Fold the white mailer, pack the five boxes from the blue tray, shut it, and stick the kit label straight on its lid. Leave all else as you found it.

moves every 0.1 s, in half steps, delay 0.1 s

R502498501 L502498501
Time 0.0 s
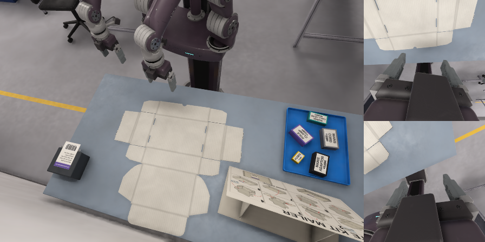C564 R407675417500600499412500548094e437574463 L468668369501600500412500547094e510577413

R502494501 L502494501
R501480503e500482500 L501480503e500482500
R501464503e500464500 L501464503e500464500
R502452501e502456501 L503452503e502456501
R504448502e504458506 L504448502e503456503
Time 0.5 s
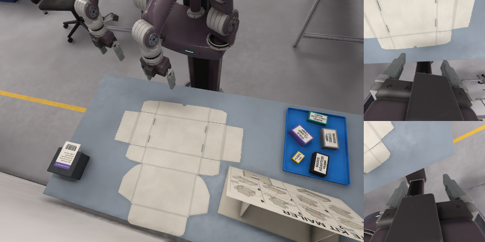C564 R407669417500600499412500548094e437571463 L468662369501600500412500547094e510573413

R502450501e503456503 L502450501e502456501
R501454503e500456500 L501456503e500458500
R501458503e498458499 L501458503e500458500
R502462501e499458497 L502462501e498460499
R502474501e494464493 L502474501e495464496
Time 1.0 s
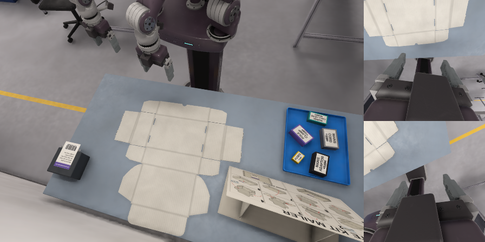C564 R407656417500600499412500548094e438559463 L468650369501600500412500547094e511561413

L502488501
hold
hold
hold
hold
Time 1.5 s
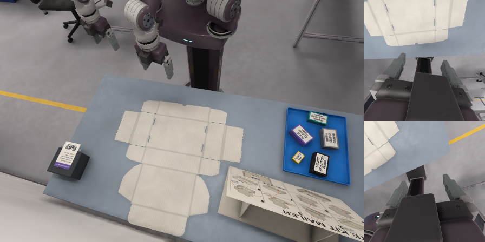C564 R407655417500600499412500548094e437554462 L468648369501600501412500547094e510556413

B501501502
B506503513
B513507529
B520511546
B524514557
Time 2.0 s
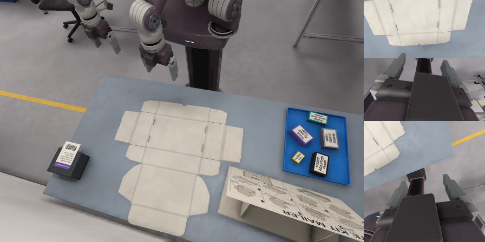C564 R410654408500600499410501543094e437554457 L473647365501600500409501542094e513556410

B527516562
B526516560
R503496503 B522513552
B516509539
B509505521
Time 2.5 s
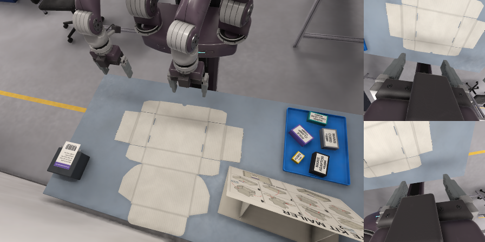C564 R427654375500600500403500523094e443554429 L498648345500600501402500522094e526556400

hold
hold
hold
hold
hold
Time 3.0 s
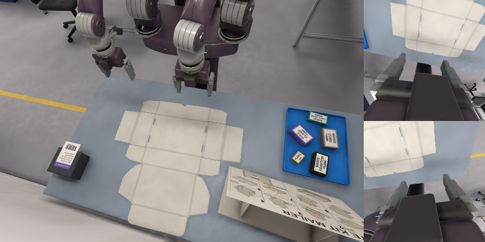C564 R428654373500600499402500521094e444554425 L500647345500600500402500520094e529556399

hold
R501498503
hold
hold
R499502497500500500460 L503502499500500500460
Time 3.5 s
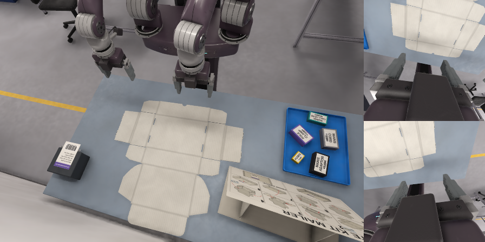C564 R428654372500600499402500521094e444554425 L500648345500600501402500520094e529556398

R493524475500500500460 L511524483496500500460
R486552451500500500460 L524550464492500503460
R479574426500500500460 L533572447488500503460
R475588411499500502463 L538586436486500503460
R473594409 L541592435484502502477
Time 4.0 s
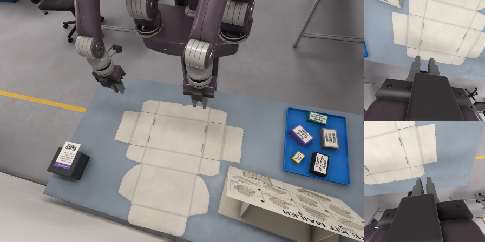C564 R425664363501600500402501521014e440560411 L505657338499600496402500520023e528559392

R473594409 L542592435484502502500
R473592409 L542590435483500504500
R473592409 L543590434481500503500
R473594410 L543592434481500503500
R472598412 L542592435484500502500
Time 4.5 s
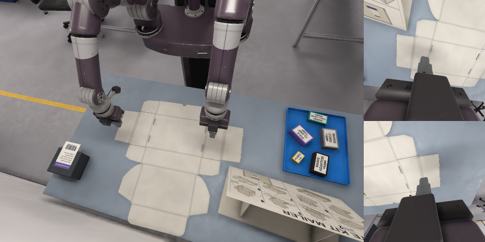C564 R417693335500600501402500521000e432583384 L517685317496598481402500521000e529573373

R477598425 L541592435488500502500
R483594443 L537594438
R490576467 L531590448
R496556490 L520582457
R500532500 L510564472
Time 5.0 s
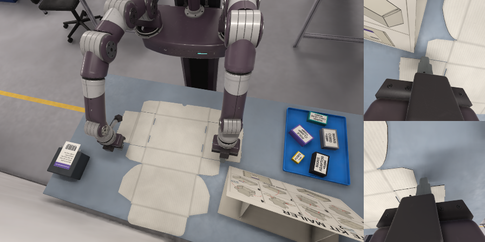C564 R413717319500600501402500521000e427612370 L526711301494597476402499521000e533595356

R499516502 L502546486
R499508502 L500526494
R499506502 L500514500
R500504500500500500500 L500508500
L500508500
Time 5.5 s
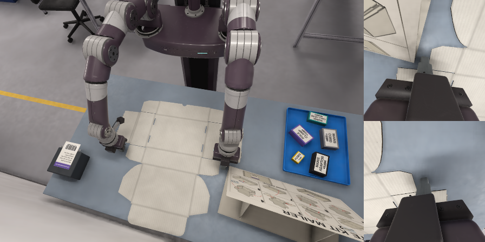C564 R412720319500600500402500521000e427616369 L526720298494597475402500521000e534606351

L500506500
hold
hold
R509502499 L497502503
R516500498 L494502504
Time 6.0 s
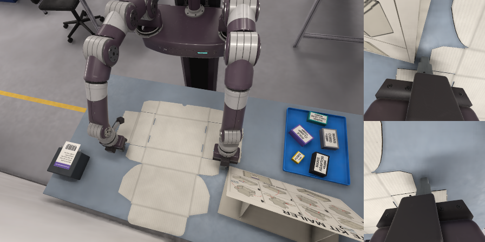C564 R412720319500600500402500521000e427617369 L526721297494597475402500521000e534607351

R520500498 L487502505
R519500497 L482502506
R512498498 L485500505
R504496500 L490496502
R504490500 L493490501
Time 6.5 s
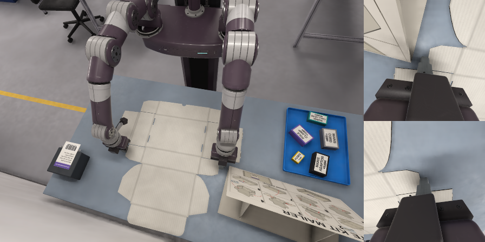C564 R416720319499600500402499521000e429616369 L524721298495597475402501521000e532607351

R506482500 L494482504499500502500
R510472502 L491474505
R512464503 L490466504
R515458500 L486458503504500502500
R518456499 L481456505506500500500
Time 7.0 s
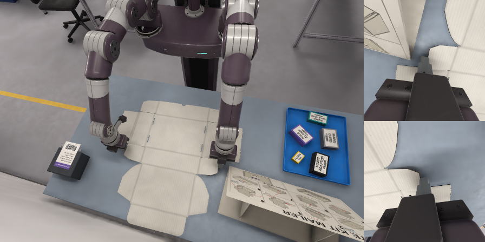C564 R417714318499600500402499521000e430612369 L523715298495597475402501521000e532602352

R525460497 L475462507512500498500
R530466495 L471468507516500498500
R540472493 L462474508518500499500
R548480490 L453480508520500498500
R559490488 L441492510521500496500
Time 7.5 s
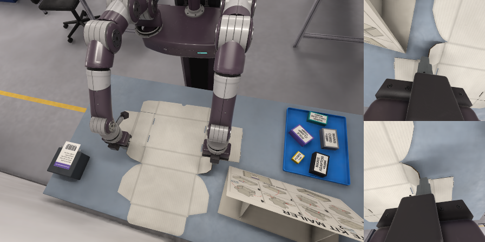C564 R424704317499600500402499521000e434604371 L516705300498599488402501521000e528597354

R563496485 L433504511520500498500
R562500487 L434506513513500499500
R559504490 L441506516
R555514493 L447514517
R551524493 L451524514
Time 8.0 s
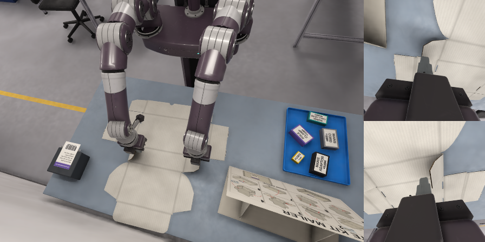C564 R441705313500600500402500521000e444605369 L500706303501600500402501521000e518604354

R542532494 L459532511
R533536494 L467536506
R524534495 L476534505
R518530499 L484530506
R510524502 L491522505
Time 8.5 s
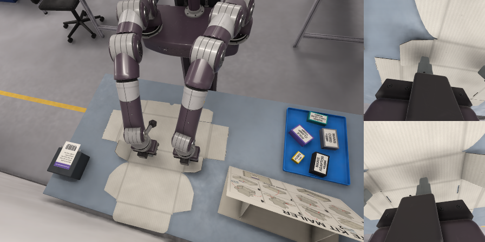C564 R450714311500600501402500521000e450613366 L490716304501600500402500521000e511612354

R506516502 L496516505
R502506501
L500500500
L500498500
hold
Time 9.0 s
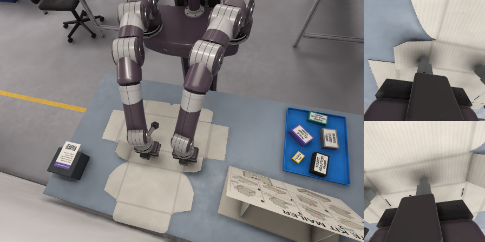C564 R451717311500600500402500521000e450617366 L489719305500600500402500521000e510615353

hold
R498494504 L501494503
R493476506 L508476501
R484456506 L520456500
R468446508 L534446497
R453448513 L546448493
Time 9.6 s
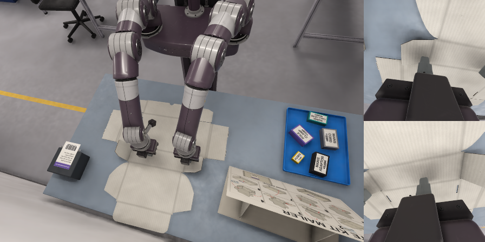C564 R449713311500600500402500521000e449612367 L491714304500600500402500521000e512611354

R442460515 L560460491
R435474520500500500520 L567474489
R439490542 L569488496
R458500565500498500500 L564496507
R500504587502484501500 L558506537
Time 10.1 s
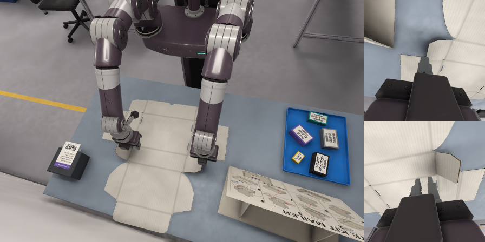C564 R434704317500600499402501521020e440602371 L507705302500600500402500521000e522602353

R545502599502470501500 L549516564500500500540
R577502595500452500500 L529530571500498500540
R594502585500438500500 L509540562501500498540
R599502579502432501500 L498542540501500498540
R598502576502430501500 L496538520500500500539
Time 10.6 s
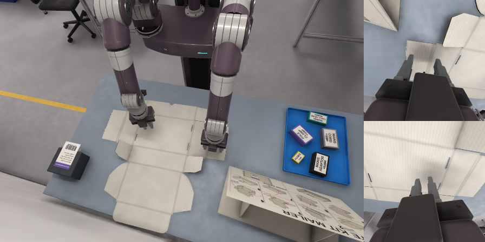C564 R446705340500600499401500487020e447590379 L517712316500600499402500521055e526597356

R599502574503430499500 L497522507500500500500
R601502575503430499500
R602502578501430498500
R600504577501430498500
R602510571503432499500e579500523 Le499502502
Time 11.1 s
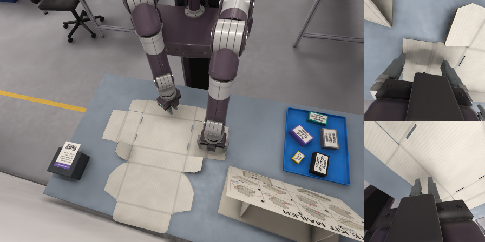C564 R475707363499600499434499425020e466585386 L516717318500600500402500521094e525600355

R605516566503434499500
R601526558501444498500
R592536550501456498500
R567542532502476496500
R538544518502492496500
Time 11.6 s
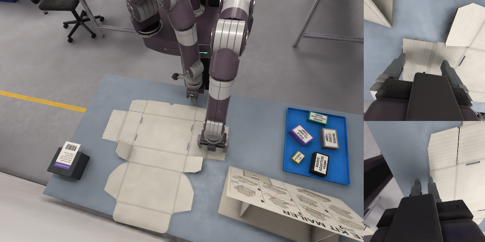C564 R501714378499600500478499403020e487588394 L516717318500600500402500521094e525601355

R516532509
R505518504
R501512503
R499512502
R499508502
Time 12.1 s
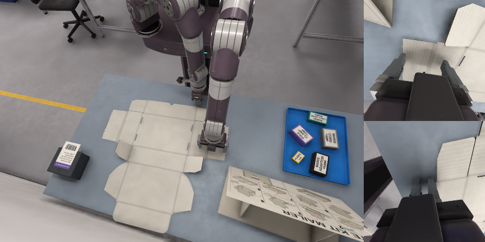C564 R504721379500600500479500402020e493596393 L516717318500600500402500521094e525601355

hold
hold
R492470494500504500500
R479440483500514500500
R458440461500540500500
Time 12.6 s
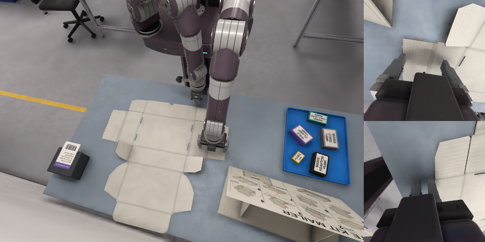C564 R503717378500600500477500403020e491594393 L516717318500600500402500521094e525601355

R438458441499566502530
R428478428501576503500
R424490422500578500500 L504498500500500500460
R423496420499578502500 L530496495500500500460
R422496422499580502500 L556494491500500500460
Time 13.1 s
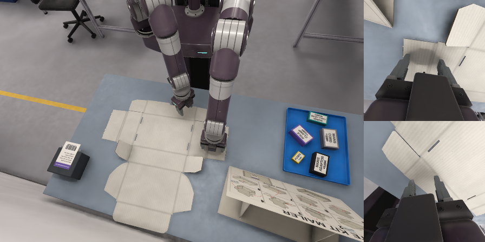C564 R486709360501600500424501434050e476587387 L517717318500600500402500521058e525601355

R424496422499580502500 L562492491500500500460
R422498422498578504500 L552492494500498500460
R423506424498578504500 L529496497501498498479
R427518430497572501500
R443526445497552501500
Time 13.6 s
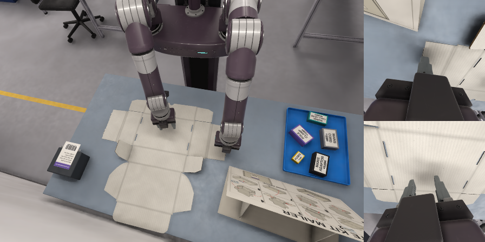C564 R465710339500600501400500501050e461593377 L530716316500600500402500520000e534600354

R461530464497528501500
R480518481497512501500
hold
hold
hold
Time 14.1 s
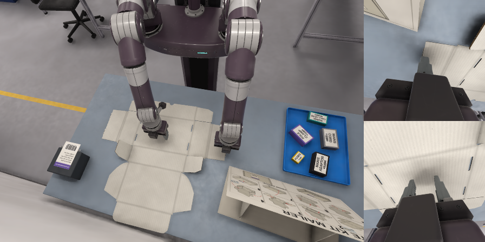C564 R458715332501600500402501521050e455600372 L530716316500600500402500520000e534600354

R499500502
hold
L499496502
hold
hold
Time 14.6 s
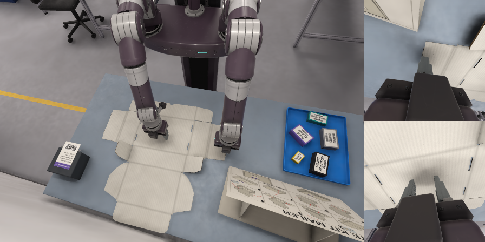C564 R458715332500600500402500521050e455600372 L530716316500600500402500520000e534600354

hold
B501496500
B502484500
R497498501500500500500 B504469499
L490496504 B505462499
R488500503 B504465499
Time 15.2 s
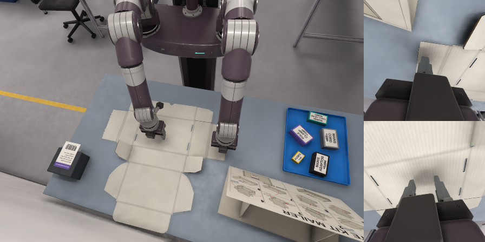C564 R453715332499600500402499521050e448600373 L524716316499600501402499520000e527599354

B502478499
L512500503499500502500
hold
hold
hold
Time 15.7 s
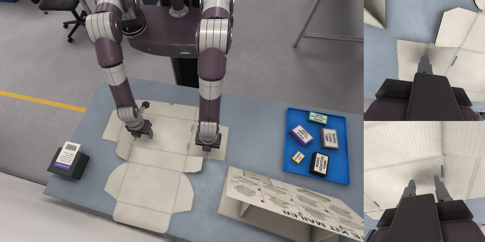C564 R440715334500600500402501521050e438600374 L512716317500600500402500521000e517599355

hold
hold
hold
hold
R497512501 L494500467
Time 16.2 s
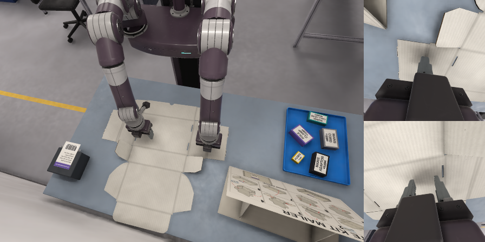C564 R441715333500600500402500521050e438600374 L512716317500600500402500521000e517599355

R492526503 L484502435
R491532501 L480504424
R495528502 L479502432
R498516504 L480500459
L483500484
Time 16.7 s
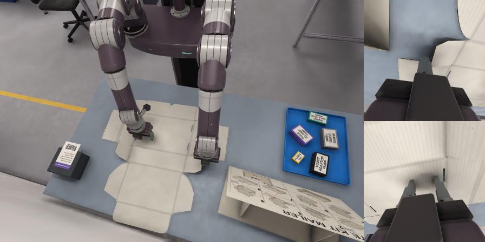C564 R440720333500600500402500521050e437605372 L509717302500600501402500521000e515609351

R500516504502500501500 L484498496
L487492501
L484484502
L479476504
L470470505
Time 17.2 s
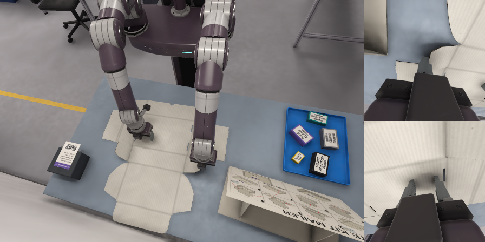C564 R440720333500600499402500521050e437605372 L506715301500600500402500521000e513610351

L462468508
L455468509
L450474511
R500516506 L447482512
L443488513
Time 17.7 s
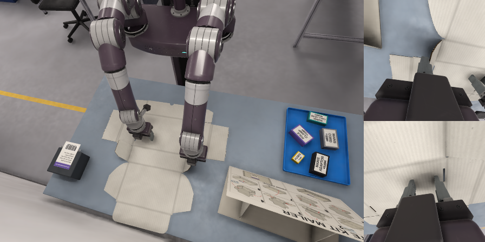C564 R440720333500600499402500521050e437605372 L496706302500600500402500521000e508603354

L442496515
L443506513
L447516512
L450524511
L459532511
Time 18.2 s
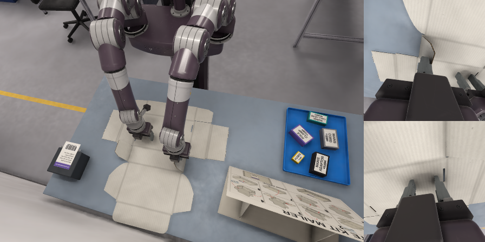C564 R440720333500600499402500521050e437605372 L483706305501600500402501521000e499605356

L466536508
L476536505
L483532504
L490524502
L495516502
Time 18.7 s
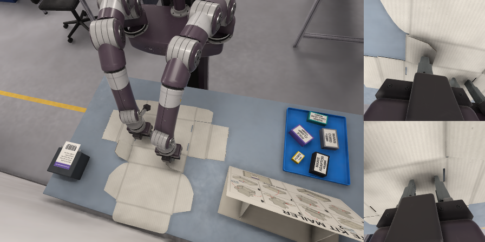C564 R440720333500600499402500521050e437605372 L473716307500600500402500521000e494613355

L497508501
hold
hold
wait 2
L502496501
L509478499
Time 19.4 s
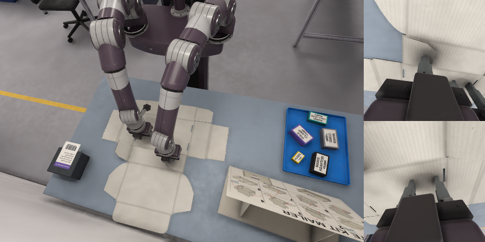C564 R440720333500600499402500521050e437605372 L472719308500600500402500521000e493615355

R500512506 L519458497
R500498506 L531448494
R495478507 L545450491
R468458508 L561458489
R434450513500500500460 L568470492
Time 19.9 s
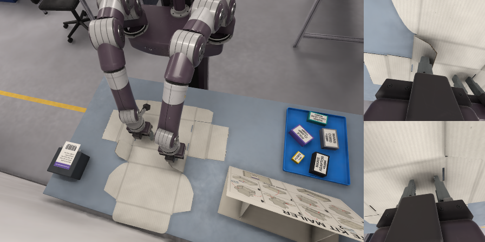C564 R440718333500600500402500521050e437603373 L479709306500600500402500521000e498606356

R402452511500500500460 L570486499
R383456500500500500464 L565498510
R390468469 L557510539
R409480438 L546522567500500500540
R443490428501500503500 L527538570500500500540
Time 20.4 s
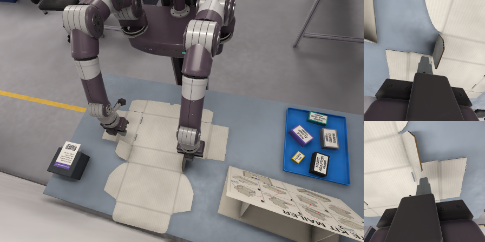C564 R415707332501600500402501521000e421596376 L496706308500600500402500521000e508599356

R473496436 L508550558501500498540
R490498463 L497552538501500498540
R498498488 L496544520500500500539
L499522508
L500506504
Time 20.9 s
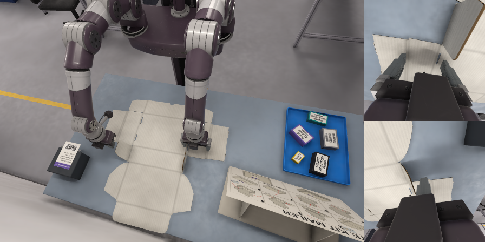C564 R407706319500600501402500521000e417604372 L499718320500600500402500521094e508601357

hold
hold
R500500500
hold
R502498501
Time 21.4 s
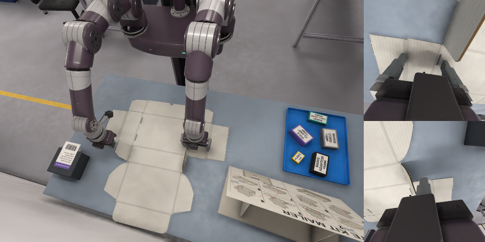C564 R407706319500600500402500521000e418604372 L499719321500600500402500521094e508602357

R511498500 L504504500
R520498498 L509512499
R526496496 L507518499
R528494495 L504520500
R540490493 L502518501
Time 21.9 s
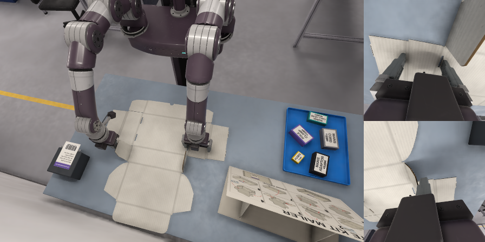C564 R410706319500600500402500521000e420604372 L500721320500600500402500521094e508603356

R553490488
R561498484
R558508485
R553516488
R550524491
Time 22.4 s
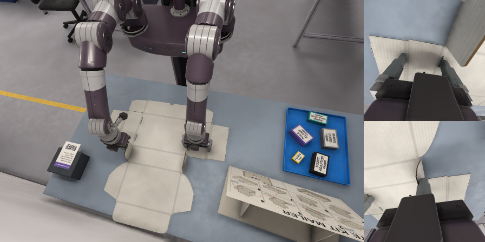C564 R424705316500600500402500521000e428605370 L500721320500600500402500521094e508604356

R543532490
R536536491
R526536494
R517532496
R510526498
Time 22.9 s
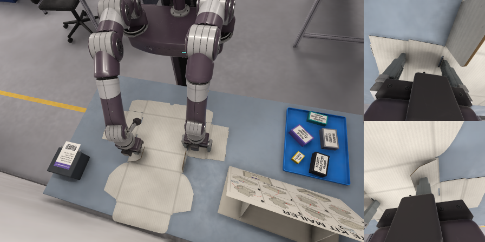C564 R434713313500600500402500521000e434614368 L500721320500600500402500521094e508604356

R505518498
R503508499
hold
hold
hold
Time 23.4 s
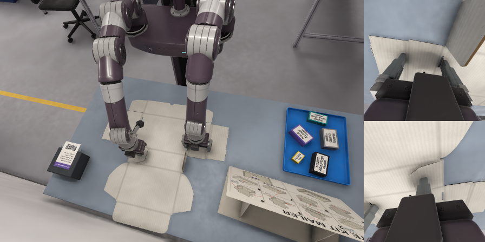C564 R436717313500600500402500521000e434617367 L500721320500600500402500521094e508604356

hold
R500496500
R493478501
R483456504
R469448506
R455450509
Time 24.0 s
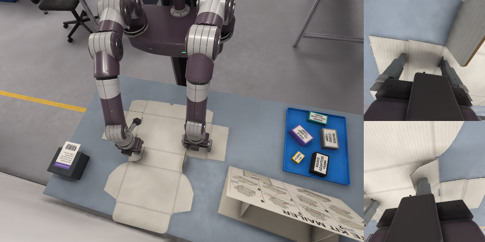C564 R434713314500600500402500521000e433613368 L500721320500600500402500521094e508604356

R441462512
R434474518502500501520
R441490538
R458500563500498500500
R502504583500486500500
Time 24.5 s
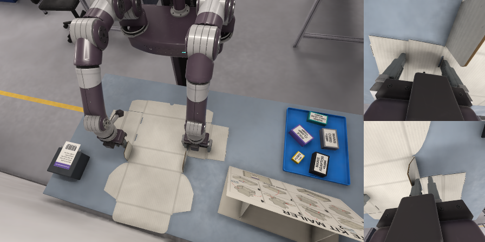C564 R417704321500600500402500521020e424603372 L500721320500600500402500521094e508604356

R547504596502470501500
R579504592502452501500
R593502583502438501500
R600502577502432501500
R602504573503430499500
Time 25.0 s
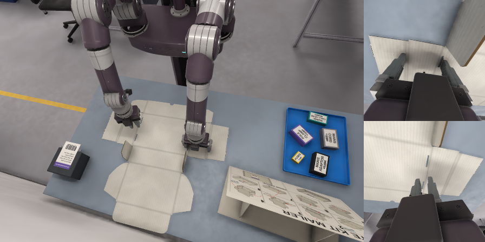C564 R430705342500600499401499487020e431590380 L500721320500600500402500521094e508604355

R602504573503430499500
R601502575503432499500
R603504574501432498500
R604506572501430498500
R603512569503430499500
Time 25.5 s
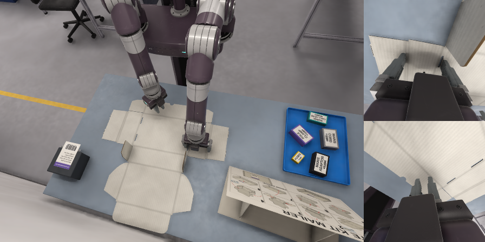C564 R460707365499600499433499426020e450585388 L500721320500600500402500521094e508604355

R604518563503432497500
R602528556503444497500
R594536544501458498500
R566542528501476498500
R537544516
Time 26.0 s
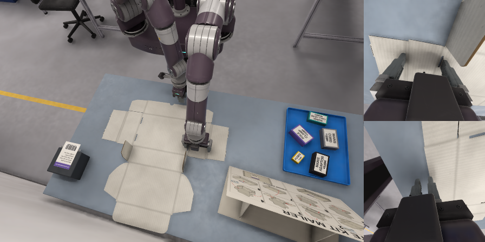C564 R486714380499600499477499403020e471589396 L500721320500600500402500521094e508604356

R517534507
R508520501
R503514499
R501512498
R501508498
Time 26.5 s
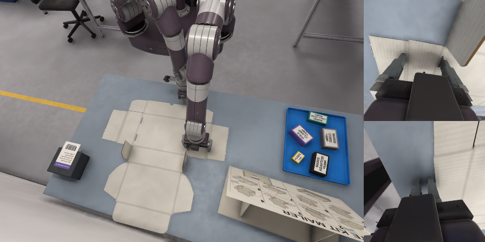C564 R489721382500600500478500402020e476596395 L500721320500600500402500521094e508604356

hold
hold
R499504493
R498502488
R495502485
R496502483
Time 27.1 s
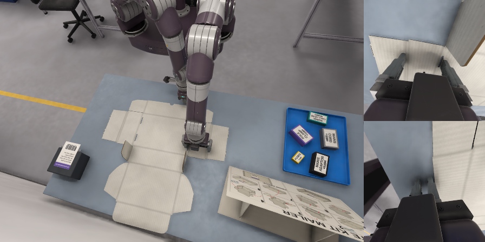C564 R489721381500600500479500402020e476597395 L500721320500600500402500521094e508604355

R495502485
R498502484
R498496484
R500490485
R502476486
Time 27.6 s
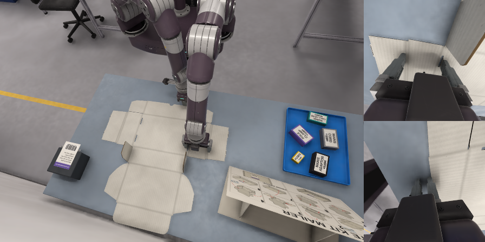C564 R488721379500600501479501402019e475597393 L500721320500600499402500521094e508604355

R503464484
R500458478
R500458474
R500460470
R500470474
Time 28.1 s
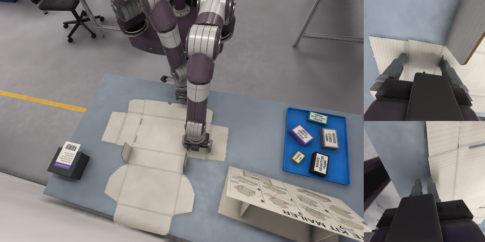C564 R487712376499600502479502402018e472590395 L500721320500600499402500520094e508604355

R507498503
R512528533
R511544535
R504546521
R499532502
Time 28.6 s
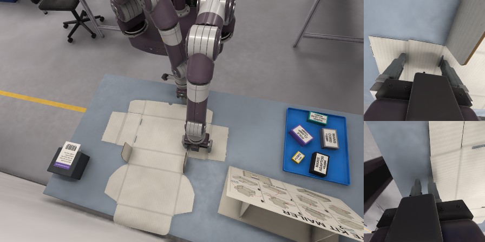C564 R488713379499600500479500402020e474591396 L500721320500600500402500520094e508604355

R497514486
R497502481
R496496483
R495482485
R495468481
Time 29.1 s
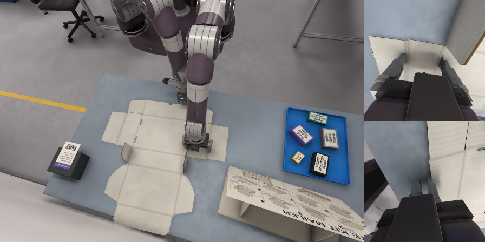C564 R488719378500600500479500402019e474595394 L500721320500600500402500520094e508604355

R494462474
R491460466
R489462454
R488468447
R486478440
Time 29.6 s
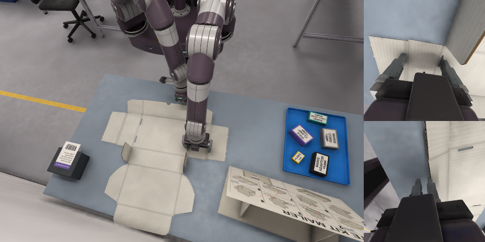C564 R487710373500600501479501402018e469588394 L500721320500600499402500520094e508604355

R484492435
R483504432
R486510435
R487518444
R488524451
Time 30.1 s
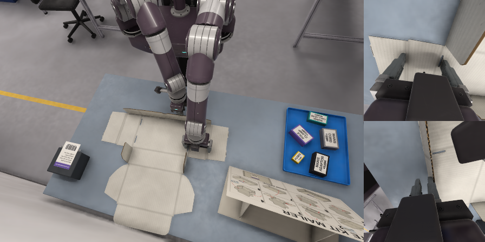C564 R483706356500600501479501402019e465590388 L500721320500600500402500520094e508604355

R490528461
R493530471
R495524481
R495520485
hold
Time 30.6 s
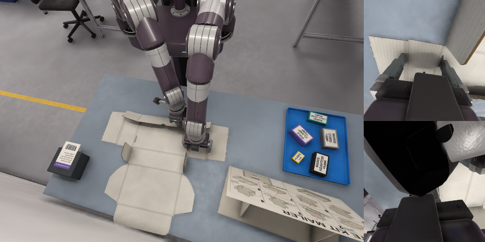C564 R482711347500600500479500402018e464597383 L500721320500600499402500520094e508604355

hold
R497512492500500500500
hold
hold
R497506497
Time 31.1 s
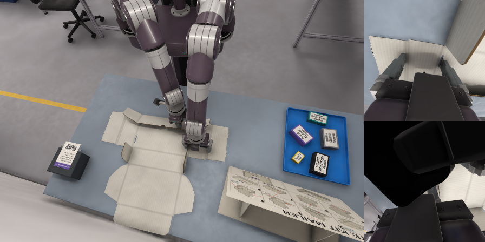C564 R481712347500600500479500402018e463598382 L500721320500600499402500520094e508604355

R501490509
R504474526
R508468547
R512470564
R518482577
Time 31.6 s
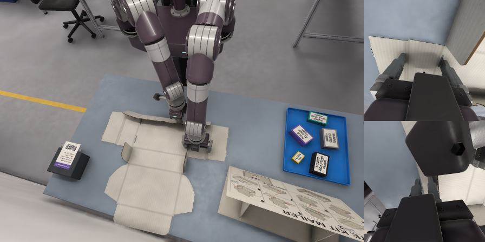C564 R482707352500600500479500402020e464592386 L500721320500600500402500520094e508604355

R515490578 L500516506
R491478562502506501500 L500502506
R467460542502518501500 L501480507
R446460529500552500500 L504446510
R433470524500586500540 L507420520500498500500
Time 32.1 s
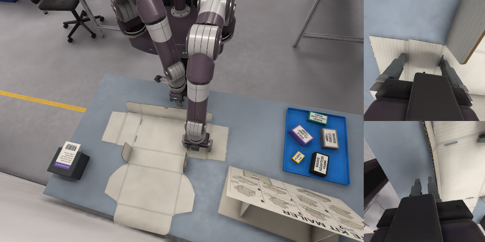C564 R482701368500600500473500404020e464582396 L500720320500600500402500521094e508602356

R425482518500604500540 L512418533500480500500
R424490511500608500540e456480492 L520426541500460500468e508462523
R423492507501608503500 L523444542502442501500
R424492505501608503500 L524458545502430501500
R423492507499608502500 L527472550502424501500
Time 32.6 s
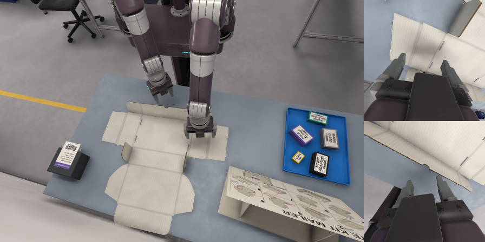C564 R464696372501600500411500454062e452575397 L504702327500600499400500501094e512585366

R423492507499608502500 L525480554502424501500
R423494507499606502500 L522488557500426500500
R423498507501606503500 L521494559501426498500
R424500505501608503500 L518502560503424499500
R424504505499608502500 L517506557502424501500
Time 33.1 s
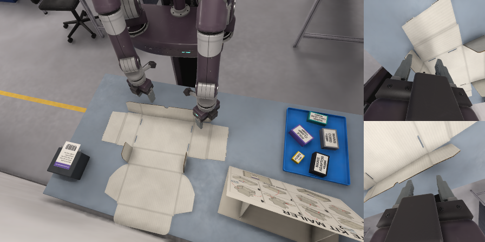C564 R442695373500600500419500558062e439573397 L511696342500600499428499430062e516576374

R422506504499608502500e471502501 L513510556502430501500e505492504
R425506503499606502500 L511510550502438501500
R434504503499592502500 L506506531500462500500
R446504503499574502500
R468502504501544503500 L501500503
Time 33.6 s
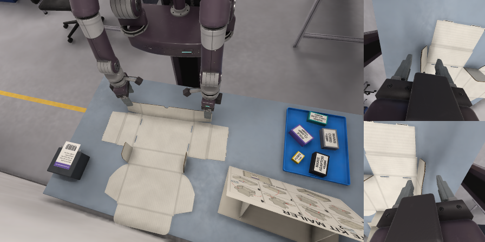C564 R422696373501600500502500600062e425574397 L514698354500600500479499402062e518574377

hold
R499498502499502502500
hold
hold
hold
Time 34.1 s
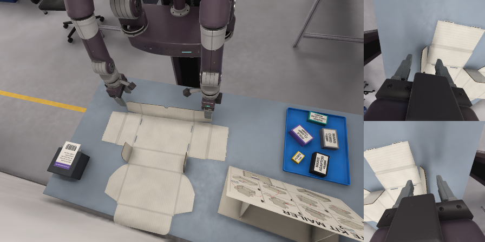C564 R418697373500600500521500598062e423574397 L514698355500600500479500402062e518574377

R500500500
hold
R499512502 L499512502500498500500
R497534501500498500500 L497536501500496500500
R496548498500496500500 L498550499
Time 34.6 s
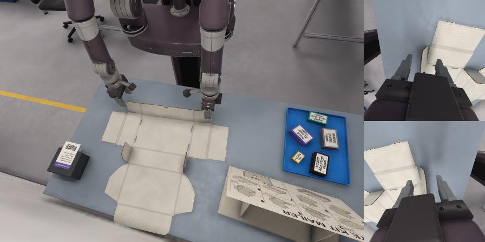C564 R418699373500600500521500598062e423575397 L514701355500600500480500402062e517575376

R497548497e490538461 L499548497e496524483
R499534497500500500460e494520478 L499534497500500500460e497530477
R500514496498500499460 L498514495500500500460e497514481
R498502490497500501460 L498500490498500499460
R495498485499500502479 L498498484497500501476
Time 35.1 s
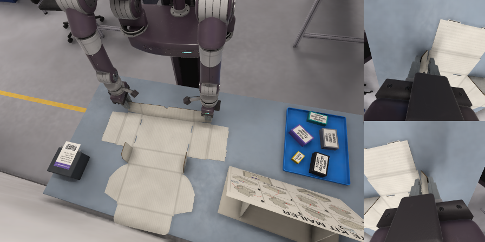C564 R417708371500600500519500598009e421583390 L514710353500600501481501402014e516584369

R498500480502486501500 L495498476499514502500
R497504466501460498500 L491498466500540500500
R499504456501432498500 L482500460500568500500
R507502448500412500500 L473500456498588499500
R518502447498400499500 L461498458498600499500
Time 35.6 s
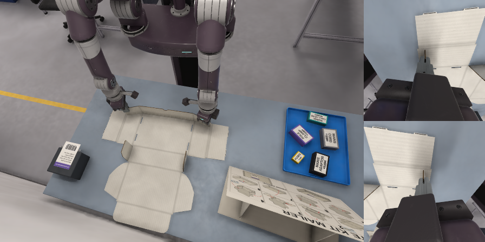C564 R416708364500600501491499600002e421585387 L512710346500600501454501411002e515585367

R528502449498396499500 L455498464496604498500
R538502455498396499500 L446498473496606500500
R546502463498394499500 L443498485497606501500
R552502474498392499500 L441498495497606501500
R556502485498392499500 L441498506497606501500
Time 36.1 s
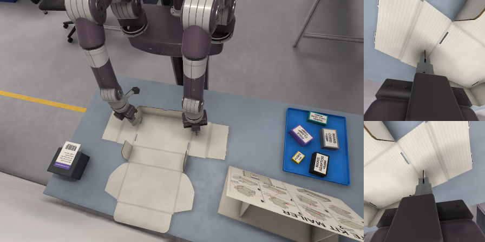C564 R426708350500600501409499540002e427588382 L497710337500600502400500498002e507588365

R557502498498394499500 L445498518497604501500
R556502511499394497500 L451498529497604501500
R552502520501396498500 L460498538497602501500
R546504530502400501500 L469498543499598502500
R535504534502410501500 L478498543500588500500
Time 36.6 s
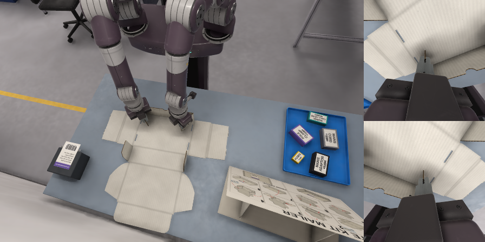C564 R441707351500600499414500449003e438588382 L483710343500600500441500580003e497589369

R525504534503422499500 L488498538500576500500
R514504530502442501500 L498498532500556500500
R506504522502462501500 L504498521500536500500
R500504515504478502500 L505498513501520498500
R495504511504488502500
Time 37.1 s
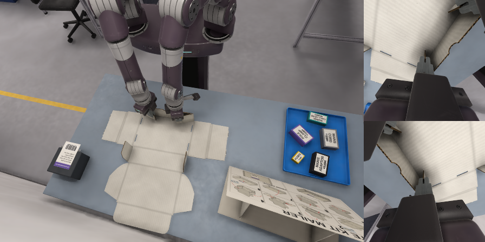C564 R448707357501600499450499414002e443586385 L480710351499600500488500599002e494587373

L507498503499504497500
hold
hold
hold
R493504506
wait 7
R488504497501516503511 L510498491499482497511
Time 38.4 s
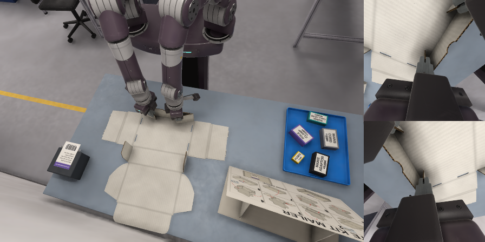C564 R448707357501600500453500412002e443586385 L480710351499600500491499600002e493587373

R475504481501548503500 L515498474499450497500
R462500471501578503516 L522496459500420500508
R456490466501598503500 L527490451500400500500
R451478473499606502504 L538478455500394500504
R448464485499604502500 L545464465498396499500
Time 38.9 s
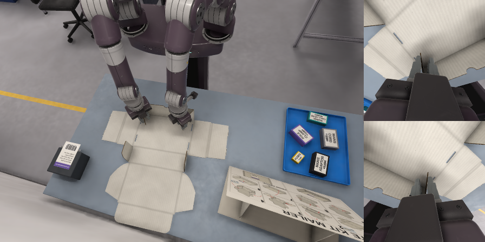C564 R439707350500600501410500457024e438588383 L485708342499600501433499574024e497588370

R453450482499574502500 L528448475498418499500
R466444473499522502500 L492436484500456500500
R475452457499470502500 L443452485500480500500
R479468441498432504500 L399488483501486498500
R479486431497414503540 L390534484503486499500
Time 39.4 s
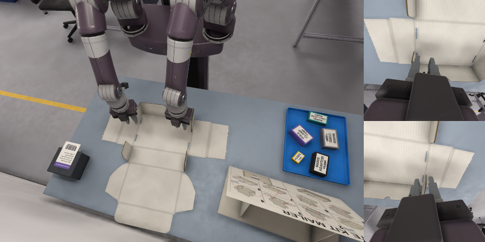C564 R429694342499600499402499481024e431582385 L482696335500600499405500530024e501581372

R479498426497408503540 L411574489502488501500
R483502428496408505540 L441588495499490502540
R485502428496408505540 L468576499497492503540
R487502434497414503530 L484548502498494504540
R488502441497424503500 L495520502499498502537
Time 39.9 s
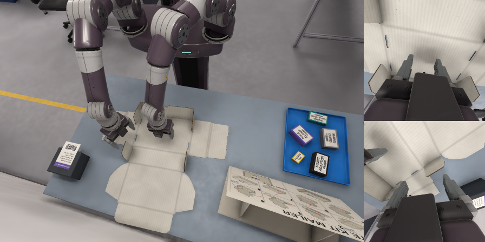C564 R424694322498600496451495413094e429590378 L464714332501600500402501520064e487598367

R490500457495446502500
R495500481496476500500
R501500498497494501500
R503498503 L501500503
hold
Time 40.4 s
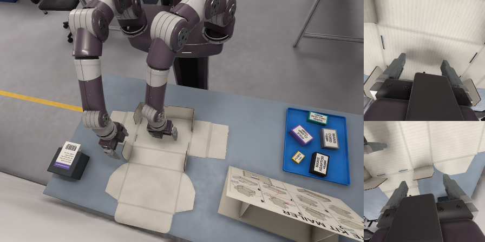C564 R422694314498600493481493402094e427596374 L463715332500600500402500519094e486601367

hold
hold
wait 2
R502496505
hold
hold
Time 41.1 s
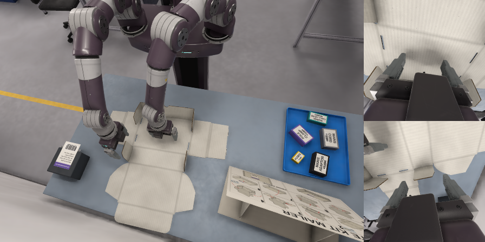C564 R422694314498600493481493402094e427596375 L463716332500600500402500519094e486601367

hold
R508528497503500499500 L501516507
R514560493504498500500 L503532512500498500500
R511578494 L503536508
R504578500 L501530503
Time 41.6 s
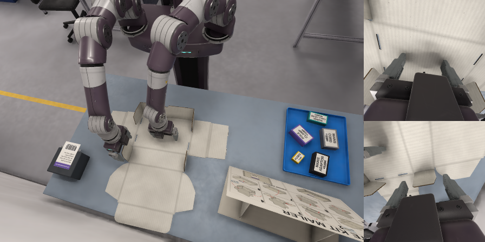C564 R424703313499600496482495402094e428602372 L464720334500600500402500518094e485603366

R501558507500500500500 L501518503
R502534512503500499500
R502512512
R502494512503500499500
R502476512505500498500
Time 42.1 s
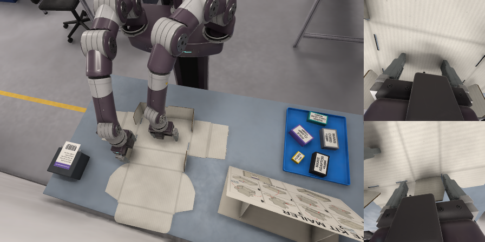C564 R425714316499600497482497402094e428611369 L464721334500600500402500518094e485605366

R503466514505500498500
R506460526507500499500
R508454538509500499500
R510456554510500498500
R511462566512500498500
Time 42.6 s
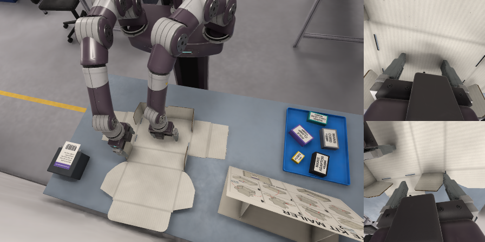C564 R426703321500600501482501402094e428602372 L464721334500600500402500518094e485605366

R514472575513502499500
R514484575514502497500
R514496571512500497500
R513504562510500498500
R511508550
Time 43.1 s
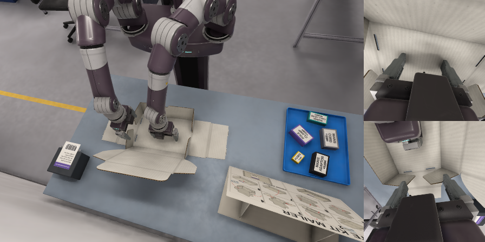C564 R429697338501600508482508402094e430589379 L464721334500600500402500518094e485605366

R507512540
R503516523500500500500
R501518507496500500500
R500518500495500502500
R499522497495500502485
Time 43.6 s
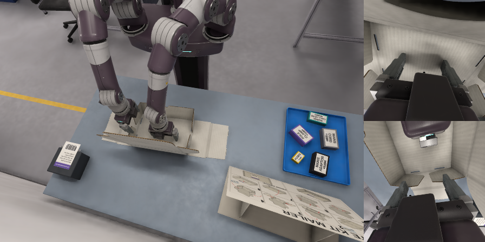C564 R430699345501600505481505402093e431587382 L464721334500600500402500518094e485606365

R499526497496500500500
R500526500494498500476
R500524500
L500512504
L502482505
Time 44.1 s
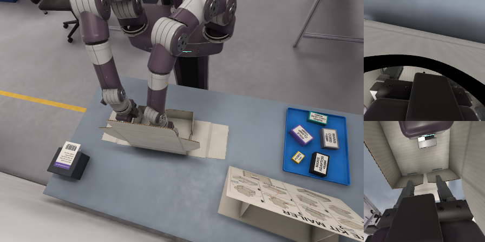C564 R430702344499600499482499402058e431587382 L464721334500600500402500518094e485606365

L506442507
L509396504
L520380504
L555398499500500500500
L593430491500500500460
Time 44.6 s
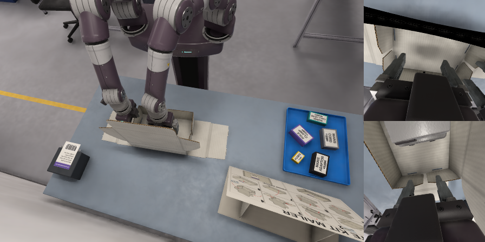C564 R430702344499600499482499402058e431587383 L467700335499600499402500518094e489590371

L617464484503500499460
L627488482503500499460
L632500480501500498466
L634506481
L631518482
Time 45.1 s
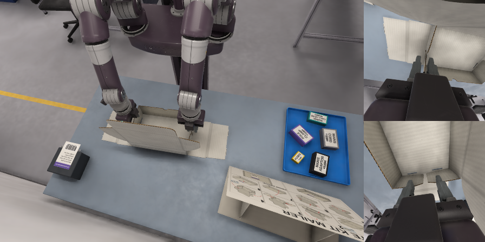C564 R430702344499600499482499402058e431587383 L500694330498600500402499519020e509580370

L629532483
L624544483
L618554482
L599568485
L576580489
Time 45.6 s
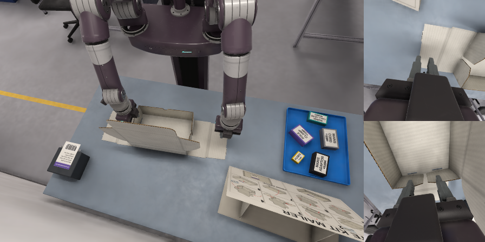C564 R430702344499600499482499402058e431587383 L532705326498600500402498519020e528587363

L544574494
L519558497
L504536500
L499520502
L497512501
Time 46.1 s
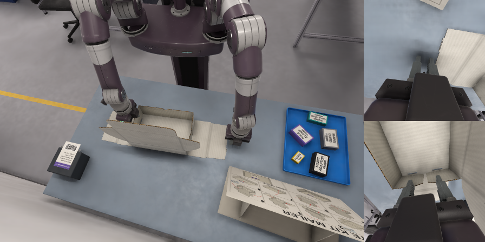C564 R430702344499600499482499402058e431587383 L541721325499600500402499518020e536601357

L498510499
hold
hold
hold
L491504501
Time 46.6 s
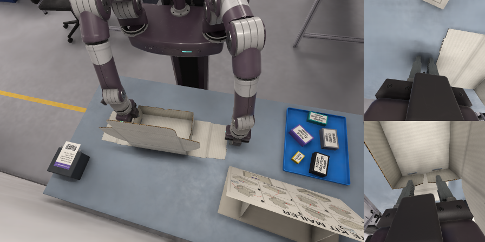C564 R430702344499600499482499402058e431587382 L541722325500600500402500518020e536602356

L482502501
L480502502
L481502503
L486500503500500500500
L491496501
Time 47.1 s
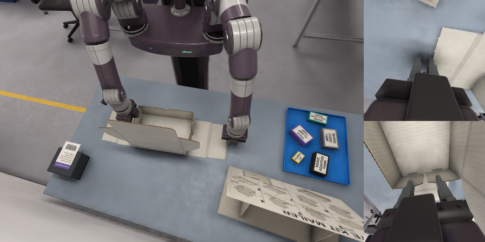C564 R430702344499600499482499402058e431587382 L538722325500600500402500518019e534602356

L494486500
L491474501
L488462502
L488452503
L481444505
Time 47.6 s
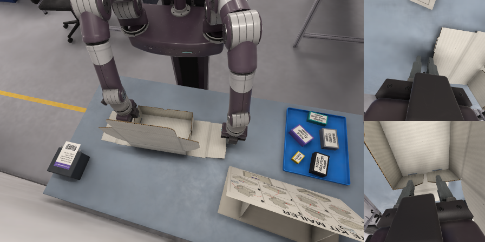C564 R430702344499600499482499402058e431587383 L537716325500600500402500519019e532598358

L474444506
L469458506
L469476506499500502514
L467492506
L467496506502500501525
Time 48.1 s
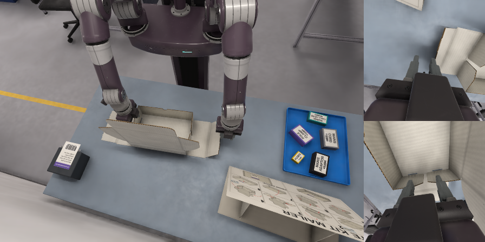C564 R430702344499600499482499402058e431587382 L531705326500600499402500518032e529588362

L469488506502500501500
L474474506500500500513
L475462507
L469458506500502500521
L458460508
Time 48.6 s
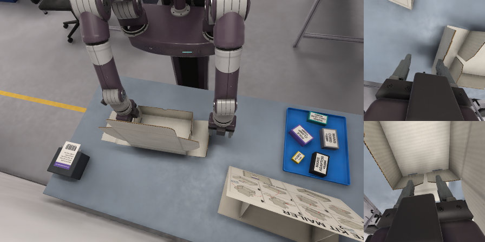C564 R430702344499600499482499402058e431587383 L524699328500600499402500518081e524584365

L446466510501500503506
L439484511504500517500
L439502511506500531500
L450516509509500536500
L459522509508500538500
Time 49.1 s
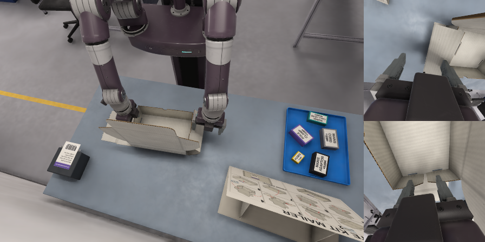C564 R430702344499600499482499402058e431587382 L511694330489599502402489518094e520580369

L464526509508500538500
L464528509509502536500
L463524510509502534500
L461518514511502531484
L460510518510504522500
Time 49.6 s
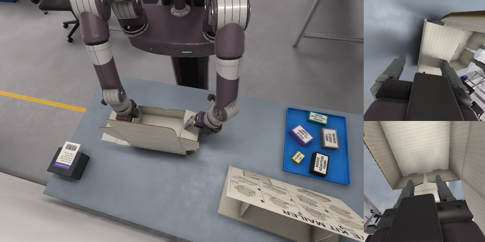C564 R430702344499600499482499402058e431587383 L499701332455589511413454516094e525589363

L457504519507504509484
L460500518506504500500
L469498517506504496493
L479500513505504493500
L489504511504504491497
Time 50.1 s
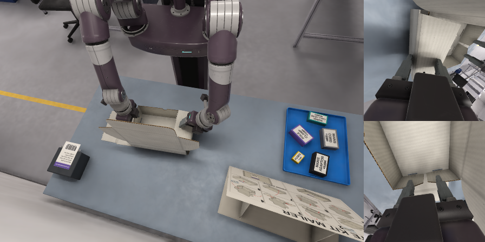C564 R430702344499600499482499402058e431587382 L490701337451585518416449516060e521592362

L496512514504506484500
L500520515507506479500
L502528516508506475500
L502532516508506475497
L503536519509504473500
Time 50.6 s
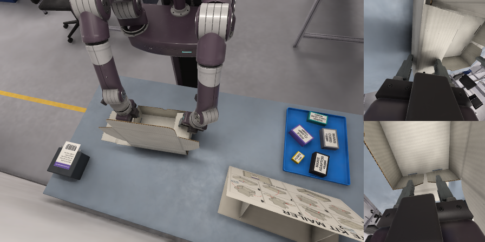C564 R430702344499600499482499402058e431587383 L489706340467591525409463517054e515593361

L506536518508504471497
L508534516508504471500
L513532516510504472490
L514522513508502475500
L515514511507502479488
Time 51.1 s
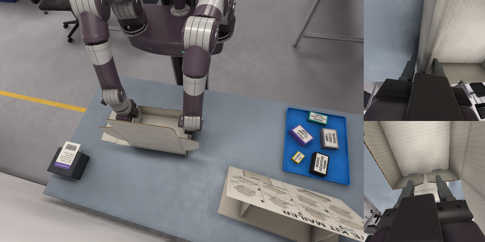C564 R430702344499600499482499402058e431587383 L492715344492594534403485518043e506600358

L514510508505502483500
L513506505502500486491
L510500502501500487500
L508498501500500489500
hold
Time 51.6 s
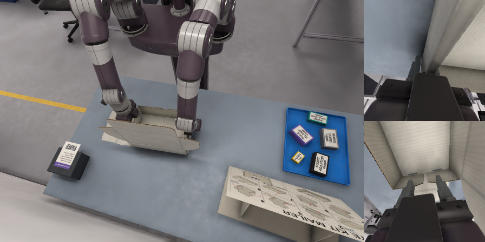C564 R430702344499600499482499402058e431587383 L495716345505593537402498519023e503603358

hold
hold
L504500502500500500477
hold
L504498502
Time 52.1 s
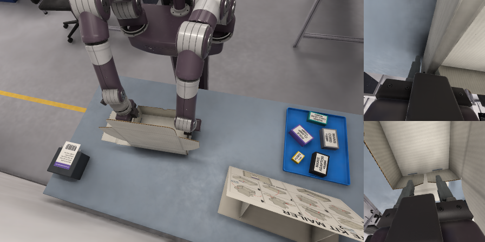C564 R430702344499600499482499402059e431587383 L495716345506593537402499518015e502603358

hold
hold
hold
hold
hold
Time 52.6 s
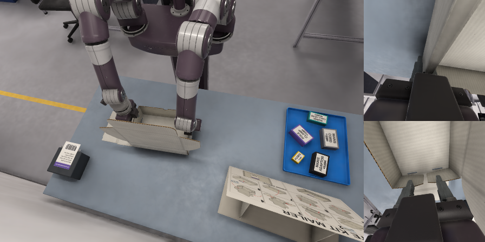C564 R430702344499600499482499402059e431587383 L495716345506593537402500518013e502603358

L501500503500502500507
L501508503
L501518503
L502528501500500500507
L501528503
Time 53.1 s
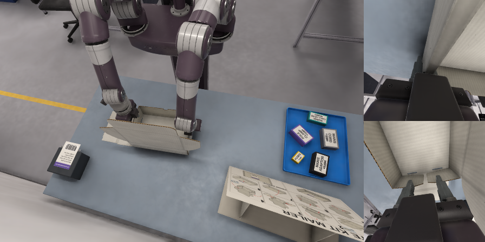C564 R430702344499600499482499402059e431587382 L495717345507593536402500518014e502604358

L501522503
hold
L501518507
L501520507
L501522507
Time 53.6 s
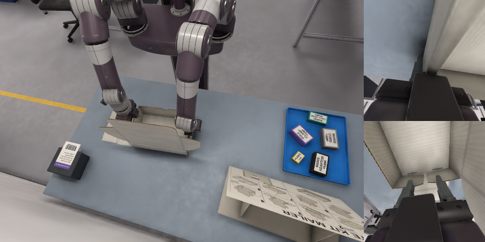C564 R430702344499600499482499402059e431587382 L495719345506594533402500519014e502604358

hold
L501520509
L501522509
hold
L502522510
L502522510
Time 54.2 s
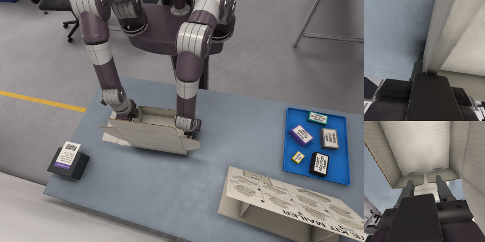C564 R430702344499600499482499402058e431587382 L495720344506595531402500519014e502604358

hold
L502522510
hold
R501512503
R501500503
R498482504
R474472500500508500500
R442472499500520500460
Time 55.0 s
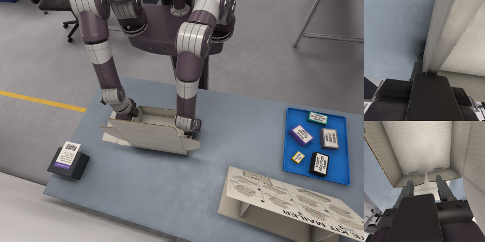C564 R430700345500600500482500402060e431586383 L495720344506595531402500519014e502604358

R415490506500548500500
R399510512500580500500
R393522516502598501500
R395528519502602501500
R395532519501604503500
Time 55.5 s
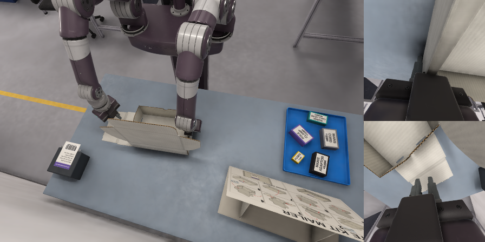C564 R407699347501600500433501425020e417585385 L495720344506595531402500519014e502604358

R396534519501602503500
R411548517501598503500
R429566514501592503500
R456568507501562503500
R482558501
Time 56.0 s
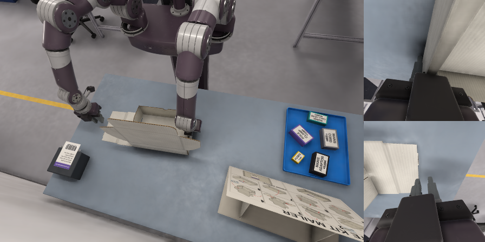C564 R383709352501600501400501500020e400596386 L495720344506595531402500519014e502604358

R496540498499504502500
R501524498
R503514499
R503512497
hold
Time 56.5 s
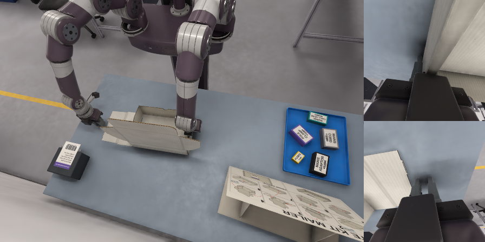C564 R379721353501600500402501519020e397604384 L495720344506595531402500519014e502604358

hold
hold
R510510496 L502522510514498497490
R518508493
R523508492
R520508493
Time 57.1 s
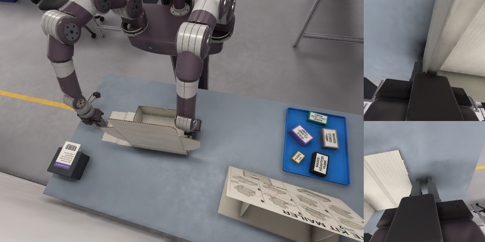C564 R380721353500600500402500519019e398604383 L495720344507595531402501519014e502604358

R516506494
R511502494
R507492494
R504480495
R504464495
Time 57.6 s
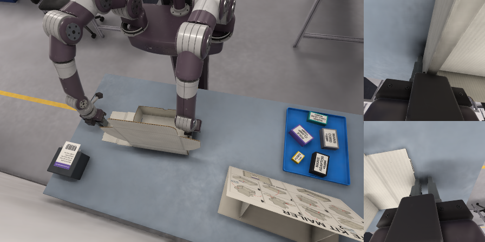C564 R383720352500600501402500519020e400603383 L495720344507595531402501519013e502604358

R509454495
R518448494
R525446491
R530460491
R530478491500500500514
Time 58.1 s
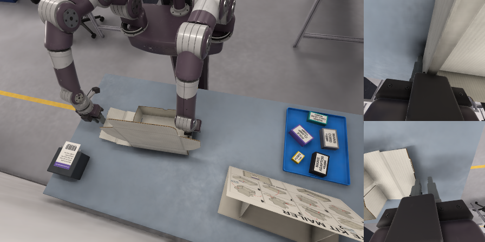C564 R386708351500600500402500519019e403593386 L495720344506595531402501519013e502604358

R532494492
R534500491501500498522
R532492492
R525478493500500500513
R525464493500500500500
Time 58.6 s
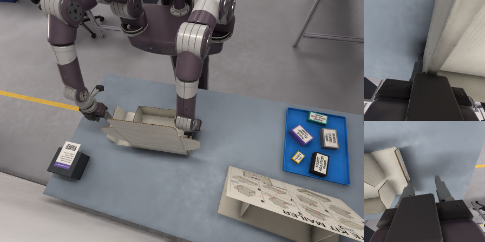C564 R393703350501600501402500518054e408589386 L495720344506595531402501519013e502604358

R530462491500500500521
R542462487
R554468486502500496507
R561486484498502484500
R563504485495502470500
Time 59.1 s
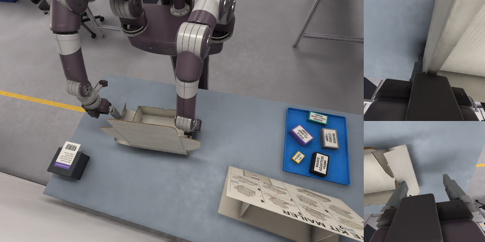C564 R403693348501600501402501518094e415582388 L495720344506595531402501519013e502604358

R551516487493500465500
R541524489494500463500
R536528491495500461500
R537530494495500461500
R540526497498500464500
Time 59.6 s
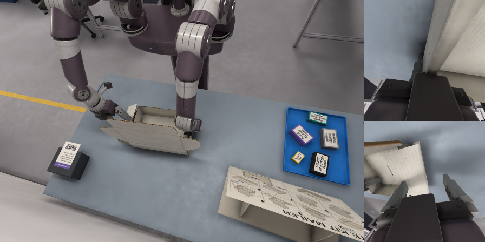C564 R416697346531595496407532518094e412587386 L495720344506595531402501519013e502604358

R544520499499498467484
R546512500501496477500
R546506500505496489483
R542500498505496498500
R535500500507496503493
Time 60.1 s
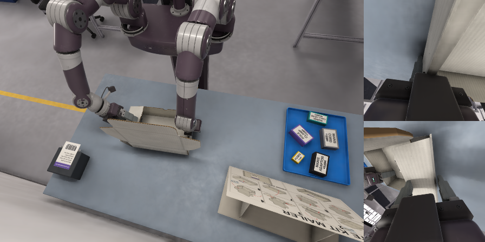C564 R426701345553585496417553516067e410595383 L495720344506595530402501519013e502604358

R524502504508496506500
R515506506508496508500
R508512508511496511500
R504520510515494517496
R503528512516494520500
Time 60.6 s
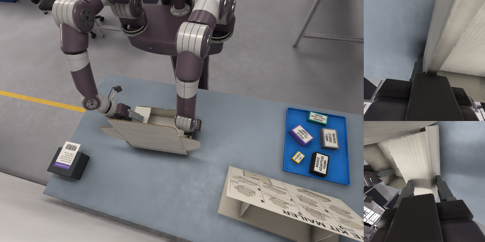C564 R433701347548588504413547517059e415594381 L495720344506595530402501519013e502604358

R503532514517494520500
R503536514519494521500
R503538514519494523496
R497538518519496523500
R494544526520496524489 L503520512516500498500
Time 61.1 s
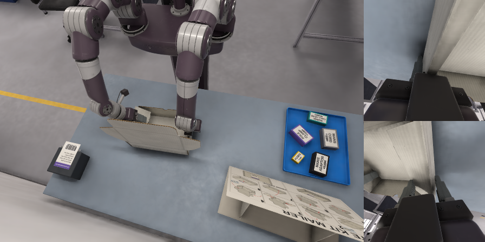C564 R434708350531593520406527518053e422598377 L495720344506595530402500519013e502604358

R490528518517498522500
R489516515516498520489
R489508511513498516500
R488506508510498513490
R491504507506500511500
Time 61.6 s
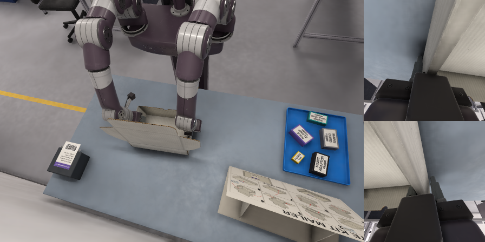C564 R432715355513593535402507519033e427605373 L495720344506595530402500519013e502604358

R491500507502500510476
hold
hold
R492500503502500501500
hold
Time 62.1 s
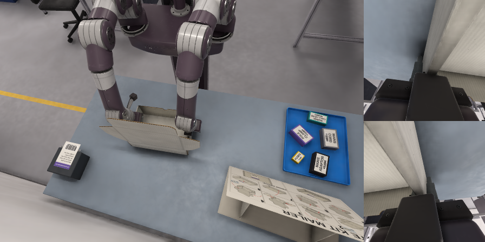C564 R431716356508593537402501519014e429605373 L495720344506595530402500519013e502604358

hold
hold
R495498502
hold
hold
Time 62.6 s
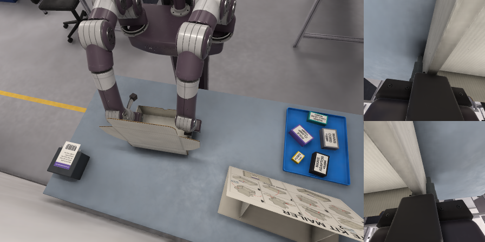C564 R431716356507593537402500519013e429605372 L495720344506595530402500519013e502604358

hold
R495502502501500498507
R495514502
R495522502
R495530502500500500507
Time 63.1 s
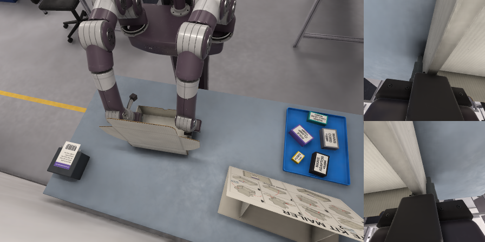C564 R431716356507593537402500519014e428606372 L495720344506595530402500519013e502604358

R496530505
hold
hold
hold
R498522510
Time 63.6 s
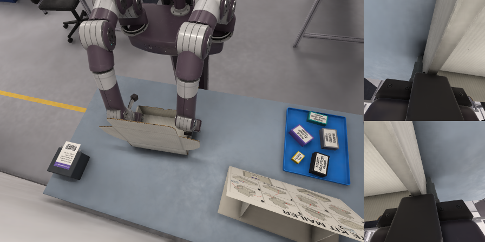C564 R431718355506594533402500519014e429606372 L495720344506595530402500519013e502604358

R498524510
R498524510
R498524510
R498524510
R498526510
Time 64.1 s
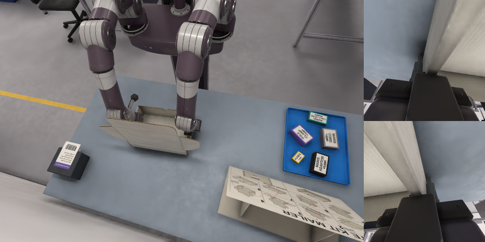C564 R431718355506595532402500519014e429606372 L495720344506595531402500519013e502605358

R498526510514500497500
hold
hold
R499504513517500496516 L505504513519498497517
R502482512 L505482513
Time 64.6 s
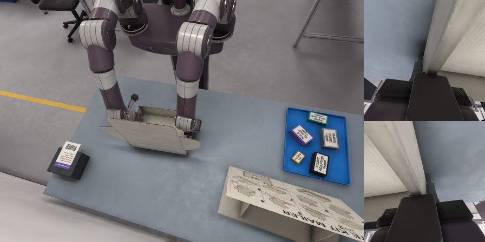C564 R431719355506595531402500518014e429606372 L495720344506595531402500519013e502605358

R499452497503500499500 L503452499504498500500
R495424476481500503500 L496424479481498505500
R492412466469500506500 L494412469469498506500
R490420461467500506500 L495420461469500506500
R480454461474500504500 L506452455474500504500
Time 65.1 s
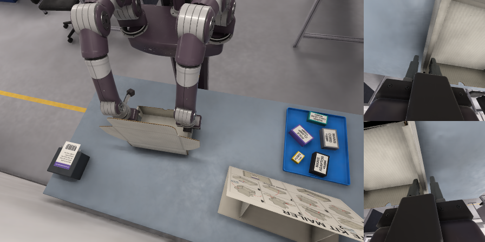C564 R429705350504598521402500518030e429592379 L494706340503598521402500518030e504590364

R470490468481500503500 L517488459481500503500
R477512482490500502500 L513512475490500502500
R493520497 L505520493
R500524504 L502524505498500499500
R501530507 L501530507
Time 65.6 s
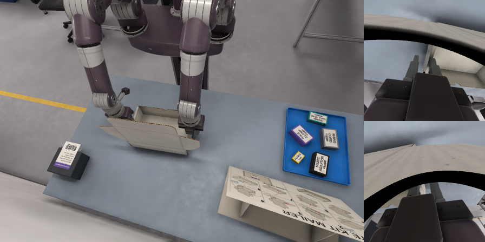C564 R425700343502600506402500518030e427587382 L496701332500600506402499518030e507586366

R500532506 L501532507
R500526506 L504526506
R498494506 L505496504
R493458512506496500500 L512466503
R477428540496478498500 L544448499503504497500
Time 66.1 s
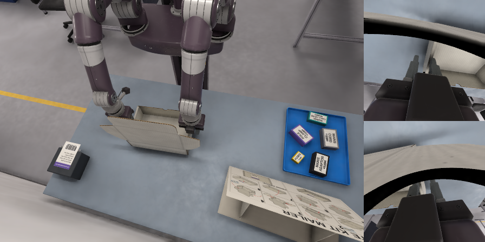C564 R425700344502600505402501518030e427587382 L496701332499600505402498518030e508586366

R461422583491456496540 L582450506501510498540
R451438612488444493540 L609472509500516500500
R444456617488440493540 L621496506500522500500
R440464616490440493526 L626508501501524498500
R440466616490440493500 L624510498501526498500
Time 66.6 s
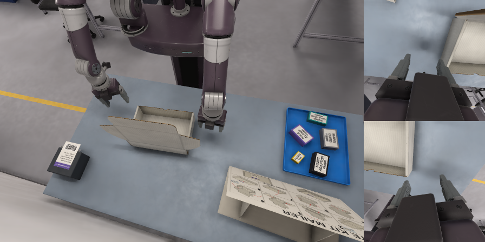C564 R413684364506600497402505479078e421569403 L518693332500600506404498529070e521579369

R444466613490444493500 L623508502500526500500
R451468605490448493500 L626506505500524500500
R462476586493458495500 L627506503501524498500
R472484562497470497500 L625508503501526498500
R483492530498484499500 L624508500499526497500
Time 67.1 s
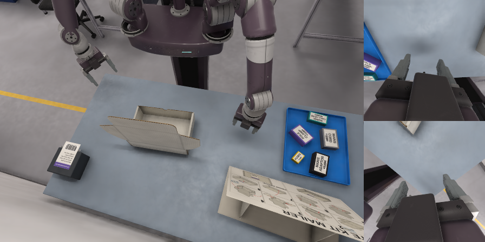C564 R399675392515598491424505435094e416561426 L552695332499600507414496550070e541581368

R493498510 L624508500499524497500
L617506501500522500500
L605504503500520500500
L584504503499516497500
L558502503499512497500
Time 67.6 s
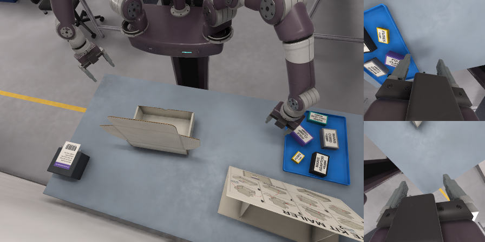C564 R397674395516598491429505430094e415561428 L583697332499600506426495568070e559588369

L530500502
hold
hold
L499498502
L499498502500502500500
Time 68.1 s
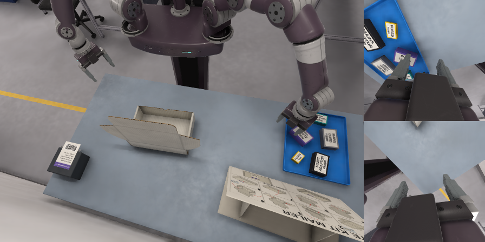C564 R397674395516598491429505430094e415561428 L591697332500600506430496571070e563591370

hold
hold
R497500503
hold
R499500502
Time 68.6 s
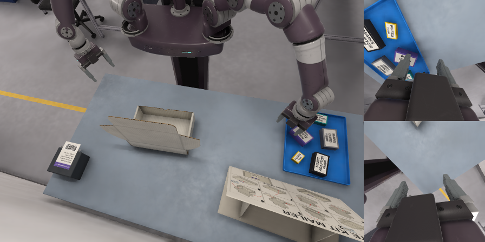C564 R396674395516598491429505430094e415561428 L591697332500600506431496572070e563591370

hold
hold
B503503500
B512511499
B523522499
B532531499
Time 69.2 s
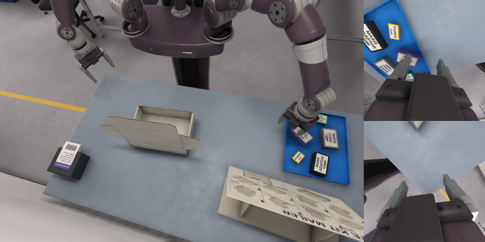C564 R398674393516598490429505430094e417561425 L592696329501600506431497572070e564591367

B535534499
B533532498
B526525499
B516515499
hold
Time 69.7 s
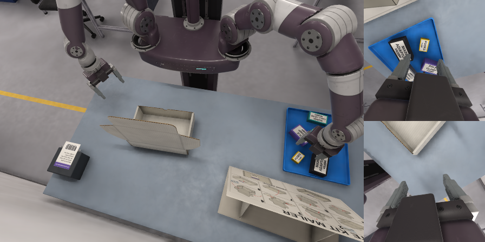C564 R411674371516598492429505430094e429561406 L606698307500600507431495572070e576591347

hold
L498496506
hold
hold
hold
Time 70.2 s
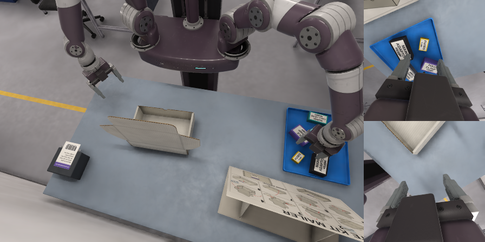C564 R411674373516598491429505430094e430561405 L605697308501600506431496572070e577591345

hold
hold
L494526500496500500480
L490558492491500501500
L491578490491500501500
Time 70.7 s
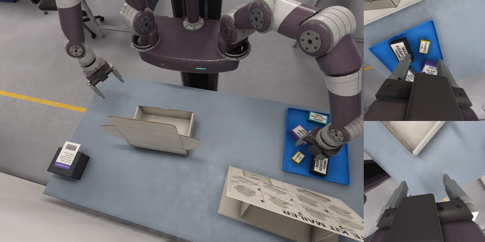C564 R411674372516598491429505430094e430561405 L605700308500600505431496572070e577592345

L494580493492500499500
L496566498
L497546501
L497524501
hold
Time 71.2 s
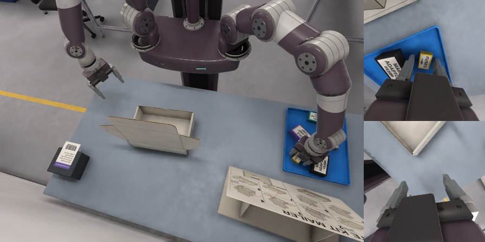C564 R411674372516598491429505430094e430561405 L603718306500600500431500572050e580605341

L499498502
hold
hold
L499498502500500500460
L499498502500500500460
L499498502500500500464
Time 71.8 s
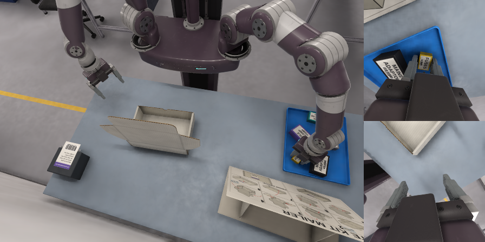C564 R411674372516598491429505430094e430561404 L603719306501600500431500572029e580606340

hold
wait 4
L498462504
L494424504
L472400505
L443396506501498503500
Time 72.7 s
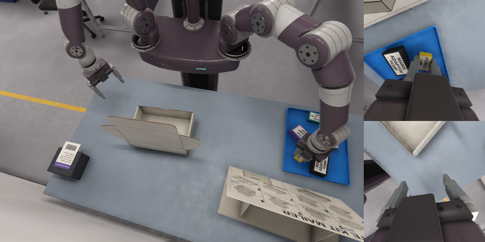C564 R411674372516598491429505430094e430561404 L602709306501600500431501572029e578599342

L414414509501494503500
L389438512501492503500
L377454513502488501500
L373462514501486503500
L373466512501484503500
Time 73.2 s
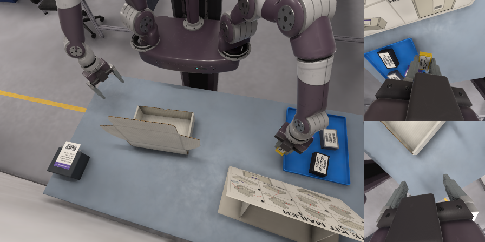C564 R411674372516598491429505430094e430561404 L579692307501600500427501568029e562580348

L373466512501484503500
L373466514501484503500
L374466516500484504500
L374468521500484504500
L375470528501484503500
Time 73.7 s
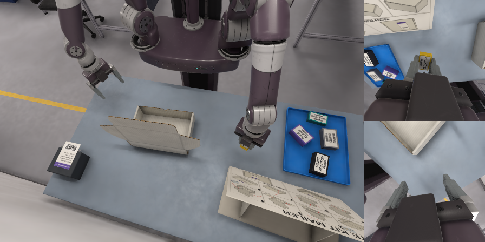C564 R411674372516598491429505430094e430561404 L542682310501600499417501555029e542571354

L381474545501486503500
L389482564500486504500
L394494572500484504500
L393506574501484503500
L390518566503484503500
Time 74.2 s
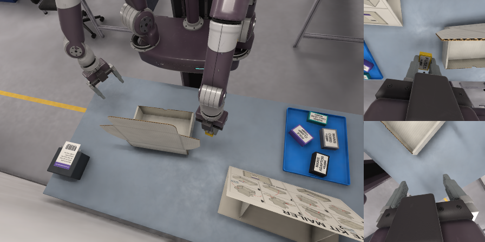C564 R411674372516598491429505430094e430561404 L511678324501600499410502543029e527565364

L386526558503484503500
L385532551503484503500
L382534548501484503500
L383534546500484504500
L383534546500484504500
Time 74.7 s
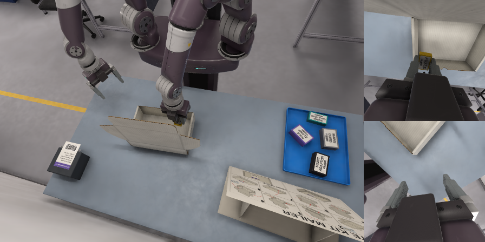C564 R410674372516598491429505430094e430561404 L480686338502600500404502529029e509570367

L385534547500486504500
L390532545501488503500
L405528540501492503500
L426522532
L460512518
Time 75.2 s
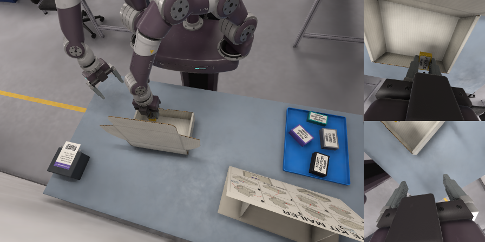C564 R410674372516598491429505430094e430561405 L454694348502600500402502519029e490582371

L488502508
hold
L502498501
hold
hold
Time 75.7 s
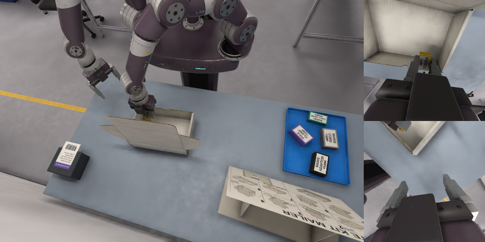C564 R411674372516598491429505430094e430561405 L448696350501600500402501519029e487584372

hold
hold
L504498500
L506498500
hold
hold
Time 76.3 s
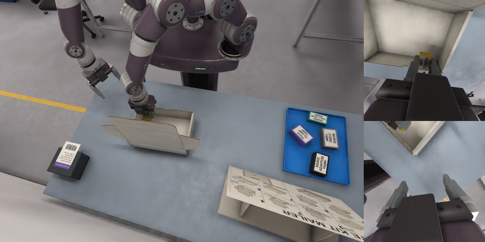C564 R410674372516598491429505430094e430561405 L448696350501600500402501519029e487584372

hold
L504532502
L504568502
L502586501
L502588501
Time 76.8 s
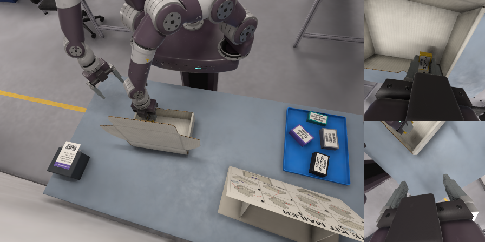C564 R411674372516598491429505430094e430561405 L449703350501600500402501519029e484589371

L502572501
L503550503
L503524503
L504506502499500502510
L502500501499500502508
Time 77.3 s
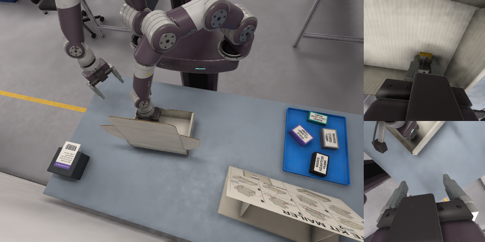C564 R410674372516598491429505430094e430561405 L449720351501600500402501519029e479602368

hold
hold
L502498501
hold
L502492501
L502464501
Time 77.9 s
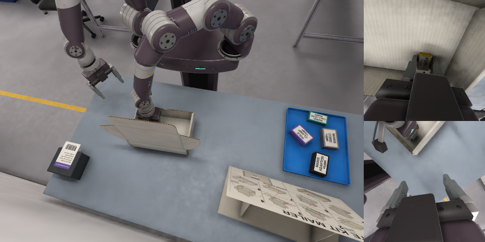C564 R410674372516598491429505430094e430561405 L449720350500600500402500519037e479602368

L504430502
L506400500
L517384496
L548396483
L581420471
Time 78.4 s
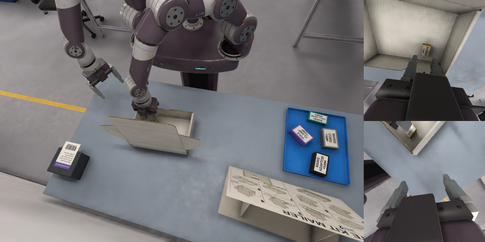C564 R410674372516598491429505430094e430561404 L450700350500600499402500519037e486586371

L604446464
L617462460501498498533
L620470457501492498500
L620470457501484498500
L620470457500476496500
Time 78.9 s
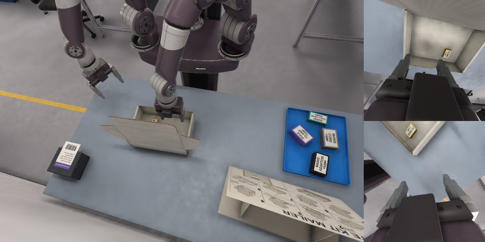C564 R410674372516598491429505430094e430561404 L480684339499600500401499515070e507571369

L620472457500470496500
L620474453499468497500
L616478447499466497500
L610486436500466496500
L604496429500468496500
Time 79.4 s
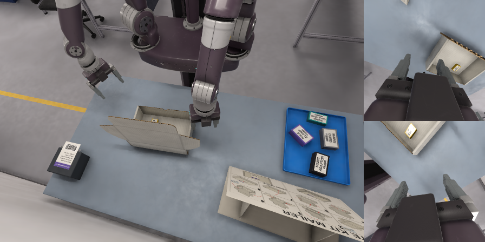C564 R411674372516598491429505430094e430561404 L511678325499600500401499486070e525565366

L609506442499468497500
L617514465499468497500
L624520500499468497500
L624524530499466497500
L620524546499466497500
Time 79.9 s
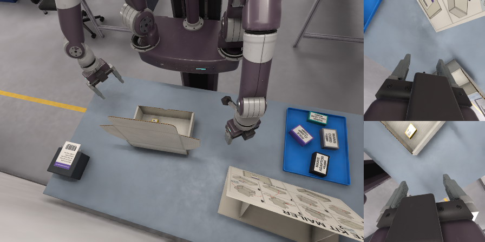C564 R411674372516598491429505430094e430561404 L541681316499600500409499458070e539568359

L619524548499468497500
L619524548499468497500
L619526548502468496500
L617526547502468496500
L618524545500466496500
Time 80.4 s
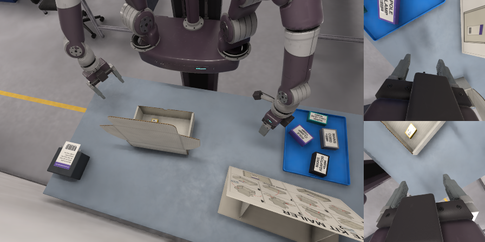C564 R411674372516598491429505430094e430561404 L573688329499600500426499433070e557569361

L619524548502466496500
L619524548501468498500
L619524548501468498500
L619524548502468496500
L618524545502470496500
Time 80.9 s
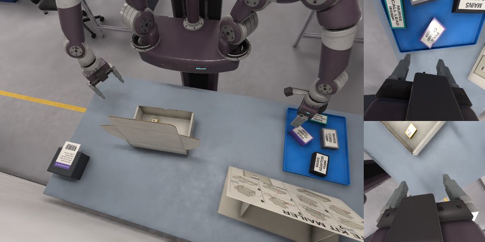C564 R411674372516598491429505430094e430561404 L604695341499600500450499414070e577576365

L612524543502474496500
L595520538
L574514531
L542506520499498497500
hold
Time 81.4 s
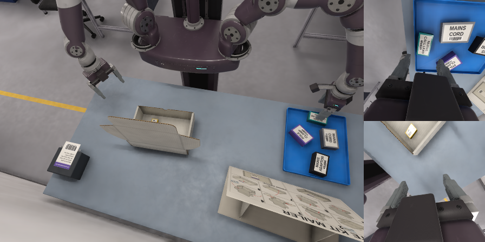C564 R411674372516598491429505430094e430561404 L629700351499600500463500407070e593585370

L499500502501500498500
hold
hold
hold
hold
hold
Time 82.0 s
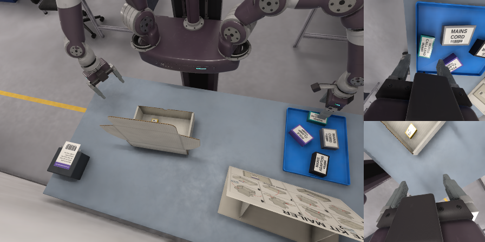C564 R411674372516598491429505430094e430561404 L630700351500600500463500407070e594586371

L496498500
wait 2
L497498501
hold
L499502502500500500489
L505520498
L511540494
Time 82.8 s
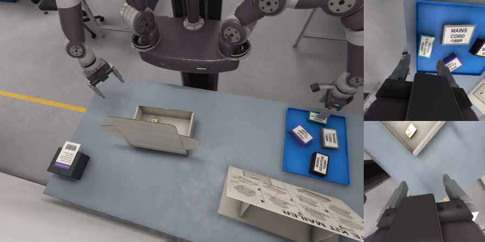C564 R411674372516598491429505430094e430561404 L629701351500600500463500407060e594586371

L514554493
L511558494
L506548496
L503534499
L499516502
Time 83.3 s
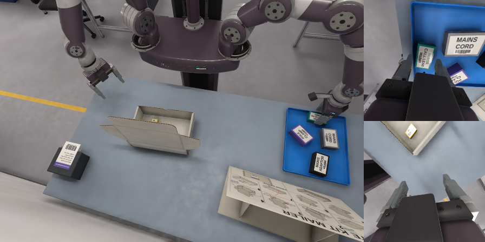C564 R411674372516598491429505430094e430561405 L632714349499600500463500407059e599598368

hold
hold
hold
L500498500500500500460
L500498500500500500460
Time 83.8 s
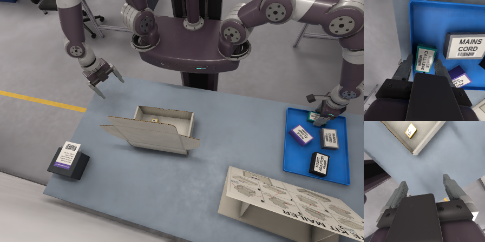C564 R411674372516598491429505430094e430561404 L632716349500600500463500407059e600600367

L497498501500500500460
L497498501500500500490
L497498501500500500490
L499498502498500499490
hold
hold
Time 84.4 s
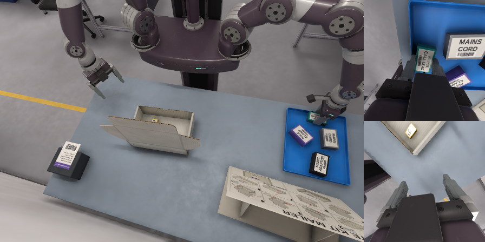C564 R411674372516598491429505430094e430561404 L632717349500600500463500407043e600600367

hold
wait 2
L497464501
L492426499
L469402491
L442400482502504501500
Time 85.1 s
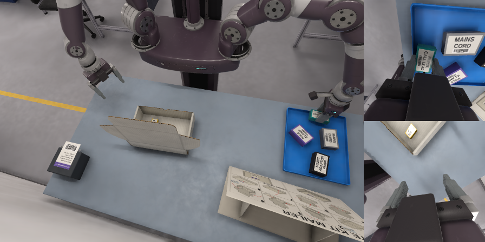C564 R411674372516598491429505430094e430561404 L632712349500600499463499407043e597593369

L414424472502518501500
L394452464501534503500
L384470462501550503500
L382478461501562503500
L384480462501568503500
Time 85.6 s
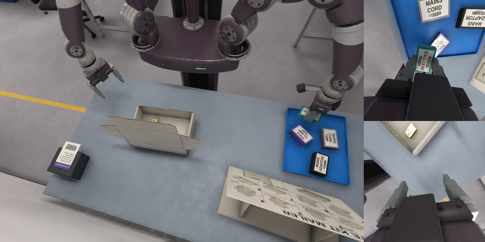C564 R411674372516598491429505430094e430561405 L609692341501600500442501418043e579576367

L384480462499570502500
L382480461499570502500
L382480461501568503500
L384480462501568503500
L384480460498568504500
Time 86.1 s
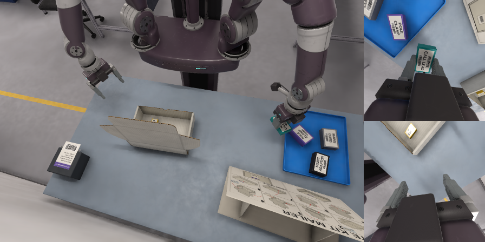C564 R411674372516598491429505430094e430561404 L578686330502600501405502469043e560570362

L384480460498568504500
L382480461501570503500
L382480461501570503500
L383480464500568504500
L381480478498568504500
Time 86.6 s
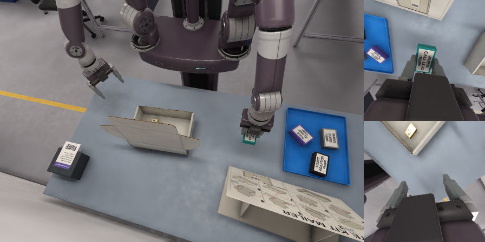C564 R411674372516598491429505430094e430561404 L547681319502600500405502532043e543567360

L380482497499568502500
L386486528501568503500
L395492558501568503500
L401506571501568503500
L402518574501570503500
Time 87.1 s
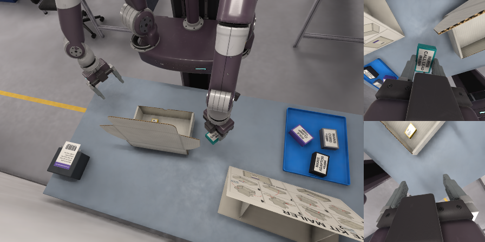C564 R411674372516598491429505430094e430561404 L517678321502600500443501582043e528566363

L402532567501570503500
L401538560501568503500
L400544558503566503500
L403544555501558503500
L417538548501536503500
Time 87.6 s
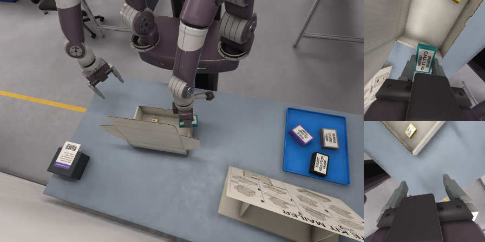C564 R411674372516598491429505430094e430561404 L490686338501600500502500600043e512570367

L434530539
L464516524
L490506509
L501500503
hold
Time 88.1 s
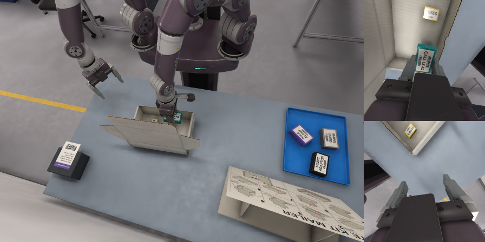C564 R410674372516598491429505430094e430561404 L475693346500600500518500598043e502575369

hold
hold
hold
hold
L506500500
hold
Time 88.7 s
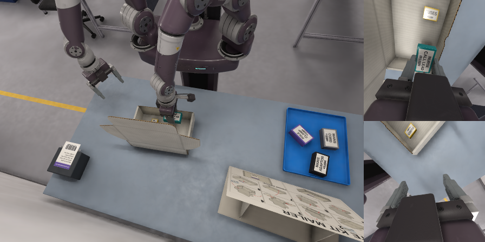C564 R410674372516598491429505430094e430561404 L475693346500600500518500598043e502575369

hold
hold
L503532503
L504566502
L502584501
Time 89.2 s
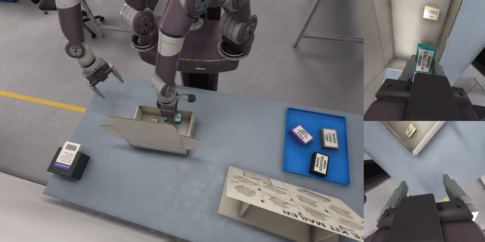C564 R411674372516598491429505430094e430561404 L476696346501600500518500598043e501577368

L502588501
L502572501
L504550502
L504524502
L504506502499502502510
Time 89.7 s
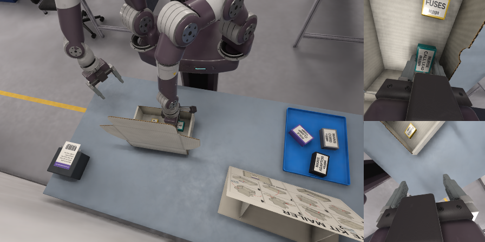C564 R410674372516598491429505430094e430561405 L476716346501600500518500598043e493593361

L502502501500502500508
L502502501500500500500
hold
hold
hold
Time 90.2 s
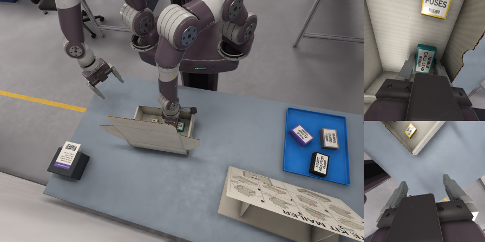C564 R410674372516598491429505430094e430561404 L476717346500600500519500598051e493593361

L502494501
L502466501
L504430502
L509402499
L520388493
L549400477
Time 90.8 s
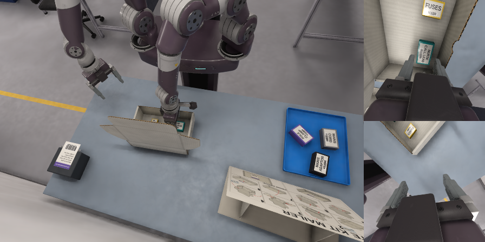C564 R410674372516598491429505430094e430561404 L476704345500600500519500598051e498583365

L575418460500498500500
L594436453500488500500
L600448449499474497519
L601456445498454499500
L600462442498440499500
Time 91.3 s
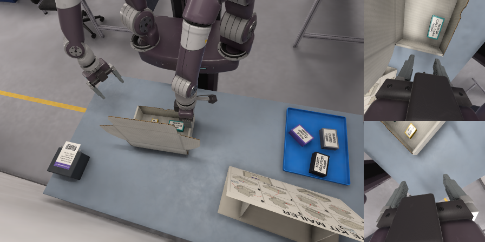C564 R411674372516598491429505430094e430561404 L493685337499600500512500599051e517567368

L595474438496436498500
L594486431496434498500
L598498433496434500500
L602508443496434500500
L608516470496432500500
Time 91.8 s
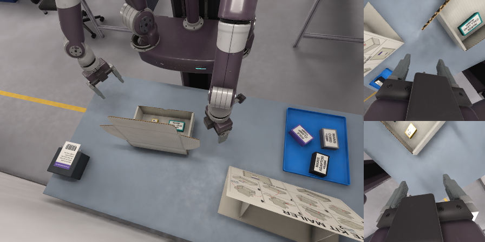C564 R411674372516598491429505430094e430561405 L521678318498600497453502588070e532566363

L614524498496434498500
L614528518496434498500
L613528526496434500500
L613528530496434500500
L613528530496434500500
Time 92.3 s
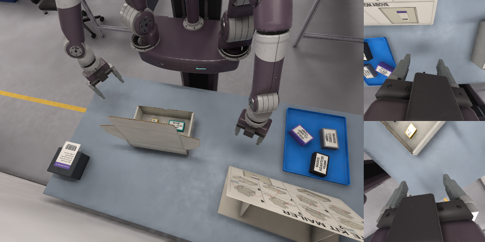C564 R411674372516598491429505430094e430561404 L551685317499600493410502544070e546569359

L613530530498434499500
L613530530498432499500
L613528530496432498500
L611528530496434498500
L611528530497436501500
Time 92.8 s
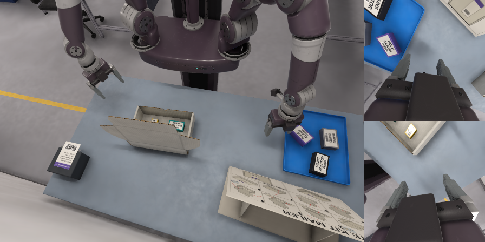C564 R411674372516598491429505430094e430561404 L581693325503600491401501484070e563574359

L609528531498442499500
L595524527499464497500
L574518520499486497500
L543510512
L515502506
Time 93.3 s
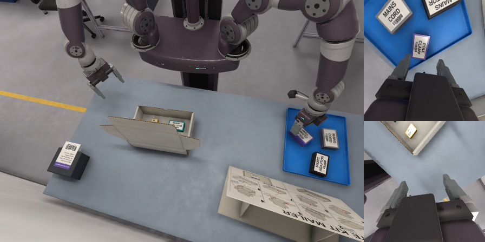C564 R411674372516598491429505430094e430561404 L606700332505599491415499447070e579581361

hold
hold
hold
hold
hold
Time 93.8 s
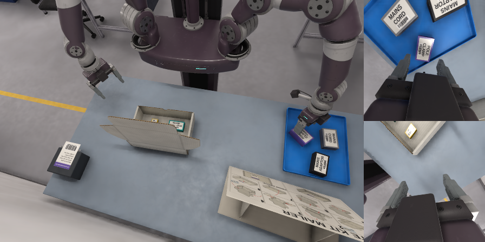C564 R411674372516598491429505430094e430561404 L608700332506599491416500446070e580582361

hold
L497498501
hold
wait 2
L504522495
L509546489
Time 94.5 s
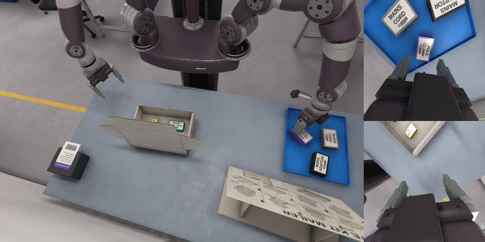C564 R411674372516598491429505430094e430561404 L608700332506599491416500446070e580582361

L510560487
L508562490
L503552497
L502538501
L499518502
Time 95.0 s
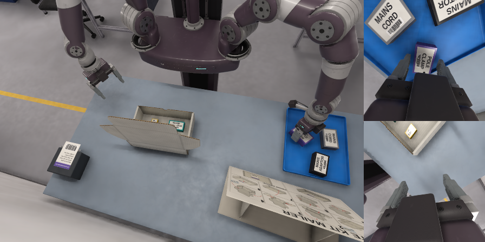C564 R411674372516598491429505430094e430561405 L610715329506599491415500447070e585594356

hold
hold
hold
L499498502500500500460
L499498502500500500460
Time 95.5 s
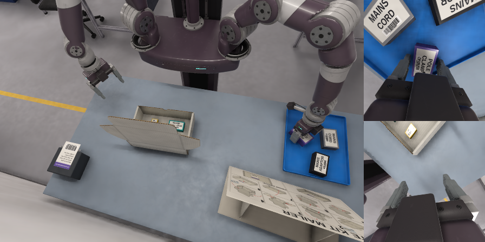C564 R411674372516598491429505430094e430561404 L610718330506599491416500446070e586597355

L499498502500500500460
L499498502500500500490
L499498502500500500490
L499498502500500500490
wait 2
L499464502
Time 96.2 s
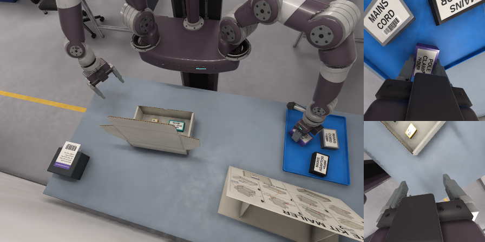C564 R411674372516598491429505430094e430561404 L610718330506599491416500446049e586597355

L494428500
L473404497
L447398493
L416416484502504501500
L394442479502508501500
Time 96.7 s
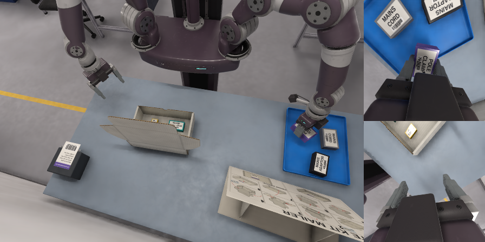C564 R411674372516598491429505430094e430561404 L605700328506599491416500446049e578582359

L382460476499512502500
L378468475499516502500
L377472477501518503500
L377472477500518504500
L376470476498518504500
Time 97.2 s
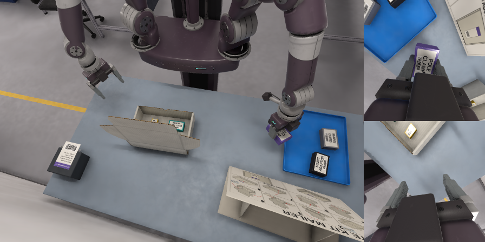C564 R411674372516598491429505430094e430561404 L574689322506599491410502457049e557571360

L376470476499518502500
L377472477499518502500
L378472481500518504500
L375472493500518504500
L375474508499518502500
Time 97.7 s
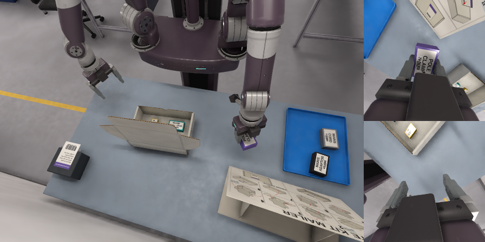C564 R411674372516598491429505430094e430561404 L542681315504599490404501472049e540567361

L383482535499520502500
L390490560500520504500
L391500563500518504500
L387510552501518503500
L382520537503518503500
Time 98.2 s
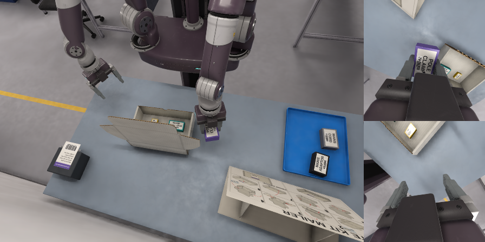C564 R411674372516598491429505430094e430561404 L510678324502599488401501488049e526564369

L379526525503518503500
L376528517501518503500
L376528515501518503500
L376528515501518503500
L377528513500518504500
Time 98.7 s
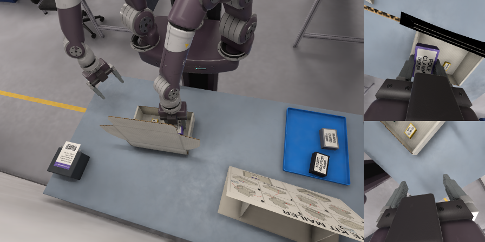C564 R410674372516598491429505430094e430561404 L478685330501599490400502505049e507572367

L380528512498518504500
L383526514499516502500
L401522513
L422518510
L456508506
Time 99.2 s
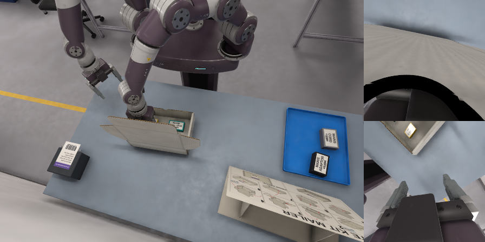C564 R410674372516598491429505430094e430561405 L449692333500599490402502518049e488586367

L488500503
hold
L504498502499502502500
hold
L501498503500500500500
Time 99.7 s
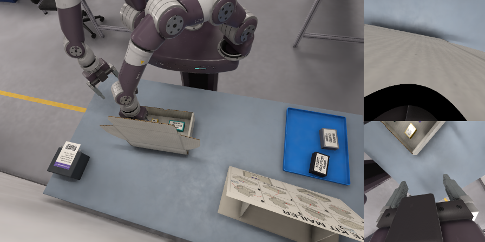C564 R411674372516598491429505430094e430561405 L441694334499599490402501518049e485589367

L501502503
L499530502
L500562500
L500584500
L500588500
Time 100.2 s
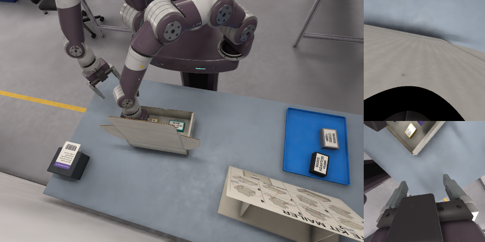C564 R410674372516598491429505430094e430561405 L441701334499599490402501519049e483594366

L501570503
L501548503
L501522503
L504506502499500502510
L504500502500500500508
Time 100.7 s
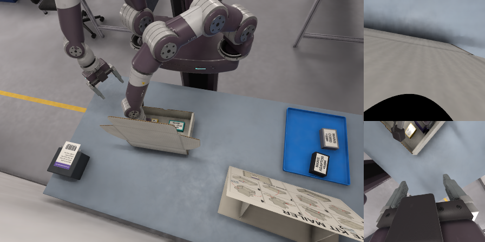C564 R410674372516598491429505430094e430561405 L441718334499599490402501519050e479606364

hold
hold
hold
hold
L502492501
L502464501
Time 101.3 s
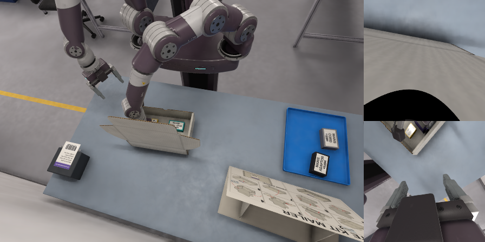C564 R410674372516598491429505430094e430561405 L441718334499599490402501519058e479607364

L504428502
L511398500
L526384500
L560402497
L597430491
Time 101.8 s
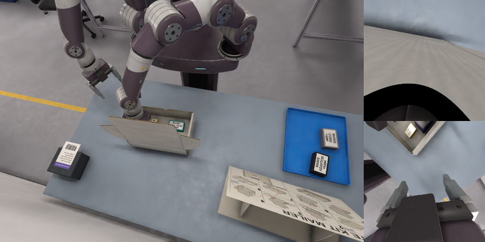C564 R410674372516598491429505430094e430561405 L442701333498599489402500519058e485591367

L619452490
L628464489501500498518
L630470490
L630470490
L632472491
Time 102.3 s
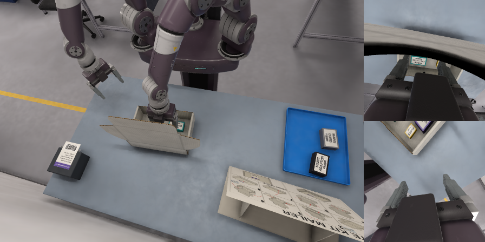C564 R411674372516598491429505430094e430561404 L473685331497599489402499519076e505573368

L631472488
L629474483
L626478473
L618488452
L612496434
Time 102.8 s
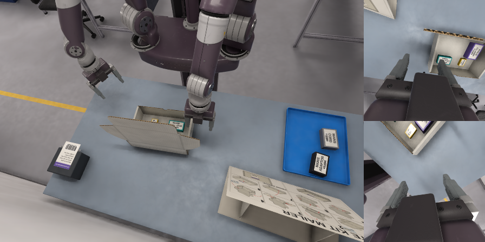C564 R411674372516598491429505430094e430561404 L507678326497599490402499519076e525564369

L613506437500498496500
L620514453
L625520481
L628522506
L629522519
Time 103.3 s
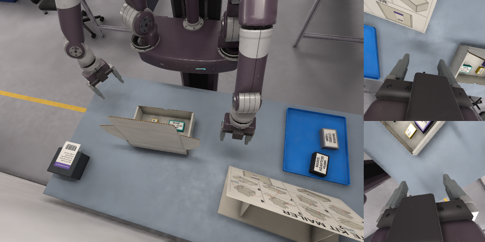C564 R411674372516598491429505430094e430561404 L538680313497600491402499519076e540567361

L630524522
L630526522
L629524519
L628524521
L628524521
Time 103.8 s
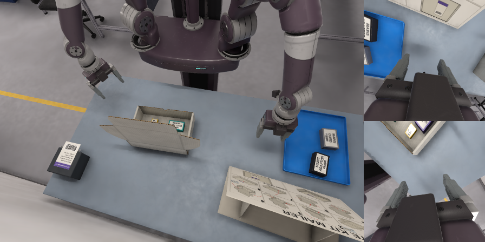C564 R411674372516598491429505430094e430561404 L572687318497599490402499519076e558572360

L628526521
L629526519
L630524520
L629522519
L626524520
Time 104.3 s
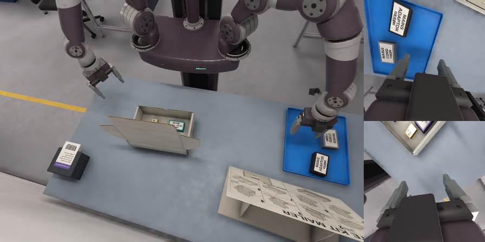C564 R411674372516598491429505430094e430561404 L606694323497599490402499519076e578581360

L621522521500498496500
L605520518
L581514514
L546508509
hold
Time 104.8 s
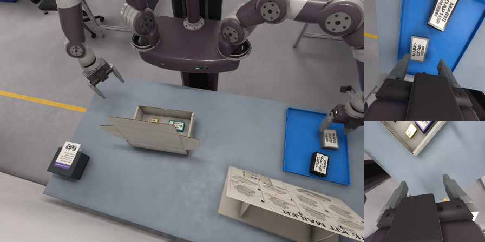C564 R411674372516598491429505430094e430561404 L635700328497599490402499518076e595594362

hold
hold
hold
hold
L500522494
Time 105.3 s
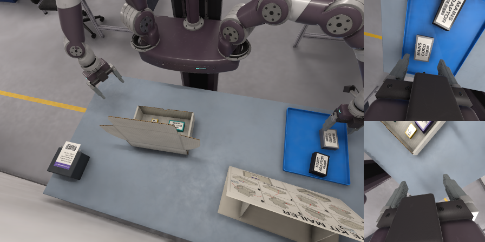C564 R411674372516598491429505430094e430561404 L637700328498599490402500518076e596595363

L499548487
L500562485
L500564489
L500554496
L498538499
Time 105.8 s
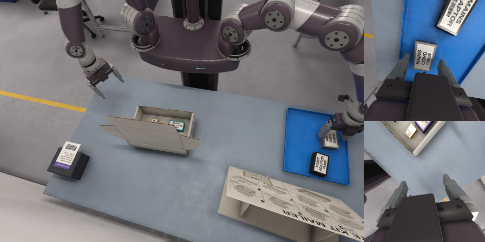C564 R411674372516598491429505430094e430561405 L637711325498599490402500518076e598605359

L497518501
hold
hold
hold
L499498502500500500460
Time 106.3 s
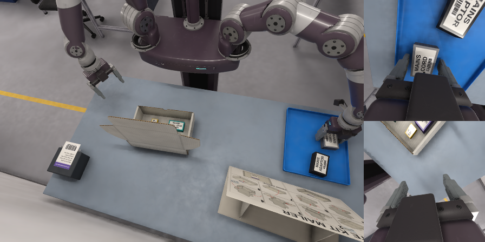C564 R411674372516598491429505430094e430561404 L637718325498599490402500518076e599609358

L499498502500500500460
L499498502500500500460
L499498502500500500490
L499498502500500500490
L499498502500500500490
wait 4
L497462501
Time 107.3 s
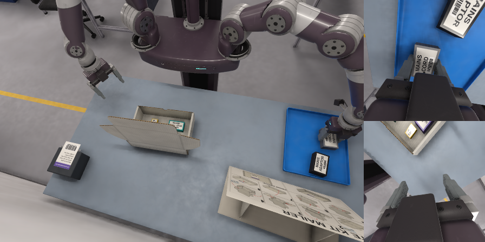C564 R411674372516598491429505430094e430561404 L637718325498599490402500518054e599610358

L491424501
L466400499
L437396495
L406418491
L384448488
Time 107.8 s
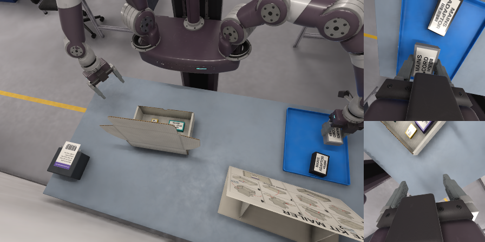C564 R411674372516598491429505430094e430561404 L633703324499599489402501518054e592593360

L371468487
L367474487
Re502500501 L367476487e430452492
L368474488
L369476486
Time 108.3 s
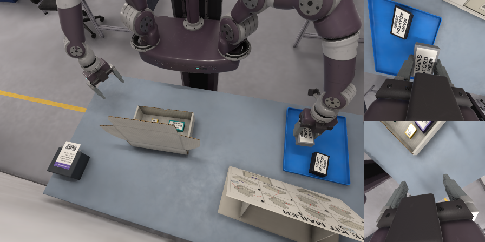C564 R411674372516598491429505430094e430561405 L597690320499599490402501518054e572577359

L369476486
L367476487
L367476487
L369476486
L369474486
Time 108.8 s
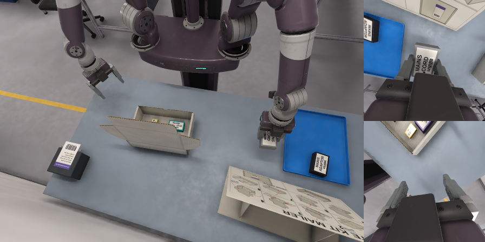C564 R411674372516598491429505430094e430561405 L562684316500599490402502518054e552569359

L369476492
L369476501
L373480523500502504500
L377484544
L384494560
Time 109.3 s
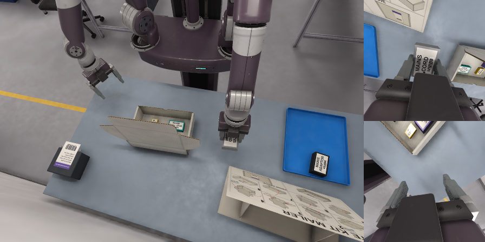C564 R411674372516598491429505430094e430561405 L531679314500599490402502518054e534565363

L386504565
L382518552
L377530535
L374538521
L373540512
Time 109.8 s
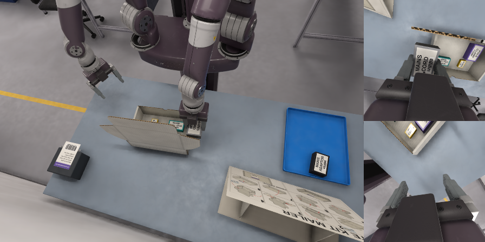C564 R411674372516598491429505430094e430561405 L496682328500599490402502518054e518567367

L376540511
L381538510
L398534509
L421526508
L455512505
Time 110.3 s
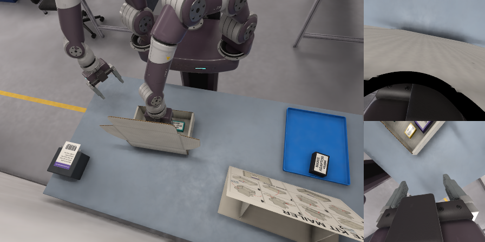C564 R410674372516598491429505430094e430561405 L464693330500600490402502518054e497580364

L486502503
hold
hold
hold
L499498502
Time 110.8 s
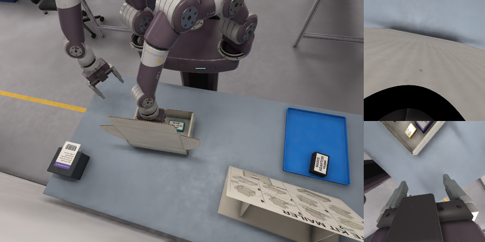C564 R411674372516598491429505430094e430561405 L459695331499599490402500518054e494583364

L501504503
L502532501
L504562502
L504582502
L502588501
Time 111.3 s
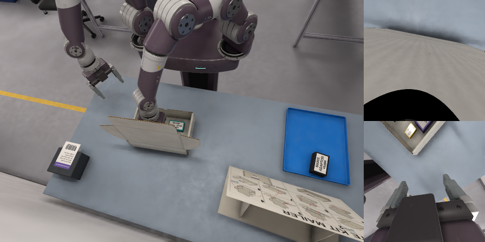C564 R410674372516598491429505430094e430561405 L458702331499600490402501518054e491588362

L502572501
L504548502
L504524502
L501506503499500502510
L503500503499500502508
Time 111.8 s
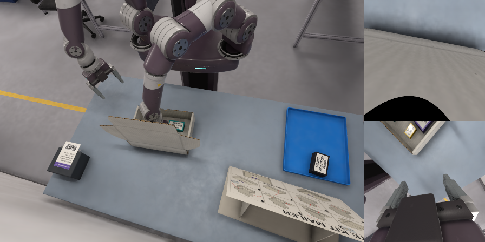C564 R410674372516598491429505430094e430561405 L458718330499599490402501518054e487601359

hold
L502500501
L502494501
L502464501
L504428502
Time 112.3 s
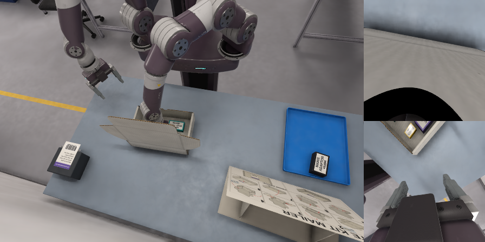C564 R410674372516598491429505430094e430561405 L458718330498599489402500518062e487600359

L508398501
L519384501
L555398499
L591420495
L612442493
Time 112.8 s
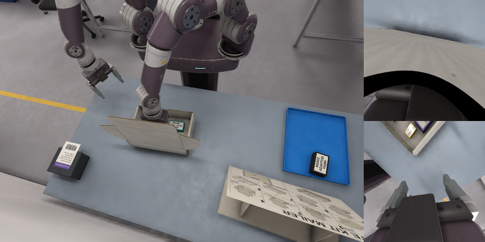C564 R410674372516598491429505430094e430561405 L463694330497599489402499519062e497581365

L622456493501502498509
L626462494
L625462492502504496500
L625466486502506496500
L622472473500506496500
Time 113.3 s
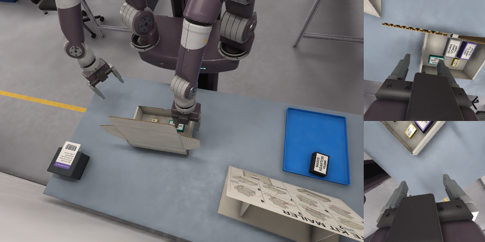C564 R411674372516598491429505430094e430561405 L495681328497599490402499521071e518566368

L614484450499504497500
L609496433499504497500
L609508431500504496500
L613516443500504496500
L621520460499506497500
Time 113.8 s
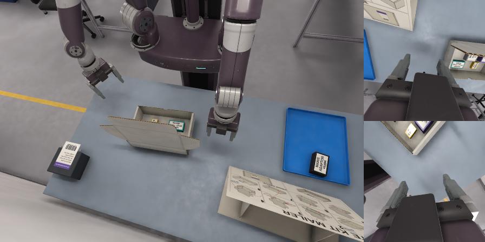C564 R411674372516598491429505430094e430561405 L522678317496599490403499525071e534565362

L625524477499506497500
L627526486499504497500
L627528486499504497500
L627528486499506497500
L627528486500506496500
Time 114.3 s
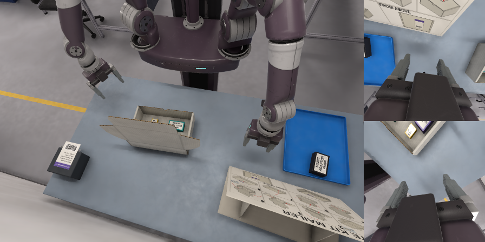C564 R411674372516598491429505430094e430561405 L557685307495599491405498531071e551572354

L627528486500504496500
L625528486499504497500
L625528486499504497500
L625526487499506497500
L625526487
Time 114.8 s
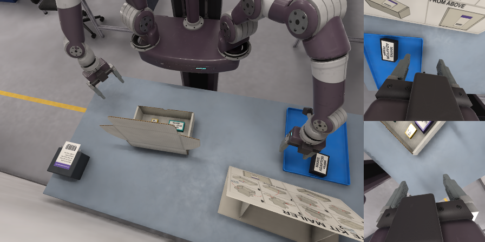C564 R411674372516598491429505430094e430561405 L591693303495599491407499536071e570584349

L620526488497504497500
L602522489
L579516492
L545506497
hold
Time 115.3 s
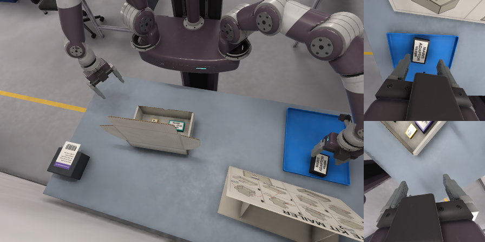C564 R411674372516598491429505430094e430561405 L619700300495599490408499539071e586599347

L501498503
L499498502
hold
hold
Re510508508 L496522498
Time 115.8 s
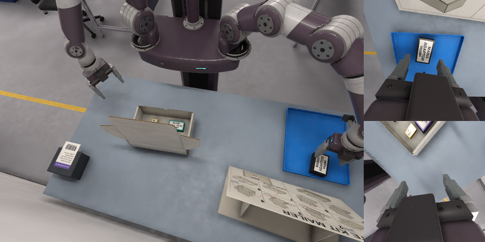C564 R411674372516598491429505430094e430561405 L621700300496599490408500539071e587600347

L493546495
L493560495500502500500
L495560496
L496554498
L497538501
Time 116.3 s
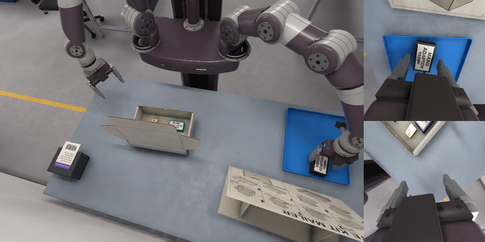C564 R411674372516598491429505430094e431562406 L621711299496599490408500539071e588610344

L499518502
hold
hold
L497496501500500500460
L497498501500500500460
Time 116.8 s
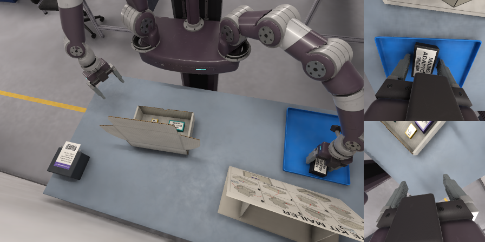C564 R411674372516598491429505430094e431562406 L620718298496599490408500539071e589614344

L499498502500500500460
L498498504500500500490
L498498504500500500490
L498498504500500500490
L499498502
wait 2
L499462502
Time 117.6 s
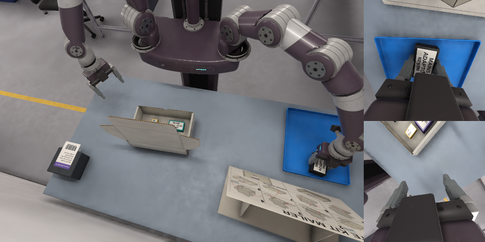C564 R411674372516598491429505430094e431562406 L620718298496599490408500539051e589614344

L492426503
L471400507
L443396511
L411414515500498500500
L386442517502496501500
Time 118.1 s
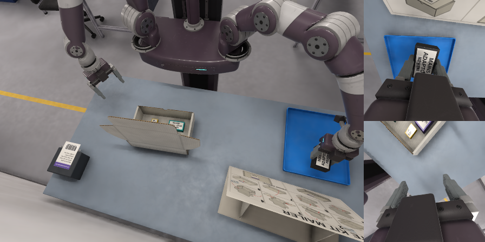C564 R411674372516598491429505430094e431562406 L612697299497599489408501539051e583598347

L374462521502496501500
L372470520501496503500
L372472520501494503500
L373472523501494503500
L373472523501494503500
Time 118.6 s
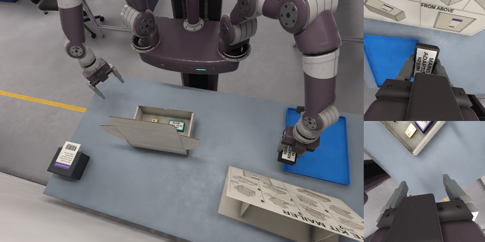C564 R411674372516598491429505430094e431562406 L579688304498599490406501534051e563580351

L371472522501494503500
L372472520501494503500
L372474520500496504500
L373474524498496504500
L375474530499494502500
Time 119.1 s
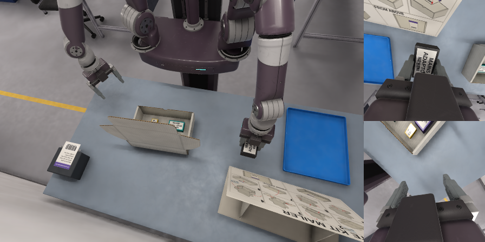C564 R411674372516598491429505430094e431562406 L545682309498599490404501529051e545571358

L380478543501494503500
L385484558501494503500
L390494566500494504500
L391506567500494504500
L389524551501496503500
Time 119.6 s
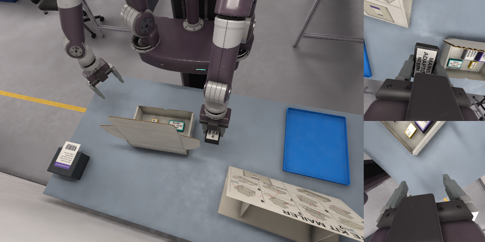C564 R411674372516598491429505430094e431562406 L513678322499599489403501523051e529566367

L386542532503496503500
L386550513503494503500
L390552504501494503500
L405546503
L427536504
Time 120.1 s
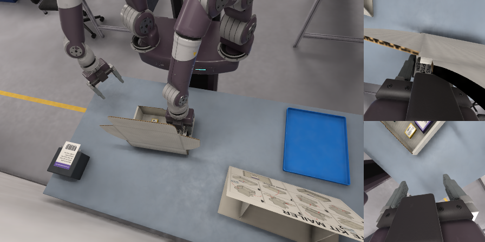C564 R410674372516598491429505430094e431562406 L484691327500600490402502519051e511574364

L460518503
L486504503
L499498502
L502498501499500502500
hold
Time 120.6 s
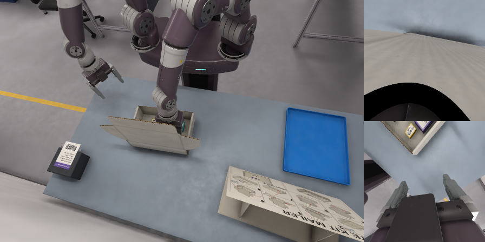C564 R411674372516598491429505430094e431562406 L476694327498599490402500519051e504580363

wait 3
L504496502
hold
L504498502
hold
hold
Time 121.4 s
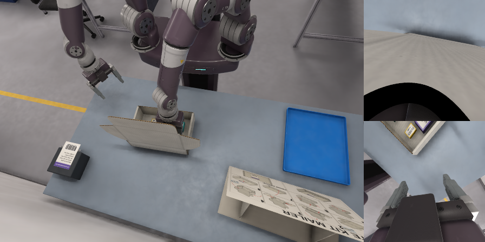C564 R410674372516598491429505430094e431562406 L476694327498599490402500519051e504579363

L504530502
L504566502
L504586502
L502588501
L501572503
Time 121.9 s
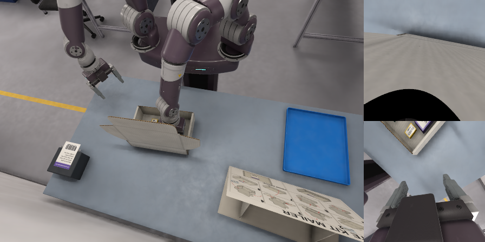C564 R410674372516598491429505430094e431562406 L476709327499599490402500519051e500588358

L503548503
L503524503
L502506501500500500510
L502502501500500500508
hold
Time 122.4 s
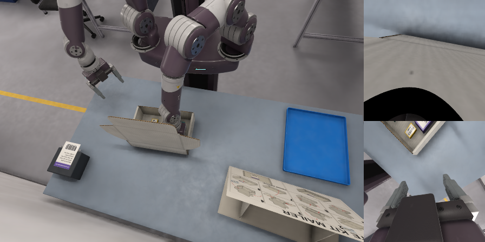C564 R411674372516598491429505430094e431562406 L477718327499599490402501519062e497597355

hold
hold
hold
R505496498499498502460 L504492502
R519488482498486506460 L504464502
R533478462497472512469 L504430502
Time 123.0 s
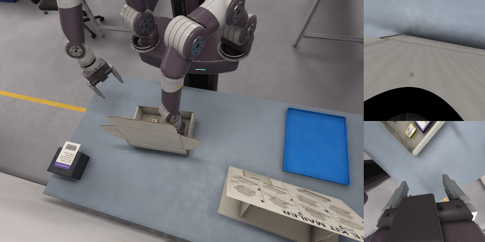C564 R411674372516598491429505430077e431562406 L477718327498599490402500519059e497597355

R545468445495458517500 L506402502
R551464435493452521500 L516388504500504500500
R552464433493452521500 L533398503501522498500
R550468439493456517500 L550420504500542494500
R540474452495464513500 L563440505499556493500
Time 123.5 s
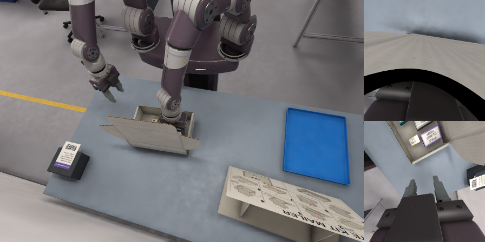C564 R422667357502600491459493409046e440559405 L480694328498599489403500526059e506578363

R527480466496474509500 L569452505498564490487
R514488482 L574456505498566490500
R507496494497496501500 L574458505499566491500
L574458505498564490500
L574458505498564490500
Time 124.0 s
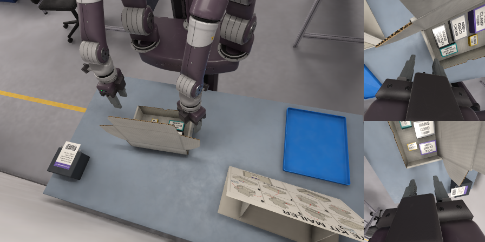C564 R428663349497599489478488403046e443558405 L498680329497599489433506574046e521566370

L576460506498566490500
L576460506498566490500
L573460507498566490500
L571460506498564490500
R499498502 L563464505498556490500
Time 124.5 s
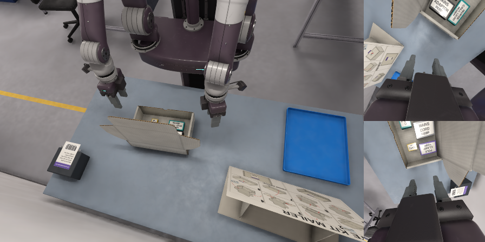C564 R429663349497599488479488403046e443558405 L518670330497599488489512599046e533559379

Re500502500 L550472504499544493500e517484520
L528484501500524496500
hold
L502500501
hold
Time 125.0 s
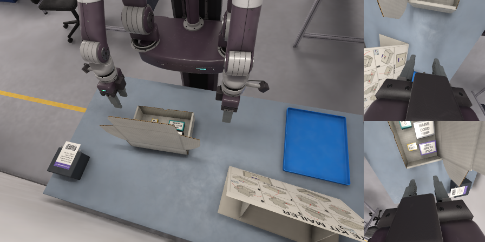C564 R429663349497599488479488403046e443558405 L528664330497599488521512597046e537556384

hold
hold
R502498501
hold
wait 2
B500496501
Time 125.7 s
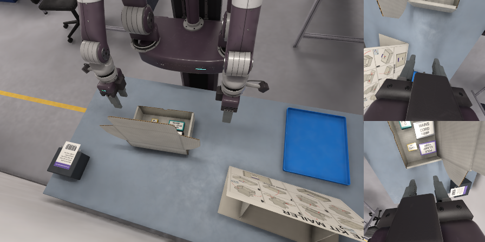C564 R429663349497599488479488403046e443558405 L528664330497599488521512597046e537556384

B500483504
B501468507
B501459509
B501460508
B501469506
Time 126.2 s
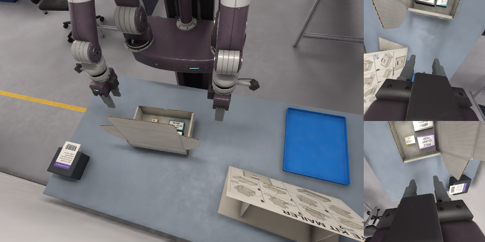C564 R419662350497599488480488403046e432558406 L519664333497599488519512597046e527556387

B500484503
hold
hold
R506498500500500500500
hold
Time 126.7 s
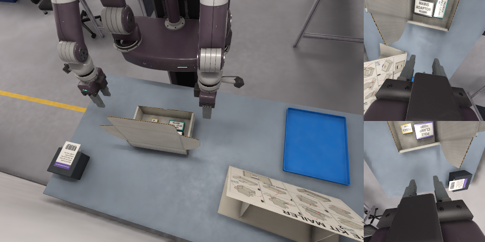C564 R411663351497599488481488403046e425558407 L511664335498599488518512598046e519556389

hold
hold
hold
hold
hold
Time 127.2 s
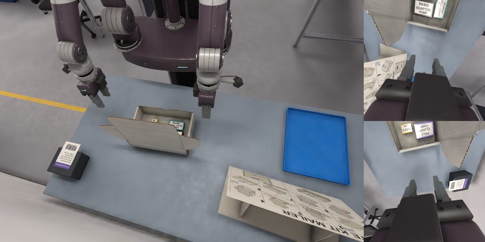C564 R411663351498599488481488403046e424558407 L511664335498599488518512598046e519556389

R502494470503500499500 L487494473503500499500
R502490438504500500500e492504442 L472490443504500500500e493502475
R504490408e497500460 L460488414e481516436
R507492396e493522423 L457490402503500499500e488504456
R507512407505498498500e497512451 L463510413504500500500e475530420
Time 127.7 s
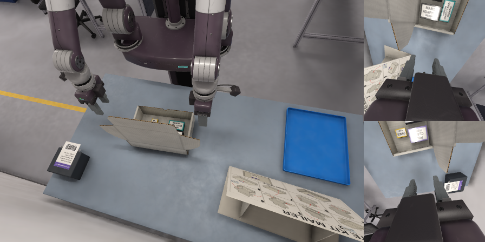C564 R412661342498599490481490402046e424560398 L508662327498599490518511598046e517558381

R505534431508500497500e492540416 L471532434507500499500e487520449
R503546462512500497500 L482546464512500498500e480542433
R500546489514500497460 L494546489514500497460e486536446
R499528502507500499460 L500528500509500499460e494520469
R500508504500500500469 L500508504502500501462e498508490
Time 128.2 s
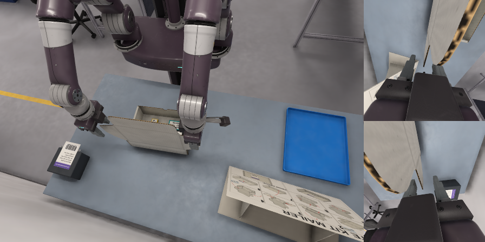C564 R413668323500600498482498402045e421569378 L500669309500600498518501598046e511568362

Le498502499
R501502503500500500500 L500500504
hold
R500502500
hold
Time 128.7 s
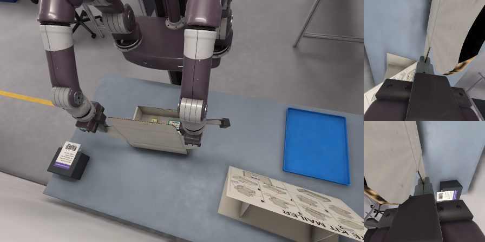C564 R413670323500600500482500402006e421570377 L500671309500600501518499598002e511569361

hold
hold
R505502513500526500500 L501502513498474499500
R511500526500554500500 L502502527498446499500
R519502536500578500500 L496502540498424499500
R529502540500594500500 L490502545500406500500
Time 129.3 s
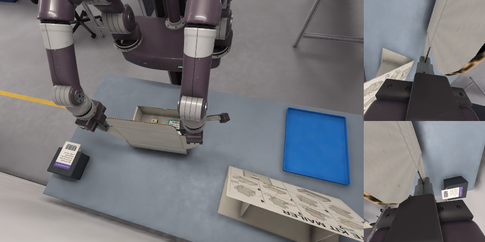C564 R414670325500600500463500407006e422569379 L500671312500600500499500600002e511567363

R540502539502602501500 L480502548502398501500
R548502531502604501500 L471502544502396501500
R552502520500602500500 L464502535502398501500
R549502512500596500500 L462502528501404503500
R543504505501578498500 L464502519501422503500
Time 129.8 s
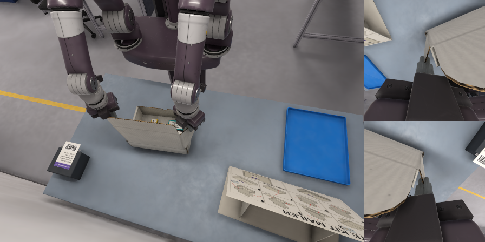C564 R422670334499600500406499465003e426565384 L496671322501600500425501566002e509564370

R534504501501558498500 L471502512501442503500
R522504500501532498500 L482502506502468501500
R508504501503506499512 L495502502502492501512
R497504503502478501500 L509502499502520501500
R482502501500454500517 L519502495502546501525
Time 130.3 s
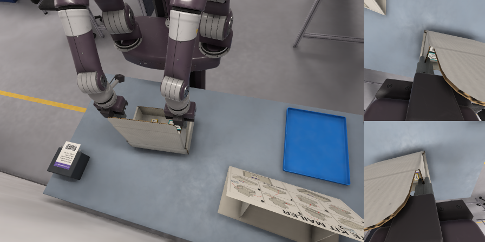C564 R430670335500600500402500520015e429565385 L489671326501600500401501517007e507564371

R468500499501432498500 L529500488500568500500
R462496497501418498500 L535498484500582500500
R466488494500424500500 L539498484500582500500
R473478491500442500500 L545498491498574499500
R489456495500480500500 L556498511495556502500
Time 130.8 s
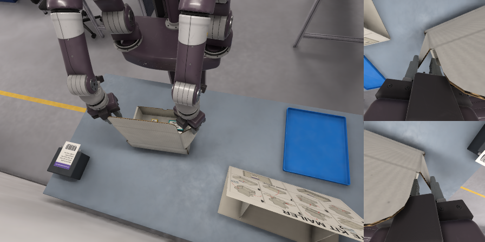C564 R423670334501600501406501467032e425565384 L496672322500600501425499566032e510564369

R506438496499516502468 L565498527493540506500
R527448492499544502500 L557500504489544511500
R546472484499560502500 L543500466485556515514
R556492476500568500500 L525504441484562517500
R557502474500566500500 L509504432484564517500
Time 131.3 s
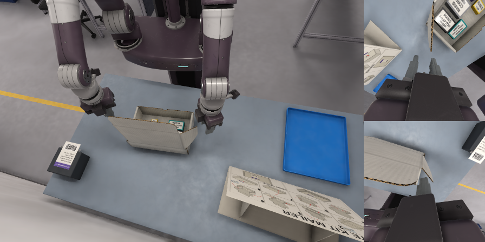C564 R426658331500600500403500478000e427562387 L511672321490599494472503596040e519563371

R551508478500552500500 L491500438484560517500
R541510485498534499500 L481498453485550515500
R523514492498516499500 L484496476490530509500
R506518500
hold
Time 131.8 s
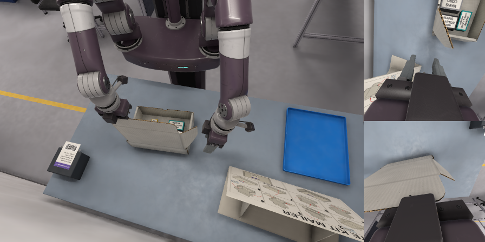C564 R438661325499600500402499518000e432565383 L510673307472596492518513597046e523569362

hold
L497500501
hold
hold
hold
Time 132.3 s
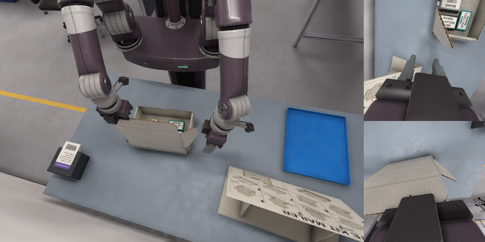C564 R438661325500600499402500518000e432565382 L510673307472596491518514597046e523569362

hold
hold
L497498503
hold
L497498503
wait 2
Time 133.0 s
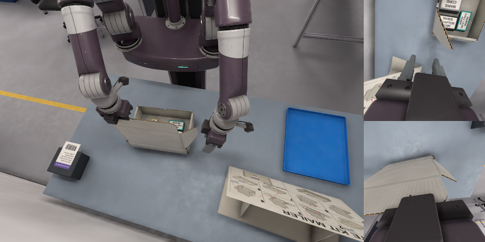C564 R438661325500600499402500518000e432565382 L509673307472596491518514597046e523569362

hold
R498504510
R500504520
R502504531
R503506538
R505506539
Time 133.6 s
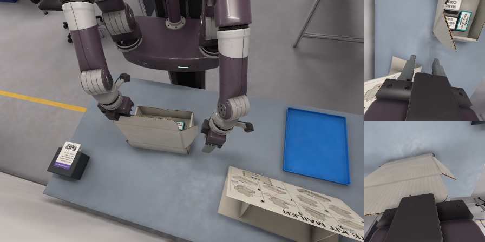C564 R438662328500600499402500518000e432564385 L509673307472596491518514597046e523569362

R505508539
R505508539
R506510542
R506516544
R507522544
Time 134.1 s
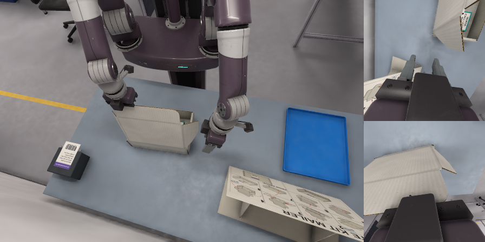C564 R440663339500600499402501519000e433561391 L509673307472596491518514597046e523569362

R506530542
R506540537
R505552530
R502558520
R502558512
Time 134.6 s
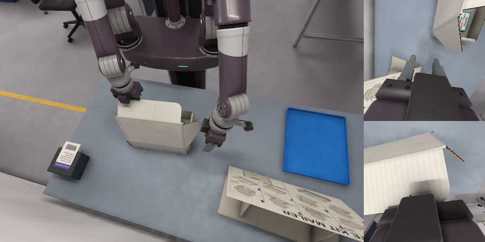C564 R442672348500600498402501519000e434561394 L509672307472596491518514597046e523569362

R500554504
R498548495
R494540482
R493532475
R494524474
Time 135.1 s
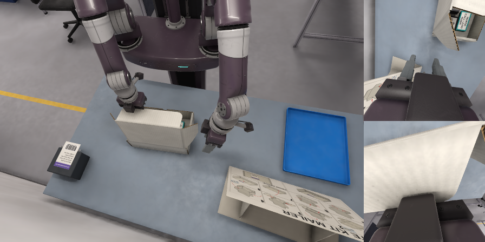C564 R442684346500600500402500518000e435568384 L509672307472596491518514597046e523569362

R494516482
R496504500
R493488532
R483474556500498500500
R456470553498484499500
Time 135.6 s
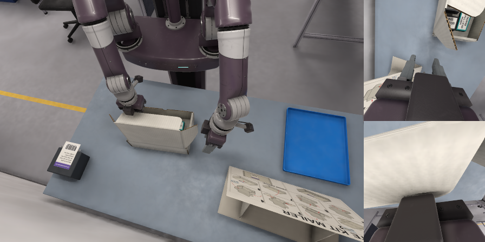C564 R440685346499600499402500518000e435570382 L509673307472596492518514597046e523569362

R431474536494466498500
R422478519492450499500
R425482512490442498540
R432484508489438500540
R432484506487436501540
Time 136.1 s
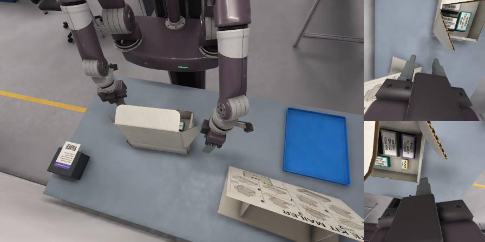C564 R422679353504600492402502478012e426563394 L509673307472596491518514597046e523569362

R432482495487434501518
R437482484487434501500
R447484467487436501500
R460484451487436499500
R477486441487436499500
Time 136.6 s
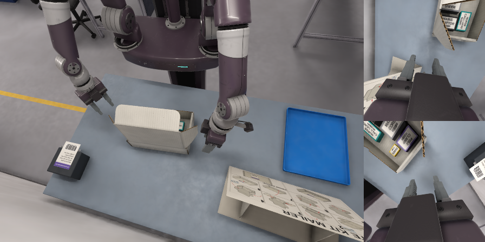C564 R406675347512598484433496426046e417564397 L509672307472596491518514597046e523569362

R488488436485436500500
R493490434485440500500
R495490435487448499500
R498490438492468499500
R498490447
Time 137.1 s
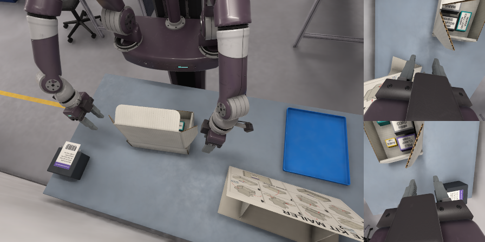C564 R403672330522596483480487403046e412570388 L509673307472596491518514597046e523569362

R499494471
hold
hold
hold
hold
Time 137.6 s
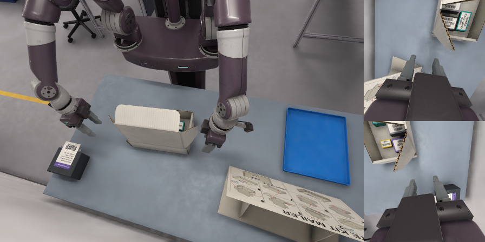C564 R403671324523596482482486403046e411572384 L509673307472596491518514597046e523569362

R500498500
hold
hold
R522498500500498500500 L486498513500498500500
R542498498498496499500 L468498524
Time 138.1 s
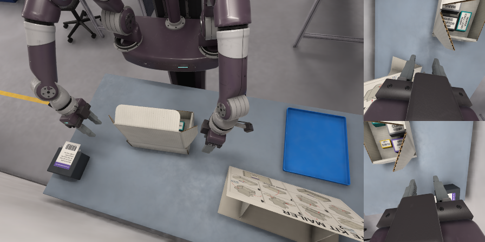C564 R403671324523596482482486403046e411572384 L509673307472596491518514597046e523569362

R550498499498496495500 L459498526501498507500
R550500504498498488500 L456498523501500513500
R552500507498498480500 L456502523503502519500
R552500507496496474500 L456502523505504524500
R549500508497496475500 L458500522507504525500
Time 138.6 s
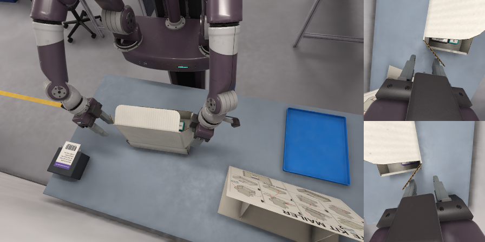C564 R416672324531593482483486402046e414572384 L499673312465593492516514598046e520568365

R547500507500498478500 L458498522507504520500
R545496506501498483500 L459496520506502516500
R542492504503498488500 L463494517506500511500
R531492498503500493500 L471492507506500507500
R520494489503500497485 L479494498506500502485
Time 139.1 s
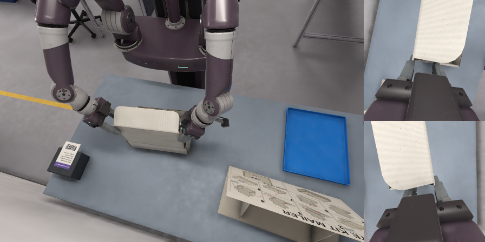C564 R429671325547587483484490402046e415573383 L487672317450586499516510598046e519570364

R507496483503502499500 L487494490504500500500
R500498485504502500490 L493496486503500499460
R497498488503500499490 L497498488503500499468
R498496488500500500474 L498498490
L498498495
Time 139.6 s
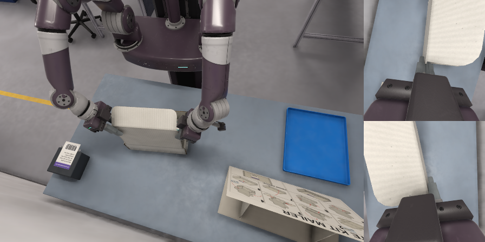C564 R430670321548586486484493402015e416575379 L484672314450587503517506598004e518571361

L498498499497500501500
hold
hold
hold
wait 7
R501498503500502500510 L499498502497498501511
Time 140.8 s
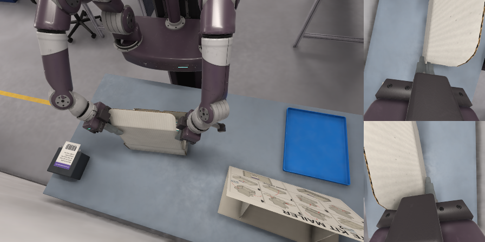C564 R430670320548587486484493401009e416575379 L484672314450587503517506598003e517572361

R500496511500498500505 L503498508497496501500
R498496521499496502540 L510500513500492500515
R493492532498496504536 L525504508500494500500
R491484537501500509540 L538510503
R496480535502502516540 L544528514502500501500
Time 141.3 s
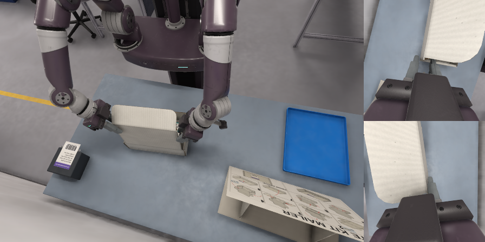C564 R429670324548587487487493401020e416573381 L487672315450586501513507599030e519571362

R508480532504502526540 L542552533504500500540
R536486513506502537534e521484517 L526578548505500498540e511530470
R563492494507502544500 L505594554507500499521
R581496482507502551500 L495584548507500499500
R587498478506502548500 L494564539505500498500
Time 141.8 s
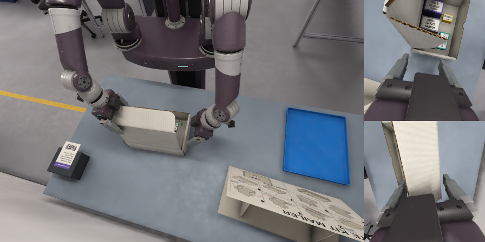C564 R434666330527596490486493401094e426567388 L494686323450586504514503599080e523578356

R587496478503502529500 L496534524
R579496483
R561498489
R544498494498500499500
R523498497
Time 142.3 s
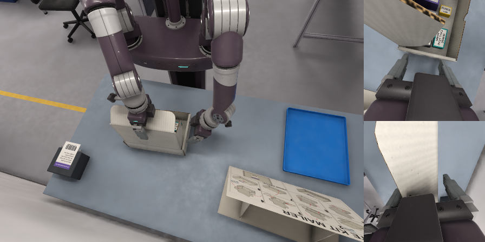C564 R458666324498600494487494401094e441569382 L493698329450586507514500599080e522584353

hold
hold
hold
hold
hold
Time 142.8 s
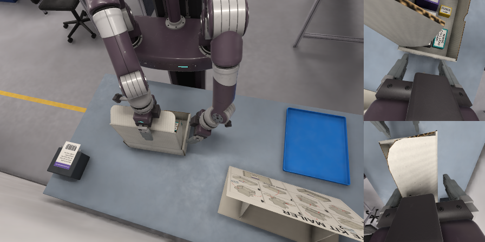C564 R461666323498600493487493401094e443570382 L493697329450587507514500599080e522584353

hold
hold
hold
R497498503
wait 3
R496498505500502500500e496508505 L488508503500504500500
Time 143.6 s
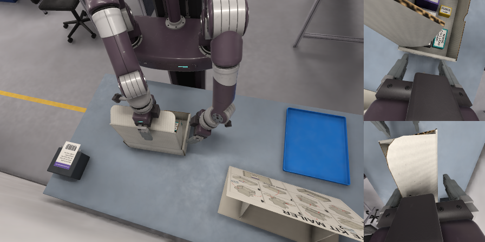C564 R461666323499600493487493401094e443570382 L493697329450587507514500599080e522584353

R493498506500506500500 L477516503500510500500
R491498505500506500500 L481518503
R491498505500506500500 L493518501
R497500516 L499520502
R504498528 L501516503
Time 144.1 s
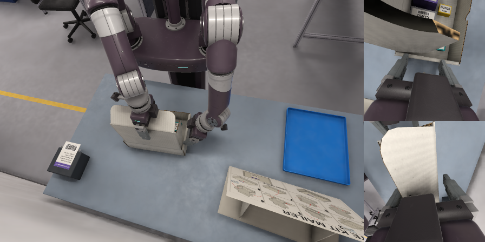C564 R459666324498600493483493402094e442571383 L490702329451587509518500598080e519588351

R508500547 L501516503
R511504561
R513512573
R514520575
R514532575
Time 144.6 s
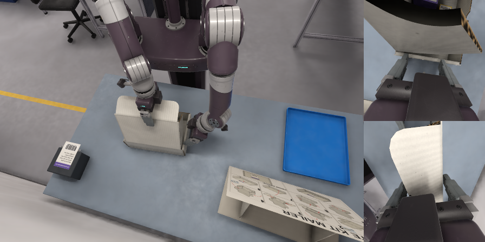C564 R461667337498600492482492402094e442567391 L490702329449586509518500598080e520589350

R513540573
R511546561
R507548544
R504546521
R500544500
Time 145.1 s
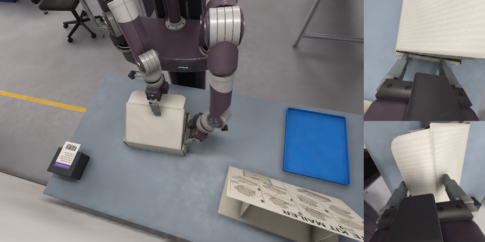C564 R465680355498600493482492402094e444568396 L490702329449586509518500598080e520589350

R497540481501500498500
R493538465
R492536451
R492532447509504499491
R493522456
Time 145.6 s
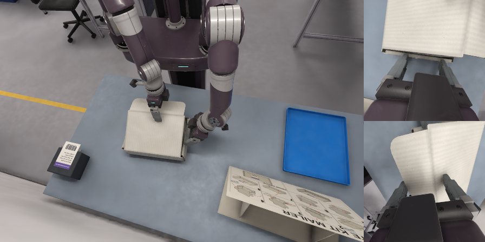C564 R464687351498599490484489402094e446573390 L491702329450586508517501598081e520589350

R497514466505506498481
R500512478
R503514488503506499489
R503514493 L495512511
R505518493
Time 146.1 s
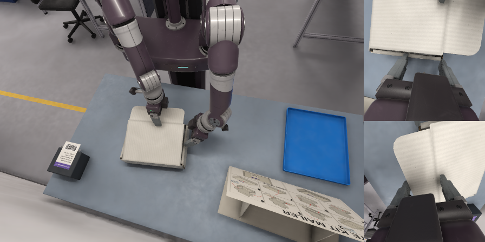C564 R462691346498600493484493401079e447576385 L491703328450586506517502599081e520589351

R505520498
R506520502499504497510
R507520505500504496508
R504520506503502497508
R501518507507502499500
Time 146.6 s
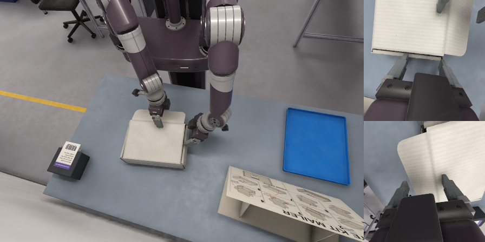C564 R464697348499600494483493402087e449579383 L491703328450586507517502599081e520589351

R500518506507500499503
R498518506505500498500
R497516503
hold
hold
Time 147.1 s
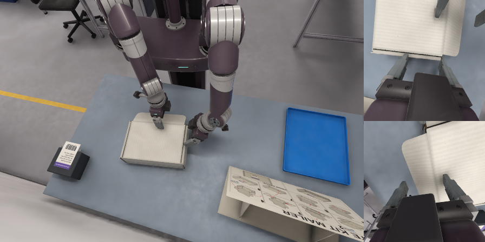C564 R464700348500600497482497402094e449582380 L491703328450586507517502599081e520589351

R497514503
hold
hold
hold
hold
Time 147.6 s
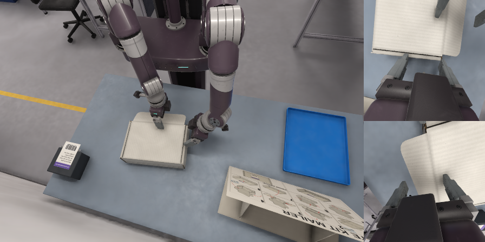C564 R464700348500600495482495402094e449582380 L491703328450586506517502599081e520589351

hold
R495502502502492501500
R491488501496486500500
R493468495
R496450490500498500500
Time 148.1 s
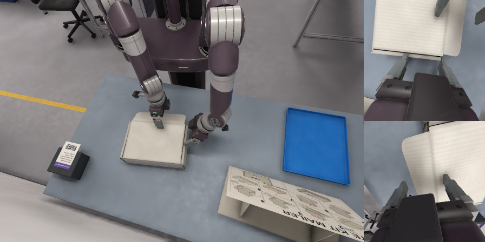C564 R463699348499600493487493401094e449581382 L491703328450586507517502599081e520589351

R495440481
R496436474
R495440470
R495448472
R494470482
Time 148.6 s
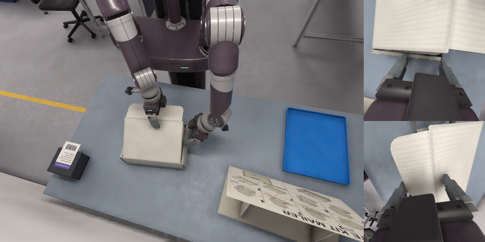C564 R462683342500600493488493401094e445573386 L491703328450586507517502599081e520589351

hold
R498498499
hold
hold
hold
R499486502
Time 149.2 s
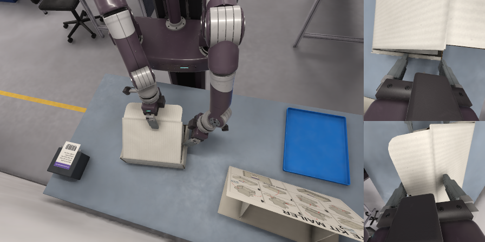C564 R462680340500600493488493401094e444571387 L491703328450586507517502599081e520589351

R499476502
R497484497
R497498492499500502500
R497512492497500501500
R498518495494500500500
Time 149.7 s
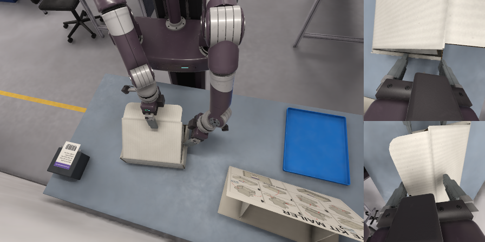C564 R462677339499600493488493401094e444570388 L491703328450586507517502599081e520589351

R496514490491500501500
R496506483488500502500
R497502477491500501500
R497500477494500500500
R498498490500500500500
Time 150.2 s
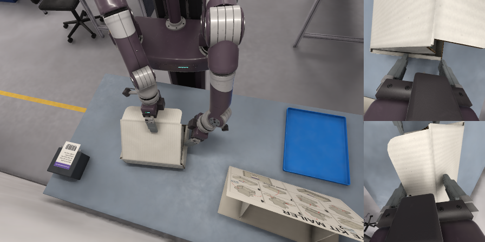C564 R461680335498599485488485402094e444572387 L491703328450586507517502599081e520589351

R498496506509500499500
R499488513513500499500
R499482513513500499500
R499486508509500499500
hold
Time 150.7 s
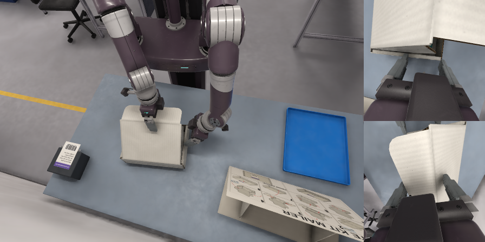C564 R462677336499600492488492401094e444571386 L491703328450586507517502598081e520589351

hold
hold
hold
R500508515505500498500
R502518527512500498500
R501524518512500498500
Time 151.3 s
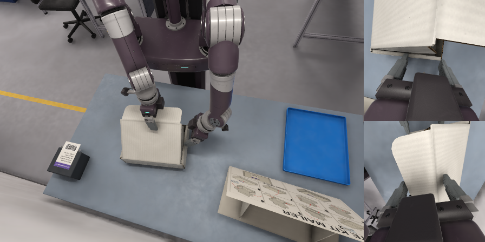C564 R462678338499600496488496401094e444571386 L491703328450586507517502598081e520589351

R497526501
R495526487498498499500
R495526476493500501500
R495524472491500501500
R495522472491500501500
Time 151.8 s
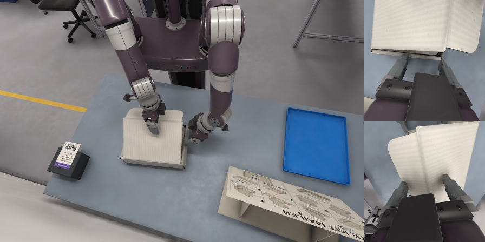C564 R462684337499600497488497401094e445575381 L491703328450586507517502599081e520589351

R495518472
R494514469496500500491
R494510474
R497508481498500499489
hold
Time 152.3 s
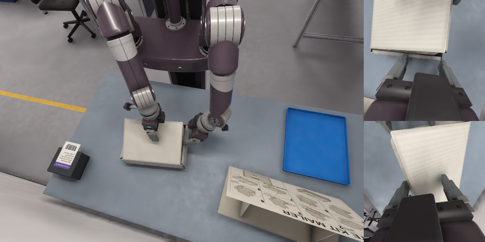C564 R460690329499600494488494401076e445580376 L491703328450586506517503598081e520589351

R500502496
R500502496
hold
hold
hold
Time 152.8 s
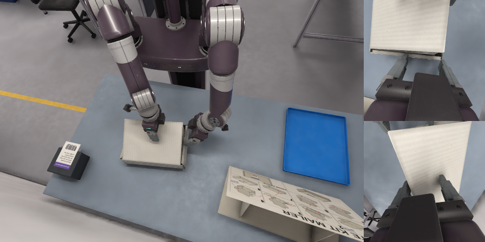C564 R460690329499600494489494401076e446581375 L491703328450586506517503599081e520589351

R500502496
R500508496
R500514500498498499500
R500518506498498499500
R502522512
R502522516502500501509
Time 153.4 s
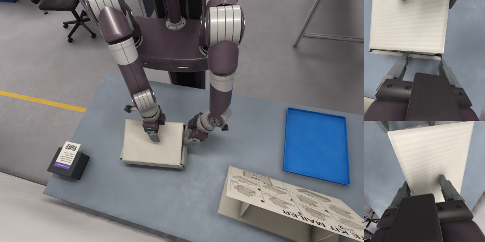C564 R460693329499600493489493401076e446582374 L491703328450586506517503599081e520589351

R501522518
R499524517506500500515
R499522513509500499500
R499520508510500498500
R500518506
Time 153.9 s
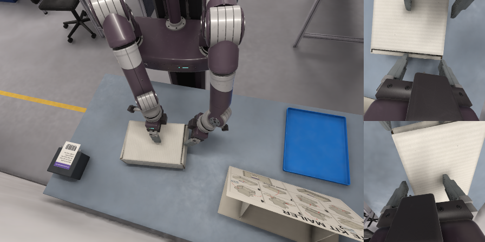C564 R461699332499600496489495401092e447585373 L491703328450586506517503598081e520589351

R498516504
hold
R497506501502500501503
hold
hold
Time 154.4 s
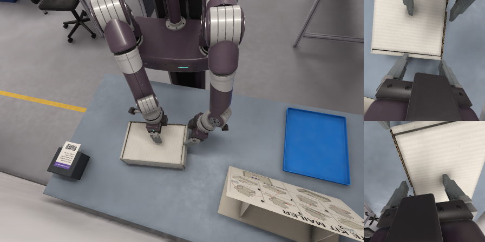C564 R461701333500600498489498401093e447587371 L491703328450586506517503598081e520589351

hold
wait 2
R497492501 L502472505506502492500
R496474500 L505436498504500484500
R491448501 L502418475498496464500
R486428503500500500460 L494418456495494446500
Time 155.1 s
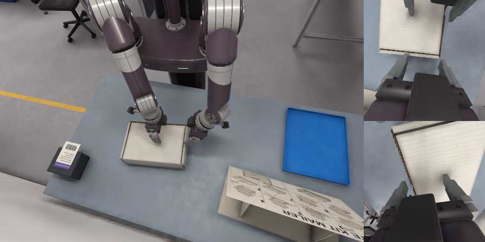C564 R461699332500600498489498401094e447585372 L491696328454589507517501599080e519582355

R454434500500500500460 L484428441493494440500
R414452494503500499463 L478446430492492442460
R391470491 L483468447493494460460
R388482492 L492488477496498483460
R404488496501500503500 L501496498497500497460
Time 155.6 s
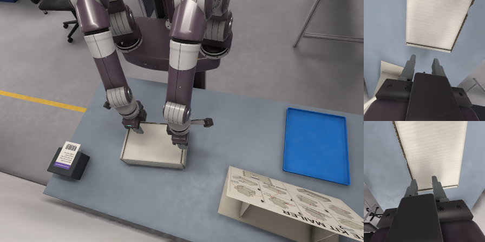C564 R445685331501600499489499401040e436576378 L488681313499600501511499599045e505572359

R422490500501500503500 L503498503497500501464
R452494501 L503498503
R480498500 L501498503500500500500
hold
L500500500
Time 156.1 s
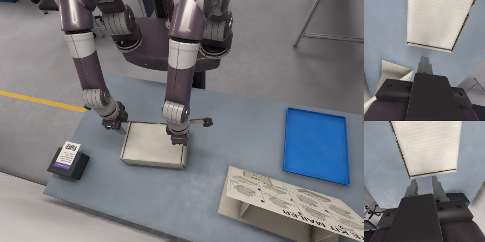C564 R427683330501600500489500401040e428575378 L488680313500600500511500599000e504572359

hold
hold
L501498503
R501500503
hold
L501500503
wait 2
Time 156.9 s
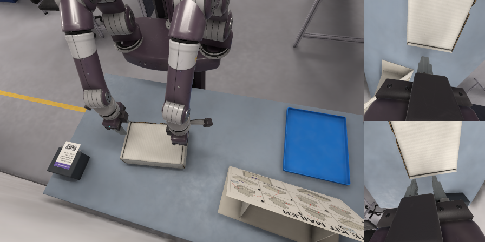C564 R427683330500600500489500401040e428575378 L488680313500600500511500599000e504572359

R497498501
R483502495497502503500
R450512485489504506500
R411520475478506510500
R377522472469508513500e449504492 Le501504498
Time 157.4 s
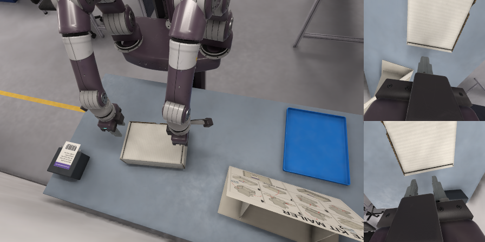C564 R420685327497600494487494401040e426576377 L489680313500600500511500599000e504572359

R355520474461508516500e436502493 Le500504500
R348516484458506517500e425506499 Le500504500
R354510497455506514500
R370500510453504508500
R388490518454502507500
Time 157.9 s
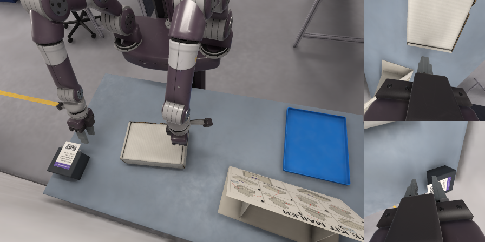C564 R385690322485592464483461409040e408577376 L488680313500600500511500599000e504573359

R416484525457502504500
R443480528462500502500
R464480524470500498500 L504498502
R480486516481502499500
hold
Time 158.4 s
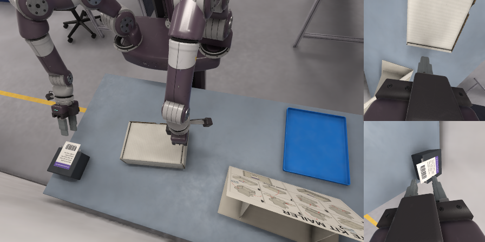C564 R364687328484573434484432428040e391580385 L488680313500600500511500599000e505573359

R499496502497500501500
hold
hold
R502502501
R500528494
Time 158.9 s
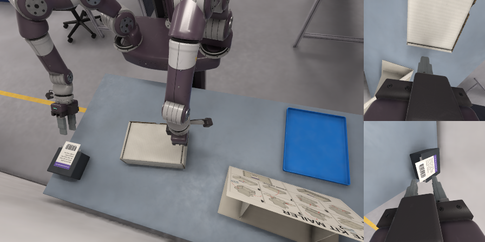C564 R363686329483571431483429431040e389580386 L488680313500600500511500599000e505573359

R499554482
R495564465
R492558453
R490536452
R494512458500500500486
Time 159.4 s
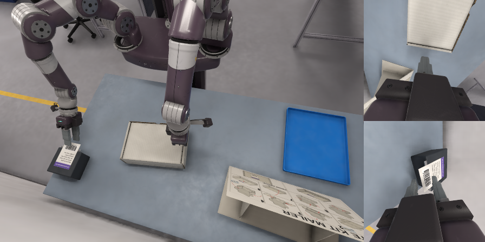C564 R361699322484571431483429431040e385593378 L488680313500600500511500599000e505573359

R497492475
R498482488499500502482
R497480486
R497488486500500500486
R500490496
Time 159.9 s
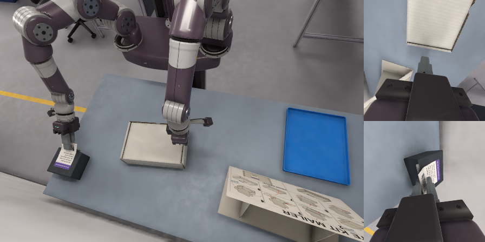C564 R360699315483571432483430431002e386594375 L489680313500600500511500599000e505573359

R501490498497500501500
hold
R501494503
R502482501
R501468498
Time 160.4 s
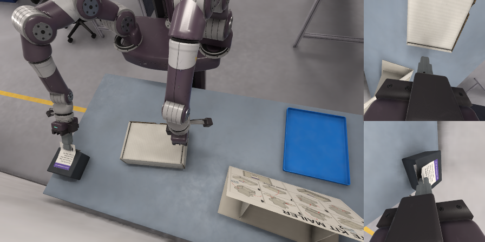C564 R360697314483571431483429431000e387593375 L488680313500600500511500599000e505573359

R499456491
R497446481
R496442479
R496438479
R498430484
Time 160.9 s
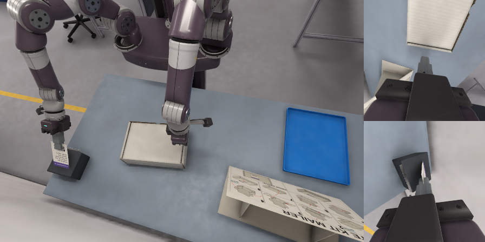C564 R359684310483571431483429431000e390585377 L488680313500600500511500599000e505573359

R506428492
R536452491500498500500
R570482488
R599496485500496500500
R619498485500494500500
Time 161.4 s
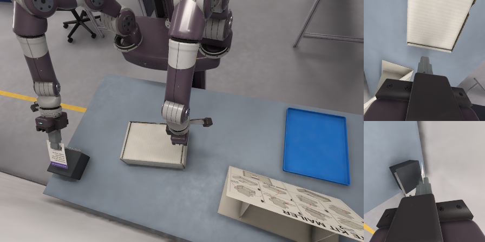C564 R366673307484571431484429431000e398575380 L488680313500600500511500599000e505573359

R630498490500494500500
R632500495500494500500
R629500502500494500500
R629500509500494500500e567492500
R629500513e567490500
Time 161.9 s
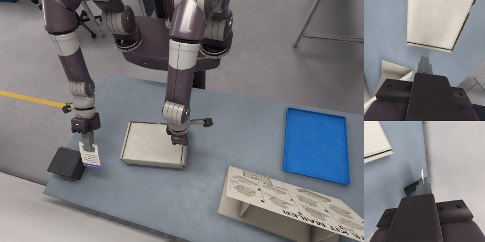C564 R403673305487571431487429430000e417573380 L489680313500600500511500599000e505573359

R629502519500494500500e567492500 Le499502497
R629504528
R626506536498494499500
R618510539500494500500
R608512541500494500500
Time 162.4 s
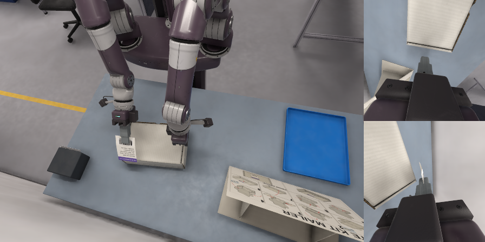C564 R435674311489570430490429430000e436571381 L489680313500600500511500599000e504572359

R590510538500494500500
R567508531
R537504516
R511500505
hold
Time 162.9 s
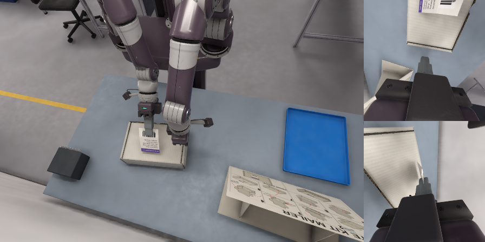C564 R456677319491571430492429430000e449572384 L489680313500600500511500599000e504572359

hold
hold
hold
R501516503 L466506499
R503532503 L428516496
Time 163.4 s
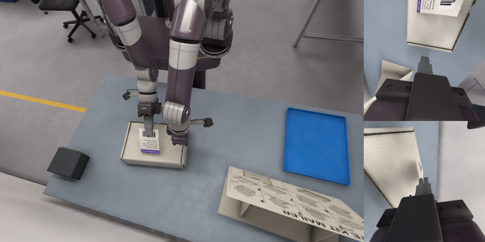C564 R456677319492571430492429430000e449572384 L488681313500600500511500599000e504572359

R504536517 L399524492
R504530532498498499500 L384530492
R502530538 L388544498
R504532532 L407556504
R503536523 L437556506
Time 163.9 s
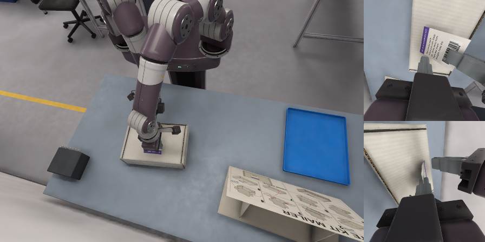C564 R457687325492570429492429430000e453578381 L461690311501600500511500599000e489583355

R504536517 L465548507501500503500
R503532512 L487528505
R501526509 L497510503499500502500
R500514504501500498500 L501508503
R500504504 L501516503
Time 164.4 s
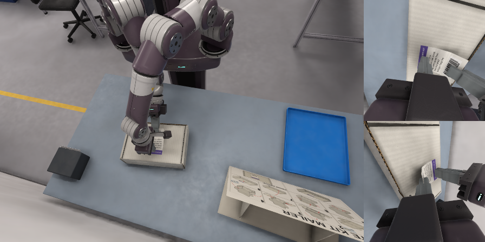C564 R458695328492570429492429430000e457586378 L454699311500600500511500599000e482592352

L499516502
R501498503500500500514 L499510502
L499504502
R499498502
hold
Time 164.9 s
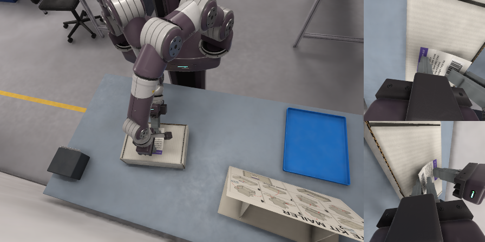C564 R458696328492571430492429430014e457587377 L454702312500600500511500599000e482594351

R500498504
R503498525
R498496545
R468486550
R431478545
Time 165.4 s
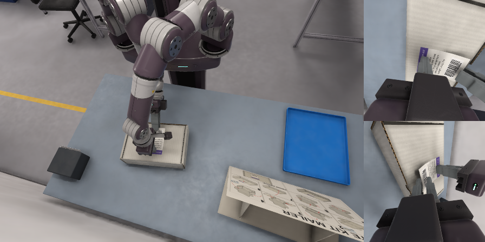C564 R457695334492571430492429430014e458586380 L454702312500600500511500599000e482594351

R397472528
R374468516500500500540 L500500504
R367466511500500500540 L501490518
R372466511500502500540 L505480535
R391470512500502500540 L507486546
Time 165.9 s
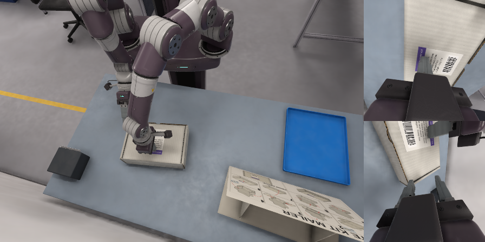C564 R426687340493571430492430429069e433578381 L454701314500600500511500599000e482593352

R414476509 L509502551
R450486505 L506514533
R482494501 L502516510
L503510499
L504502502
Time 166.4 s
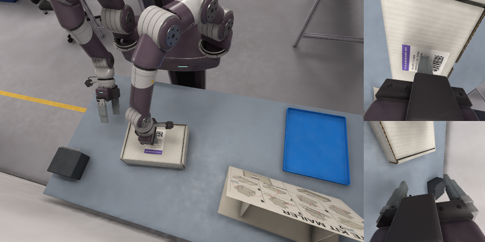C564 R410683341493571430492429430094e416573387 L455702322500600500511500599000e481590356

L505490513
L505480528
L506486542
L508502549
L506512533
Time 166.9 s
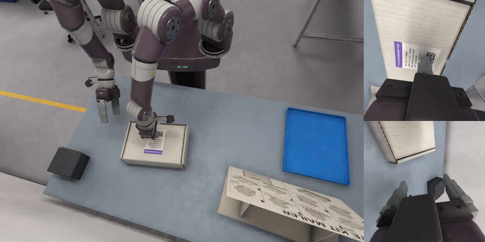C564 R410683341492571430492429430094e416573387 L456700328500600500511500599000e482586359

L502516512
L501512503
L502498501
L511470500
L526438500
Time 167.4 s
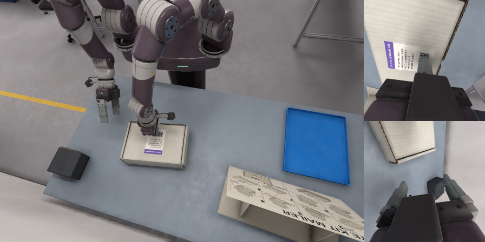C564 R410683341492571430492429430094e416573387 L456702331500600500511500599000e481586360

L563430500
L598438498500500500540
L621452497501500498540
L628462495501500498540
L628466495501500498540
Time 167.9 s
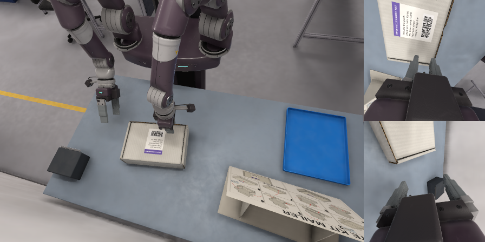C564 R410683341492571430492429430094e416573387 L478686330499600500511500599040e496573365

L621468497499500497540
L605474499499500497525
R501498503 L582478500
L548486500
hold
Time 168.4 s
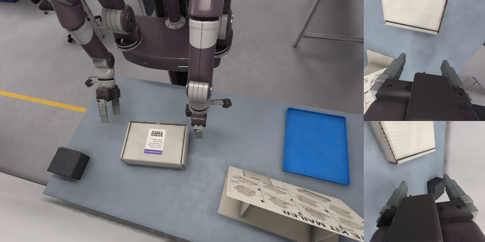C564 R410683341492571430492429430094e416573387 L504680329499600500511500599094e513565369

hold
hold
hold
hold
hold
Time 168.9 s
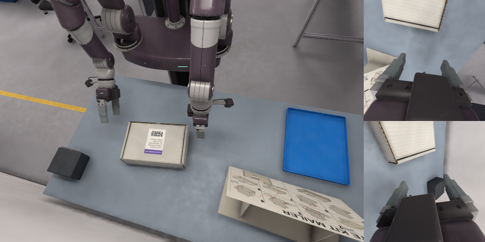C564 R410683341492571430492430430094e416573387 L506679329500600500511500599094e514565369

hold
hold
hold
hold
hold
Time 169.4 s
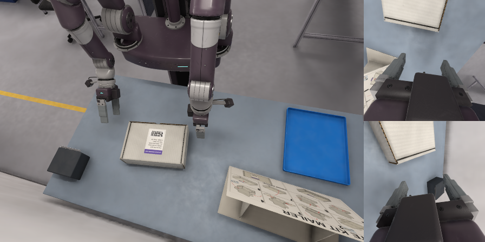C564 R410683341492571430492430430094e416573387 L506679329500600500511500599094e514565369

done
